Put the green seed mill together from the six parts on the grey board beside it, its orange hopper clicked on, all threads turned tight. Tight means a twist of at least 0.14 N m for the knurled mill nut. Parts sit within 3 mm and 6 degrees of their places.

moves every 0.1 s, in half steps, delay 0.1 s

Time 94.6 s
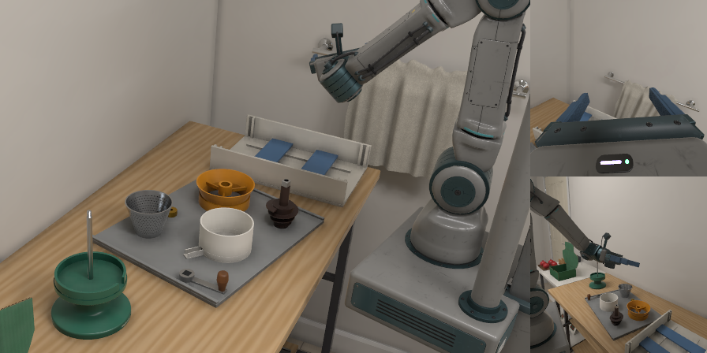C528 R556623644510507599594466493110e611562563

hold
B497500504
B489500516
B478499533
B467498550
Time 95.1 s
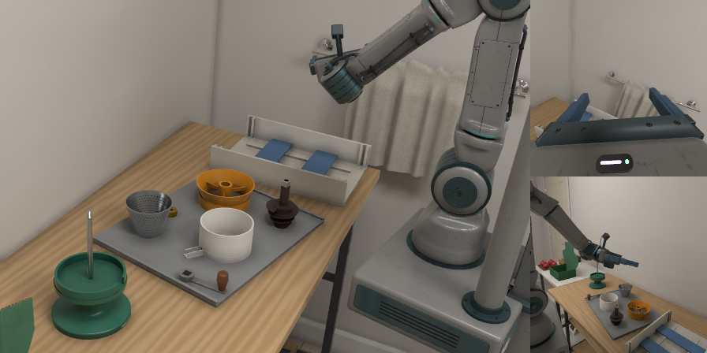C528 R556624642508507599594466495110e612562562

R501498496 B458498563
B451497570
B448496576
R501498499 B447496578
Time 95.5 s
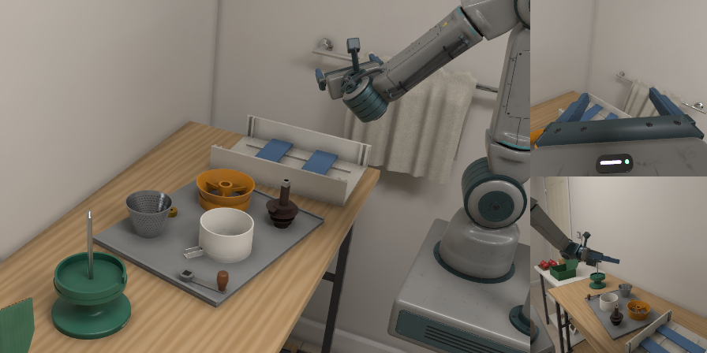C528 R556624619490507599593466511110e624562552

B449496574
B454497566
B461498556
R499502501 B471499541
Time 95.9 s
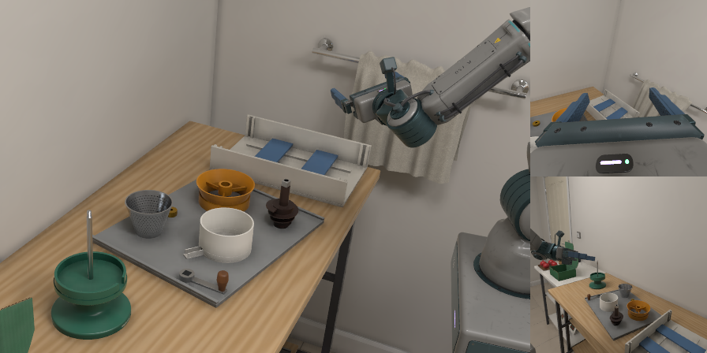C528 R562623594471507595589466530110e642562542

B482499525
R499502504 B494500512
B504500510
B514500520
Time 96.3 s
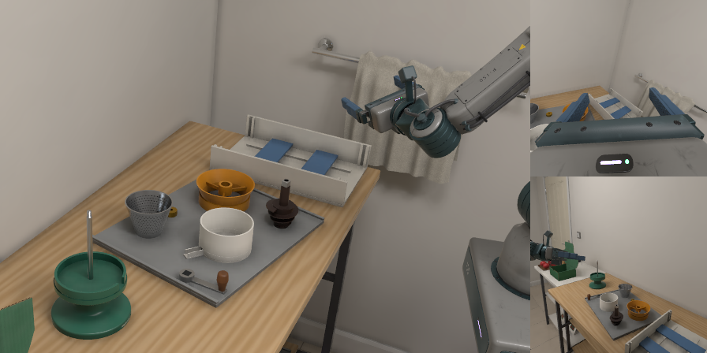C528 R565623587464507593587466536110e651562539

B523500536
R497500497 B532501551
B539502564
B545503573
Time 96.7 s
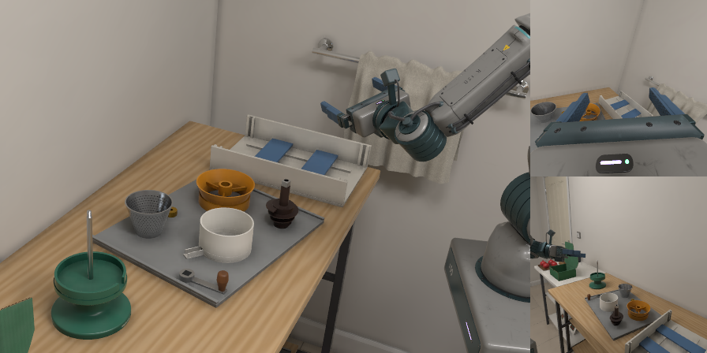C528 R551623577455507589583466544110e643562538

B549503579
R499500499 B552504582
B554504585
B554504585
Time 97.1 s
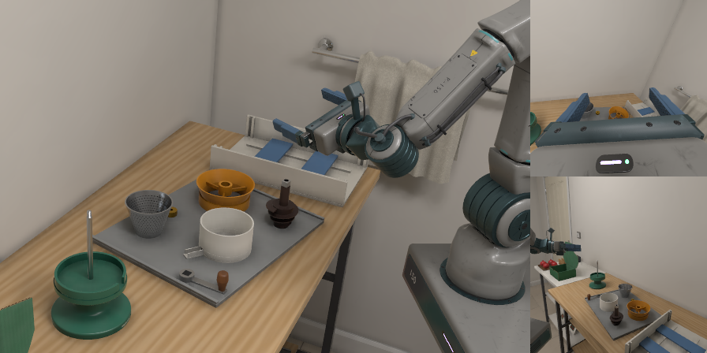C528 R525623552437507578572466561110e624562534

B552504581
B548504576
B543503568
B537503556
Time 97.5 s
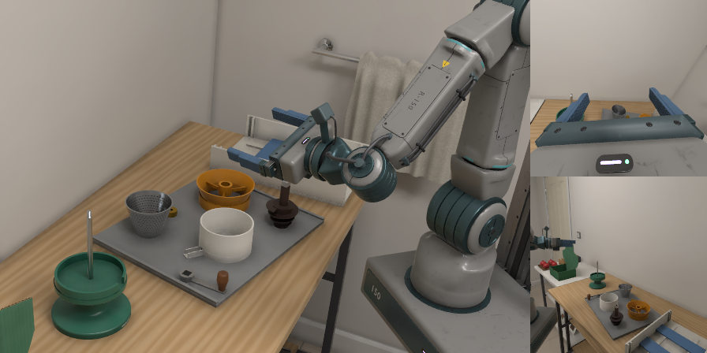C528 R504624521422507562557466575110e605562525

B529502544
B521502531
R503500503 B511501516
R501500504
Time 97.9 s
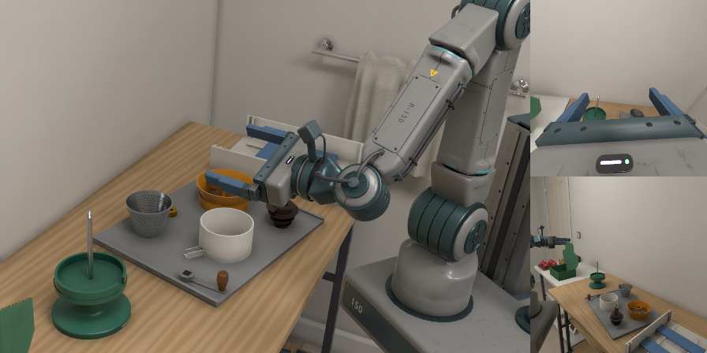C528 R497624503415507553548466581110e594562518

hold
hold
R500500500
hold
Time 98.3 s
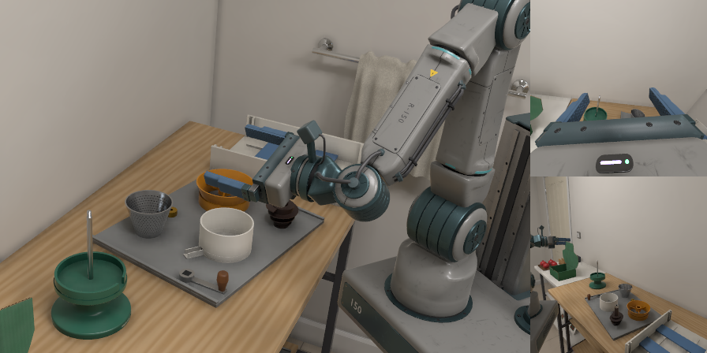C528 R496624503415507553547466581110e594562517

hold
hold
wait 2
R500498500e493500507
Re490500510
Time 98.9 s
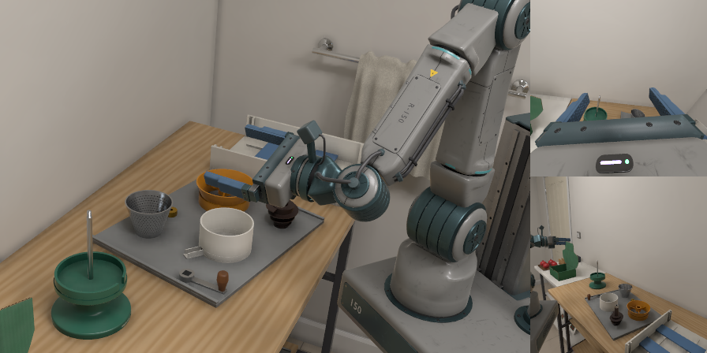C528 R497624503415507552547466581110e594562517

hold
hold
Re493502507
R500498500
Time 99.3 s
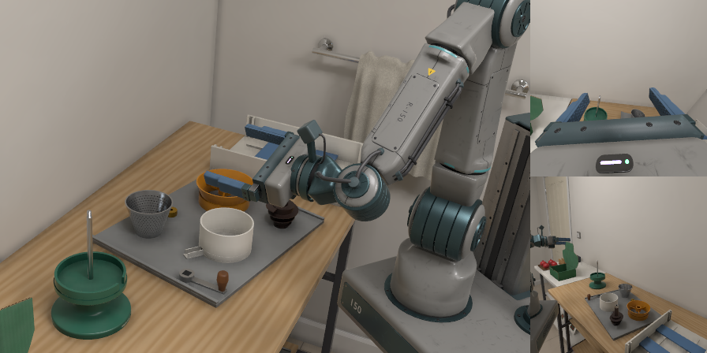C528 R496623503415507552547466581110e593562519

R500498500501500501500e490500510
Re491500508
R497502500500498500500
R486506506499494493500
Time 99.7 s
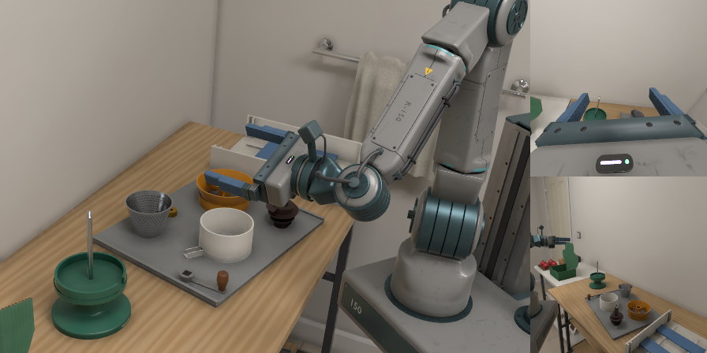C528 R497624503415507552547466581110e591562520

R473512510500488486500
R456520515499480479500e503502545
R446528520500474475500
R442530521499470470500
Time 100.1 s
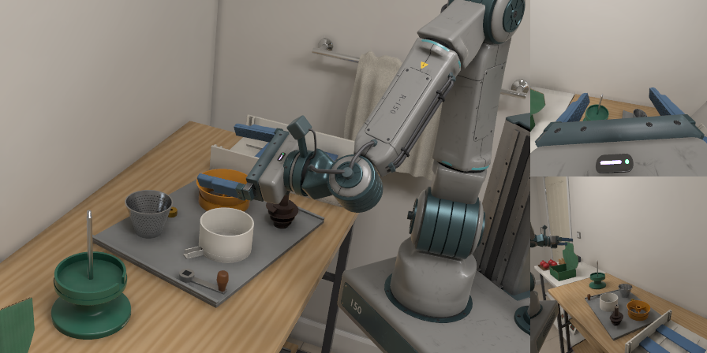C528 R491626505412514546538462584110e591562525

R442530521499470470500
R442530521499470470500
R442532521499470470500
R442532521500468469500
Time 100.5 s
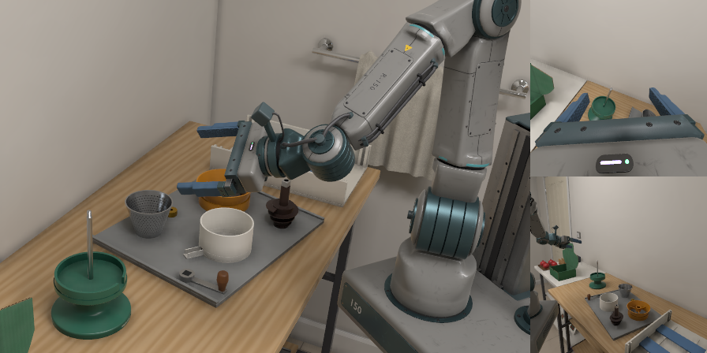C528 R480632509409532528513458590110e592563532

R443530519500468469500
R445530521499470470500
R448530521499472470500
R455524517499476476500
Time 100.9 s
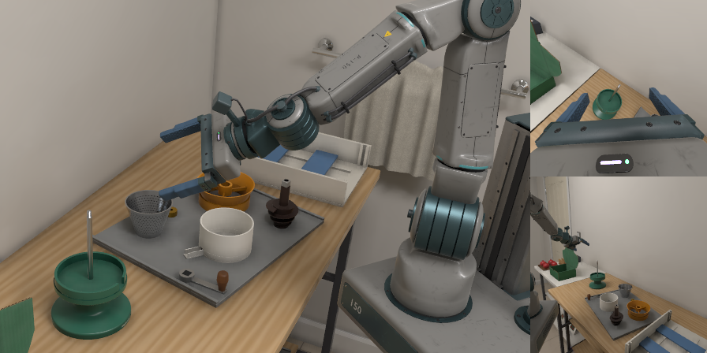C528 R468638513414550509485458589110e590563528

R459516513499478482500
R466516511499480482500e451510411
R463522517499478476500e430520409
R455530520500476472500e404532417
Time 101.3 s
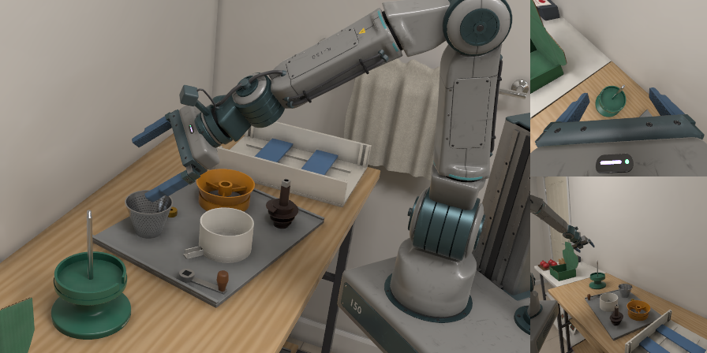C528 R460642516422562496465462585110e582563510

R448534524499472470500e386544433
R446532522499470470500
R449530522499470470500
R452530522499470470500
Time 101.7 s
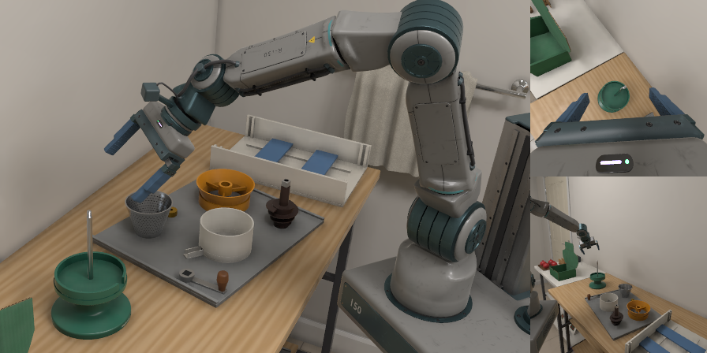C528 R450648520437576483443471577110e561571496

R450530524499472470500
R450528524499472470500
R450528524499470470500
R453528521497472472500
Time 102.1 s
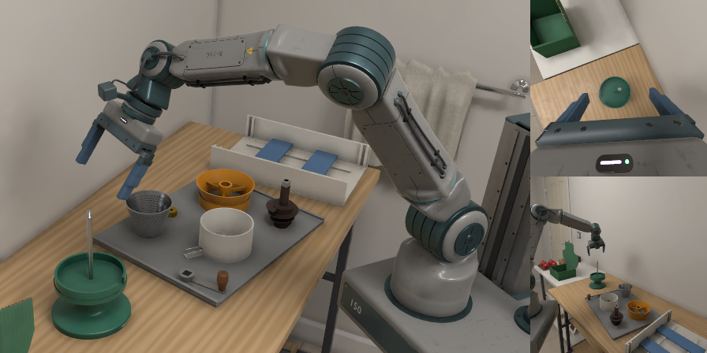C528 R440653525459587472424484564110e538584498

R460522520497476477500
R472516514497482483500
R486508508499490490500
hold
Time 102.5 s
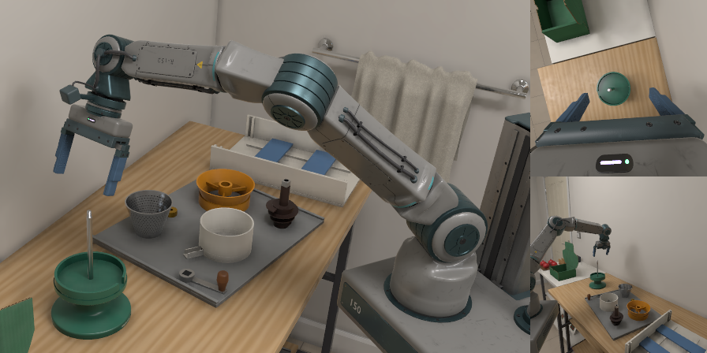C528 R432658529479592466413499550110e521598508

R499498499
R500498497
hold
R500500500
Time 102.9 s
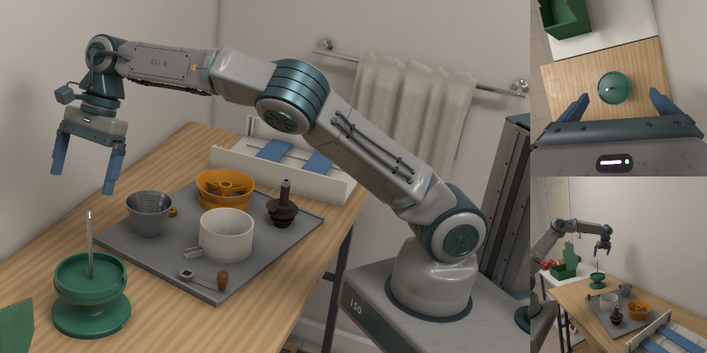C528 R431658529481592466412500548110e519600509

hold
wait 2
R506504506501506501500
R514506511501516501500
R524510519500526503500
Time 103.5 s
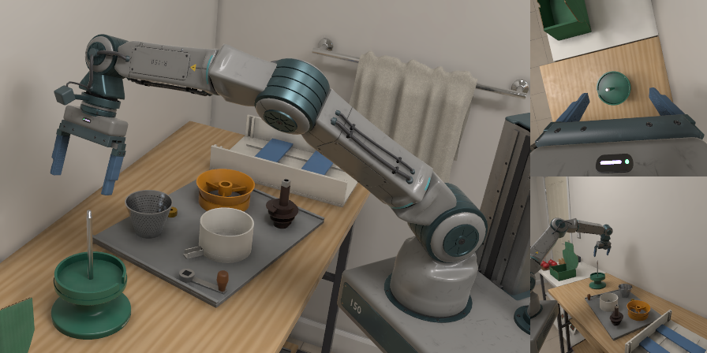C528 R431658529481592466413500549110e520600509

R530512524500534503500
R534514528501538501500
R535514530501540501500
R535516530501540501500
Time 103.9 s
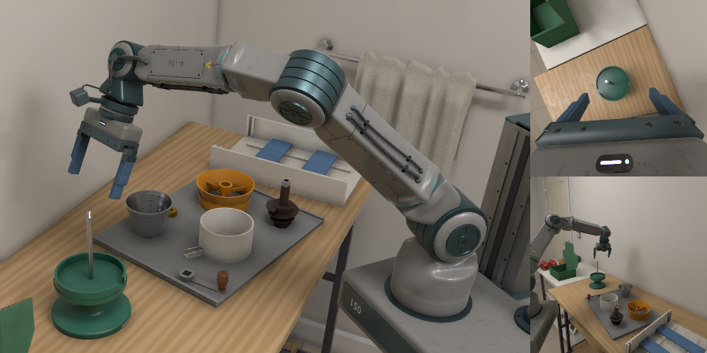C528 R437661534473592471426499567110e525594504

R537516531500540503500
R535516530501540501500
R535516530501540501500
R535514530501540501500e521488473
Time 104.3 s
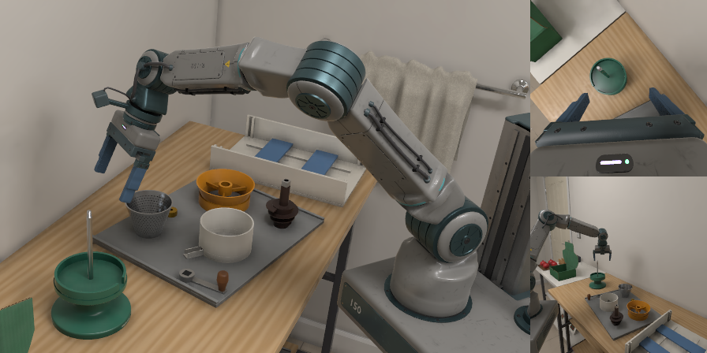C528 R444664540464591480447498585110e531589500

R537514531500540503500e520490475
R538516530501538501500
R537516531501538501500
R537516531501540501500
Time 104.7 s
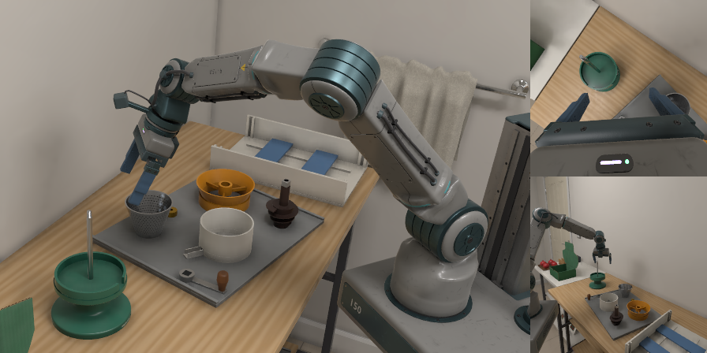C528 R451668546459591490472498596110e536587495

R537516531500540503500
R538516530501540501500
R538516530501540501500
R537516531501540501500
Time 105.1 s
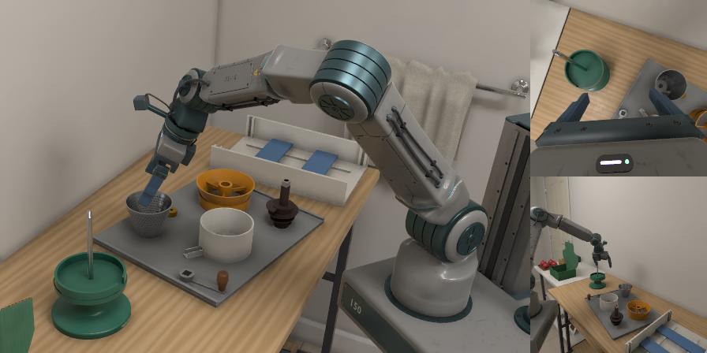C528 R458671552457590502499498600110e539586491

R538516530500540503500
R539516531501540501500
R539516531501540501500
R539516531501538501500
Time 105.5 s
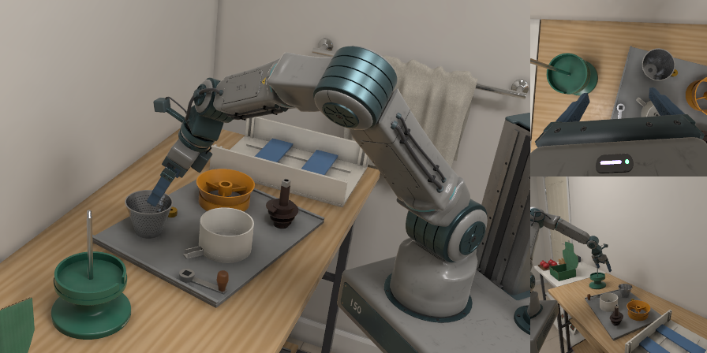C528 R466674558458590514527498596110e540587487

R539516531500538503500
R539516531501540501500
R541516530501540501500e486530469
R539516528501540501500
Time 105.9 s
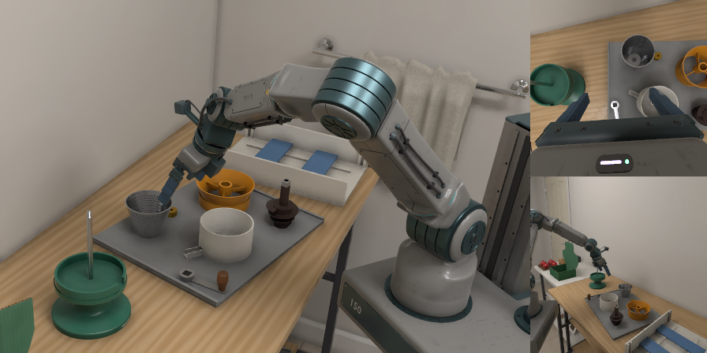C528 R474678565462589525552499585110e539590483

R541516530500540503500
R541516530501540501500
R541516530501540501500
R539516528501540501500
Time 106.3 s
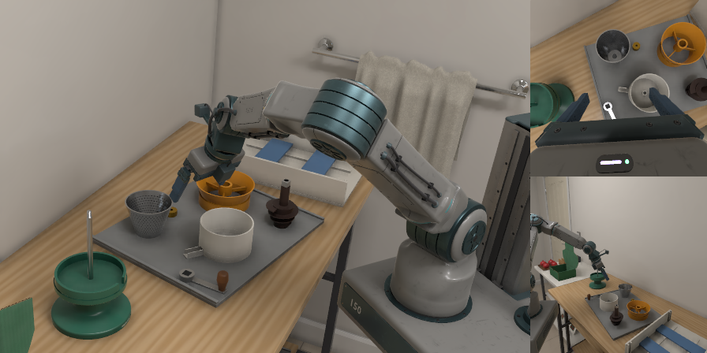C528 R482681571469589535574499568110e535596477

R539516528500538503500
R534514523501530501500
R524510516501522501500
R514504509500512500500
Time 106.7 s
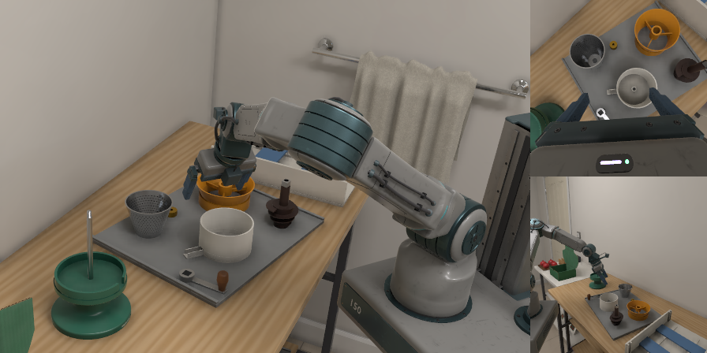C528 R489684576478588541588500547110e531602475

hold
R501500501
hold
hold
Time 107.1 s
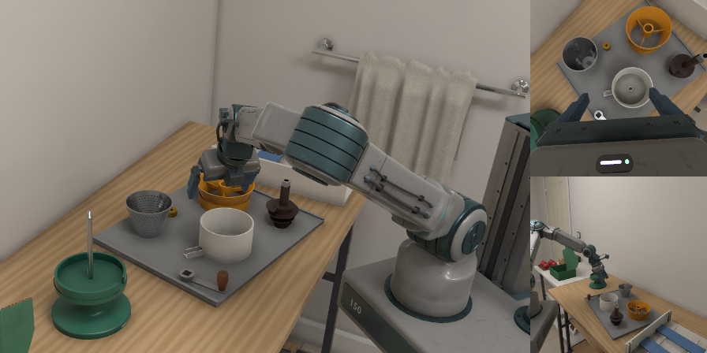C528 R491685577480588542591500542110e530604474

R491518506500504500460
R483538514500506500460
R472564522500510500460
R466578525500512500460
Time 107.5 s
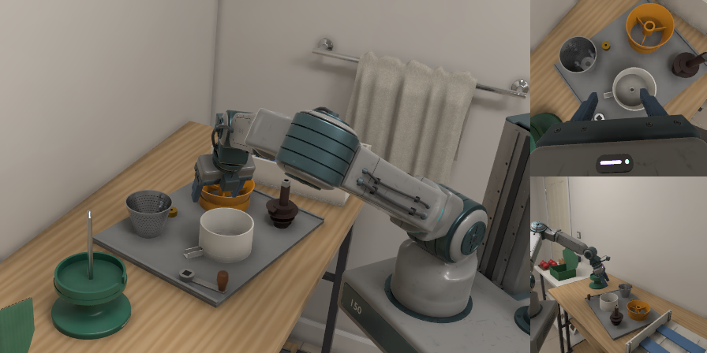C528 R489690579481588543592500540068e528606475

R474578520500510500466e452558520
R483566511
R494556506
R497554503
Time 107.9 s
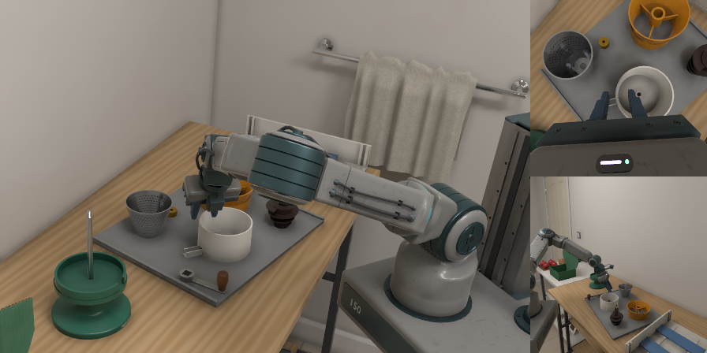C528 R484704582484588544594500534034e518617480

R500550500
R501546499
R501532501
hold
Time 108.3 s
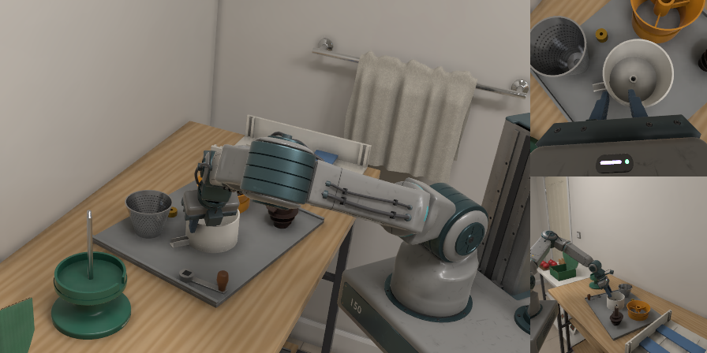C528 R484712583484588545594500535035e515620482

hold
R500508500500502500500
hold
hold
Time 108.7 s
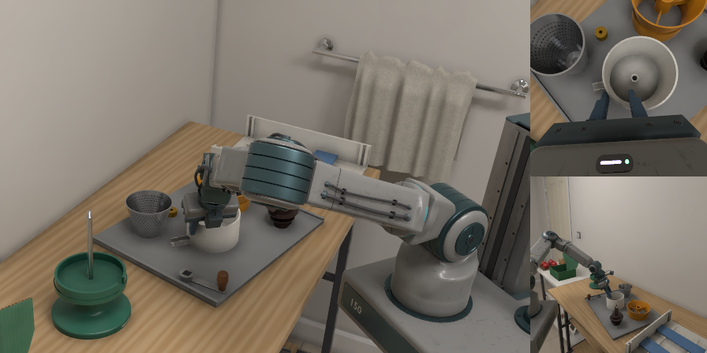C528 R484713582484588544594500534035e515621482

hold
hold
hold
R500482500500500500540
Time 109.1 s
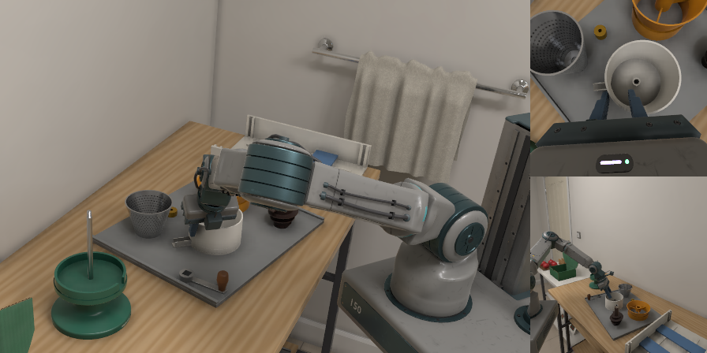C528 R484714582484588544594500534034e515621483

R499462501500500500540
R496434504500500500540e517476489
R493416504500500500536e521472485
R493406504e523470486
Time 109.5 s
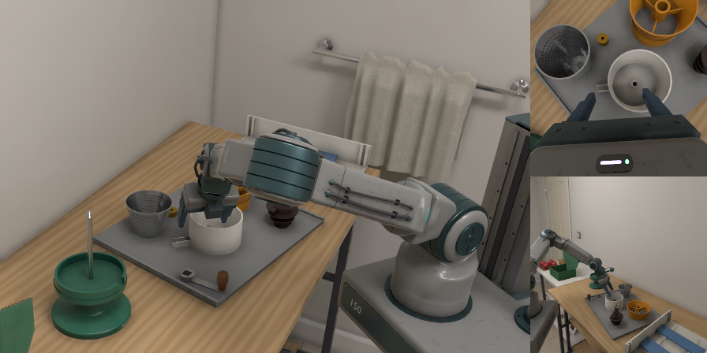C528 R483705583484588544594500534100e517618482

R494408506
R496426504
R497448503
R497474500
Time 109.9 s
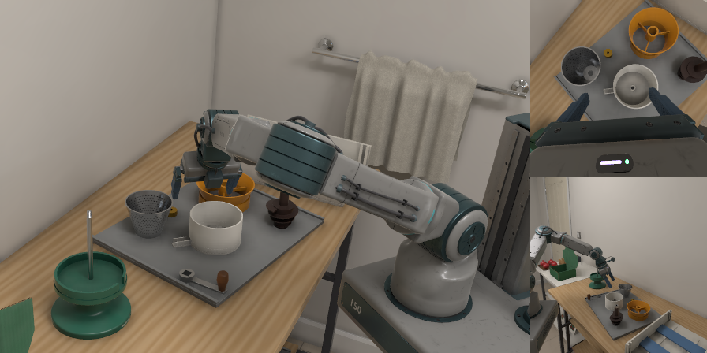C528 R483689584484588544594500534110e521613479

R499490501
hold
hold
hold
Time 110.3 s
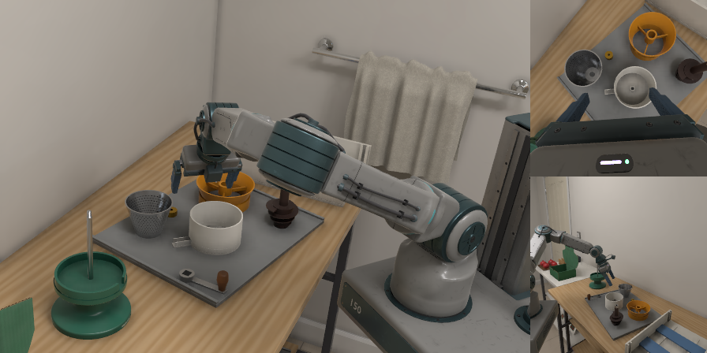C528 R482687584484588544594500534110e522611479

R494516506500500500460
R486536514500500500460
R477560523500500500460
R474570525500500500460
R482568521
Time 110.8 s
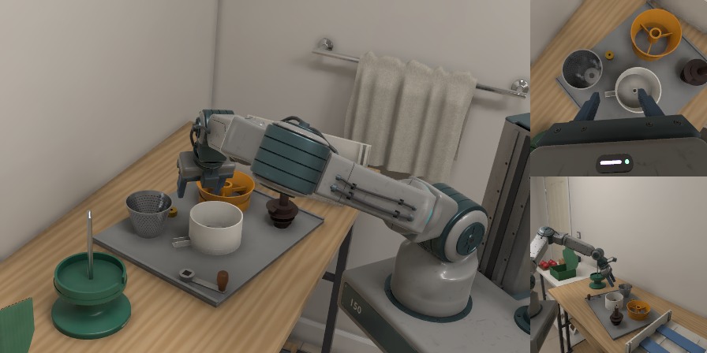C528 R480693586484588544594500534068e518615482

R489560511
R496554504
R499552501e486526508
R500548500e487526507
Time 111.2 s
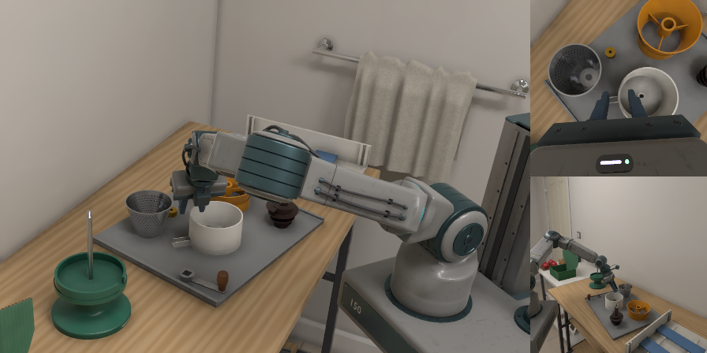C528 R477706589484588544594500534034e513621487

R501542501e489522506
R501524501
R501510499
hold
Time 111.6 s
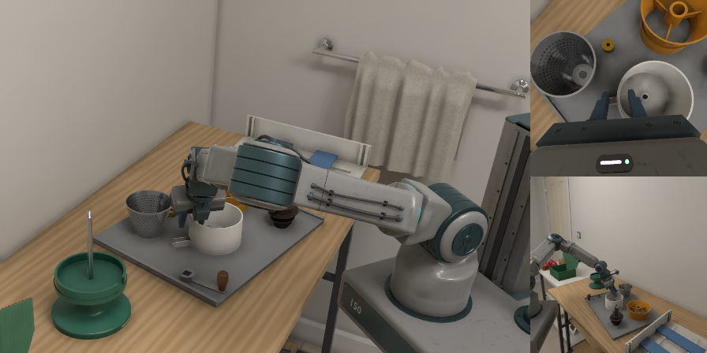C528 R477714589484588544594500534034e511625488

hold
hold
R500500500500500500466
hold
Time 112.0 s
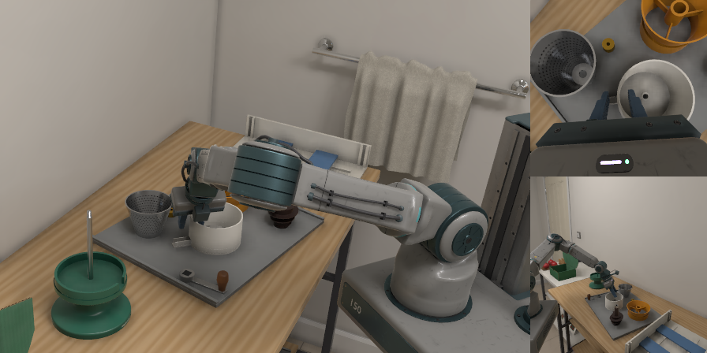C528 R477714589484588544594500534034e511625488

hold
hold
hold
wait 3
R501478501
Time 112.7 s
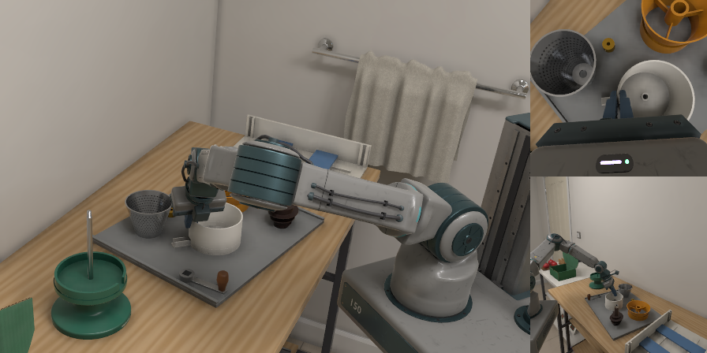C528 R477714589484588544594500534004e511625488

R500456500500498500500
R497438500500486500500
R497438497500472500500
R494436497500464500500
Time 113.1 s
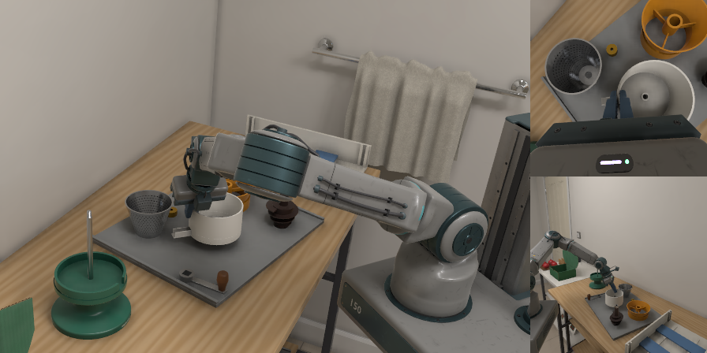C528 R477705589481588543592500540004e513620488

R493440493499460499500
R492442489499460499500e534438517
R490446484500460500500e535442516
R489448477500460500500e535446513
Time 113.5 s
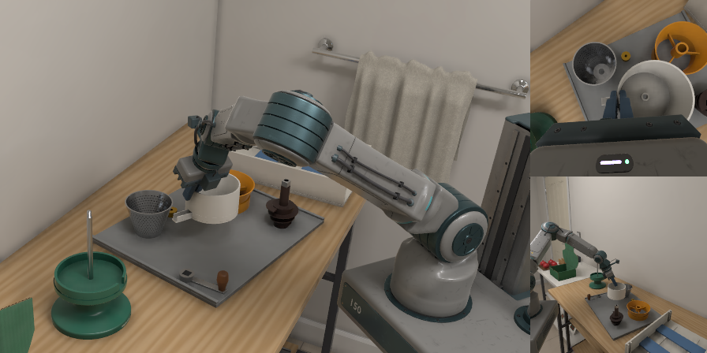C528 R475694587470588536578500563004e520606492

R487448473500458500500e537446514
R485450470499458499500
R485452467499460499500
R483456463500460500500
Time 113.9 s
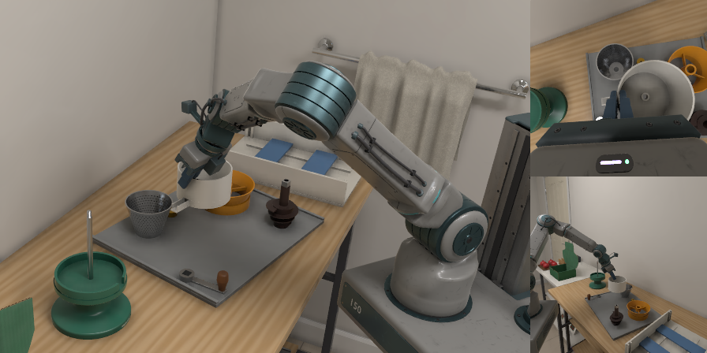C528 R473684582461588526556500583004e527595494

R482456459500460500500
R480458455500460500500
R480456455500460500500
R480458455500460500500
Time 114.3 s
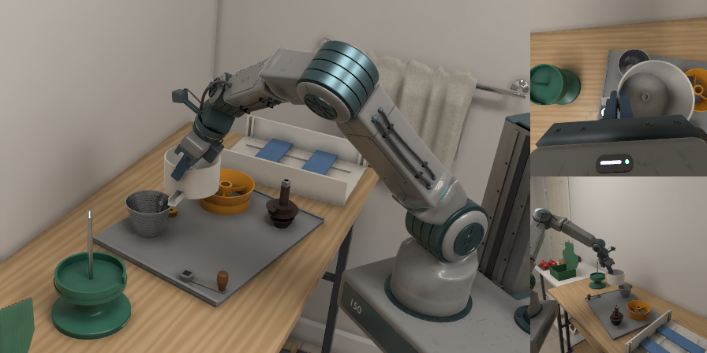C528 R469675574455588515532500595004e534588496

R482458456499458499500
R480458455499458499500
R482458456500460500500
R483458455500460500500e518486507
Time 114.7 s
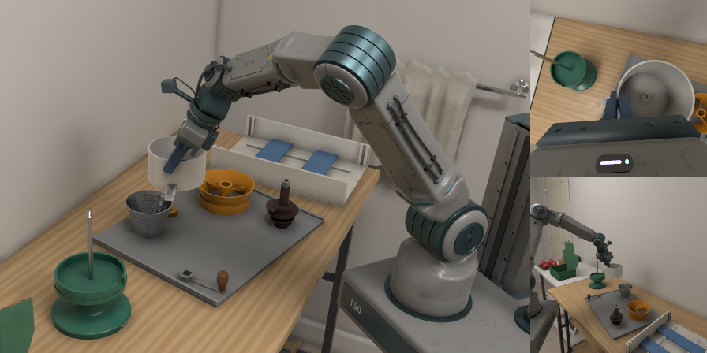C528 R465667565453588501503500600004e540582498

R483458455500460500500
R480458455500460500500
R482462453500460500500
R483466452499458499500
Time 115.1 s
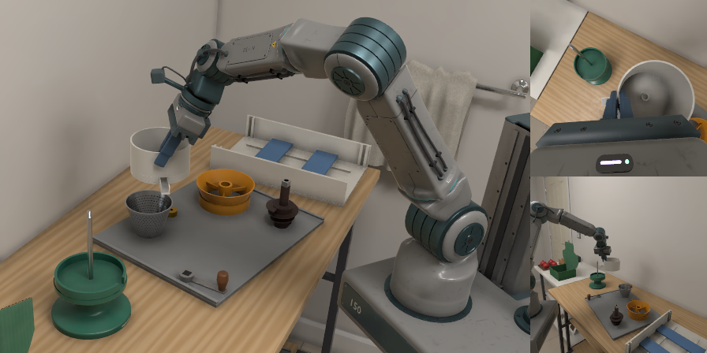C528 R462658556455588489476500597004e544579500

R482470450499458499500
R482474450499460501500
R482480448499460501500
R481484443500460500500
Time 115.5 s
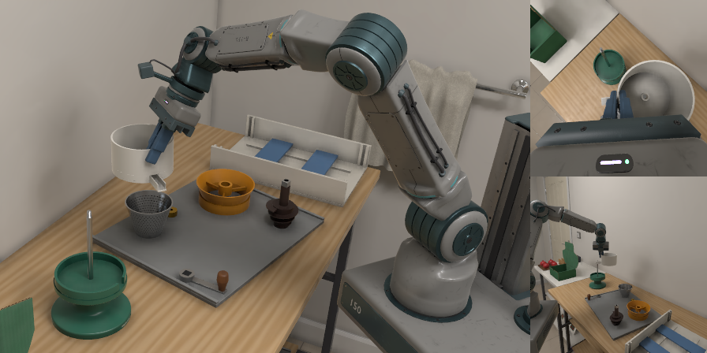C528 R459653545460588476449500586004e544578502

R479490445500460500500
R478494443500460500500
R481494443500460500500
R481494440500460500500
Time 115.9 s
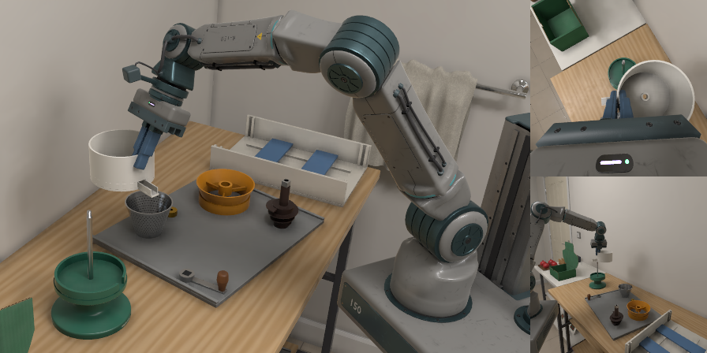C528 R454650534468588466427500569004e542580503

R481496440497460500500e475520494
R481498443497460500500
R480498446500460500500
R485496456500468500500
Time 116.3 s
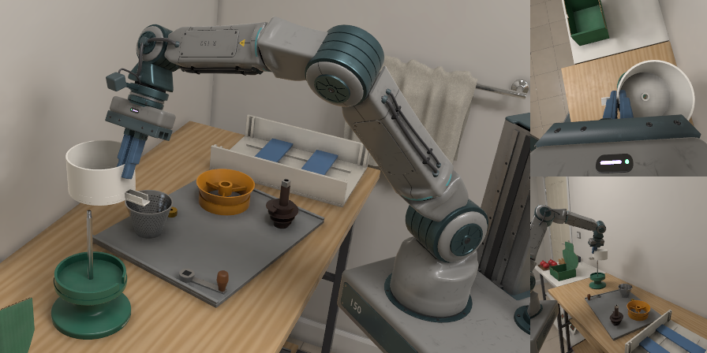C528 R451650523479588458411501546004e537584502

R490496467500476500500
R494498483
hold
R500498500499500501500
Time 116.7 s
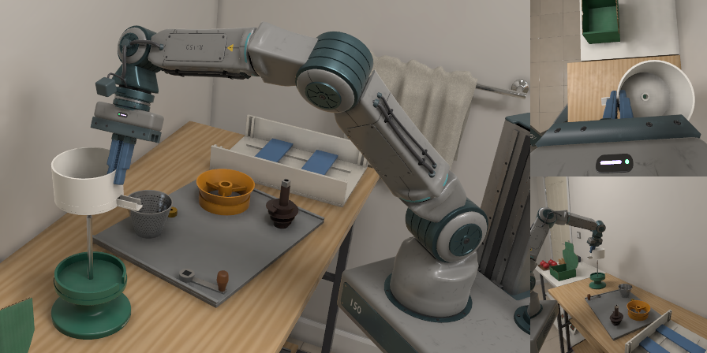C528 R449649517485588456406501533004e534586502

hold
hold
R500518500501500501500
R500534500
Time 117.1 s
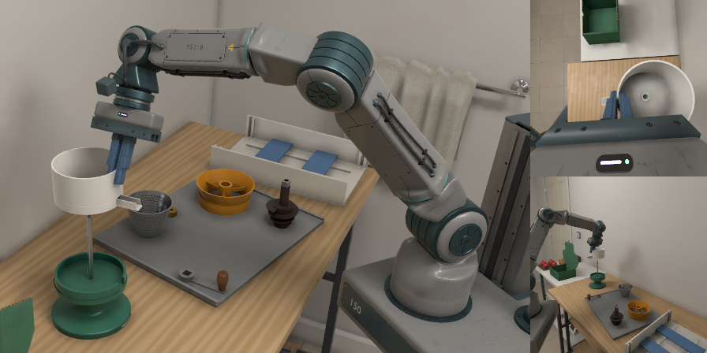C528 R449649517485588455405501533004e534586503

R501542499
R500534500
R501520501
hold
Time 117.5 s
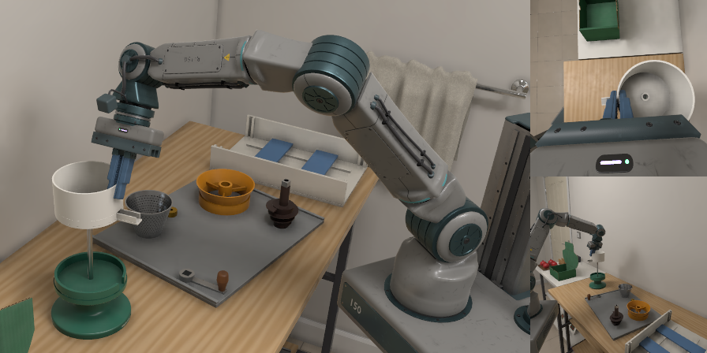C528 R449657517485588455405500533004e533588502

hold
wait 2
R500504500
R500510500
R501514499
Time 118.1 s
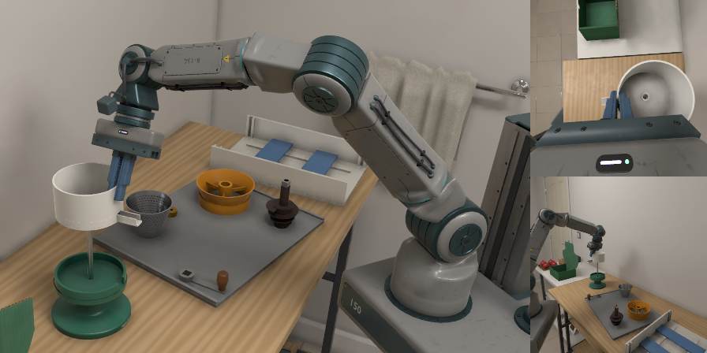C528 R449658517485588456405500533004e532588502

R500514500
R500508500
hold
hold
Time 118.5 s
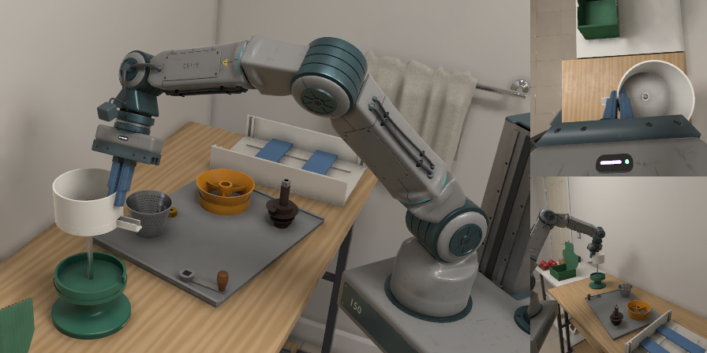C528 R449660517485588455405500533004e532588501

R501518501
R501538501
R501564501
R501576501
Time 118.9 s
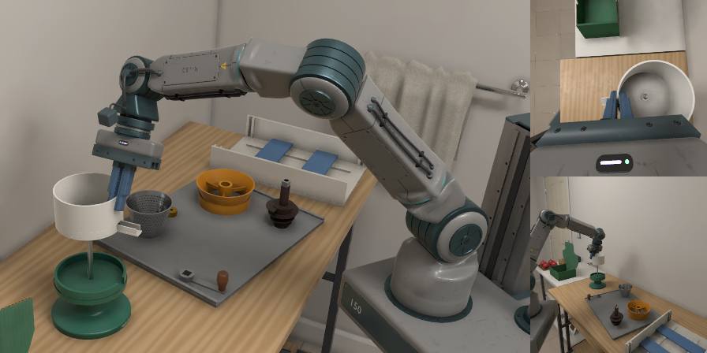C528 R449664517484588455405500532004e531589501

R501584501
R501584501e472534491
R503574503
R503562503
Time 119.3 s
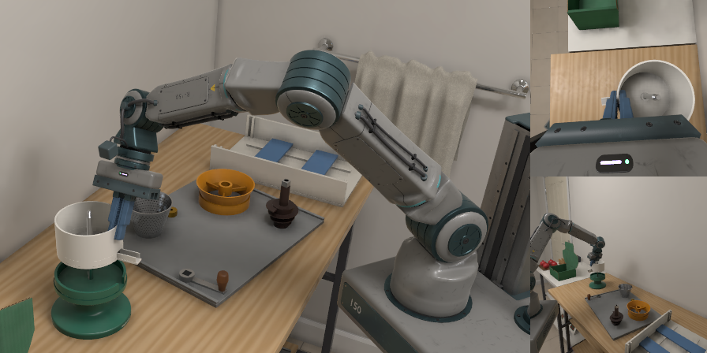C528 R448680517485588455405500532004e526595501

R503544503
R501532501
R501518501
hold
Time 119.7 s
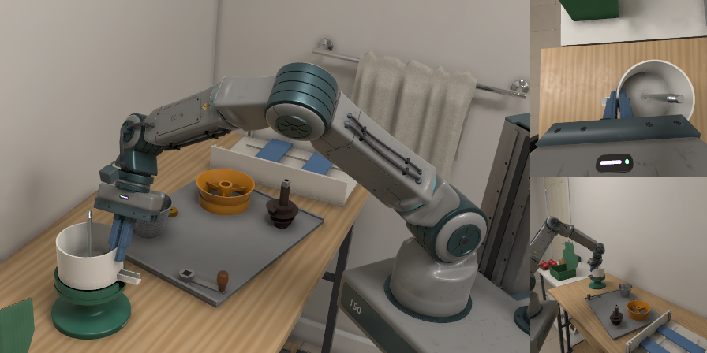C528 R449690517484588455405500532004e522599500

hold
R503502503501496499500
R503502506501494499500
R503502506501494499500
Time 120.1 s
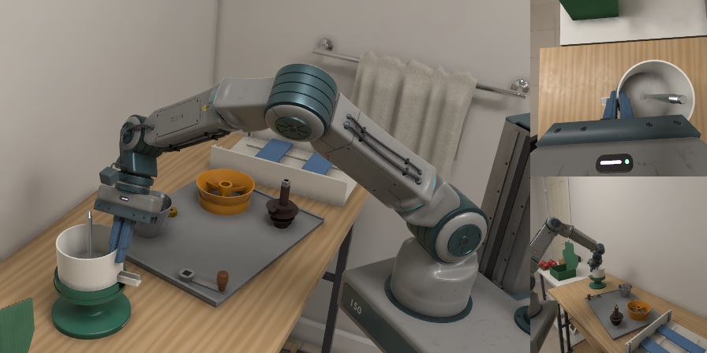C528 R449690517485588455405500531004e522599500

R503504503
hold
hold
R501502499501508499500
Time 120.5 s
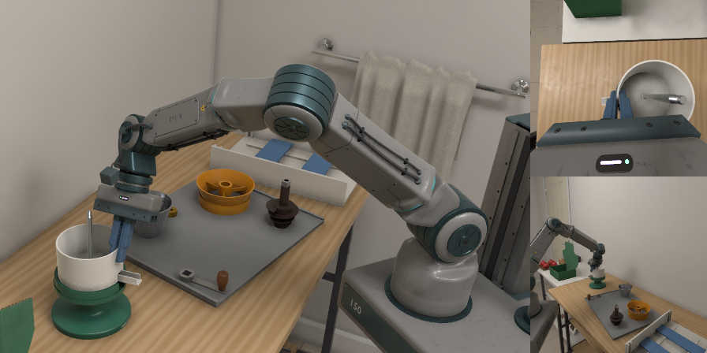C528 R449690517486588455404500529004e522599501

R499502496501516499500
hold
R500504500500508500500
R501502501
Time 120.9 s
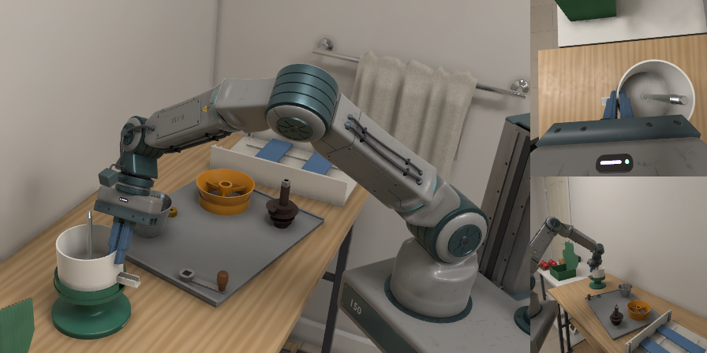C528 R448691516483588456406500535004e523599500

hold
hold
R501504501
R500510500
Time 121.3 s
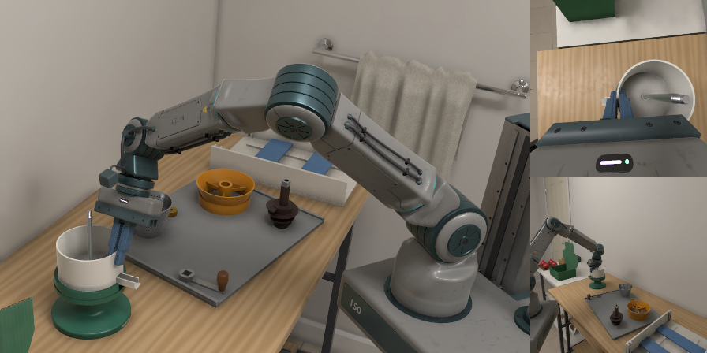C528 R448691516483588456407500536004e523599500

R500514500
R500514500501500499522
hold
hold
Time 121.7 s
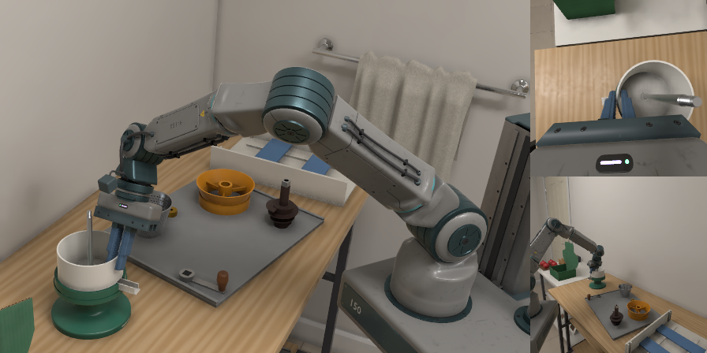C528 R448694516483588456407500536024e522600500

R500500497
hold
hold
hold
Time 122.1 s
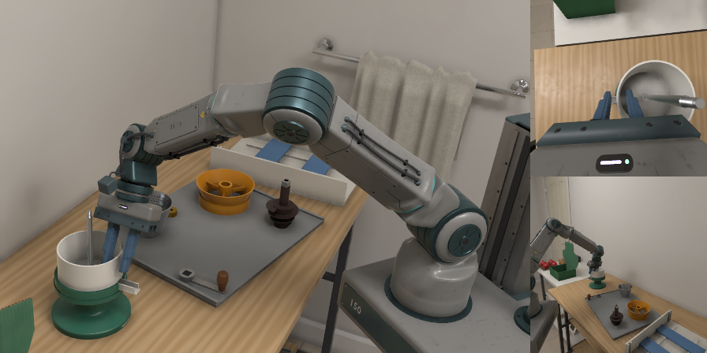C528 R448694516483588456407500536026e522600499

R500476500
R500454506500502500500
R503440525500510500500
R505448551500520500500
R508466574500532500500
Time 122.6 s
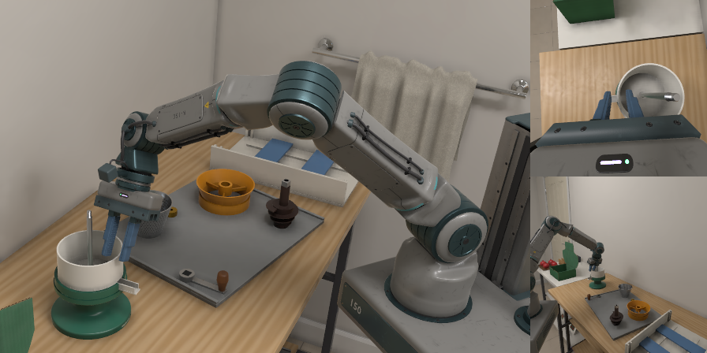C528 R448687518482588457408500538026e524597500

R511486591501538499500
R512498598501542499500e497496520
R512502598501542499500e494500520
R512502598501542499500e494502523
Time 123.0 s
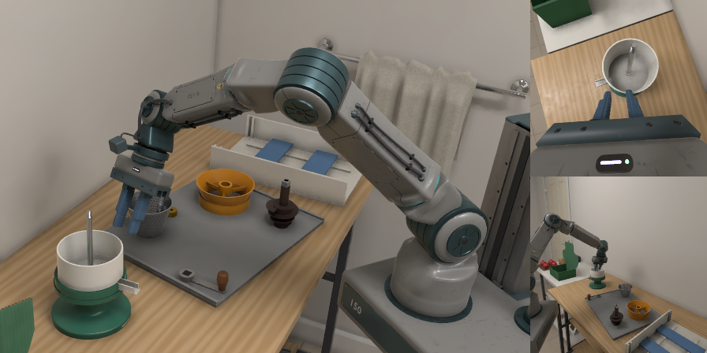C528 R450683534473589462420500559026e526594504

R512500598501542499500e496502527
R514498599500542500500e494504525
R514500596501542501500e491506525
R515506598503542500500
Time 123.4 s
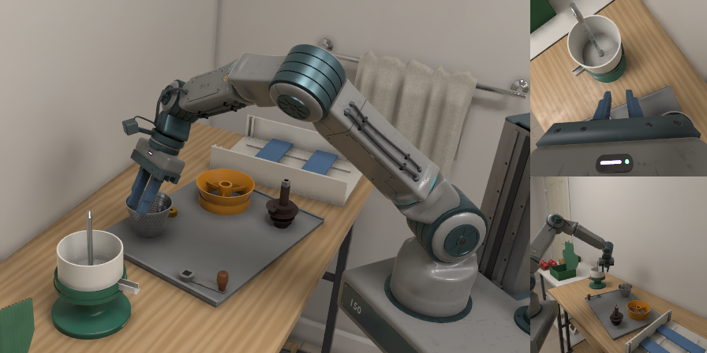C528 R453683554464589472440501580026e524594509

R514510596501540499540
R514516596501540499540
R512520595501542499540
R515526592501542499540
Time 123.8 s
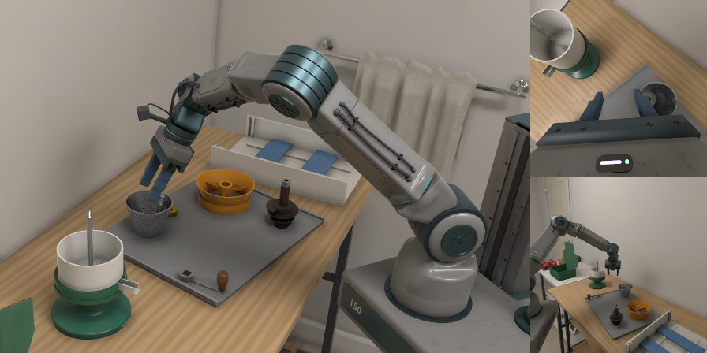C528 R455685573458589483465501594066e522597515

R514530588503540500532
R511528574503532500500
R508520554503524500500
R506510528500514500500
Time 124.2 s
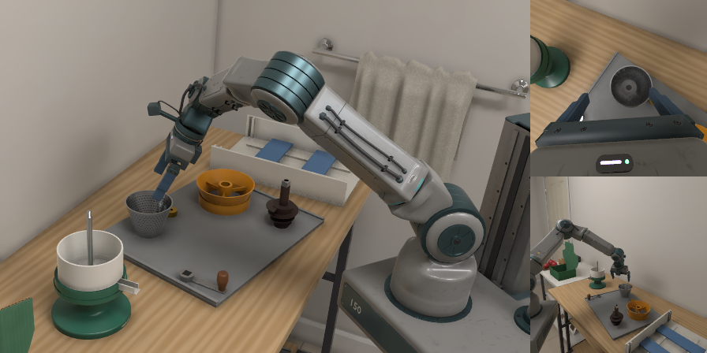C528 R458690590456590496491500600110e518602521

hold
R500500500
hold
hold
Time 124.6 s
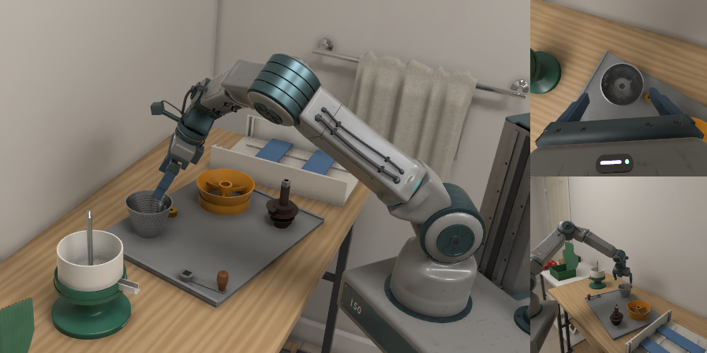C528 R458692594456590498497501600110e517603523

R500518503
R500540506
R500562508
R496568510e476540513
R487554507
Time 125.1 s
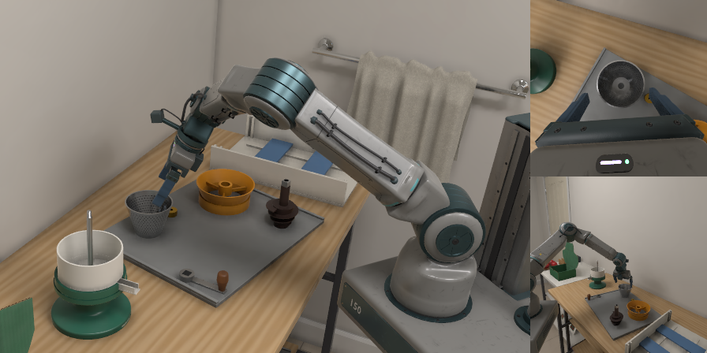C528 R458698595456590498497501600110e515606525

R477534503
R469516500
R472506500
R480502500
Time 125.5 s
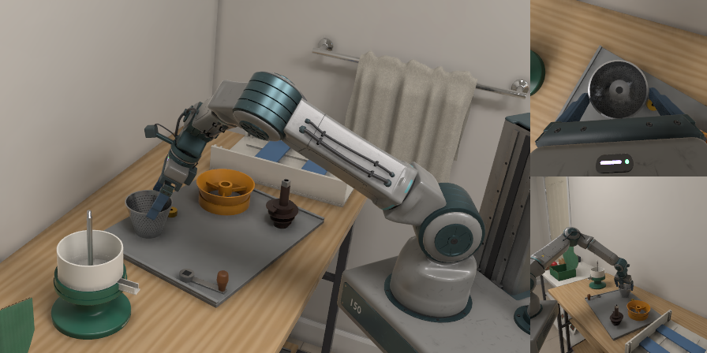C528 R454706596456590498497501600110e511613527

hold
hold
R500500500500500500480
hold
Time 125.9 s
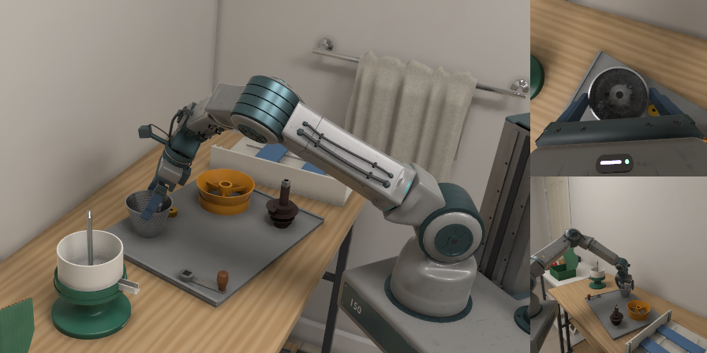C528 R452707596456590498497500600110e511614527

hold
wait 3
R500478500
R500452500
R499416496500494500500
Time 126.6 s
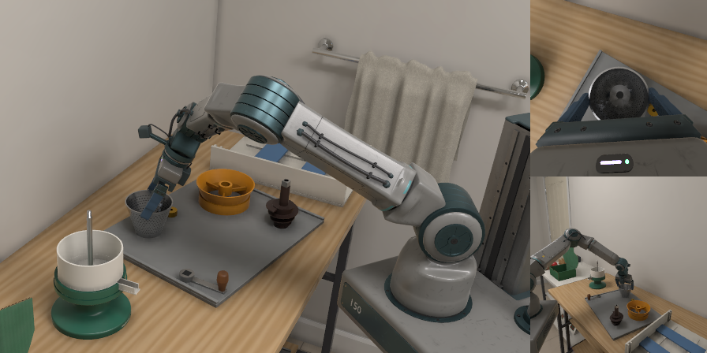C528 R452706596456590498497501600106e511614527

R499396487500488500500
R493386470500484500500
R489392452500484500500
R481406429500482500500
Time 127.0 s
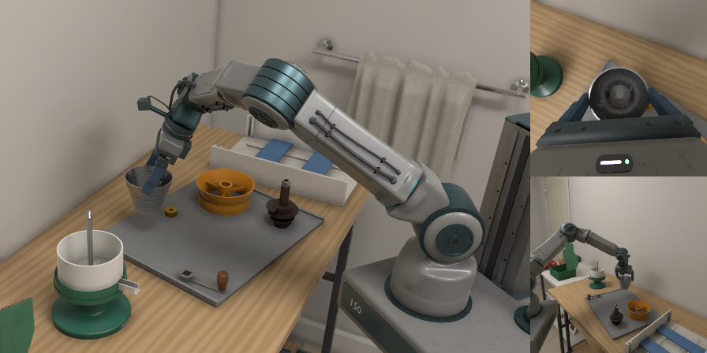C528 R451687594456590495491500600106e516604524

R478422412500482500500e529464446
R478432404500484500500
R477436399500486500500
R477434399500484500500
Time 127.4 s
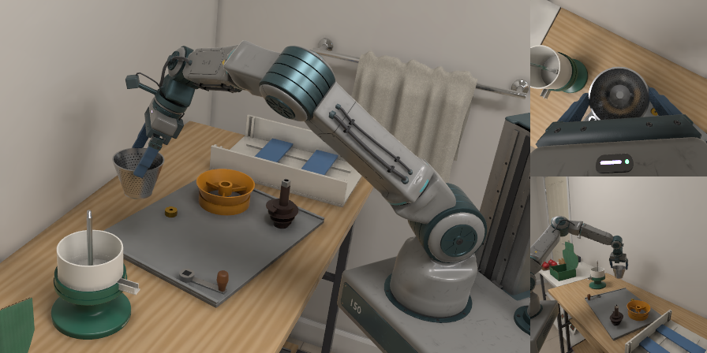C528 R448670578457590491479500598106e522596514

R477436399500484500500
R477436399500484500500
R475438398500484500500
R475438398500484500500
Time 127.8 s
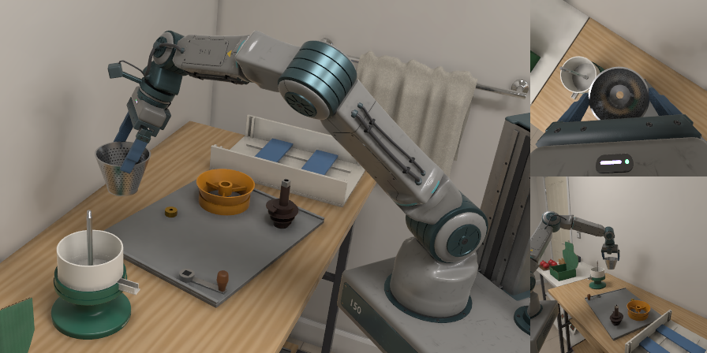C528 R443658557458590486469500595106e529591504

R475444395500484500500
R475452392499484501500
R477462394499484501500
R479476411500488500500
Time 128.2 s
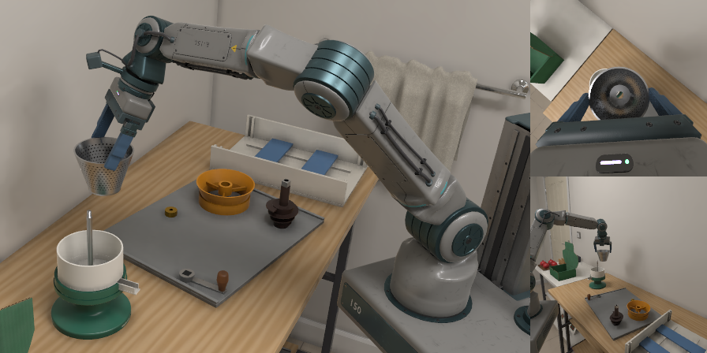C528 R438646537460590482459500591106e534588497

R485486433500492500500
R492496463
hold
hold
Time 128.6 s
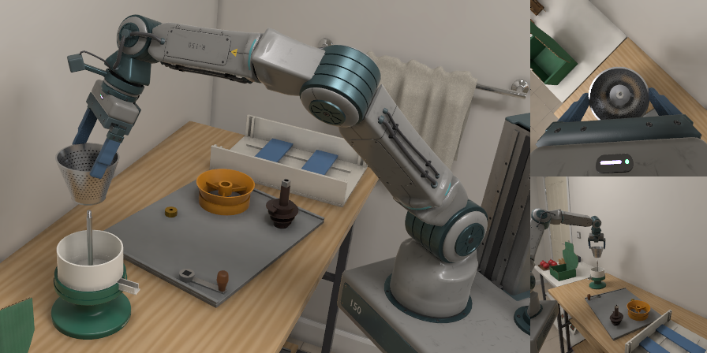C528 R435643522461590479453500588106e535588493

hold
hold
R500516500
R500532500e492510491
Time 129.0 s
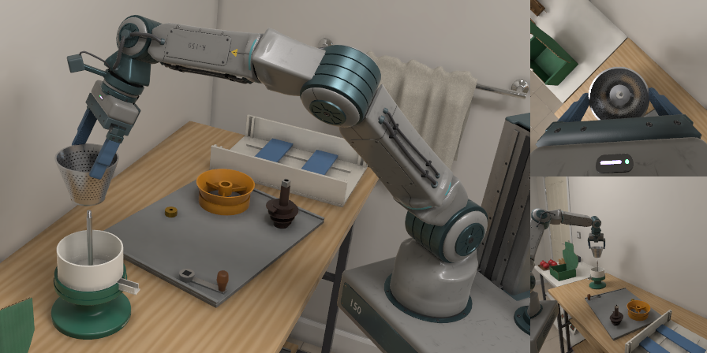C528 R435643522461590479453500588106e535588493

R500540500e490512490
R500536500
R501532501
R501528501
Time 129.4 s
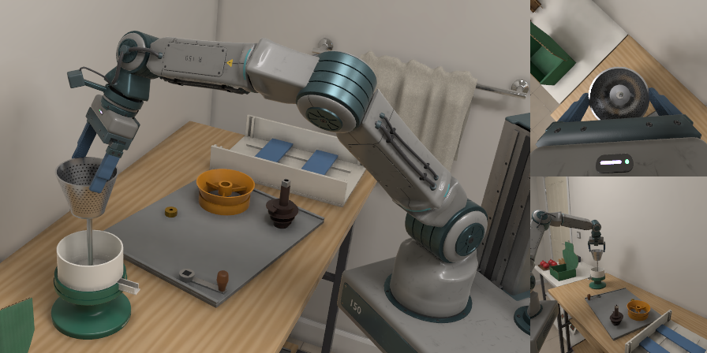C528 R435650522461590479453500588106e534590491

R501518499
hold
hold
hold
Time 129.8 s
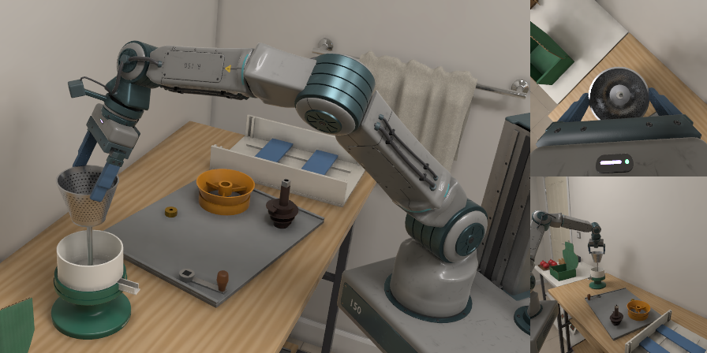C528 R435654522461590479453500588106e533591491

R500498503
hold
R501508501
R500528500
R500552500
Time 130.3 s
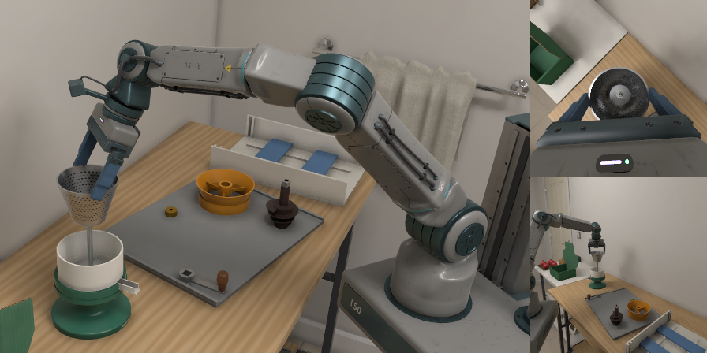C528 R435654522461590479453500588106e533591491

R501570501500498500500
R501582501
R501588501
R501582501
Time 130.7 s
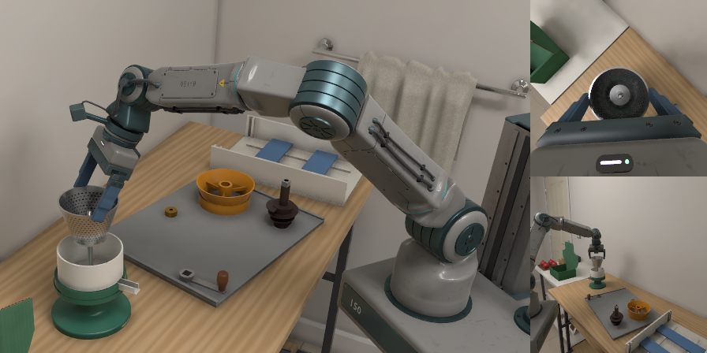C528 R435667522461590479452500588106e530594490

R503572503
R501556501e480524494
R500542500
R500526500
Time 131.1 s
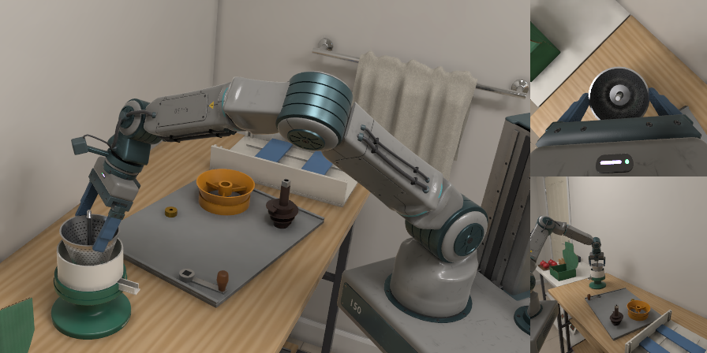C528 R435682523461590479452500588106e526598490

hold
hold
hold
hold
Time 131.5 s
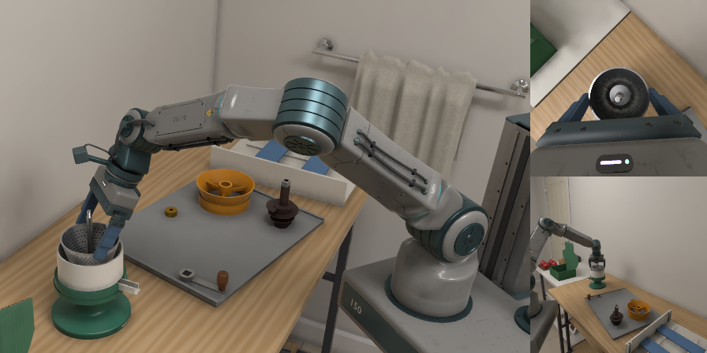C528 R435685523461589479452500588106e525600489

hold
hold
R500498500
hold
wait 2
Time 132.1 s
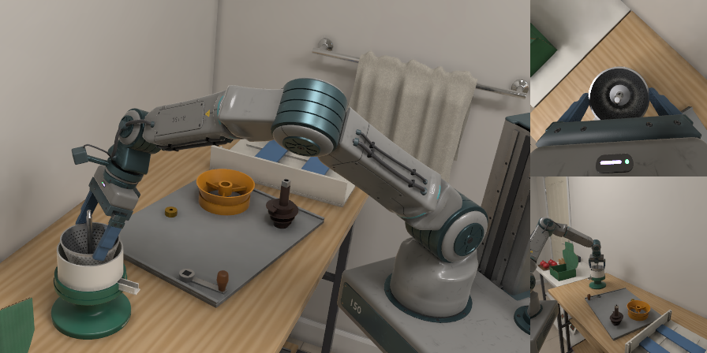C528 R435685523461590479452500588106e525600489

R500504500
R500510500500500500510
R500510500
hold
hold
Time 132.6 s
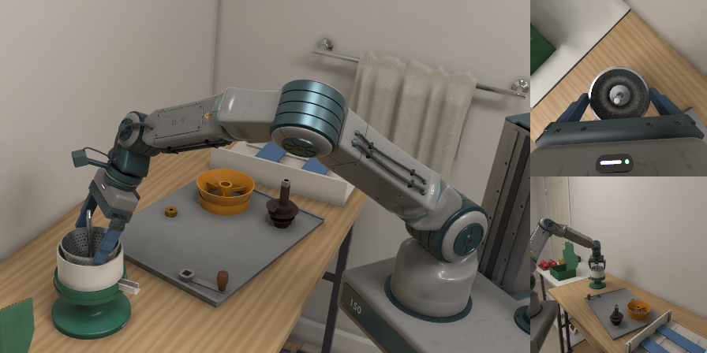C528 R435686523461590479452500588110e525600489

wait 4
R501490501
R501476501
R504454504
R514444511500504500500
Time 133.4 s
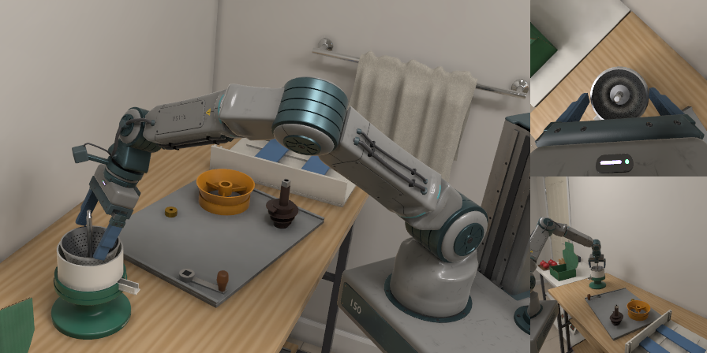C528 R436683523461590479452500588110e525600490

R538452536500516500500
R562470560500530500500
R580486578501538501500
R586494584500542503500e541462499
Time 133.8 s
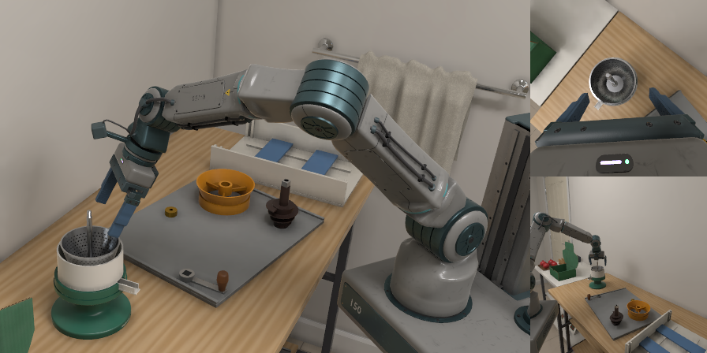C528 R444675531458589484465500594110e531593490

R589498587501542501500e537468500
R589500587501540501460e533472504
R590504588501540501460
R591506587501540501460
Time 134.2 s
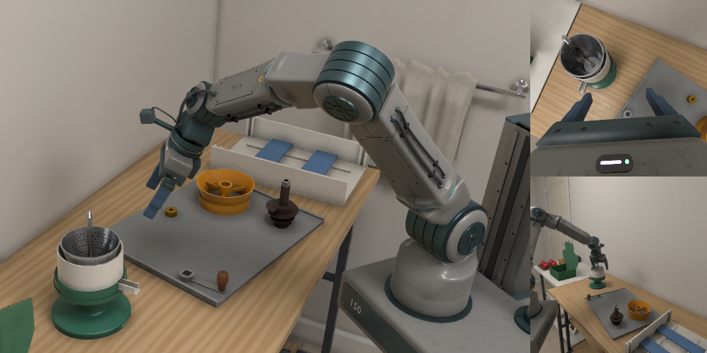C528 R462675548454589497492499600083e539585491

R591508587501542501480
R590510588501542501500e513486516
R590510588501540501500e506490517
R591510587501540501500e503492520
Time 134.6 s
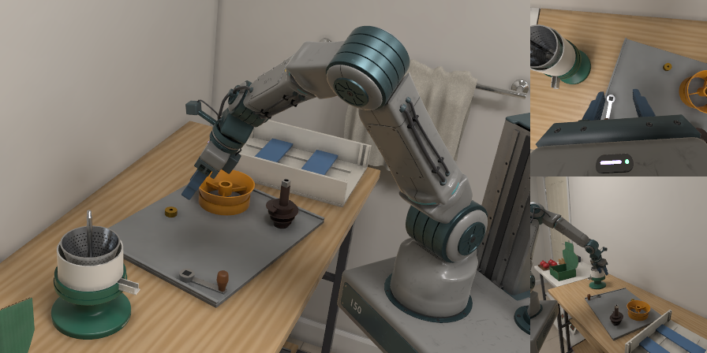C528 R480677566454588510521499598050e544581494

R593510585501540501500e501492524
R593510585501542501500e494496528
R591510587501540501500e490500532
R591512587501540501500
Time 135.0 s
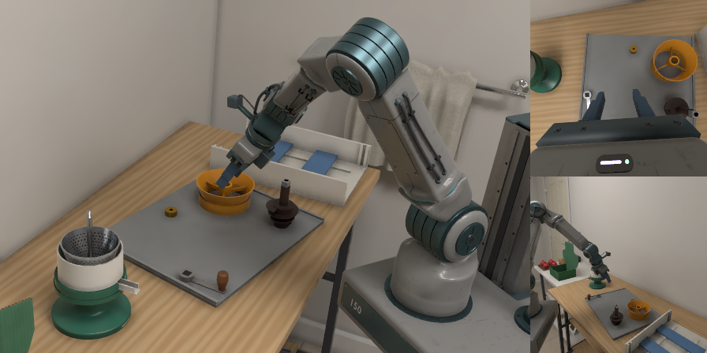C528 R498679583457587523547500588050e544579499

R593512585501540501500
R594510584500542500500
R594512584500540500500e471512548
R589512581501538501500
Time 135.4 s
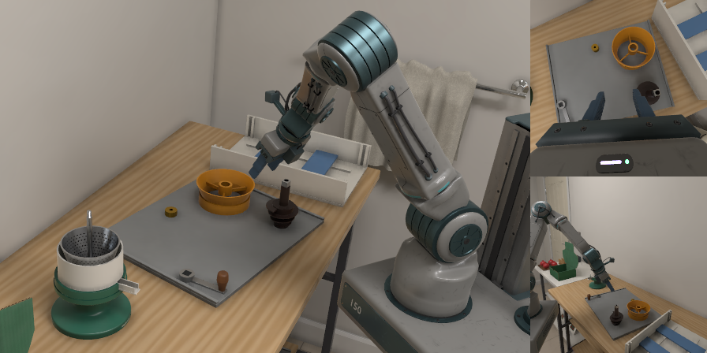C528 R517682600465587534570500572050e542579508

R573510568501532501500
R555506550500524500500
R531502526501514499500
hold
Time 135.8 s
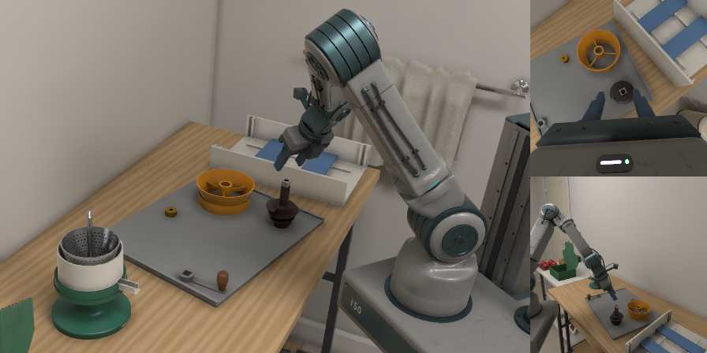C528 R530683613471587541583501556050e537582518

hold
hold
hold
R496516507500500500495
R493534513
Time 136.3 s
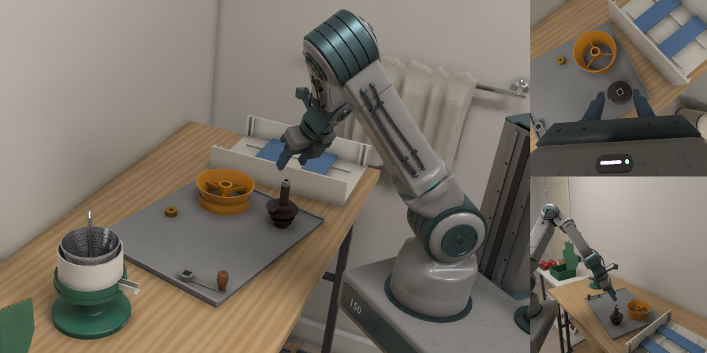C528 R531683613472587542583500555050e537582518

R493552518e460536537
R491558517e453544538
R494558511e455544534
R497554506e463540528
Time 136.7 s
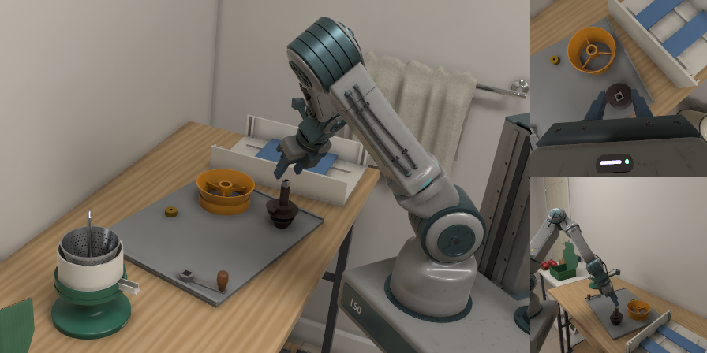C528 R529692616473587542583500555045e530588524

R500550503e467540521
R500548500e469542520
R500546500e470540518
R501540499e474534514
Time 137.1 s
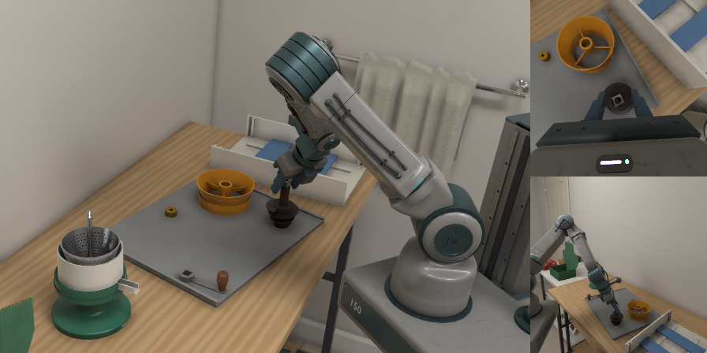C528 R529702617473586542583500555045e523596529

R501524499e486522508
Re494508503
hold
R500500500500500500460
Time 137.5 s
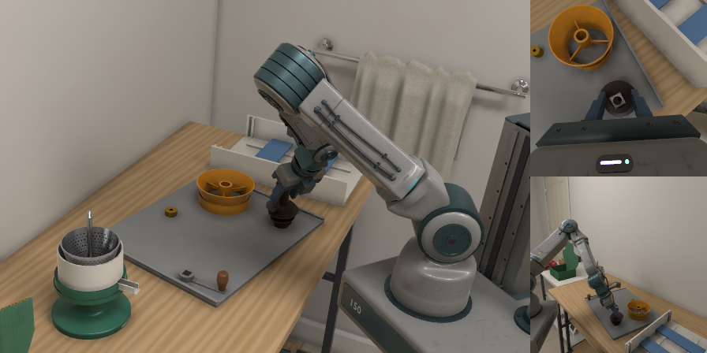C528 R529708617472586542583500555045e519601531

R500500500500500500460
R500500500500500500466
hold
hold
hold
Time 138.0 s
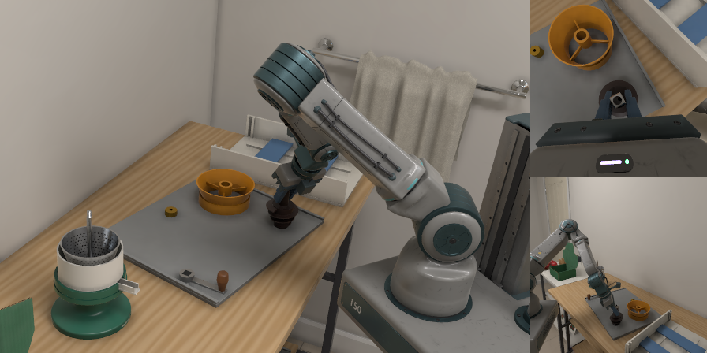C528 R529708617472586542583500555022e519601531

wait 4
R500478500
R500454500500498500500
R497422497500492500500
R492402491500484500500e568424466
R476392479499476501500e574424452
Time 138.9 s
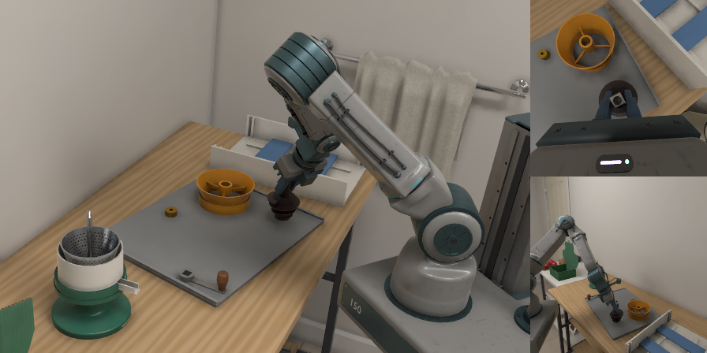C528 R529700617472587541582500557022e525594529

R462400464500472500500
R444418449500472500500
R430436435500474500500
R421450426500476500500e536482428
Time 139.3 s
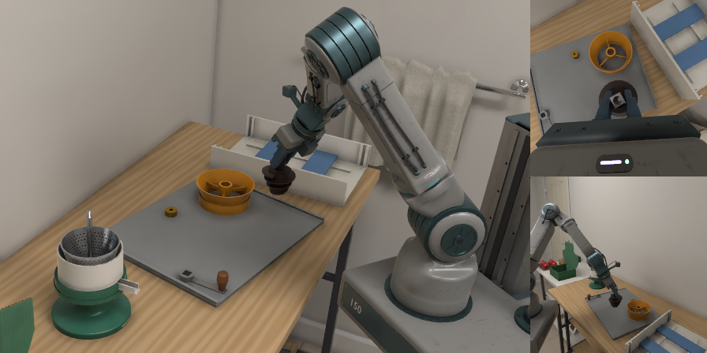C528 R522681611465587536571500570022e539580517

R420456425501476501500e529490429
R420458425501476501500e523496435
R421458423499476501500e523498441
R421458423499476501500
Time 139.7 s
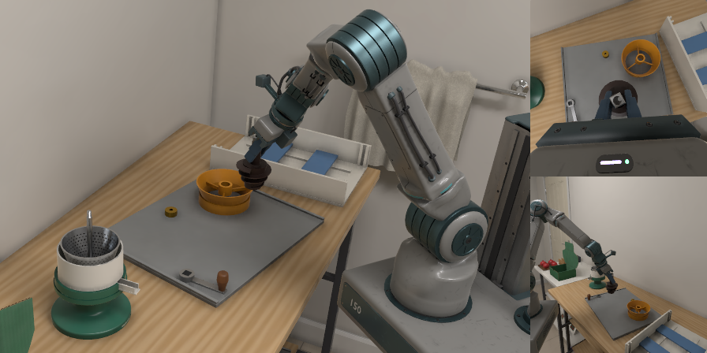C528 R507672596459586530558500581022e545578503

R421458423500476500500
R421458423500476500500
R420460422500476500500
R421460423500476500500
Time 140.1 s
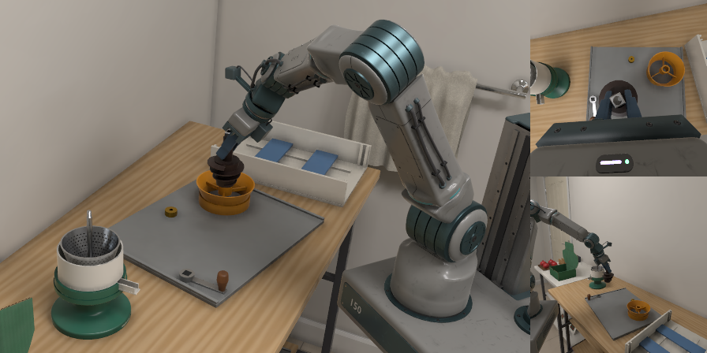C528 R491663580455587522544500590022e549578493

R421460423500476500500
R421458423499476501500e500512472
R421460423499476501500
R423462422500476500500
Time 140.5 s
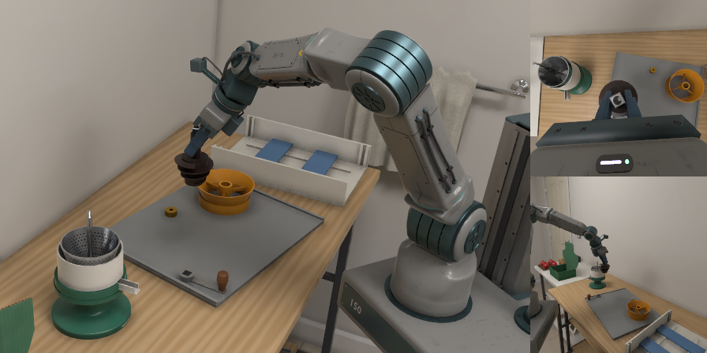C528 R475655565452587514529500596022e550580486

R423462422500476500500
R423466422500476500500
R424472426499478501500
R437480439499482501500
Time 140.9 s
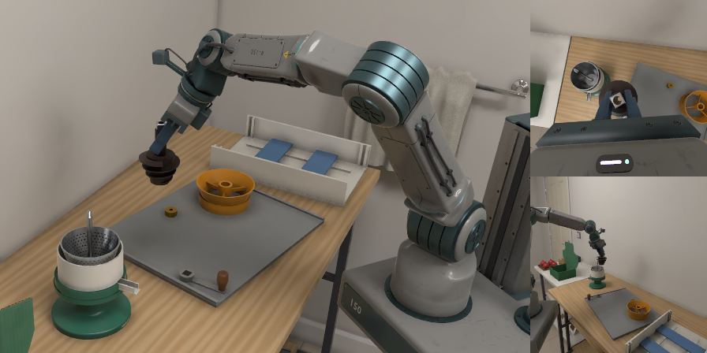C528 R460648549451587506513500599022e549583483

R455486455499486501500
R477494477
R493498493
R500498500
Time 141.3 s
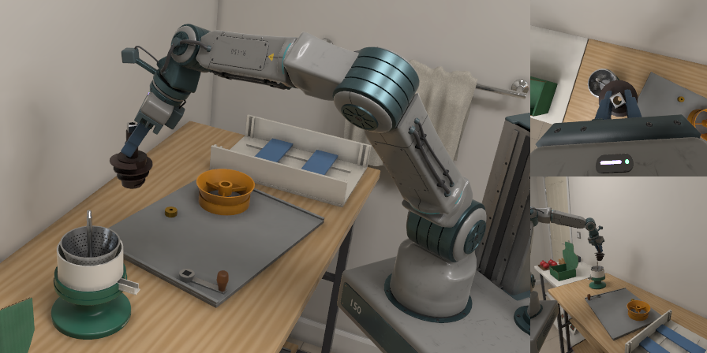C528 R450645539450587501503500600022e546584482

hold
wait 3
R487500487
R472500472
R448502450
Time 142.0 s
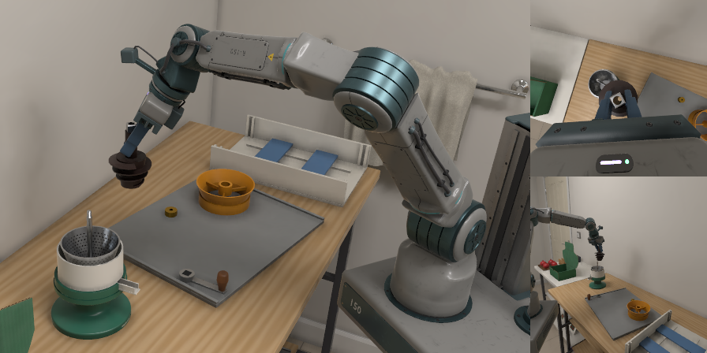C528 R450645539450587501503501600022e546585482

R437504439
R438506440e468540476
R451510450
R470516470
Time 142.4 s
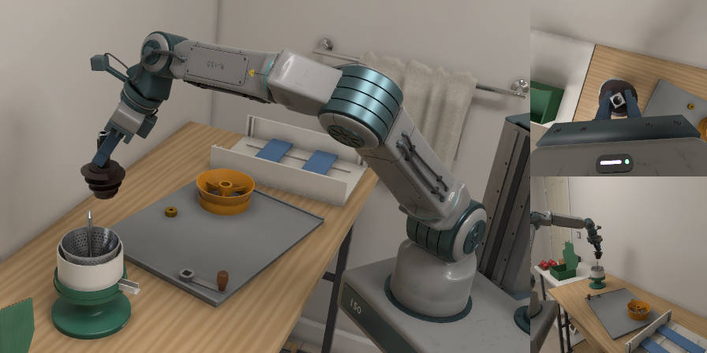C528 R438645528450587501503500600022e540591478

R487524487
R497528497
R500528500
R501528499
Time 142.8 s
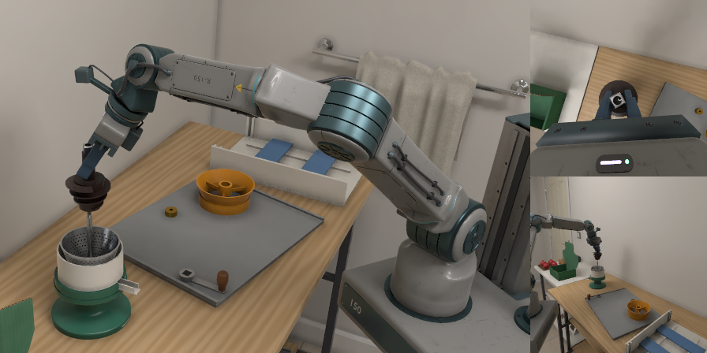C528 R434650524450587501503501600022e537595476

R501526501
R500516500
R500506500
R501500501501500499500
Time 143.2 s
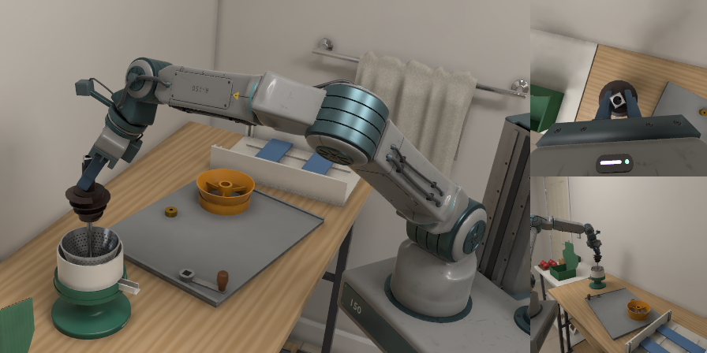C528 R434655523450586501503501600022e537596476

hold
hold
hold
R503516500
R503536500
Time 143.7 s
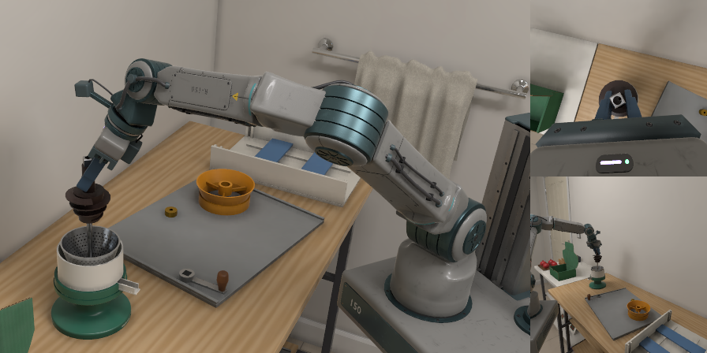C528 R434655523450587501503500600022e537596476

R503560500
R501574501
R501584501
R503584503
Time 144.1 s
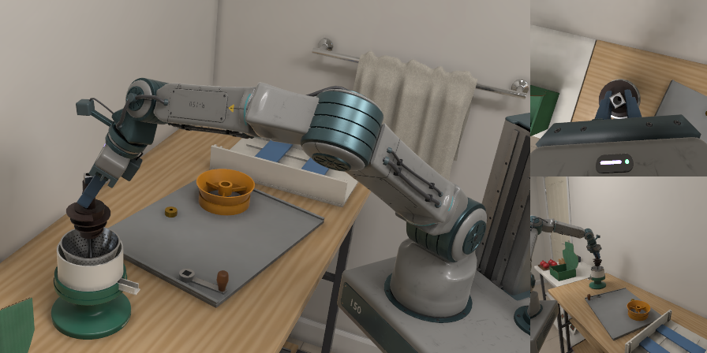C528 R434665523450586501503500600022e535598475

R504574501e480526494
R504564501e482526493
R504548501
R503532503501500499538
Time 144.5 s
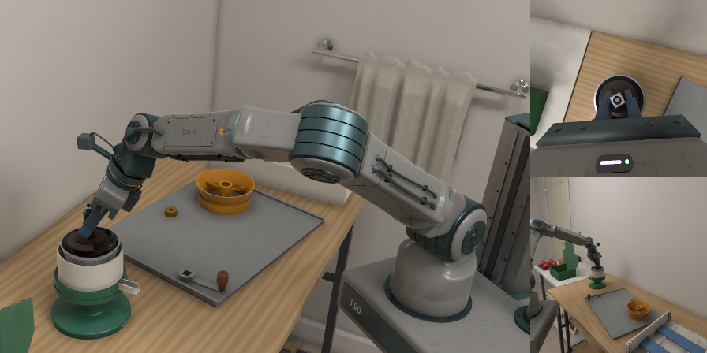C528 R434681523450586501503500600022e531603474

R503514503
hold
hold
hold
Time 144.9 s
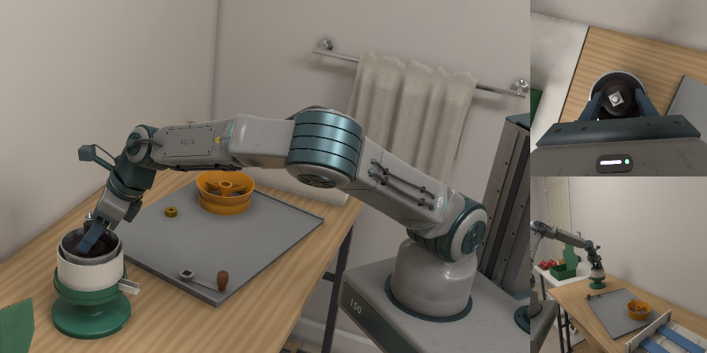C528 R434685524450587502503500600060e530605474

R500500497
hold
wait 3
R500500503
R500488503
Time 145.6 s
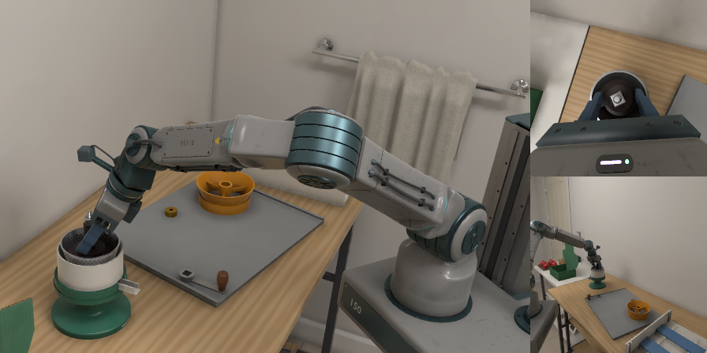C528 R434685523450587502503500600060e530605474

R501466501
R500434500
R499406499
R500388503
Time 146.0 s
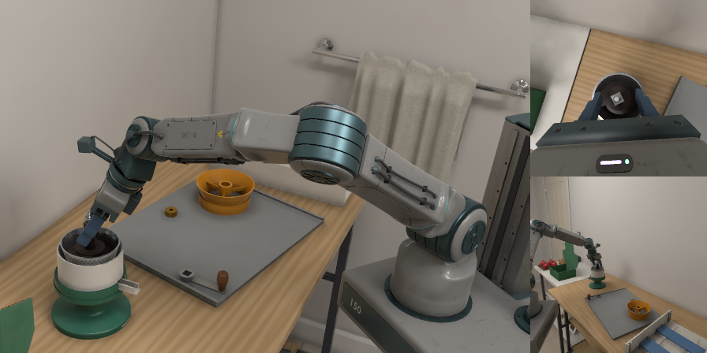C528 R434679524450587502503500600060e532602474

R503382506
R517404528500506500500e521472513
R534446562499516499500e513480513
R549492589499524499500e503488514
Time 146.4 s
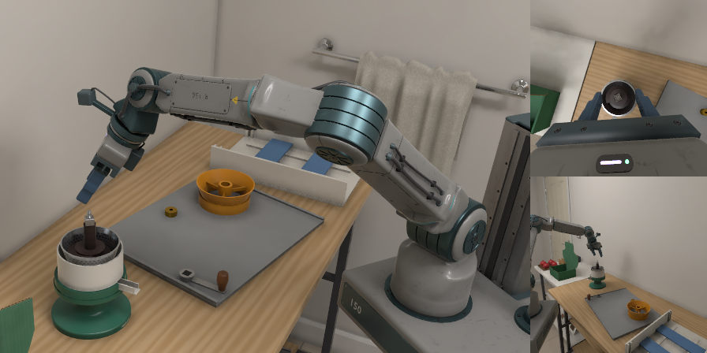C528 R436657526450587502504500600060e537595476

R555522601499528499500e494492517
R557538604499528499500e489498520
R556542602499526499500e484500524
R556542602499526499500
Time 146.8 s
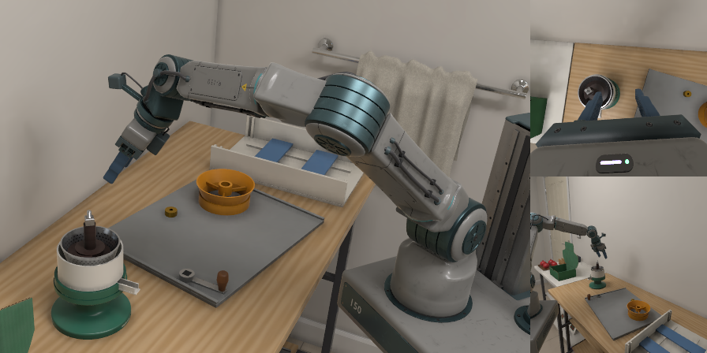C528 R446659544452587510521501598060e536593479

R556542602500526497500
R557544601500526497500
R557544601500526497500
R557544601500526497500
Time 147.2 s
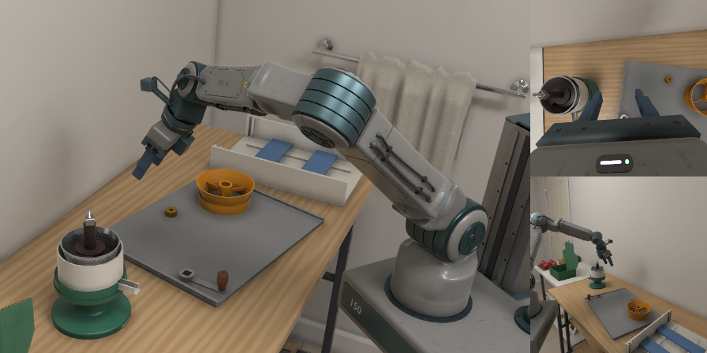C528 R457668565456588517538501592060e532594486

R557542601500526497500e464518544
R557544601499526499500e463522548
R557544601499526499500
R557544601500526500500
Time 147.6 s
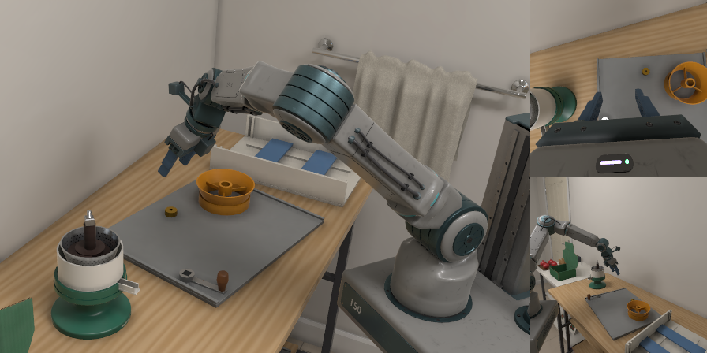C528 R468676585461589524554501584060e525597495

R557542601501526499500
R559542599500526497500
R559544599500526497500e464536569
R557544598499526499500e467538572
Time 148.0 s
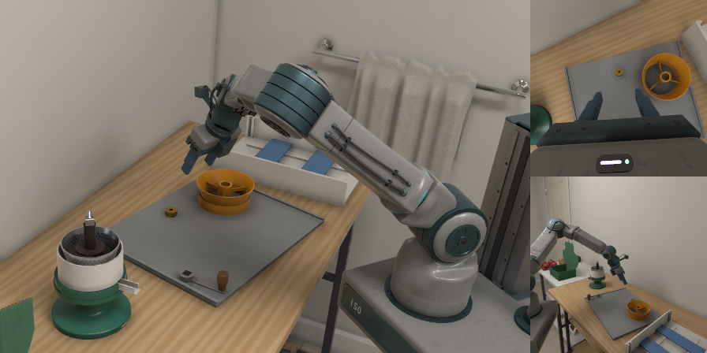C528 R479685605466589531568501573060e519602508

R556544596499524499500e471540573
R552536587499522499500
R541528570501518499500
R525518543501512499500
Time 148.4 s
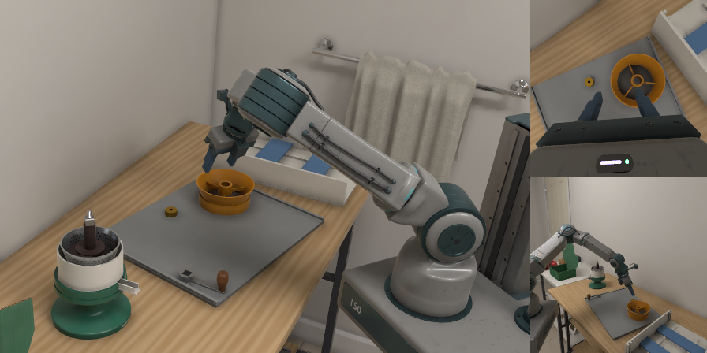C528 R490694624473590534580501560060e513609523

R511508517
hold
R500498500
hold
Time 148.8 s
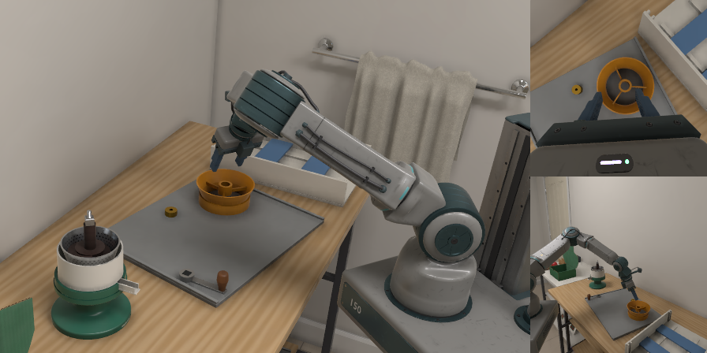C528 R494696630476590536583500556060e512612527

hold
hold
R501512507500500500495
R500528517
R500546528
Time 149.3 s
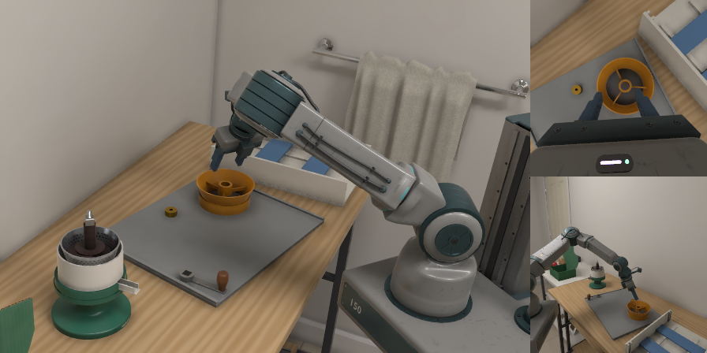C528 R494696630475590536583500556055e512612528

R501556533
R501556527
R501550516
R499542507e491528514
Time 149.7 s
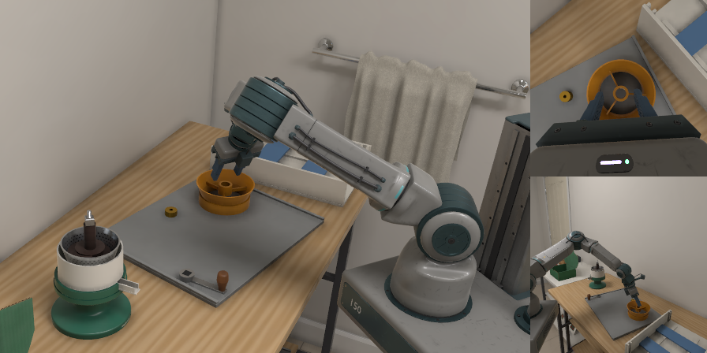C528 R494707636476590536583500556055e510618535

R500534503e491524508
R501522501e496514504
Re499504501
hold
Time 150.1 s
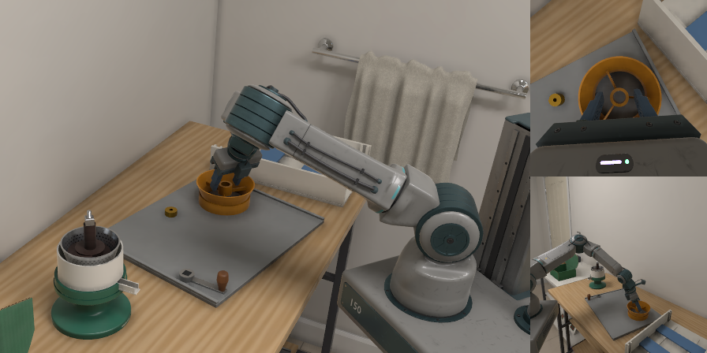C528 R493714637476590536583500556055e509623537

R500498500500500500460
R500500500500500500460
R500500500500500500460
R500498500500500500490
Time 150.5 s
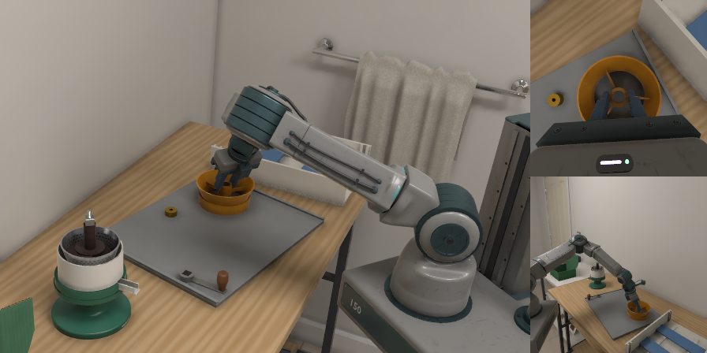C528 R494714637476590536583500556033e508623537

R500498500500500500490
R500500500500500500490
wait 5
R500478500
R499452499
R496416496500492500500
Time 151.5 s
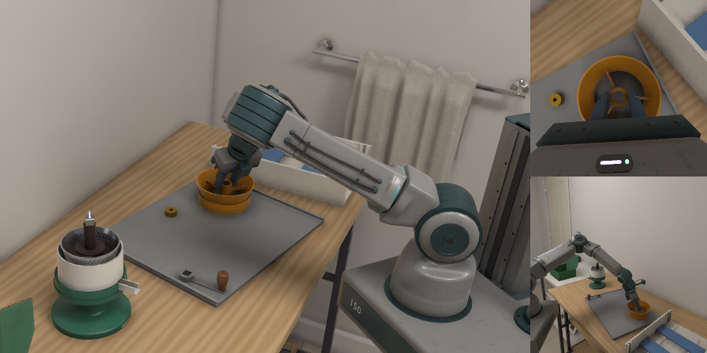C528 R493711637476590536583500556033e509622537

R493398487499484501500
R483392472499478501500e527436468
R473402450500476500500e524442451
R459422425500476500500e523450435
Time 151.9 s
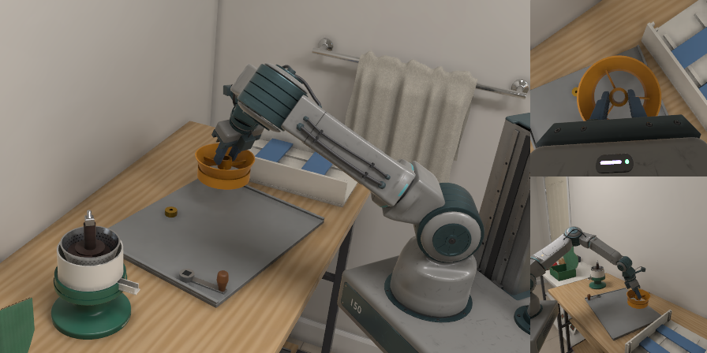C528 R492692633471590533576501565033e513611533

R451438411500476500500e523456427
R448452402500478500500
R447456401500478500500
R448460399500478500500
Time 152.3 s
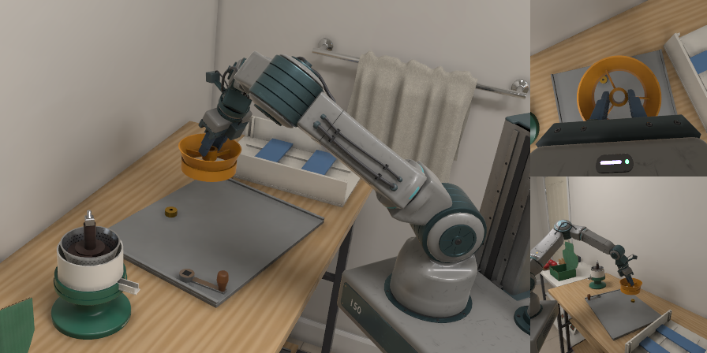C528 R482680616466590529565500576033e518602519

R450460401500478500500
R447460401500478500500
R445458399500478500500e526484435
R445458399499480499500
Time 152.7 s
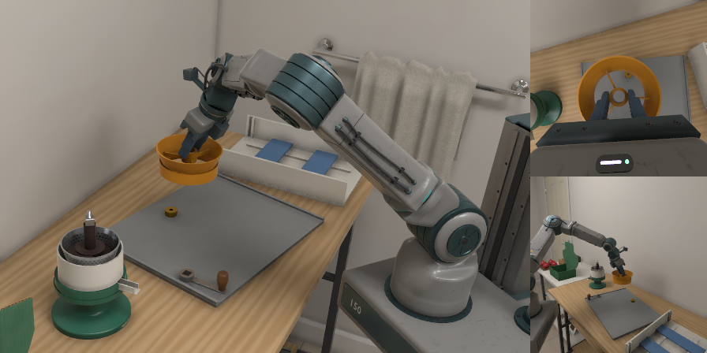C528 R472672596462590523552500585033e524596505

R447460398499480499500
R448460399499478501500
R448460399499478501500
R448458399500478500500
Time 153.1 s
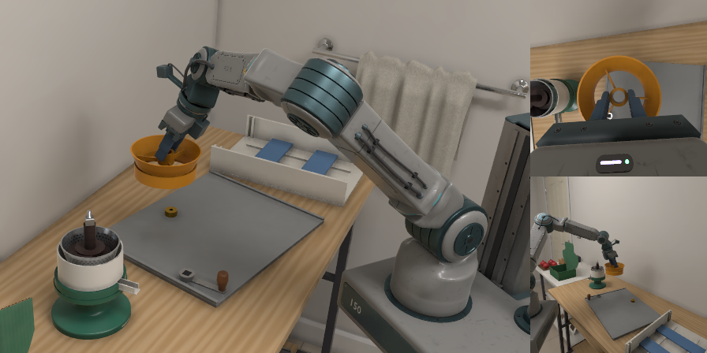C528 R462664575459590517539500592033e529594493

R447460398500478500500
R447460398500478500500e519502462
R448462399500478500500
R447468398500478500500
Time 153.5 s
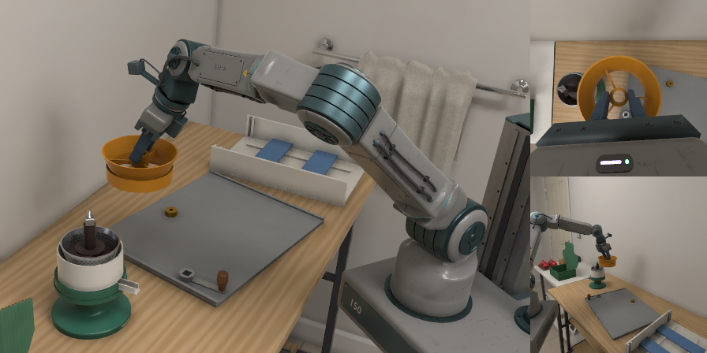C528 R451656555458590511525500597033e534592485

R447474395499478501500
R447482395499480501500
R448490396500480500500
R455510415500482500500
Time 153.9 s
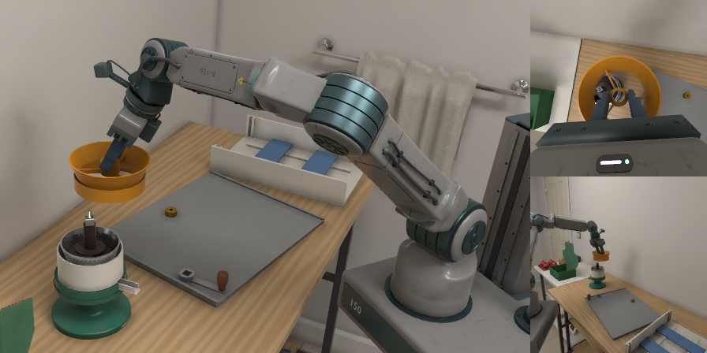C528 R441651534456590505511500599033e536594479

R468530439500486500500
R485546470
R496546490
R501532499
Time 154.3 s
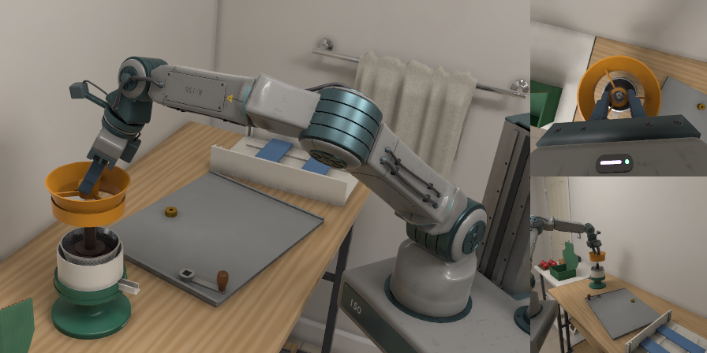C528 R435657523456590501503500600033e535597476

R501512501
hold
hold
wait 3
R500510500
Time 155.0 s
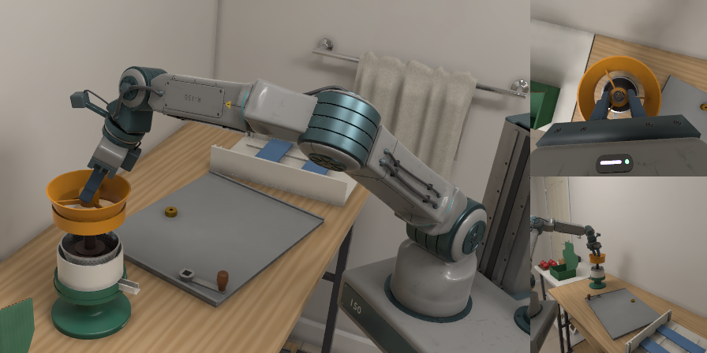C528 R435660523456590501503500600033e534598476

R499522501e493512496
R499532501e492514494
R499532501e490512496
R501528501e494508497
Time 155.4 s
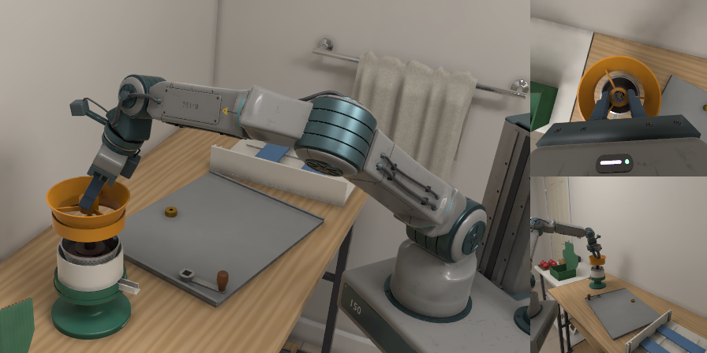C528 R435664523456590501503500600033e533600475

R501522501e494506497
R500512500e497504500
R500504500e499502499
hold
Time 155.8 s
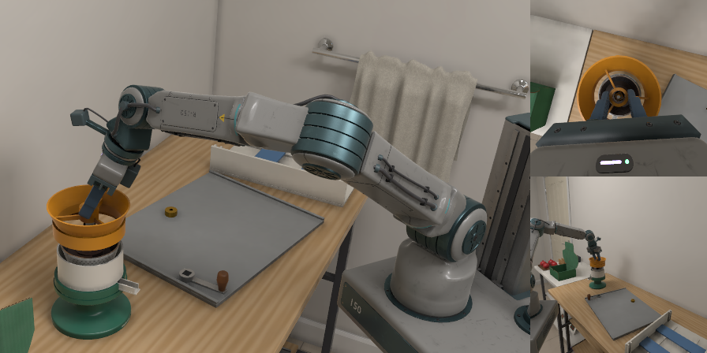C528 R435668523456590501503500600033e532601474

hold
hold
R500506500
R500512500
R500518500
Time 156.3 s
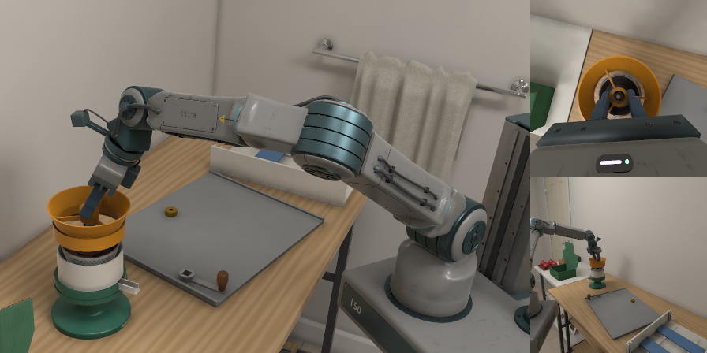C528 R435669523456590501503500600033e532601474

R500516500
R501510499
hold
hold
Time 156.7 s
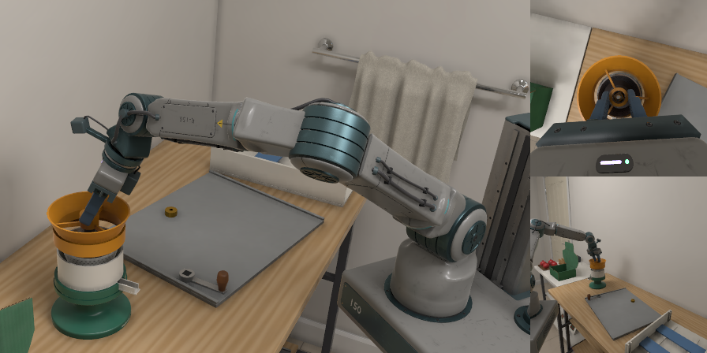C528 R435672523456590501503500600033e532602474

hold
R501516501
R501530501
R500534503
R499526501
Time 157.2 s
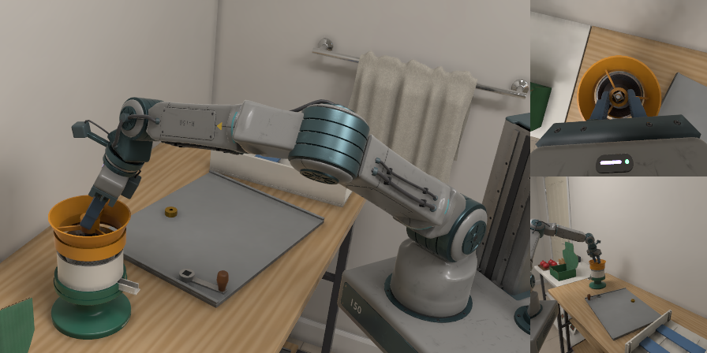C528 R435675523456590501503500600033e531603474

R500522500
R500522500
R501522501
R501524501
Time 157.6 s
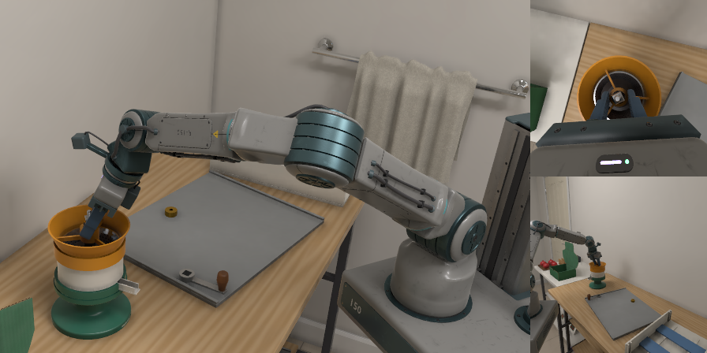C528 R435679523456590502503500600033e530605474

hold
hold
hold
R501514501
R501506501
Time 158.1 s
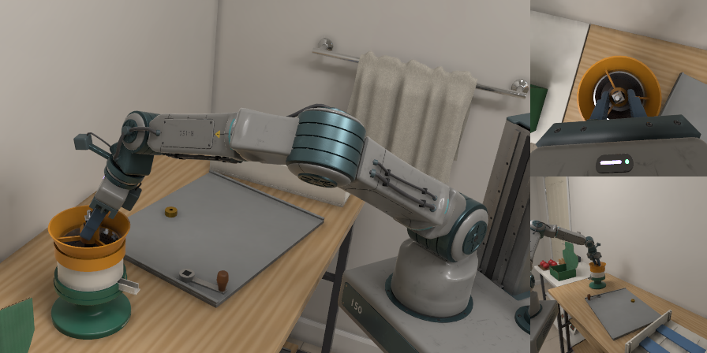C528 R435679523454589501503500600033e530604474

R501498501
R501492501
R500490500
hold
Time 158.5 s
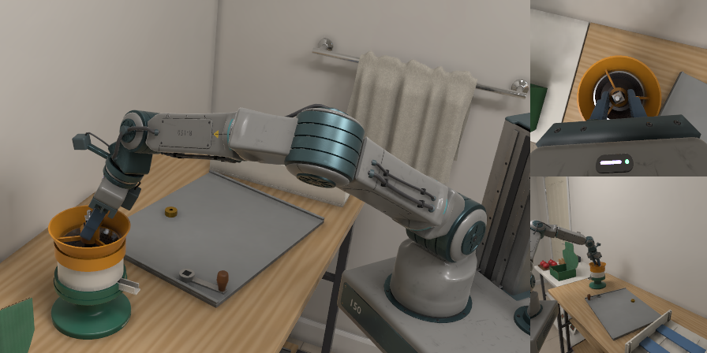C528 R435679523456590501503500600033e530604474

hold
hold
R501500499
R501506499500500500532
hold
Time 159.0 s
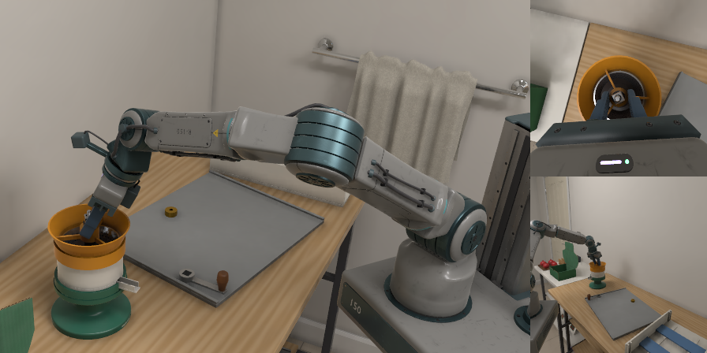C528 R435679523456590501503500600033e530604474

hold
hold
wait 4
R500502503
hold
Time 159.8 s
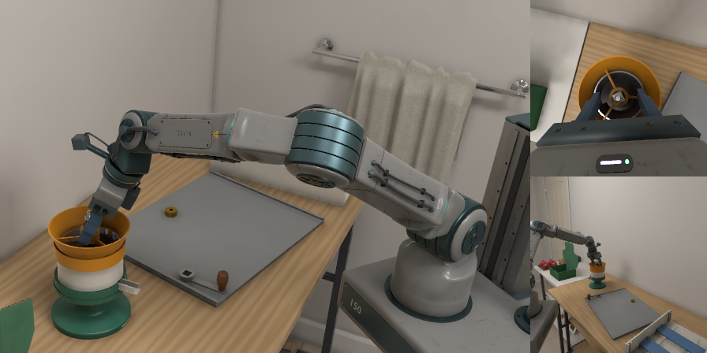C528 R435679523456590501503500600065e530604474

R500502503
hold
hold
R501478501
R506456503
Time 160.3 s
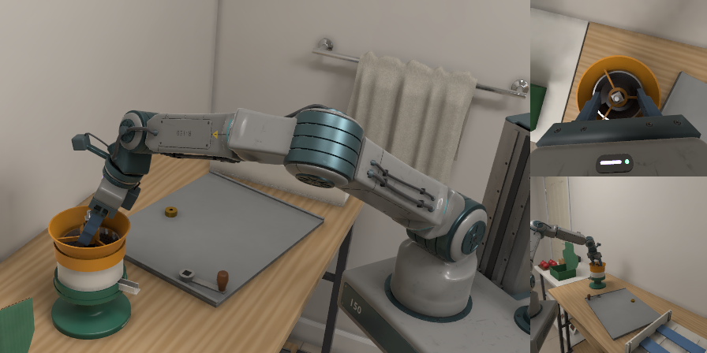C528 R435680523456590501503500600065e530605474

R531440511499504501500
R561446522500510500500e545460489
R588470532500514500500e554460483
R600502536501516499500e551464483
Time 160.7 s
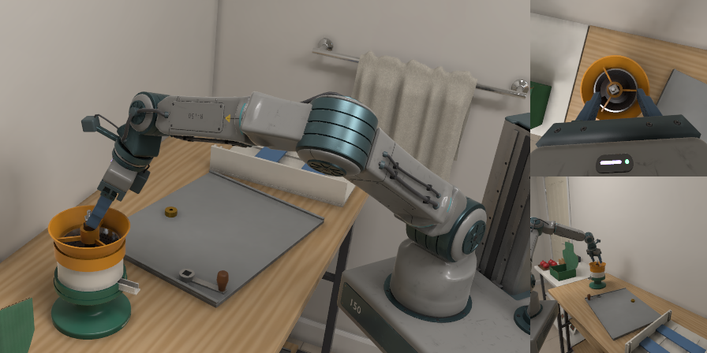C528 R441670526456590502506500600065e535598474

R604532540500518497500e544470488
R600548539500520497500e534480489
R595562536499520499500e524488493
R592568533501518499500e516490499
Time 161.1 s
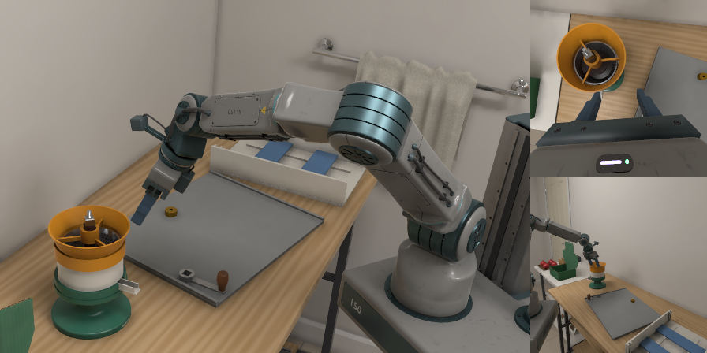C528 R461675533457590507518500598065e544592471

R590572534500518497500e506492503
R590572534500518497500e499496507
R589572536499518499500e490500510
R586568533501516499500e483504511
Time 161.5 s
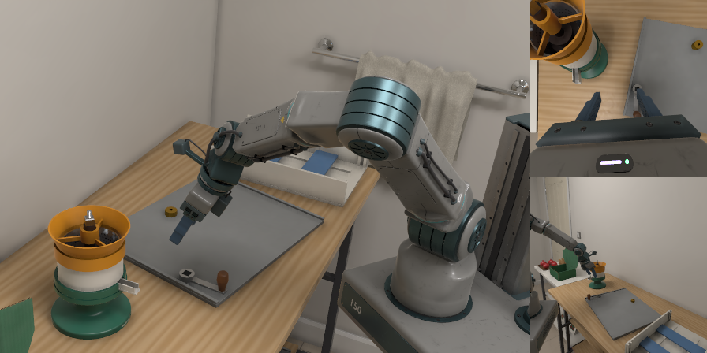C528 R479689540460591512530501595065e546590472

R571554526501514499500e482508507
R551540517501510499500e482512504
R527522510e489510503
R510508504499502499500e496504501
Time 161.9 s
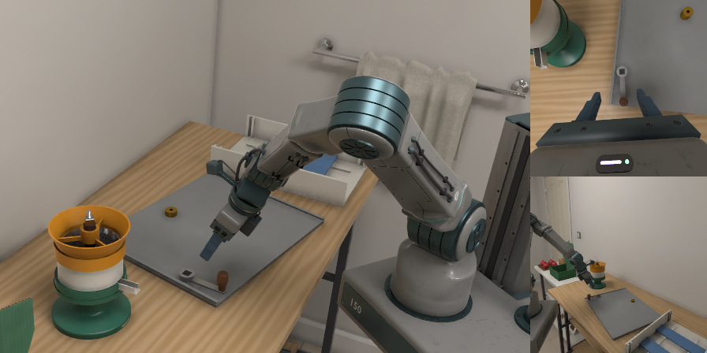C528 R493700545461591517539500592065e543592473

hold
hold
R500500500
hold
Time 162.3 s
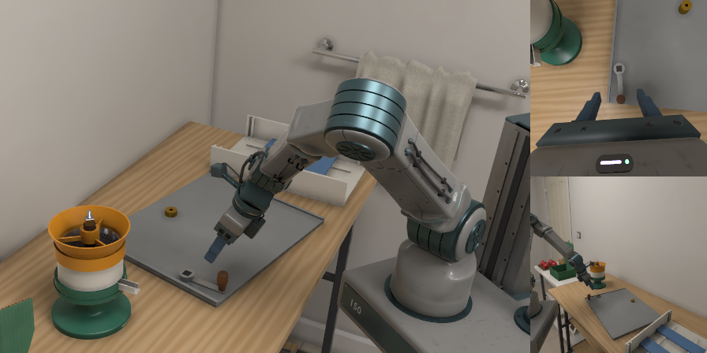C528 R494701546462591516540500592065e542592474

hold
R484516507500500500481
R466534517
R443556531
R432566536
R439570532e424580519
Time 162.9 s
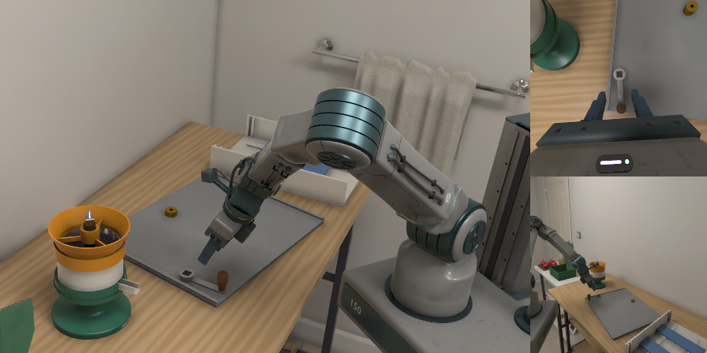C528 R488707549462591517540500592046e534599475

R455566522e439574512
R477558511
R491548506
R499530501
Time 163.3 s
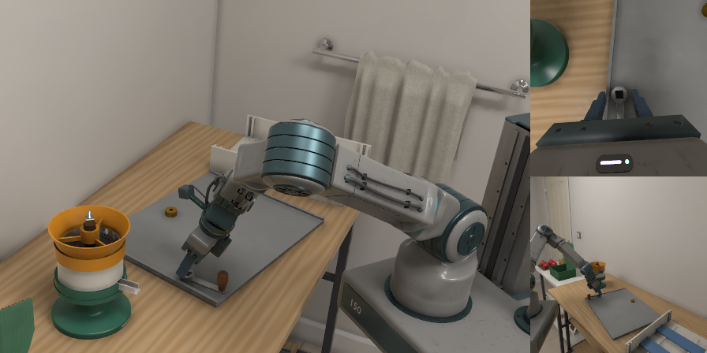C528 R479720554462591517540500592046e521613479

hold
R500508500500500500460
R500508500501500499460
R500508500501500499460
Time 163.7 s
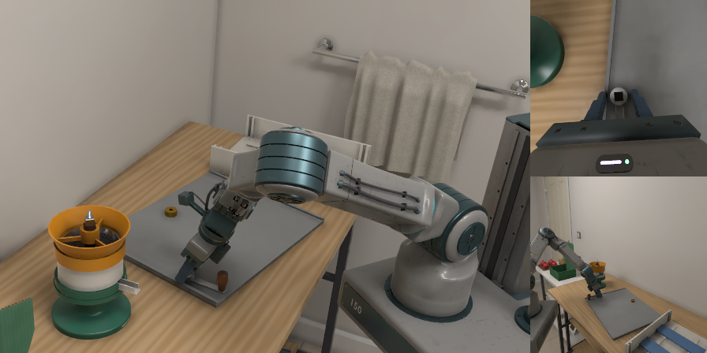C528 R478723554461591516540501591046e519615479

R500508503503500497490
R500508503503500497490
R501508504503500497490
hold
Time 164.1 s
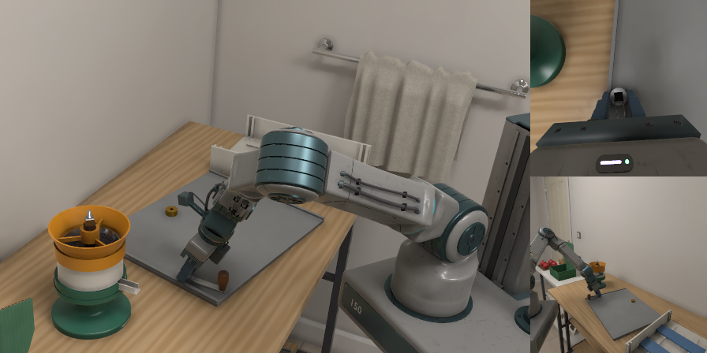C528 R478723554461591516540501592031e520615479

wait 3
R500486503
R500460503501498499500
R499420499500490500500e538436504
R499394496500480500500e551420509
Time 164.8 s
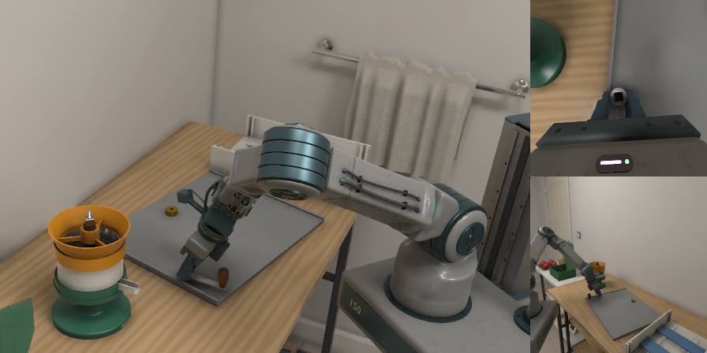C528 R478720554462591517540500592031e521612479

R490382490500472500500e559416512
R480386483499468499500e558426510
R463392472499466499500
R449402463499466499500
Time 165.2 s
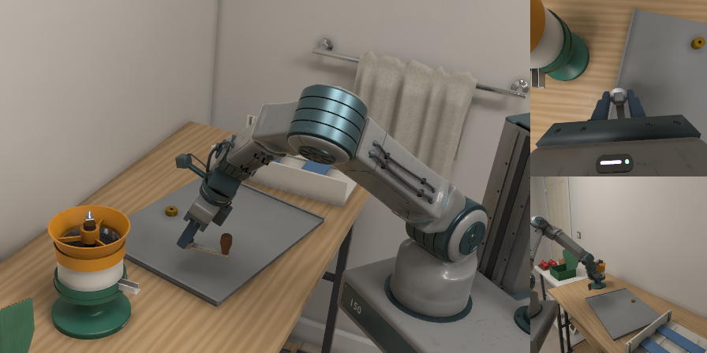C528 R476698552459591510524500597031e532597481

R434414453500466500500
R424424449500468500500
R420428444500468500500e501500496
R420428444500468500500e494506500
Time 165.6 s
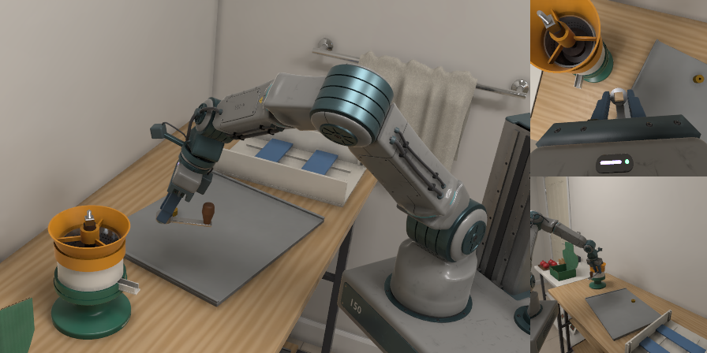C528 R464680544458591500500500600031e538591481

R421432446500468500500e487506507
R420438444500466500500e482508515
R414452442497468500500e470518518
R415470440497472500500
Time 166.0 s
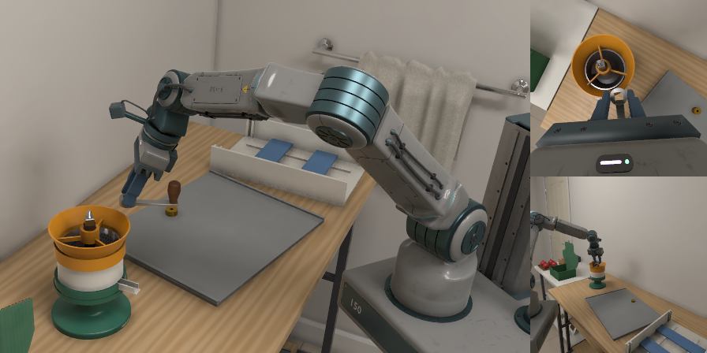C528 R449666533460591491478499598031e536592482

R437500456499480501500
R465522476499488501500
R489524491
hold
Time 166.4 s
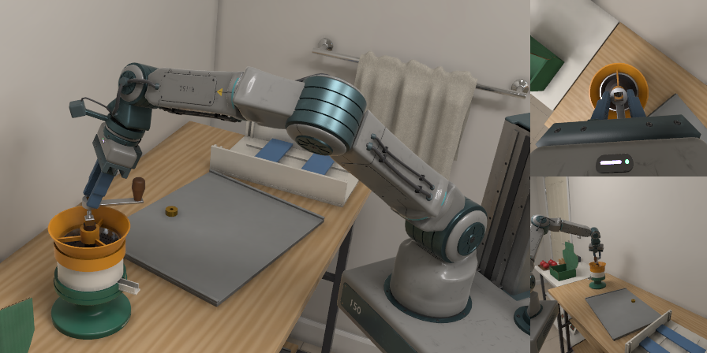C528 R436664524462591485464500593031e530597485

hold
R500498500
hold
R500500500501500499500
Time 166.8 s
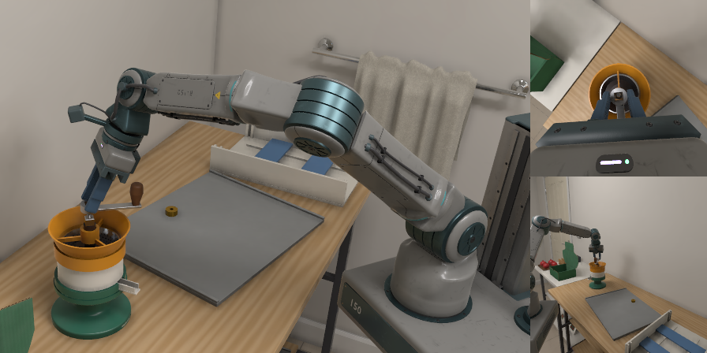C528 R435666523461591484463501593031e530597485

hold
hold
hold
R500514500
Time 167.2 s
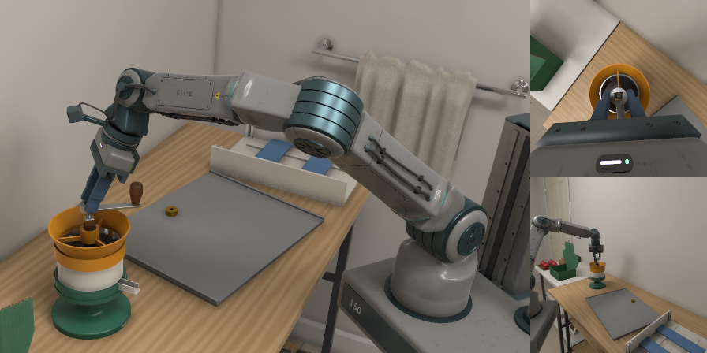C528 R435666523462591485463500593031e529598484

R501528499
R501534499
R503528500
R501516501
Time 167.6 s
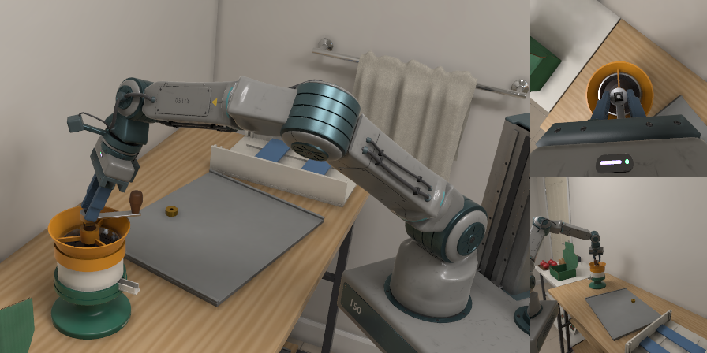C528 R435671523462591485463500593031e529599484

hold
R500500500
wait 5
R500498497
hold
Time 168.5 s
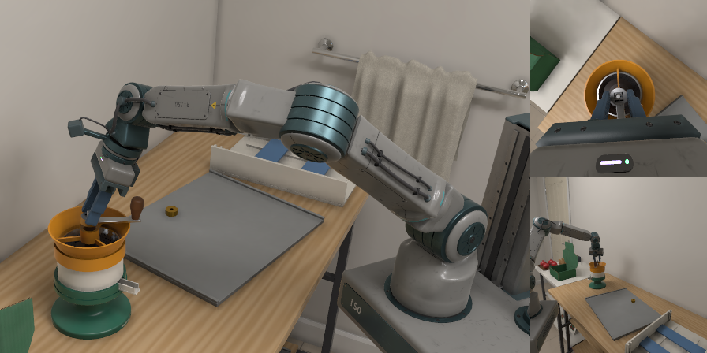C528 R436672523462591485463500593031e528599484

hold
hold
R500500500
R500506500
R501516501
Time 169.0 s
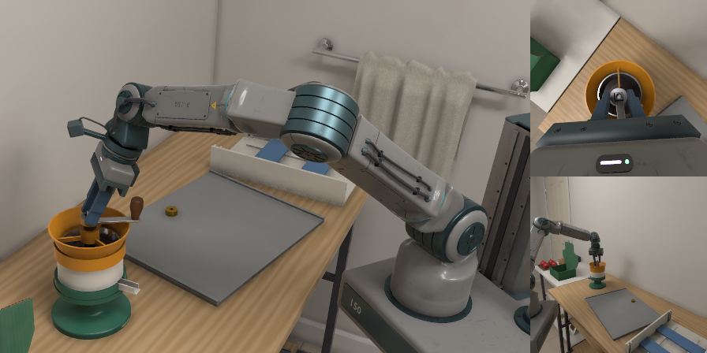C528 R435672523462591485463500593031e528599484

R501520501500500500513
R500516500
hold
hold
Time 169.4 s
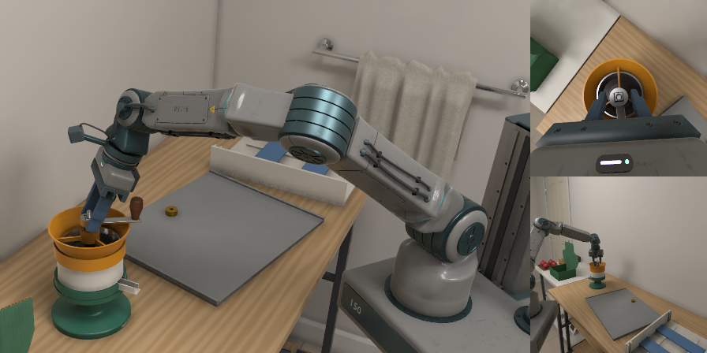C528 R435675523461591485463500593044e528600484

hold
hold
hold
R501500501
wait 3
R500478500
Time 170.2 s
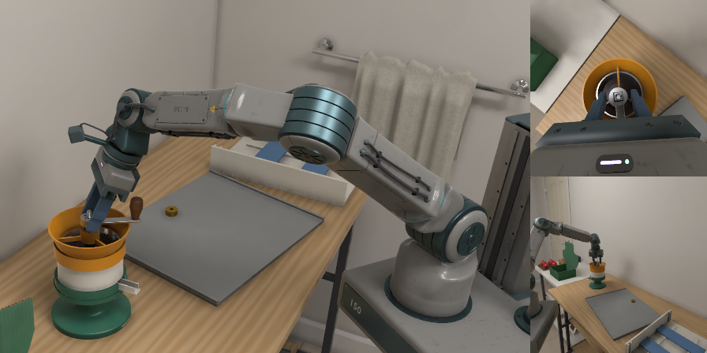C528 R436675523462591485463500593044e528600484

R499450499
R499416499
R501398501e518474507
R507398524501496499500
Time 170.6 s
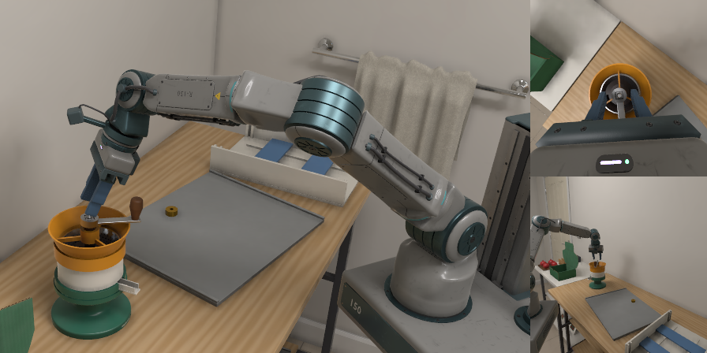C528 R435663523461591485463500593044e530597484

R517422548503492494500
R525476577506488492500
R532526595507486490500
R535558601507484490500
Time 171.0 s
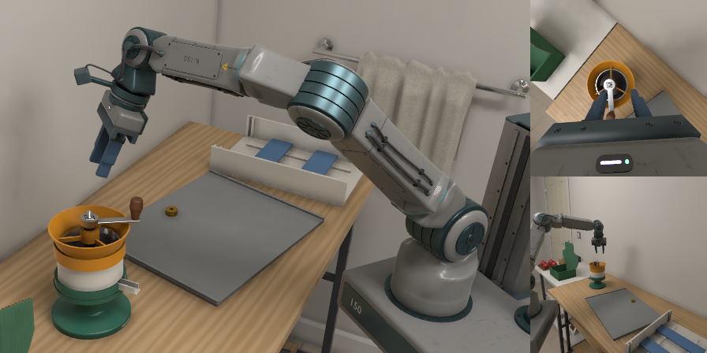C528 R439652534466593485458499591044e531593490

R538564601507484490500
R536564599507484490500
R536564599506484489500
R536564599506484489500e462534552
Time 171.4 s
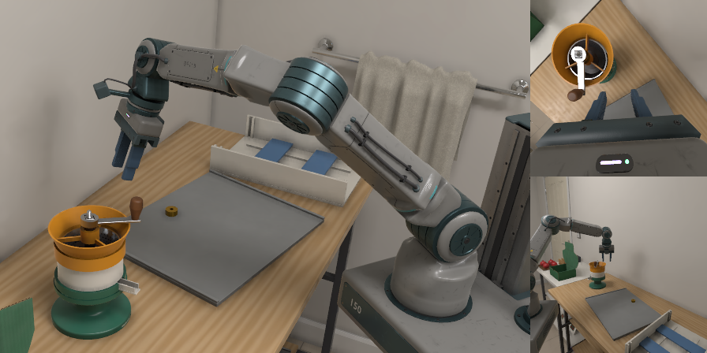C528 R446665554473595487448497585044e525596500

R536564599507486490500
R536562599509486492500
R536562599507484490500
R536562602507484490500
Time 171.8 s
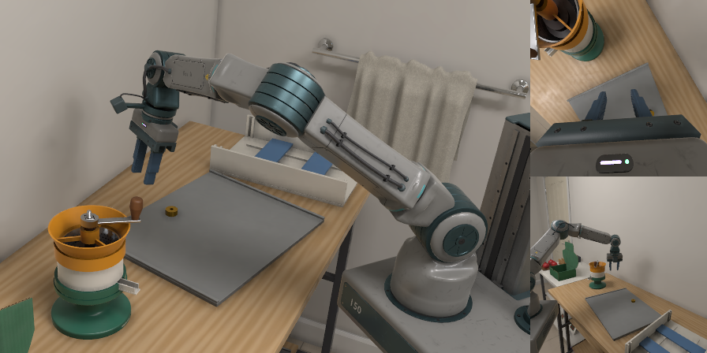C528 R453677573481598489439497579044e518603511

R535564601509484489500
R536562599507484490500
R535562598507484490500
R536562602507486490500
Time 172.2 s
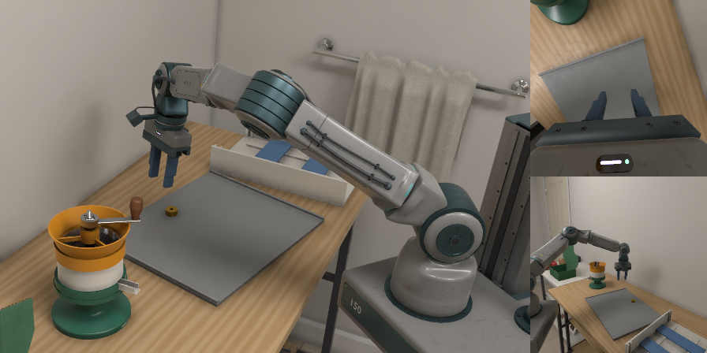C528 R460690594489599492430498572044e512611524

R536564599509486492500
R535562598509484492500
R533560594507484490500
R528550579506488492500
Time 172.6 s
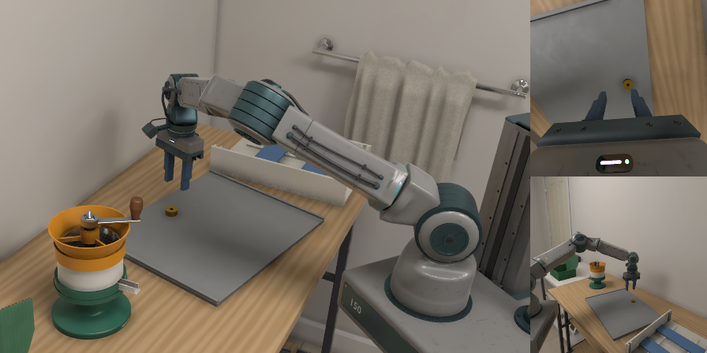C528 R467702614496600497423499564044e509621539

R521538558506492494500
R513518530
R504506510
hold
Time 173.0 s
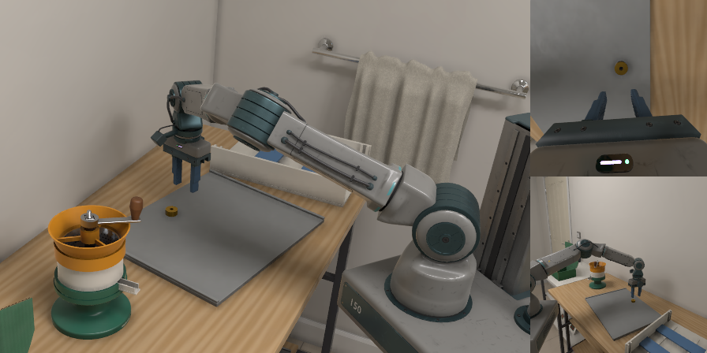C528 R471709624500600500420500560044e509629549

hold
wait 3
R492508491
R482520484
R472536474
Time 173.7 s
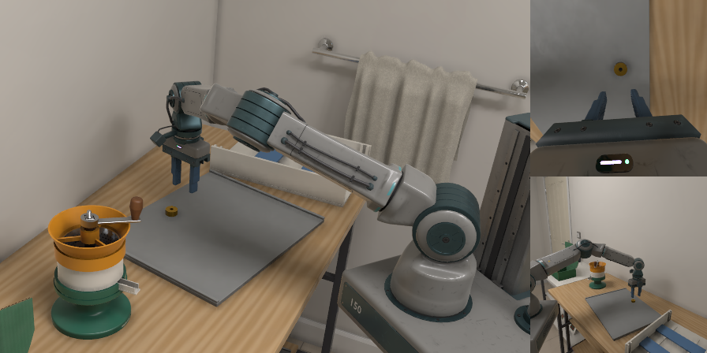C528 R469710623500600500420500560044e509629548

R469546472
R475550477e487536490
R483546486e489536494
R493540493
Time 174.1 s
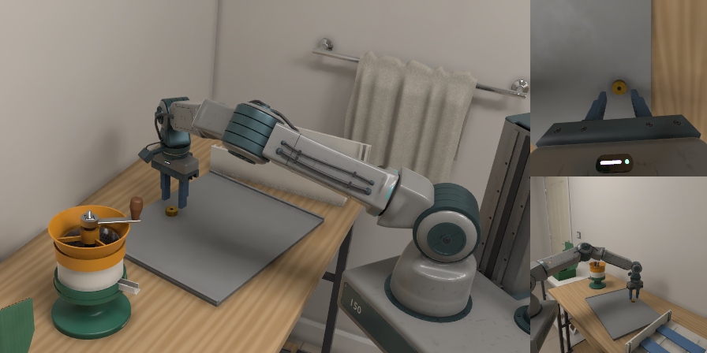C528 R464719618500600500420500560044e507635546

R497534497
R499522499
hold
hold
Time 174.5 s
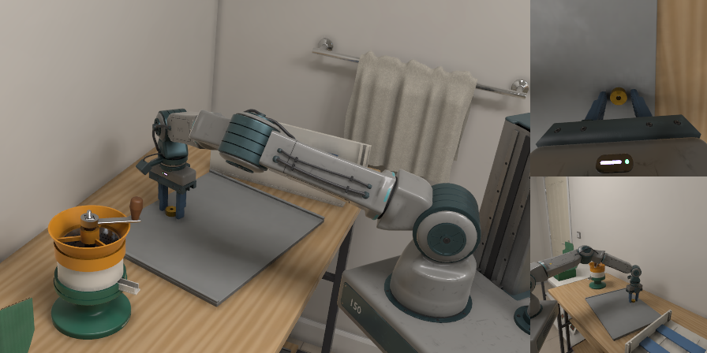C528 R463724618500600500420500560044e506639546

R501500499500498500476
hold
hold
hold
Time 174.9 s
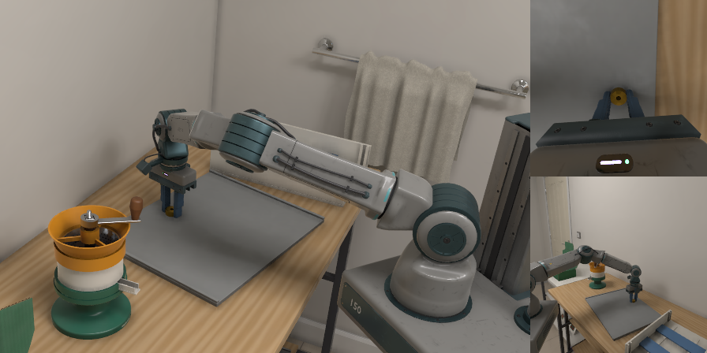C528 R463724617500600500419500559027e506639546

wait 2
R500476500500500500490
R500450500500498500500
R497416497500486500500
R496400490499474499500
R492392474500464500500
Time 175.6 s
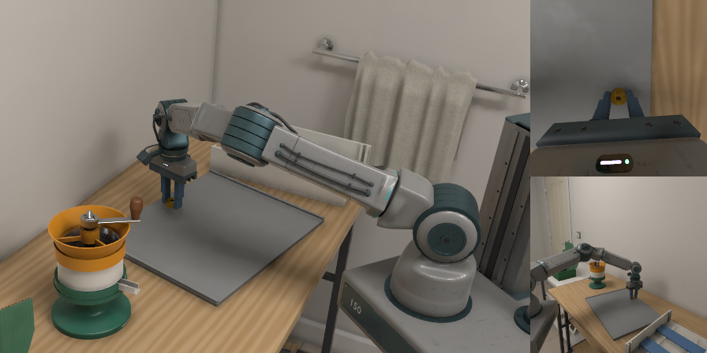C528 R463716617500600500417500556027e507634545

R486400455500460500500
R479416431500458500500
R474430414499460499500
R471440402499462499500
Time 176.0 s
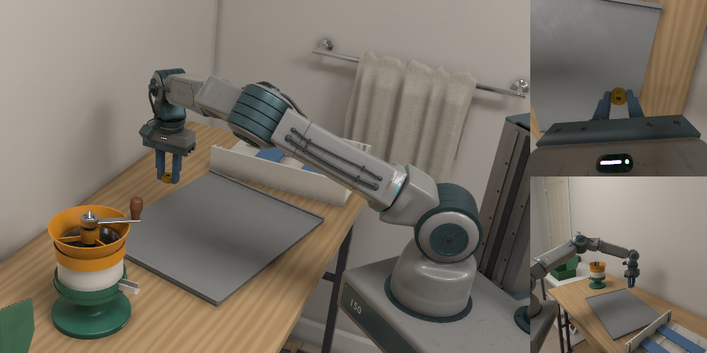C528 R461696609500600500406499533027e509622538

R471444397499462499500
R469448395500462500500
R468448397500462500500
R469448398500462500500
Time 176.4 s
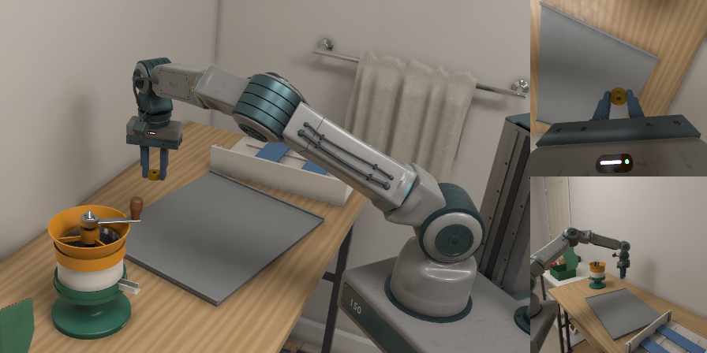C528 R455685589500600500400500507027e512612524

R469448398499462499500
R471448397499462499500
R468448397499462499500
R468448397500464500500
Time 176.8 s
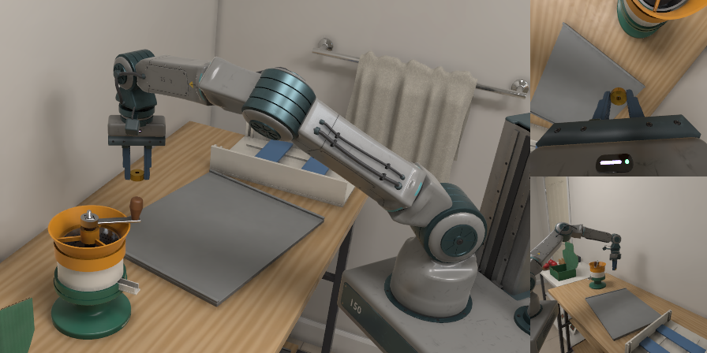C528 R449675568500600500402500480027e516606513

R468448397500464500500
R469450395499462501500
R469452395499462499500e510496465
R469458395499462499500e504504467
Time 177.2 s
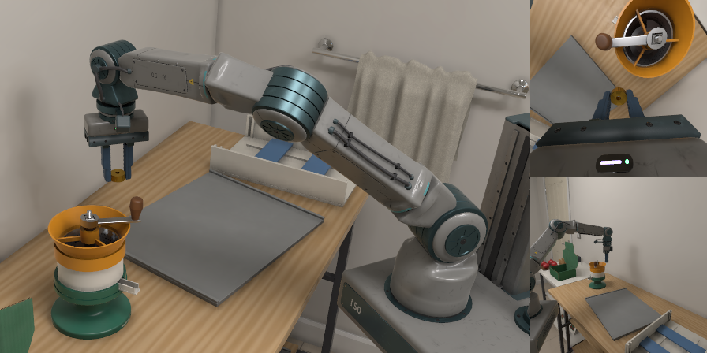C528 R443664548500600500410500456027e519602505

R468466397499464499500
R475476412499470501500
R482484436500478500500
R490492465500488500500
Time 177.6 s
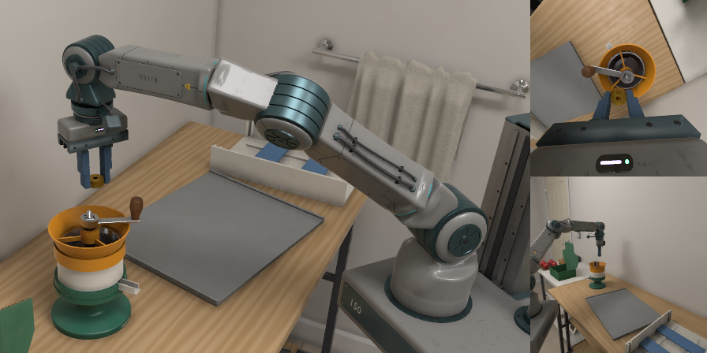C528 R437657528500600500424500435027e520603499

hold
hold
hold
hold
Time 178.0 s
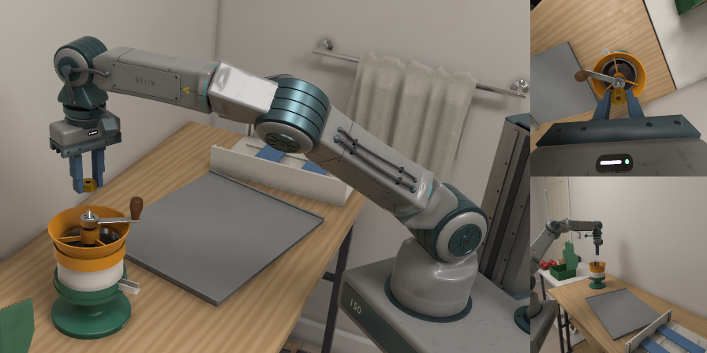C528 R436656523500600500427500431027e519603498

hold
hold
R500516500
R500534500
R500550500
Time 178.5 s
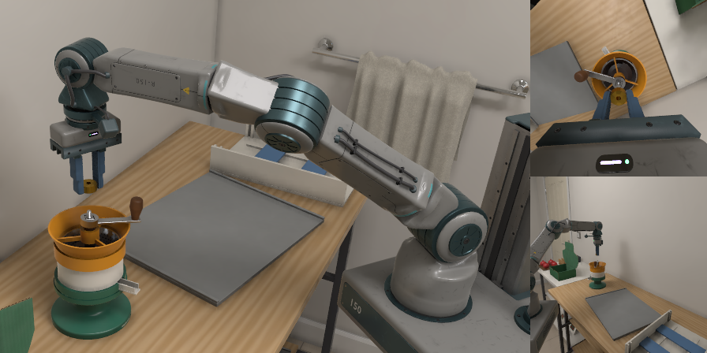C528 R436658523500600500427500431027e519603498

R499552501
R500546500
R500534500
R500516500
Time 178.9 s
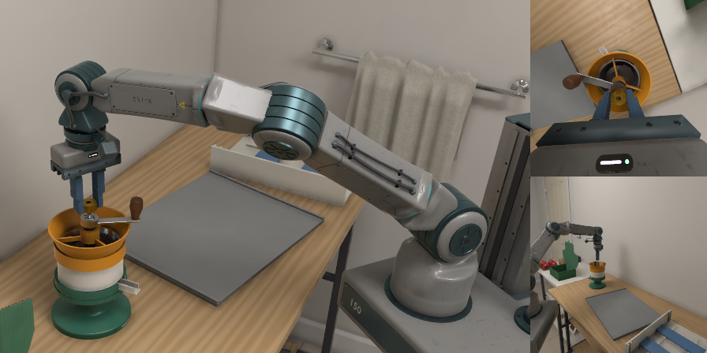C528 R436668523500600500427500431027e518606496

R500504500
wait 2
R500504500
R500508500
R500508500
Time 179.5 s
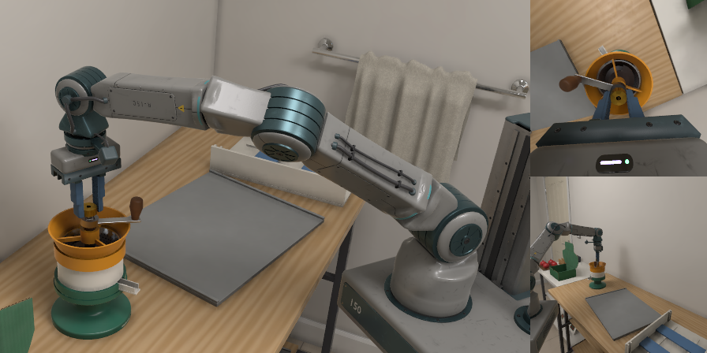C528 R436669523500600500427500431027e518606496

hold
hold
R500504500500546500500
R500504500501592501500
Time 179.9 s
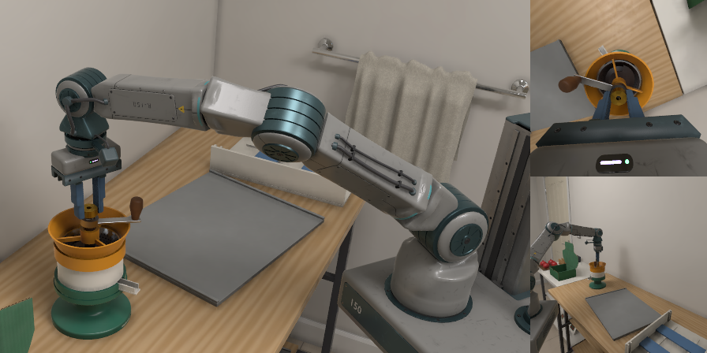C528 R436670523500600500426500432027e518606496

R500504500501620501500
R499504499501622501500
R499502499501622501500
R499502499501622501500
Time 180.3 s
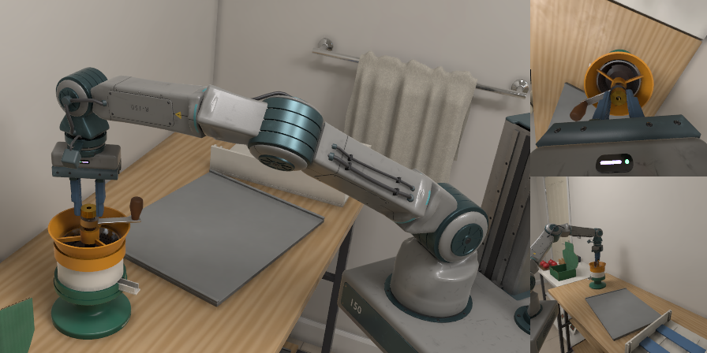C528 R436670523500600499400500505027e517609493

R499502499503622503500
R499502499504622501500
R499502499504622501500
R499502499501622501500e493526482
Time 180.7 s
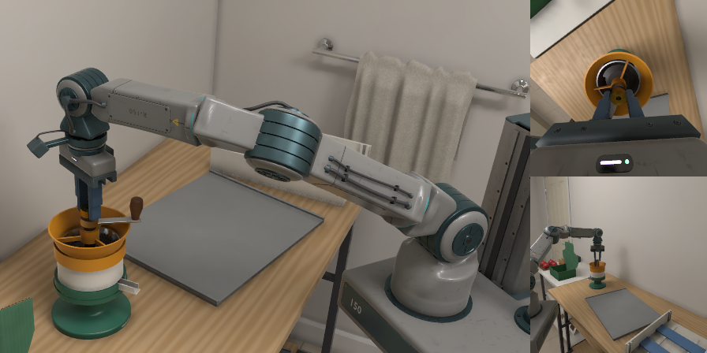C528 R436670523500600500437501578027e516612490

R499502499503622503500
R497502500504620501500
R497500500504620501500
R497500500504620501500
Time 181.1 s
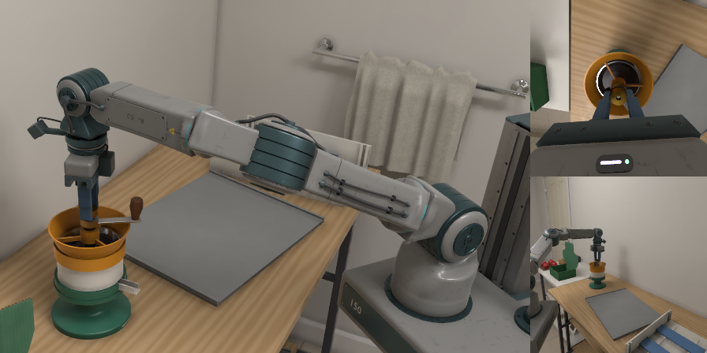C528 R436670523500600499515501599027e515617487

R499500501504622501500
R499500501504622501500
R499500501504622501500
R499500501504622501500
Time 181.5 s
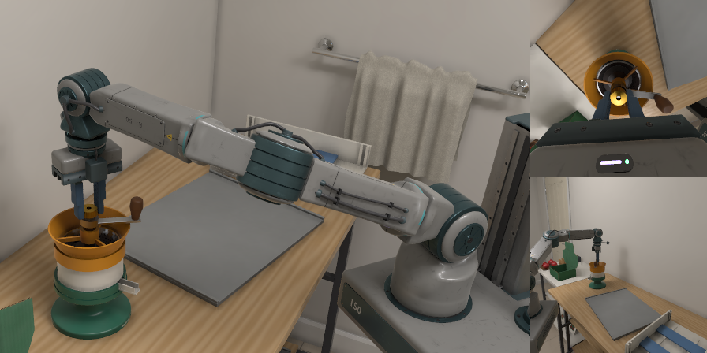C528 R436670523500600499583501555027e514620486

R499500501503622500500
R499500501503620500500
R499500501503620500500
R499498501503622500500e494522494
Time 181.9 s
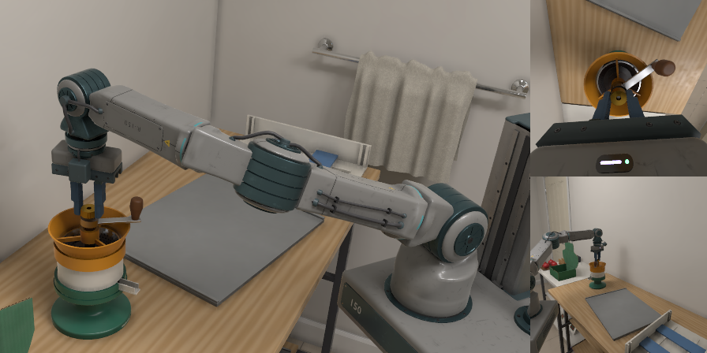C528 R436670523500600500597500475027e514623484

R500498500503622500500
R500498500503620500500
R500498500501620501500
R500498500504614501500
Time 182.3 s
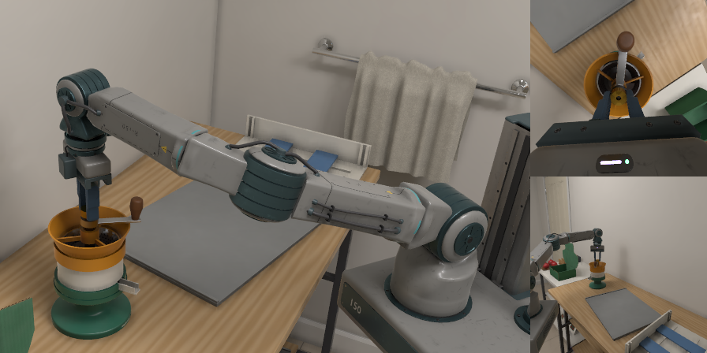C528 R436670523500600499547499412027e512626484

R500498500503576500500
hold
R500498500501506501500
hold
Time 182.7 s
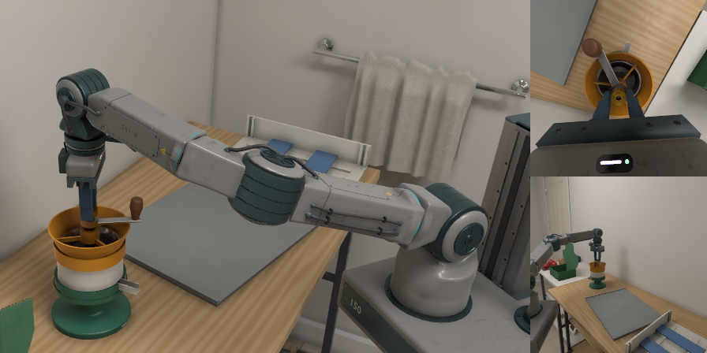C528 R436670523501600499505499400027e512627484

hold
R500498500501498501510
R500498500501498501509
hold
hold
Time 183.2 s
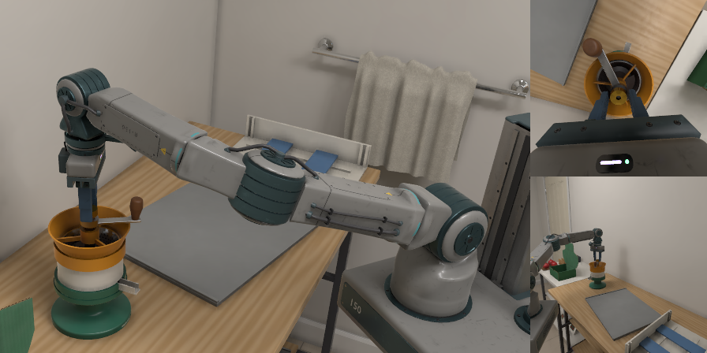C528 R436670523500600500505500400036e512627483

R500500500500476500500
R500500500499432499500
R500500500499396499500e503492503
R500500503499382499500
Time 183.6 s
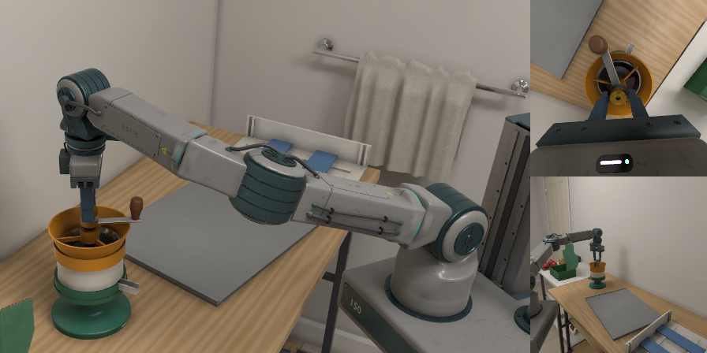C528 R436670523500600500524500403036e512627483

R501500501500380500500
R500498500500378500500
R500498500499378499500
R500498500499378499500e501490504
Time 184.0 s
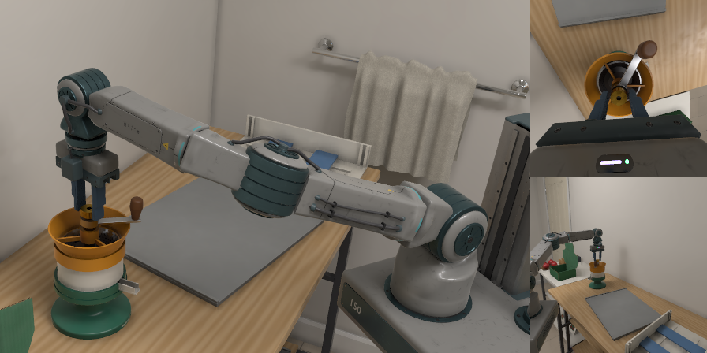C528 R436670523500600500588500452036e513624484

R500498500499380499500
R500498500499380499500
R500498500499380499500
R500498503499378499500
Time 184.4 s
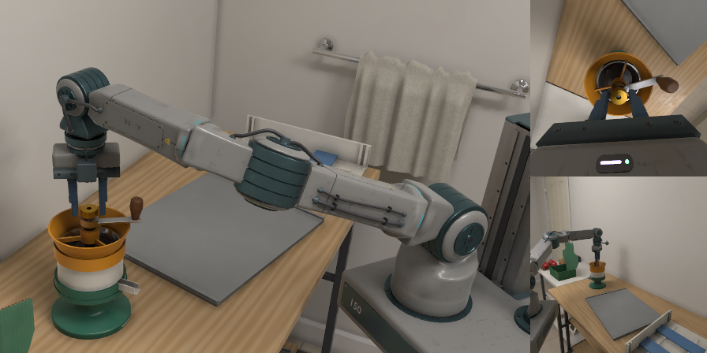C528 R436670523500600500595500533036e514621485

R500498500500378500500
R500500500500378500500
R500500500497380500500
R501498501499380499500e503486509
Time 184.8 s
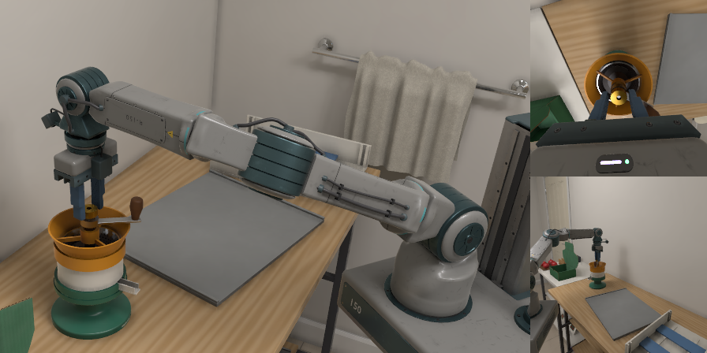C528 R436669523500600500539500592036e515617486

R500498500499380499500
R500498497499378499500
R500498500499378499500
R500498503499380499500
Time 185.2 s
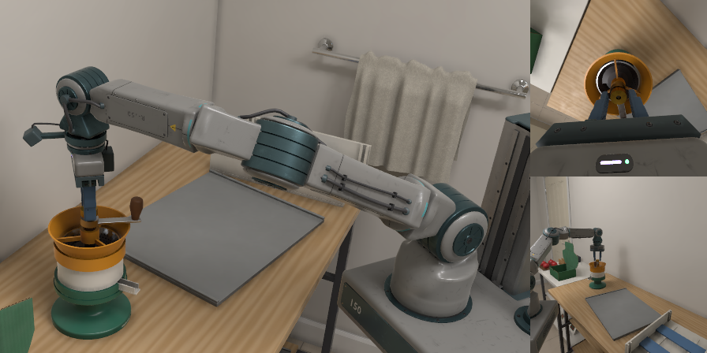C528 R436669523500600500458500591036e516614488

R501500501499380499500
R500500500499380499500
R500498500499380499500
R500498500499380499500
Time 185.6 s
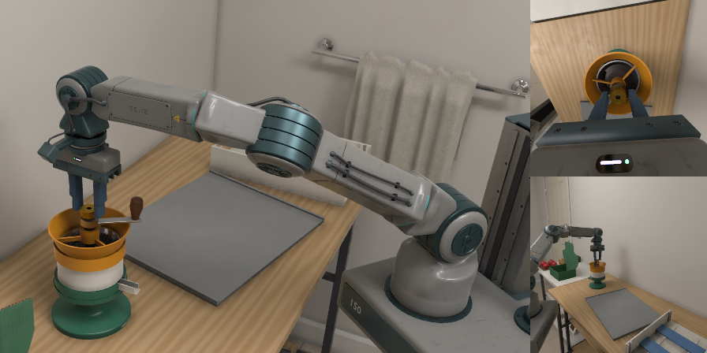C528 R436669523500600500405500530036e517610491

R500498500499378499500
R501500499499378499500e504486513
R500498500499404499500
R500500500499448499500
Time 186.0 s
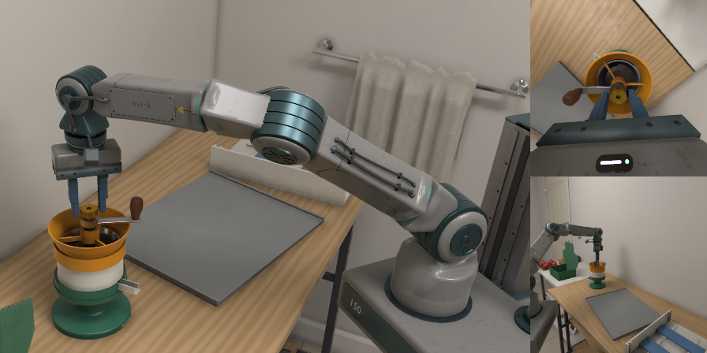C528 R436669523500600500414500449036e518607495

hold
hold
R501500499500502500486
R500500500
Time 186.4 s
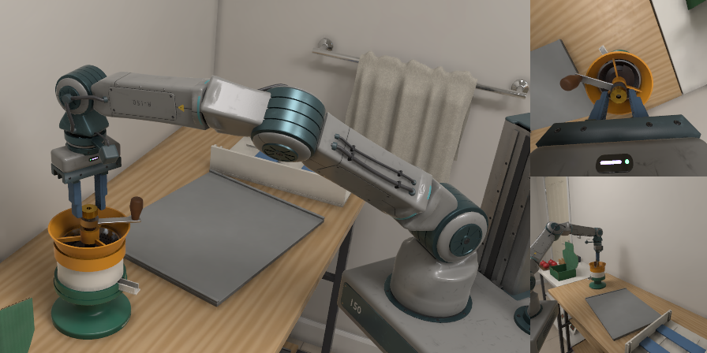C528 R436669523500600500428500431036e518606496

hold
hold
R500500500500524500491
R500500500501570501500
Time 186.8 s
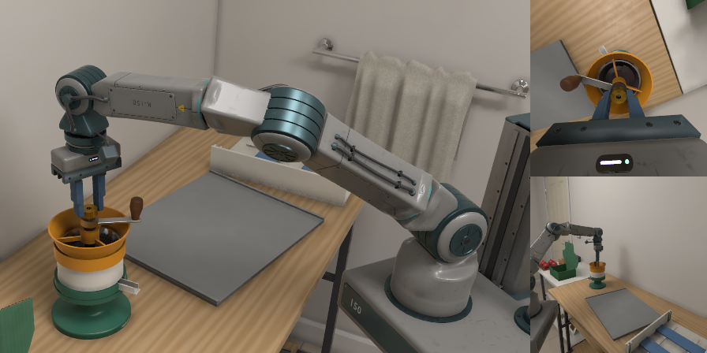C528 R436669523500600500427500432028e518606496

R500500500501606501500
R500500500501620501500
R500500500501620501500
R500500500503620503500
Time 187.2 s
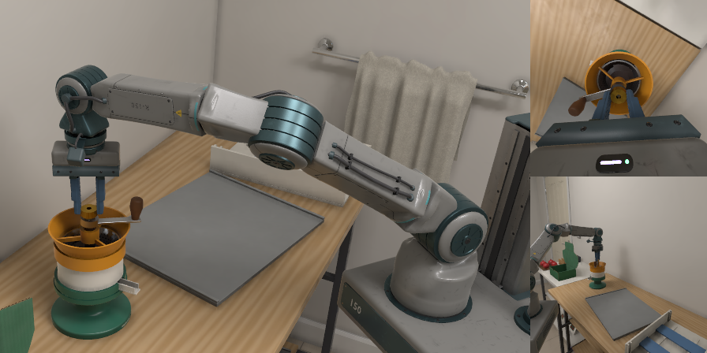C528 R436669523501600499400501496028e518609493

R500500500503620503500
R500500500501622501500
R500500500501622501500
R500500500503620503500e493524479
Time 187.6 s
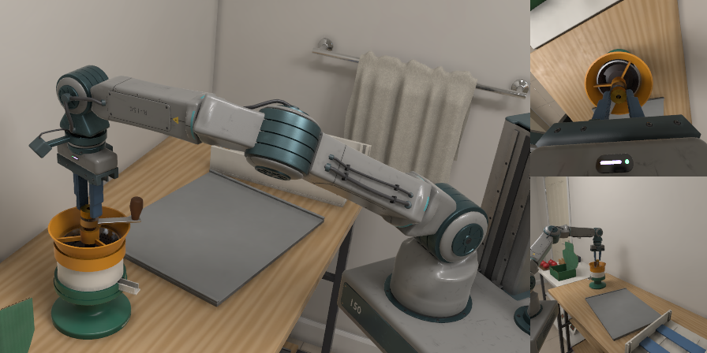C528 R436669523500600499430501571028e517612490

R499500501504620501500
R499500501504622501500
R499500501501622501500
R499500501503620503500
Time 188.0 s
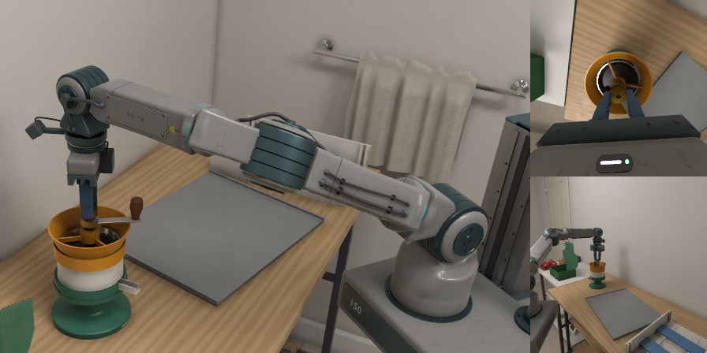C528 R436669523500600499505501600028e515616488

R499500501504620501500
R499500501504622501500
R499500501503622500500
R499500501503620500500
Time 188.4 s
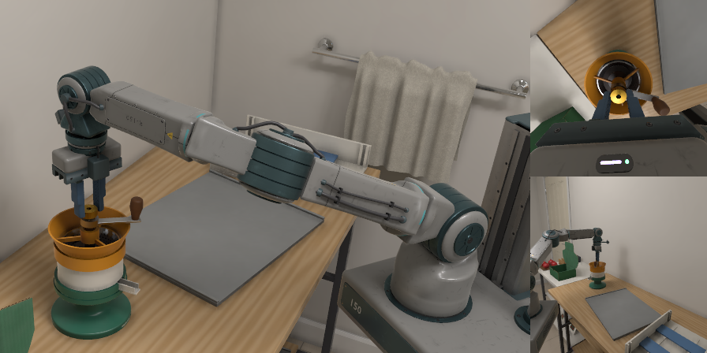C528 R436669523500600500578501563028e515619486

R499500501503620500500
R499500501503622500500
R499500501503622500500
R499500501501622501500e494520494
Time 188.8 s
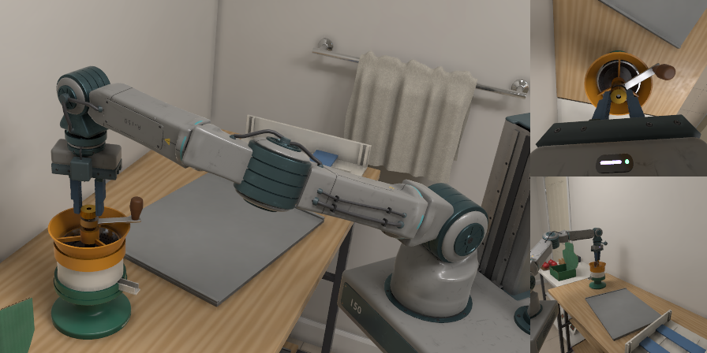C528 R436669523500600500599500485028e514622485

R499500501501620501500
R500500500501620501500
R500500500503620500500
R500500500504622501500
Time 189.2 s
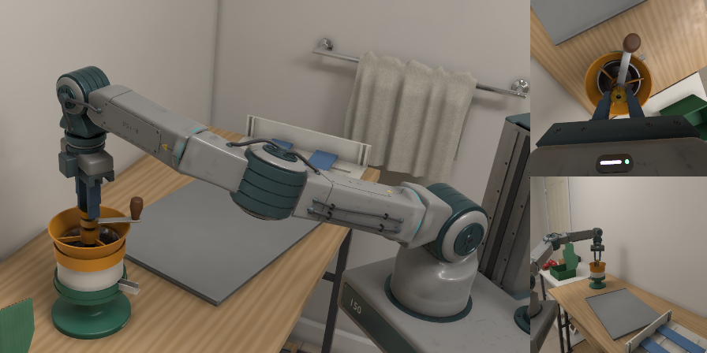C528 R436669523500600499556499417028e512625484

R500500500504596501500
R500500500501552501500
hold
hold
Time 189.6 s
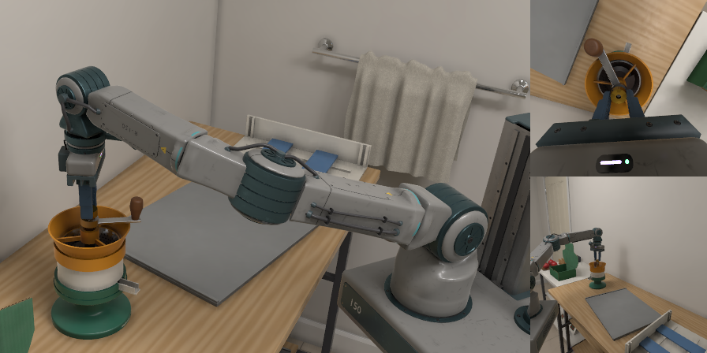C528 R436669523500600500505500400028e512627484

hold
R501500499500500500510
R501500499500500500508
hold
hold
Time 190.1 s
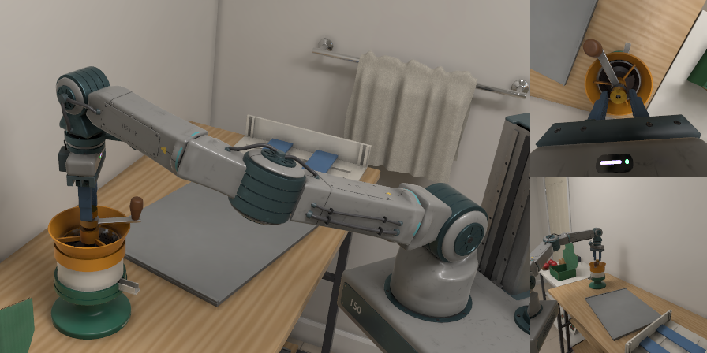C528 R436669523500600500505500400036e512627483

R499498501500476500500
R499498501500432500500e500500500
R500500503499394499500
R501502501499380499500
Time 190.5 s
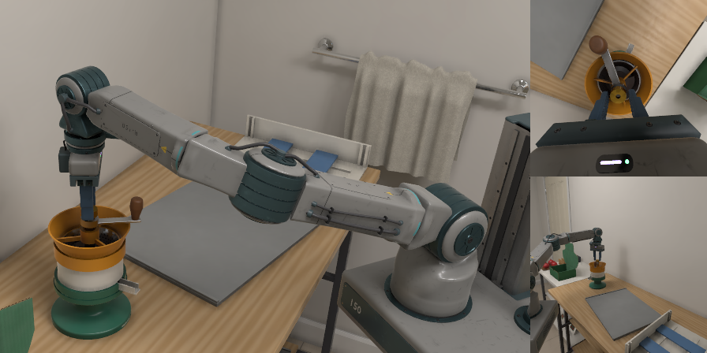C528 R436669523500600500524500403036e512627484

R500500500499380499500
R500498500499380499500
R500498500499378499500
R501500501499378499500
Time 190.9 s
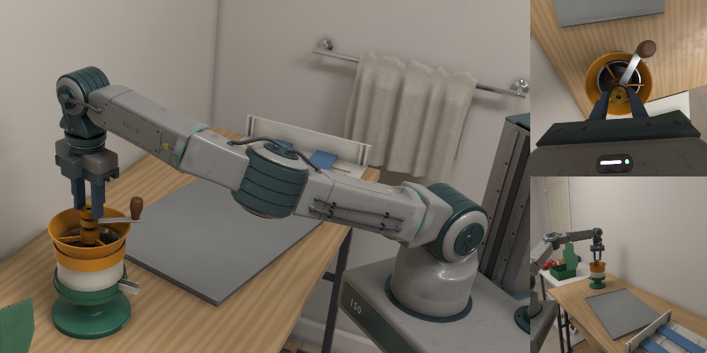C528 R436669523500600500588500452036e513624484

R500500500499380499500
R500500500499380499500e506488503
R499500501497378500500
R500500500497378500500
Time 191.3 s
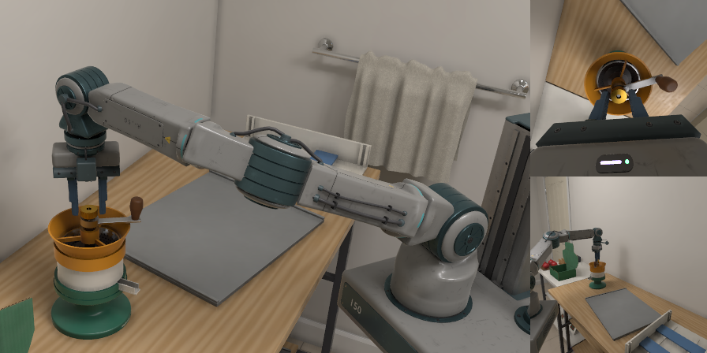C528 R436669523501600500595499532036e514621485

R500498500499380499500
R500500500500380500500
R500500500500380500500e504486504
R503500500499378499500
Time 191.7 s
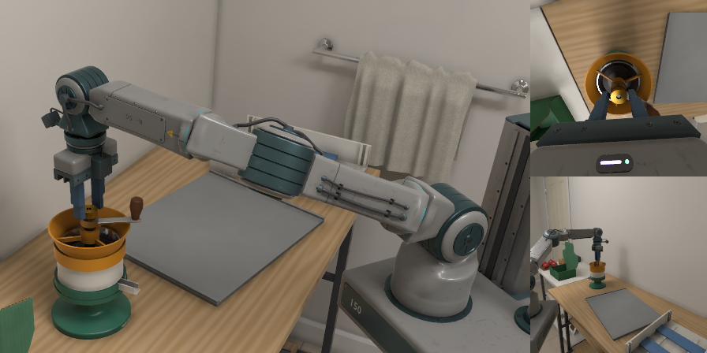C528 R436669523500600500539500592036e515618487

R500500500499378499500
R499498501497380500500
R500500500499380499500
R500498500499380499500
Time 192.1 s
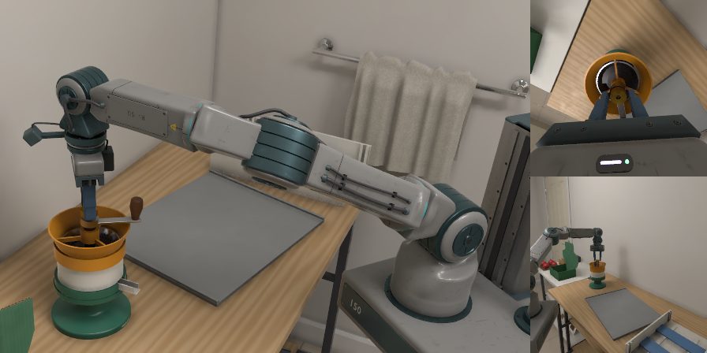C528 R436669523500600500458500591036e516614489

R500500500499378499500
R500500503499378499500e504486510
R501500501499378499500
R501500499499380499500
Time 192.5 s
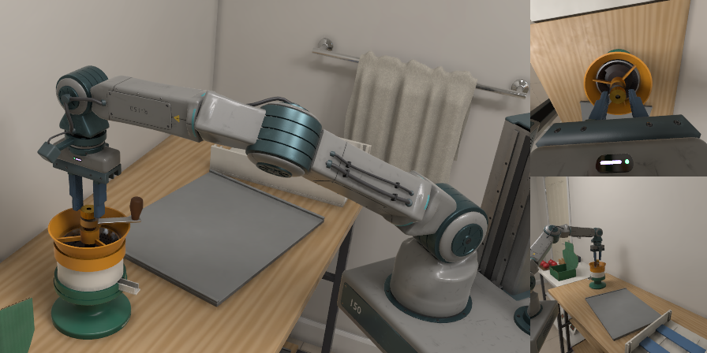C528 R436669524500600500405500530036e517611491

R500500500499404499500
R500500500499448499500
hold
hold
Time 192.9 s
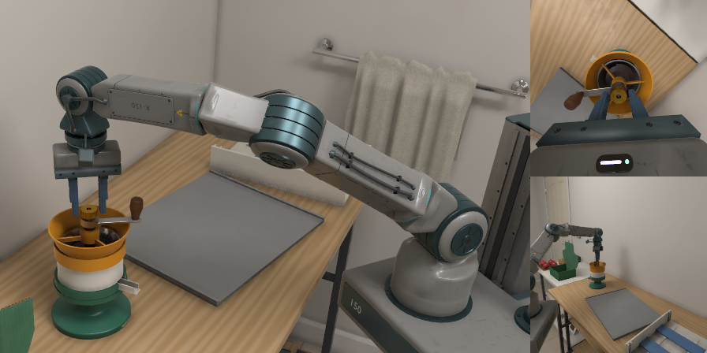C528 R436669523500600500406500467036e518608494

R501498501500502500487
hold
hold
R500500500500500500492
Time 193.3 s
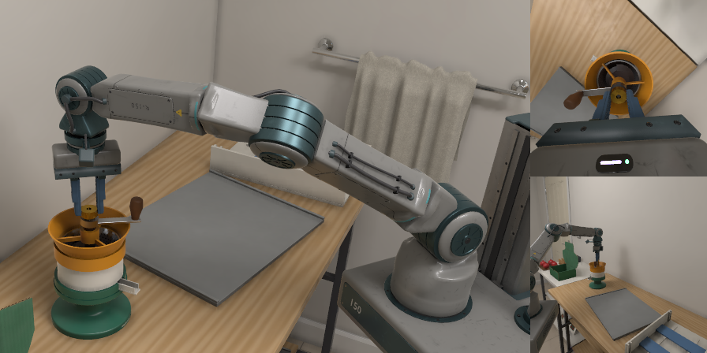C528 R436669523500600500406500467028e518608494

R500500500501524501500
R500500500501570501500
R500500500501606501500
R500500500501620501500
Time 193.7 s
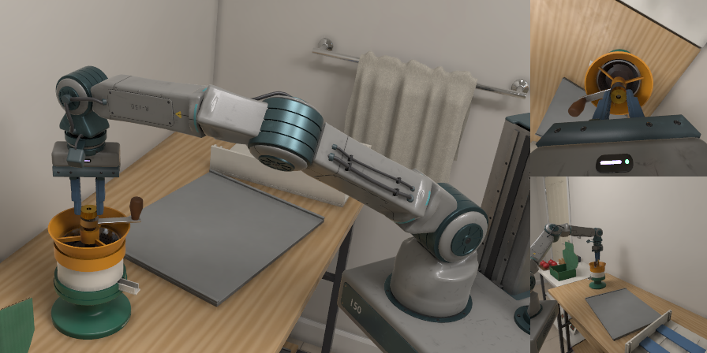C528 R436669523500600500400500496027e517609493

R500500500501620501500
R500500500503620503500
R500500500503620503500
R500500500504622501500
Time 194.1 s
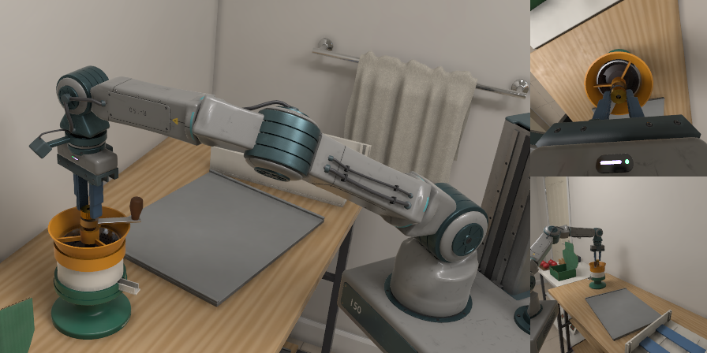C528 R436669523500600499429501571028e516612490

R499500501503622500500
R499500501503620500500e494526486
R499500501503620503500
R499498501504622501500
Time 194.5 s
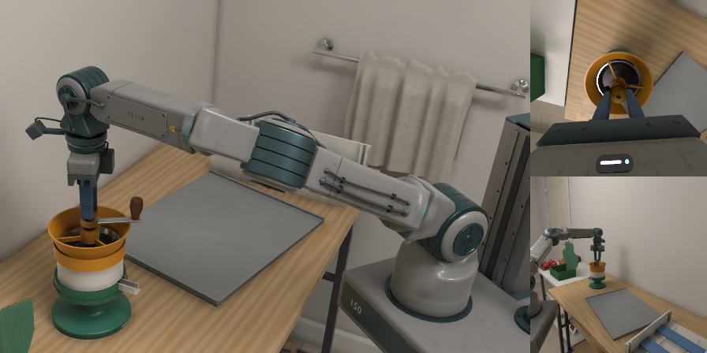C528 R436669523500600499505501600027e515616488

R499498501504622501500
R499500501503620500500
R499500501503620500500
R499500501503622500500
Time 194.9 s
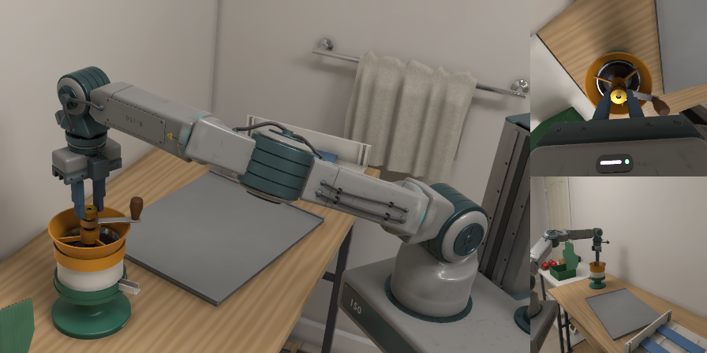C528 R436669523500600499577501564027e514619486

R499500501504622501500
R499500501503622500500
R499500501503620500500e494522494
R499500501501620501500
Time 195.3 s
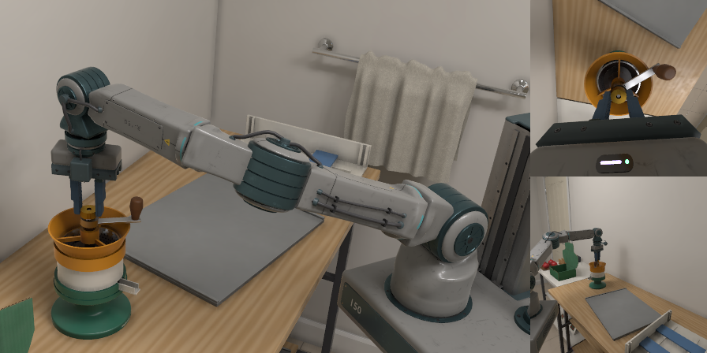C528 R436669523500600500599500485027e514622485

R499500501501622501500
R501500501501622501500
R501500501504622501500
R501500501504620501500
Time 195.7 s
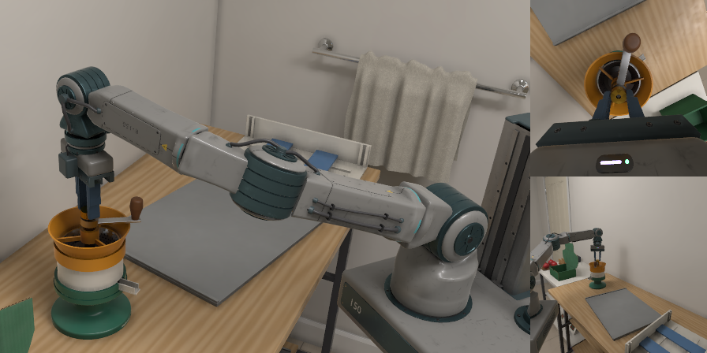C528 R436669523500600499556499417027e512626484

R500500500503596500500
R500500500501552501500
hold
hold
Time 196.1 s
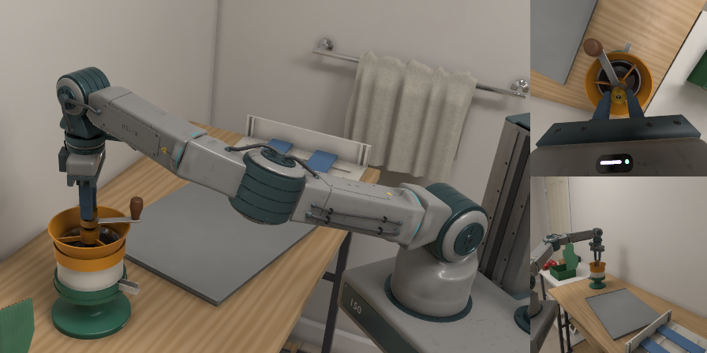C528 R436669523500600500505500400027e512627484

R501498499501500499510
R501498499501500499508
hold
R500500500
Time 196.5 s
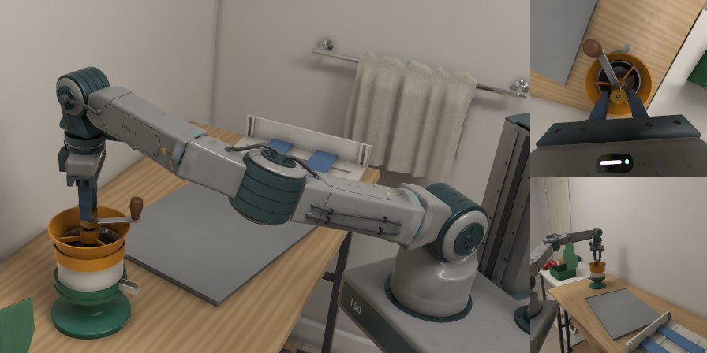C528 R436669523500600500504500400035e512627483

R500502500500492500500
R500500500500454500500e499504499
R500500500499410499500
R500500500499384499500
R500500503499380499500
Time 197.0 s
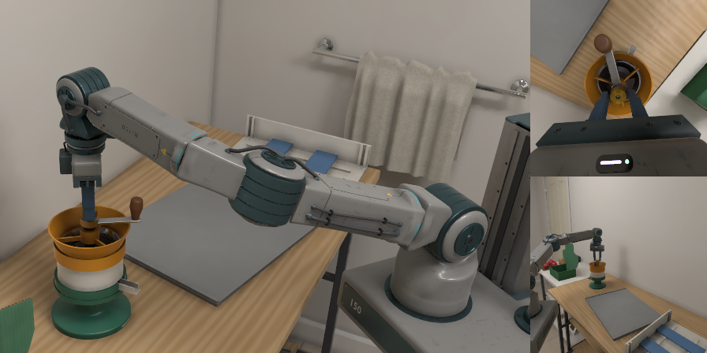C528 R436669523500600500534500406035e512627483

R500500503499380499500
R499500501499380499500
R500498500499378499500
R500498500499378499500
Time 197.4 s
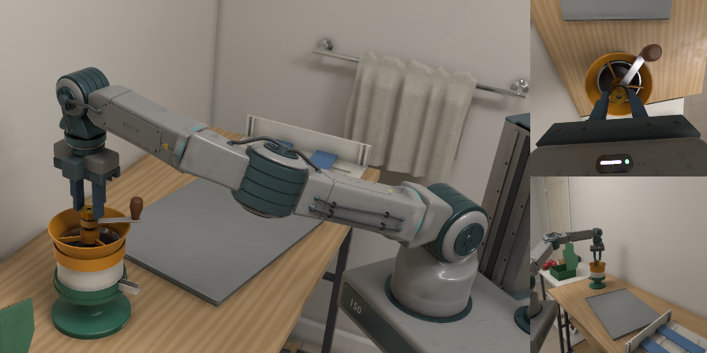C528 R436669523500600500592500461035e513624484

R500498500499378499500e507488501
R501500501499380499500
R500502500499380499500
R500500500497380500500
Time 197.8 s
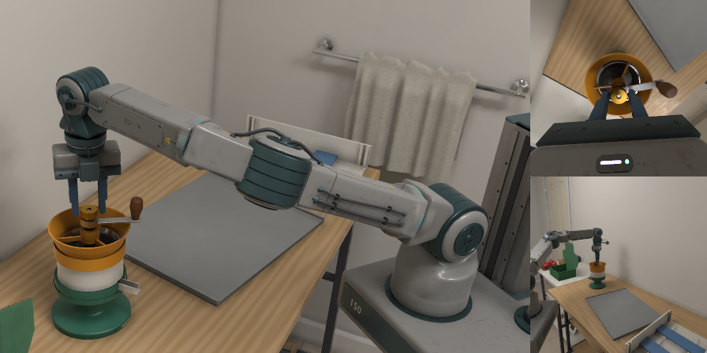C528 R436669523500600500591500543035e514621485

R500498500497378500500
R501500501499380499500
R500500500499380499500e506488506
R500500500499380499500
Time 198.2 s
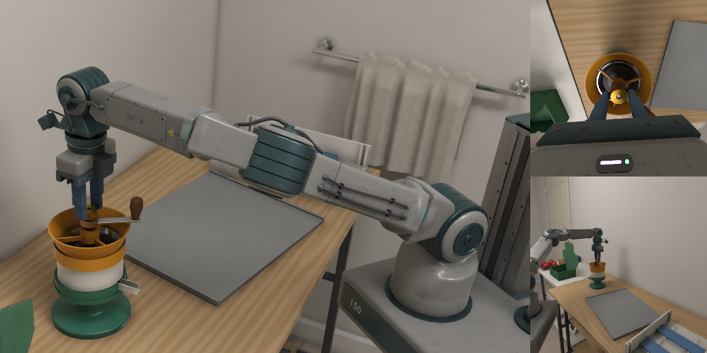C528 R436669523500600500529500596035e515617487

R500498500499378499500
R500498500499378499500
R500500500499378499500
R500500500497380500500
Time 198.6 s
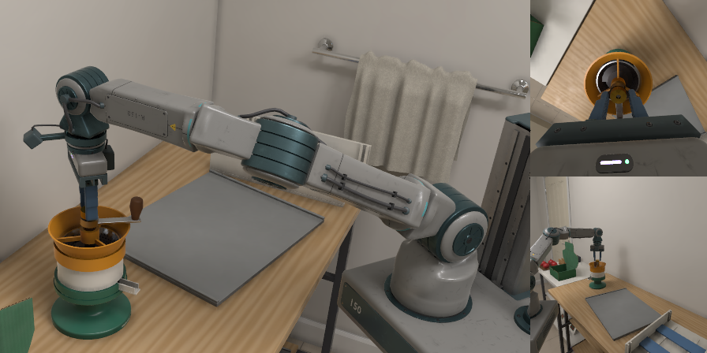C528 R436669523500600500449500586035e516614489

R500500500497380500500
R501500501499380499500
R500500500499378499500e503488511
R500500500499386499500
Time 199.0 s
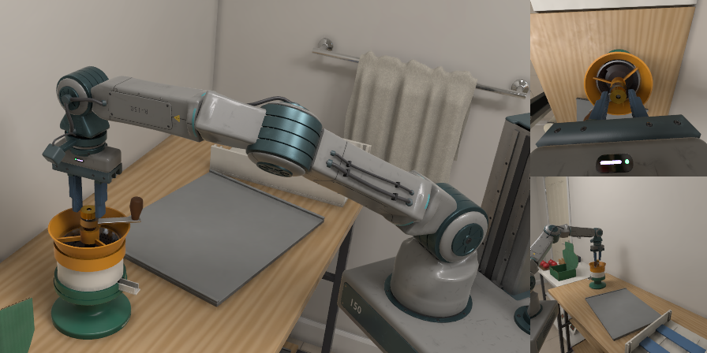C528 R436669523500600500402500520035e517610492

R500500500500426500500
R500500500500468500500
hold
R500500500500500500487
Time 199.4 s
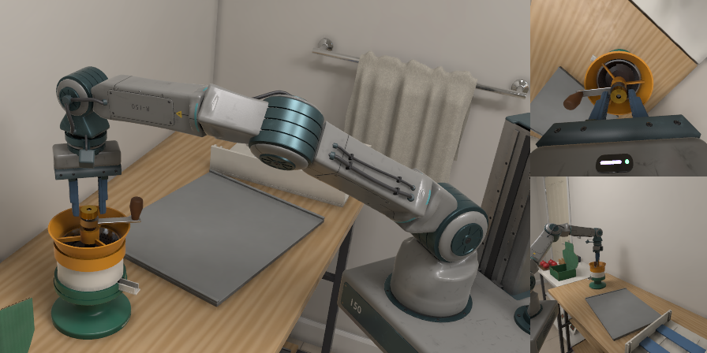C528 R436669523500600500406500466035e518608493

hold
hold
hold
R500500500500508500491
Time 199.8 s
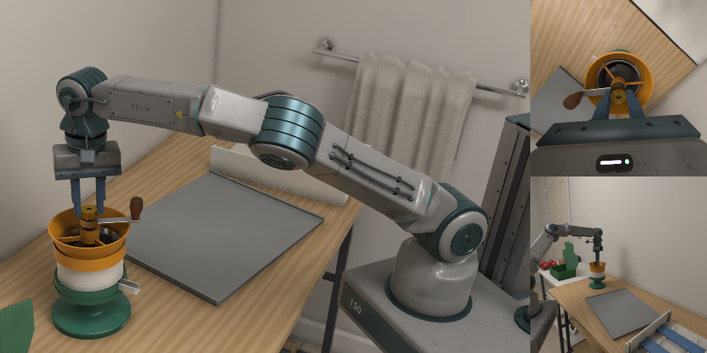C528 R436669523500600500406500466028e518608493

R500500500500548500500
R500500500500590500500
R500500500501616501500
R500500500501620501500
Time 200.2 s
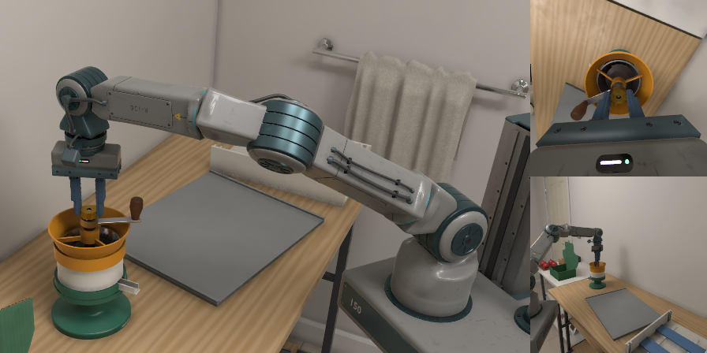C528 R436669523500600500400500506028e517610492

R500500500501620501500
R499500499501620501500
R499500499504622501500
R497500500504622501500
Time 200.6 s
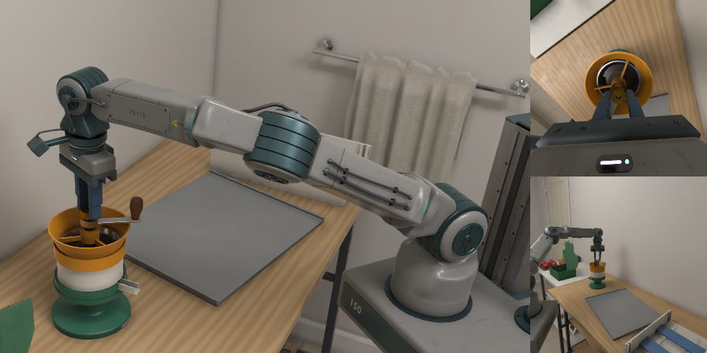C528 R436670523500600499437501578028e516613490

R497500500503620503500
R497500500503620503500
R499500501503622503500e494524483
R499500501504622501500
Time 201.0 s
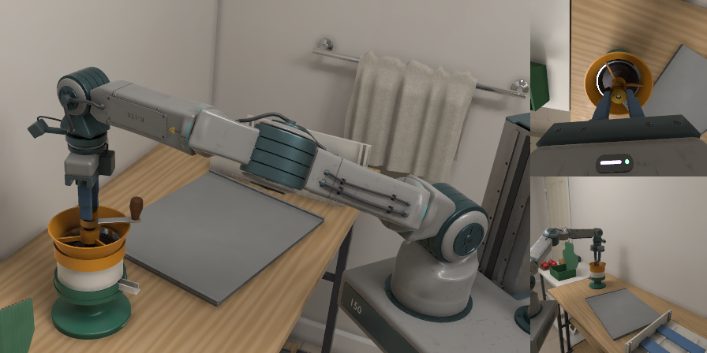C528 R436670523500600499515501599028e515616487

R499498501504620501500
R499498501503620500500
R499500501503622500500
R499500501503622500500
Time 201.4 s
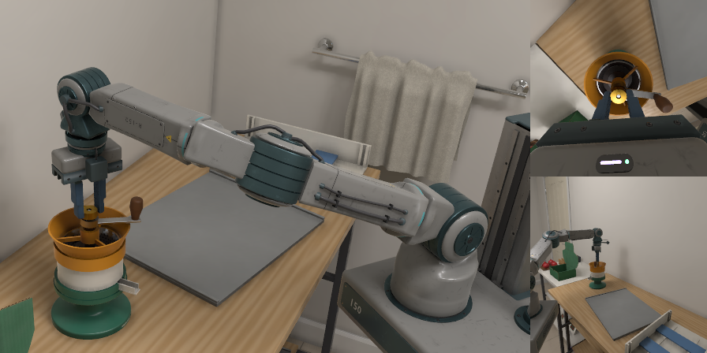C528 R436670523500600499583501555028e514620485

R499500501503622500500
R499500501503620500500
R499500501503620500500
R500500503503622500500
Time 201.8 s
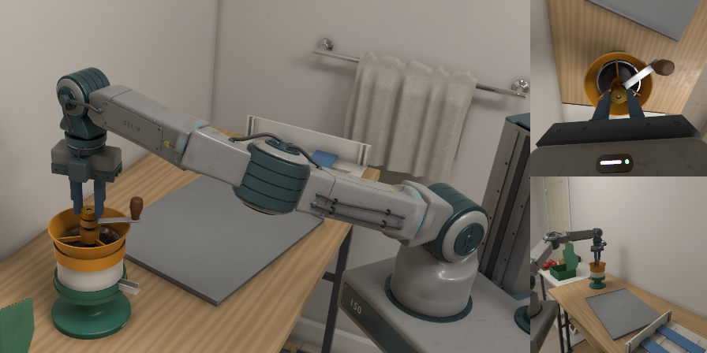C528 R436670523500600500597500475028e513623484

R500500503503622503500e493522493
R501500501503622503500
R501500501504620501500
R501500501503614500500
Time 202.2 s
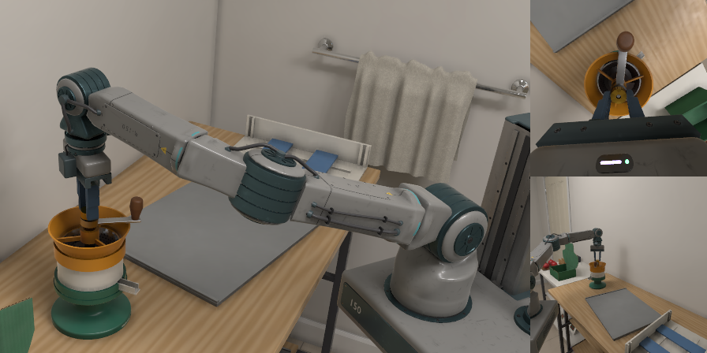C528 R436670523500600500546500411028e512627483

R501500501501574501500
R500500500501532501500
hold
R501500499
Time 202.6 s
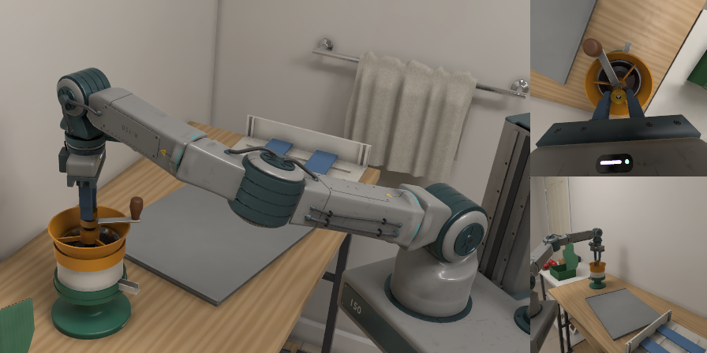C528 R436670523500600500504500400028e512628483

hold
hold
R501500499501500499510
R501500499501500499508
hold
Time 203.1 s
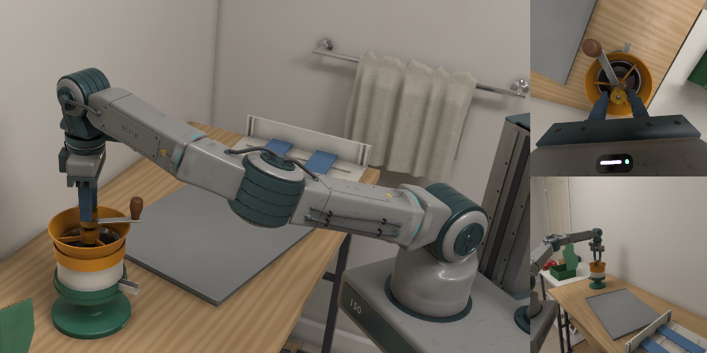C528 R436670523500600500504500400038e512628483

hold
R499498501500474500500
R500498500499432499500
R500500503499396499500
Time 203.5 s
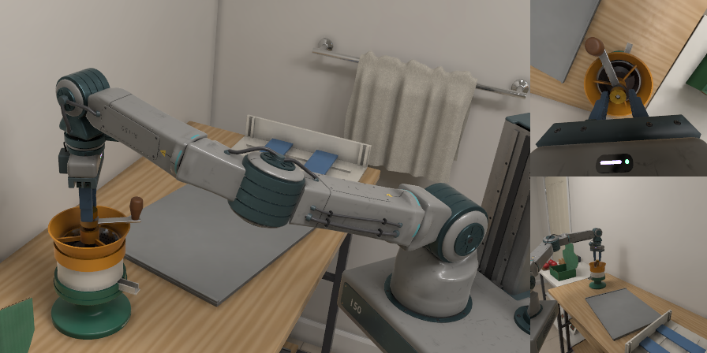C528 R436670523500600500516500401036e512628483

R500500503499384499500
R501500501499382499500e504488501
R500500500499382499500
R500500500499380499500
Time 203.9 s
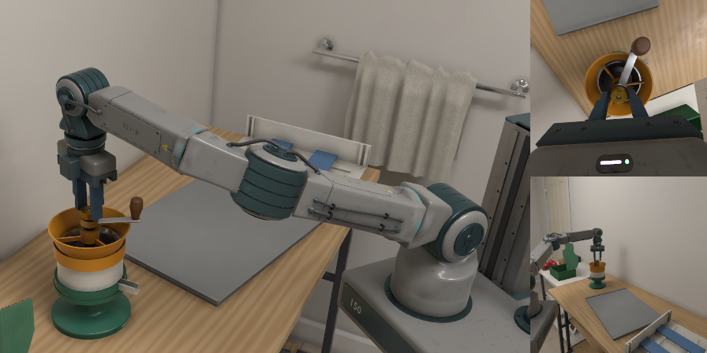C528 R436670523500600500581500442036e513625484

R500500500499380499500
R500500500497380500500e504490501
R500498500497382500500
R500498500499382499500
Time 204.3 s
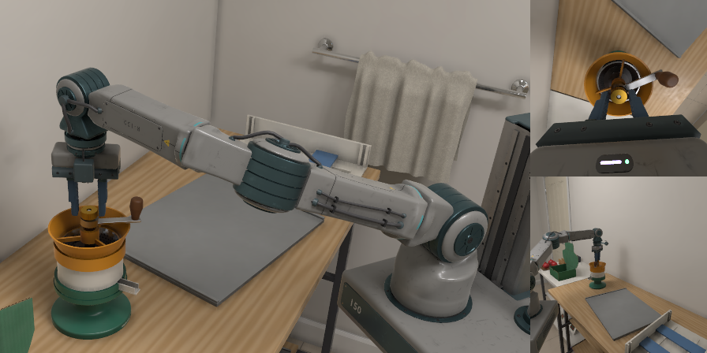C528 R436670523500600500598500520036e513623485

R500500500500382500500
R500500500500380500500
R501500501499380499500
R501500501499382499500
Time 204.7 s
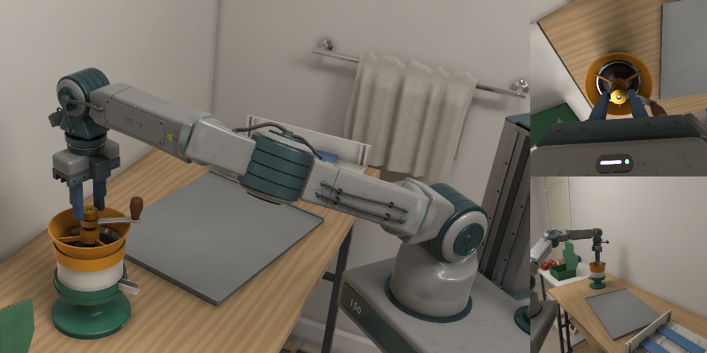C528 R436670523500600500552500585036e514620485

R500500500499382499500
R500500500499382499500e504486507
R500498500499380499500
R500500500499380499500
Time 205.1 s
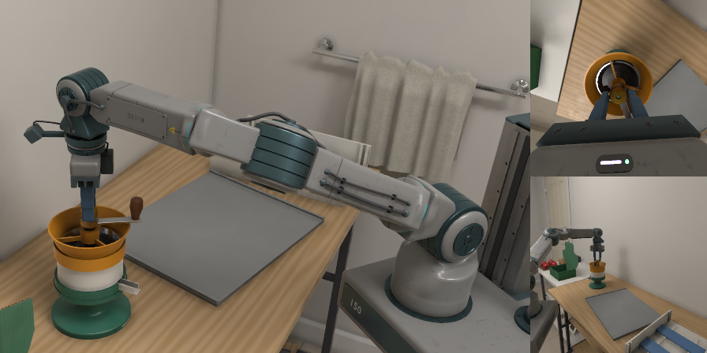C528 R436670523500600500474500596036e515616487

R500500500499380499500
R500500500499382499500
R500498500499382499500
R500500500499382499500e506486511
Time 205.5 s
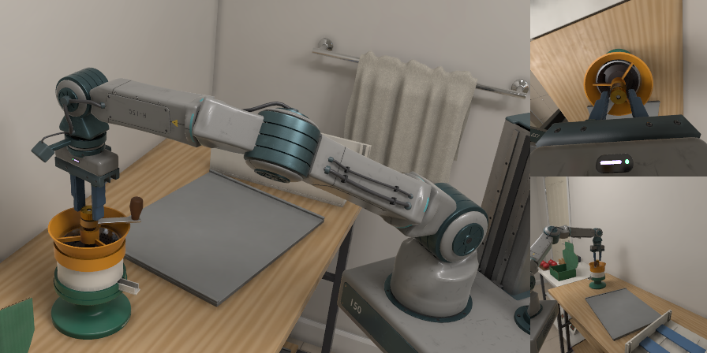C528 R436670523500600500411500546036e516612490

R500500500499382499500
R500500500499406499500
R500498500499448499500
R501500501
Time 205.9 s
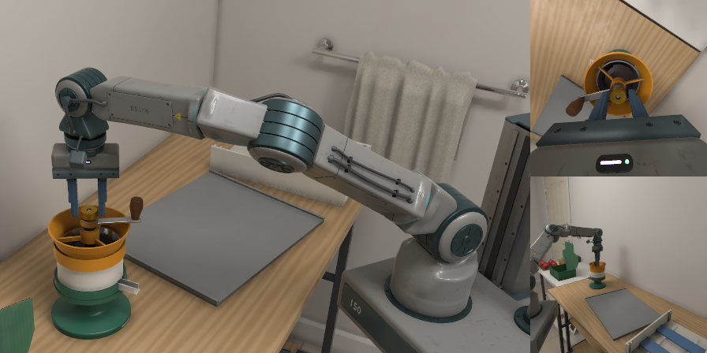C528 R436670523500600500403500477036e517609492

hold
R500500500500502500486
hold
hold
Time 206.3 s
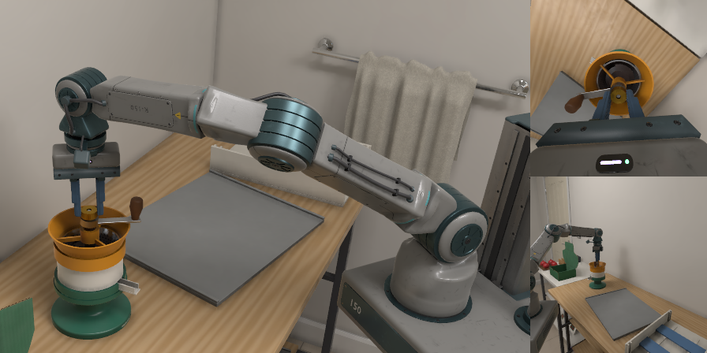C528 R436670523501600500403501475028e517609493

hold
R500500500500522500492
R500500500501564501500
R500500500501598501500
R500500500501612501500
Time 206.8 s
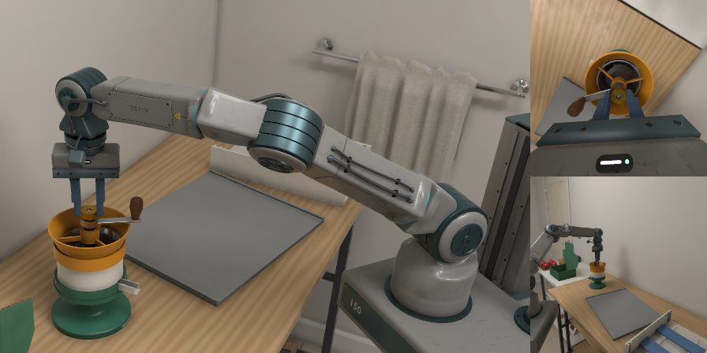C528 R436670523501600500400501492028e517610492

R499500499501612501500
R499500499503612503500
R499500499503612503500
R499500499503612503500e496520482
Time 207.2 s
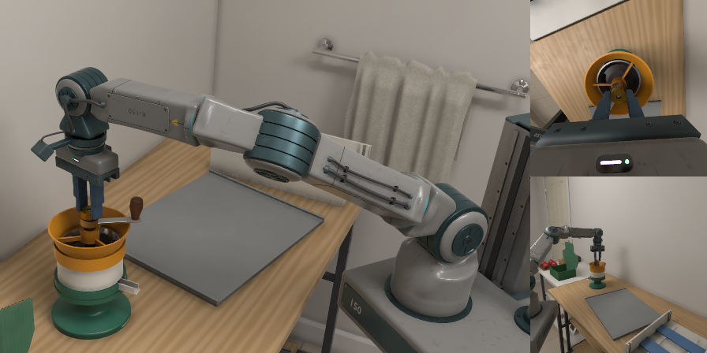C528 R436670523501600499423501564028e516613490

R497500500503612503500
R497500500504614501500
R497500500504614501500
R497500500503612503500
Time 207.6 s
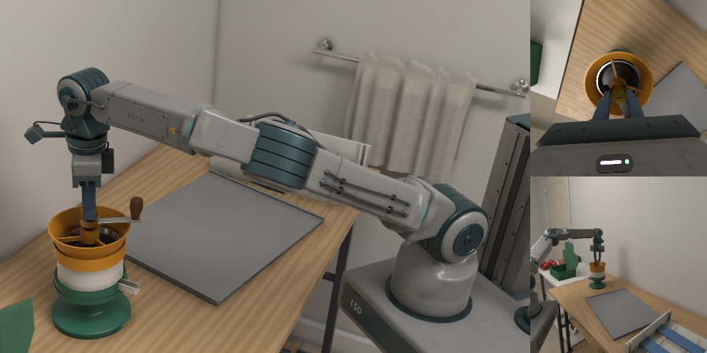C528 R436670523500600499490501600027e515617487

R499500501503612503500
R499500501504612501500
R499500501503612500500
R499500501503612500500
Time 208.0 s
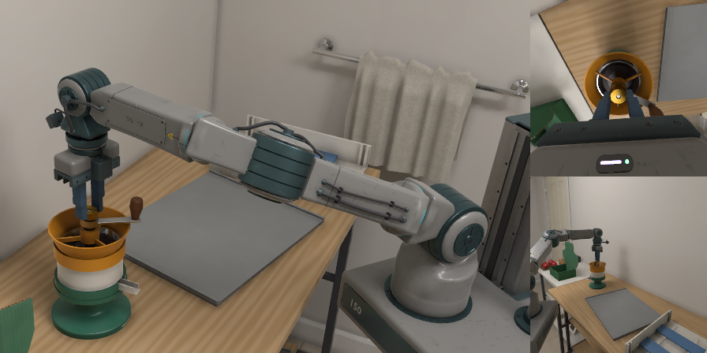C528 R436670523500600499563501578027e515619486

R499500501503614500500
R499500501503614500500e493522493
R499500501501612501500
R500500503503612500500
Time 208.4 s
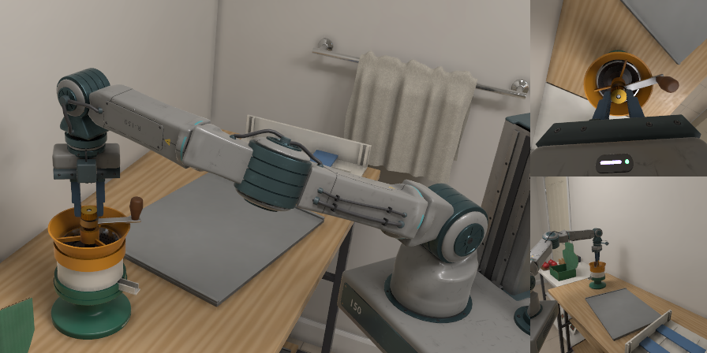C528 R436670523500600500599500511027e513623484

R500500503503612500500
R500500503504614501500
R500500503503614503500
R501500501503614503500
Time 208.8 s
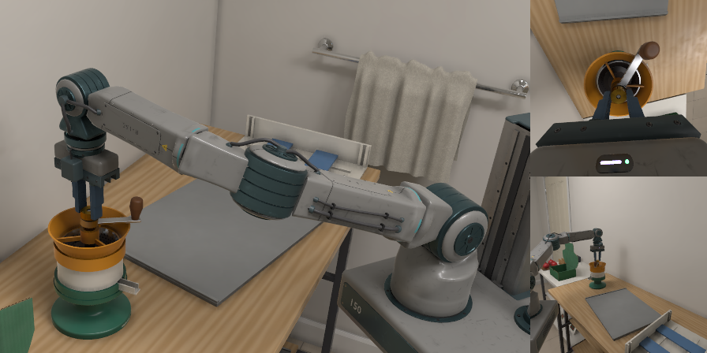C528 R436670523500600500579500439027e512625484

R501500501501590501500
R500500500500550500490
R500500500500516500490
R500500500500504500490
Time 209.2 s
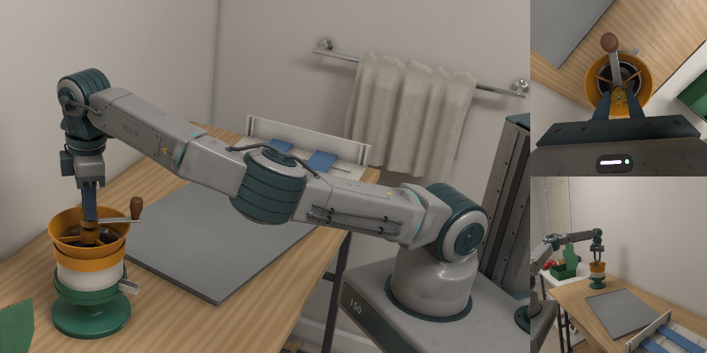C528 R436670523500600500532500405028e512627483

hold
hold
R499500499
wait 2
R499500499500514500500
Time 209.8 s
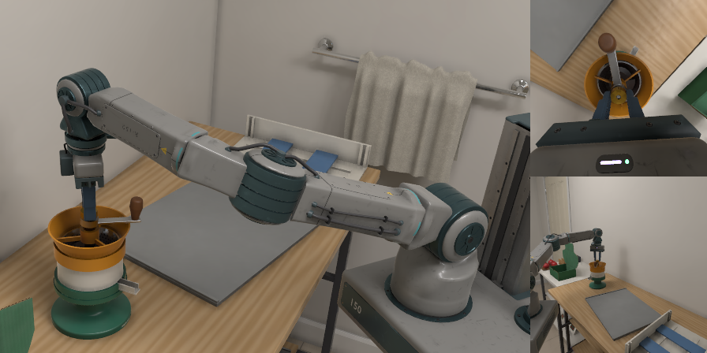C528 R436670523500600500530500405028e512627483

R500500500500528500500e500510497
R500500500500538500500
R501500499500536500500
R501500499501526501500
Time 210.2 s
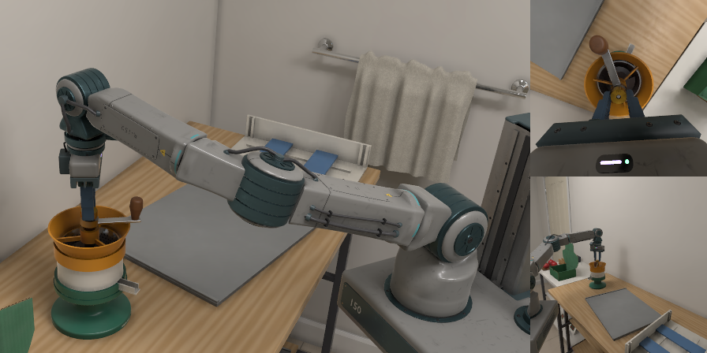C528 R436670523500600500513500401028e512628483

hold
hold
hold
R501500499499502499522
hold
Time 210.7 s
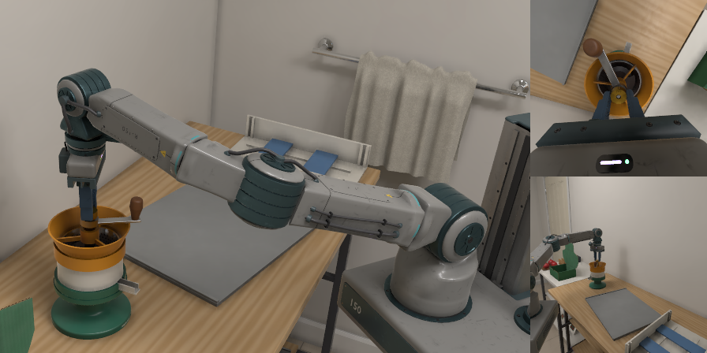C528 R436670523500600500505500400028e512628483

hold
R499500501
R499488501
R500466503
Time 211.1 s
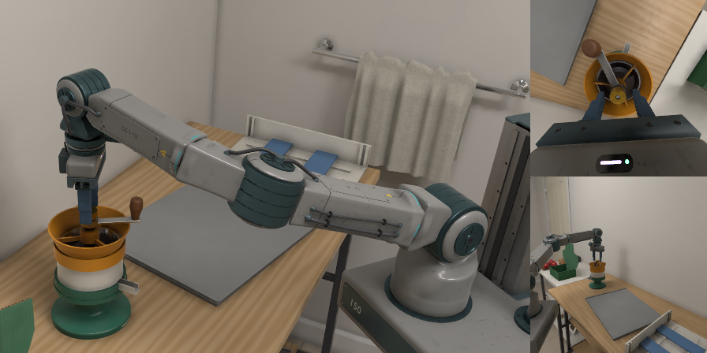C528 R436670523500600500505500400050e512628483

R507438501501500504500
R518418502501500510500
R534418497500500520500
R550430496501500533500
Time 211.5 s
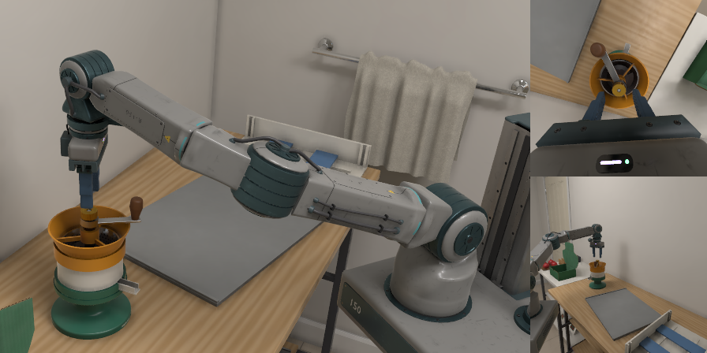C528 R437660524497600500505500400050e514623483

R561444496503500540500e577460404
R566450496504500541500
R561458499503500537500
R550468499500500528500
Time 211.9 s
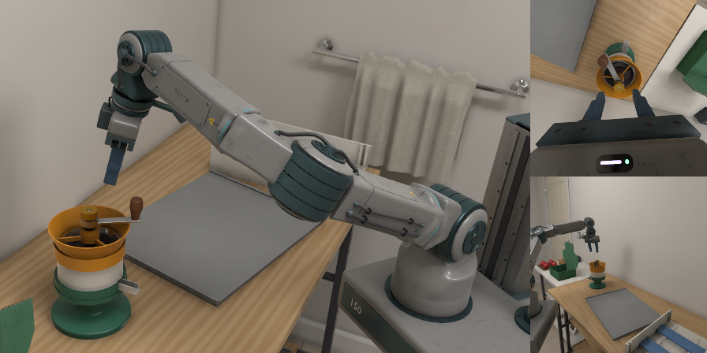C528 R448648523473596501504502400050e528614467

R531478500501500518500
hold
hold
hold
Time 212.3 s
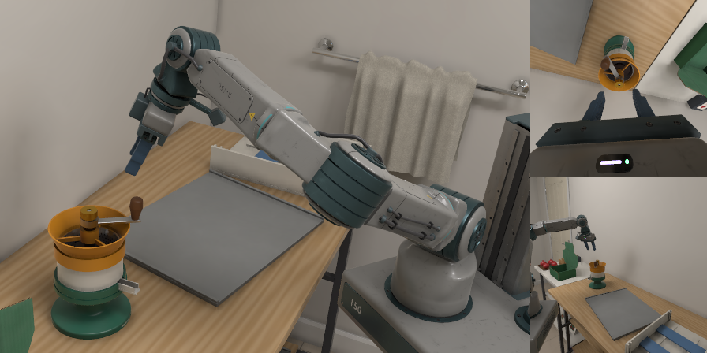C528 R455643523459591501504503400050e537610459

R500500500
hold
hold
hold
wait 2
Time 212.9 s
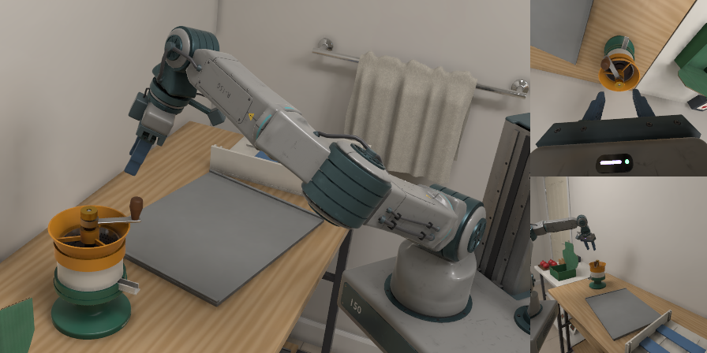C528 R455643523459591502504503400050e537610459

R501500499
hold
hold
R499500501
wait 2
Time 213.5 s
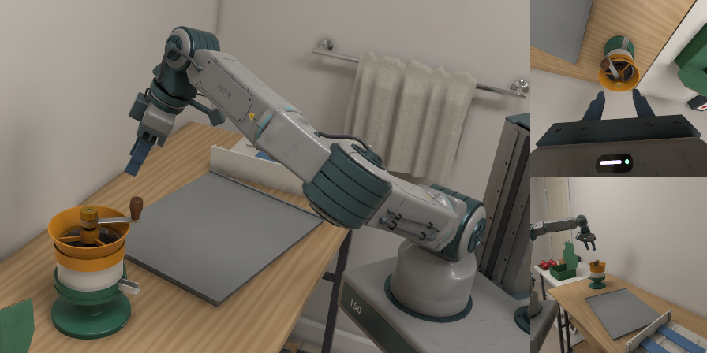C528 R455643523459591502504503400050e537610459

hold
hold
hold
hold
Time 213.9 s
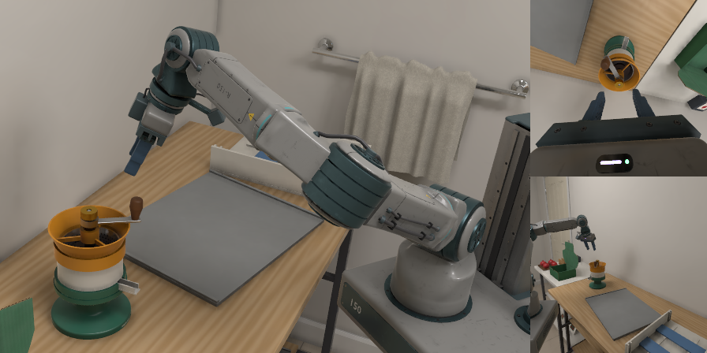C528 R455643523459591502504503400050e537610459

done
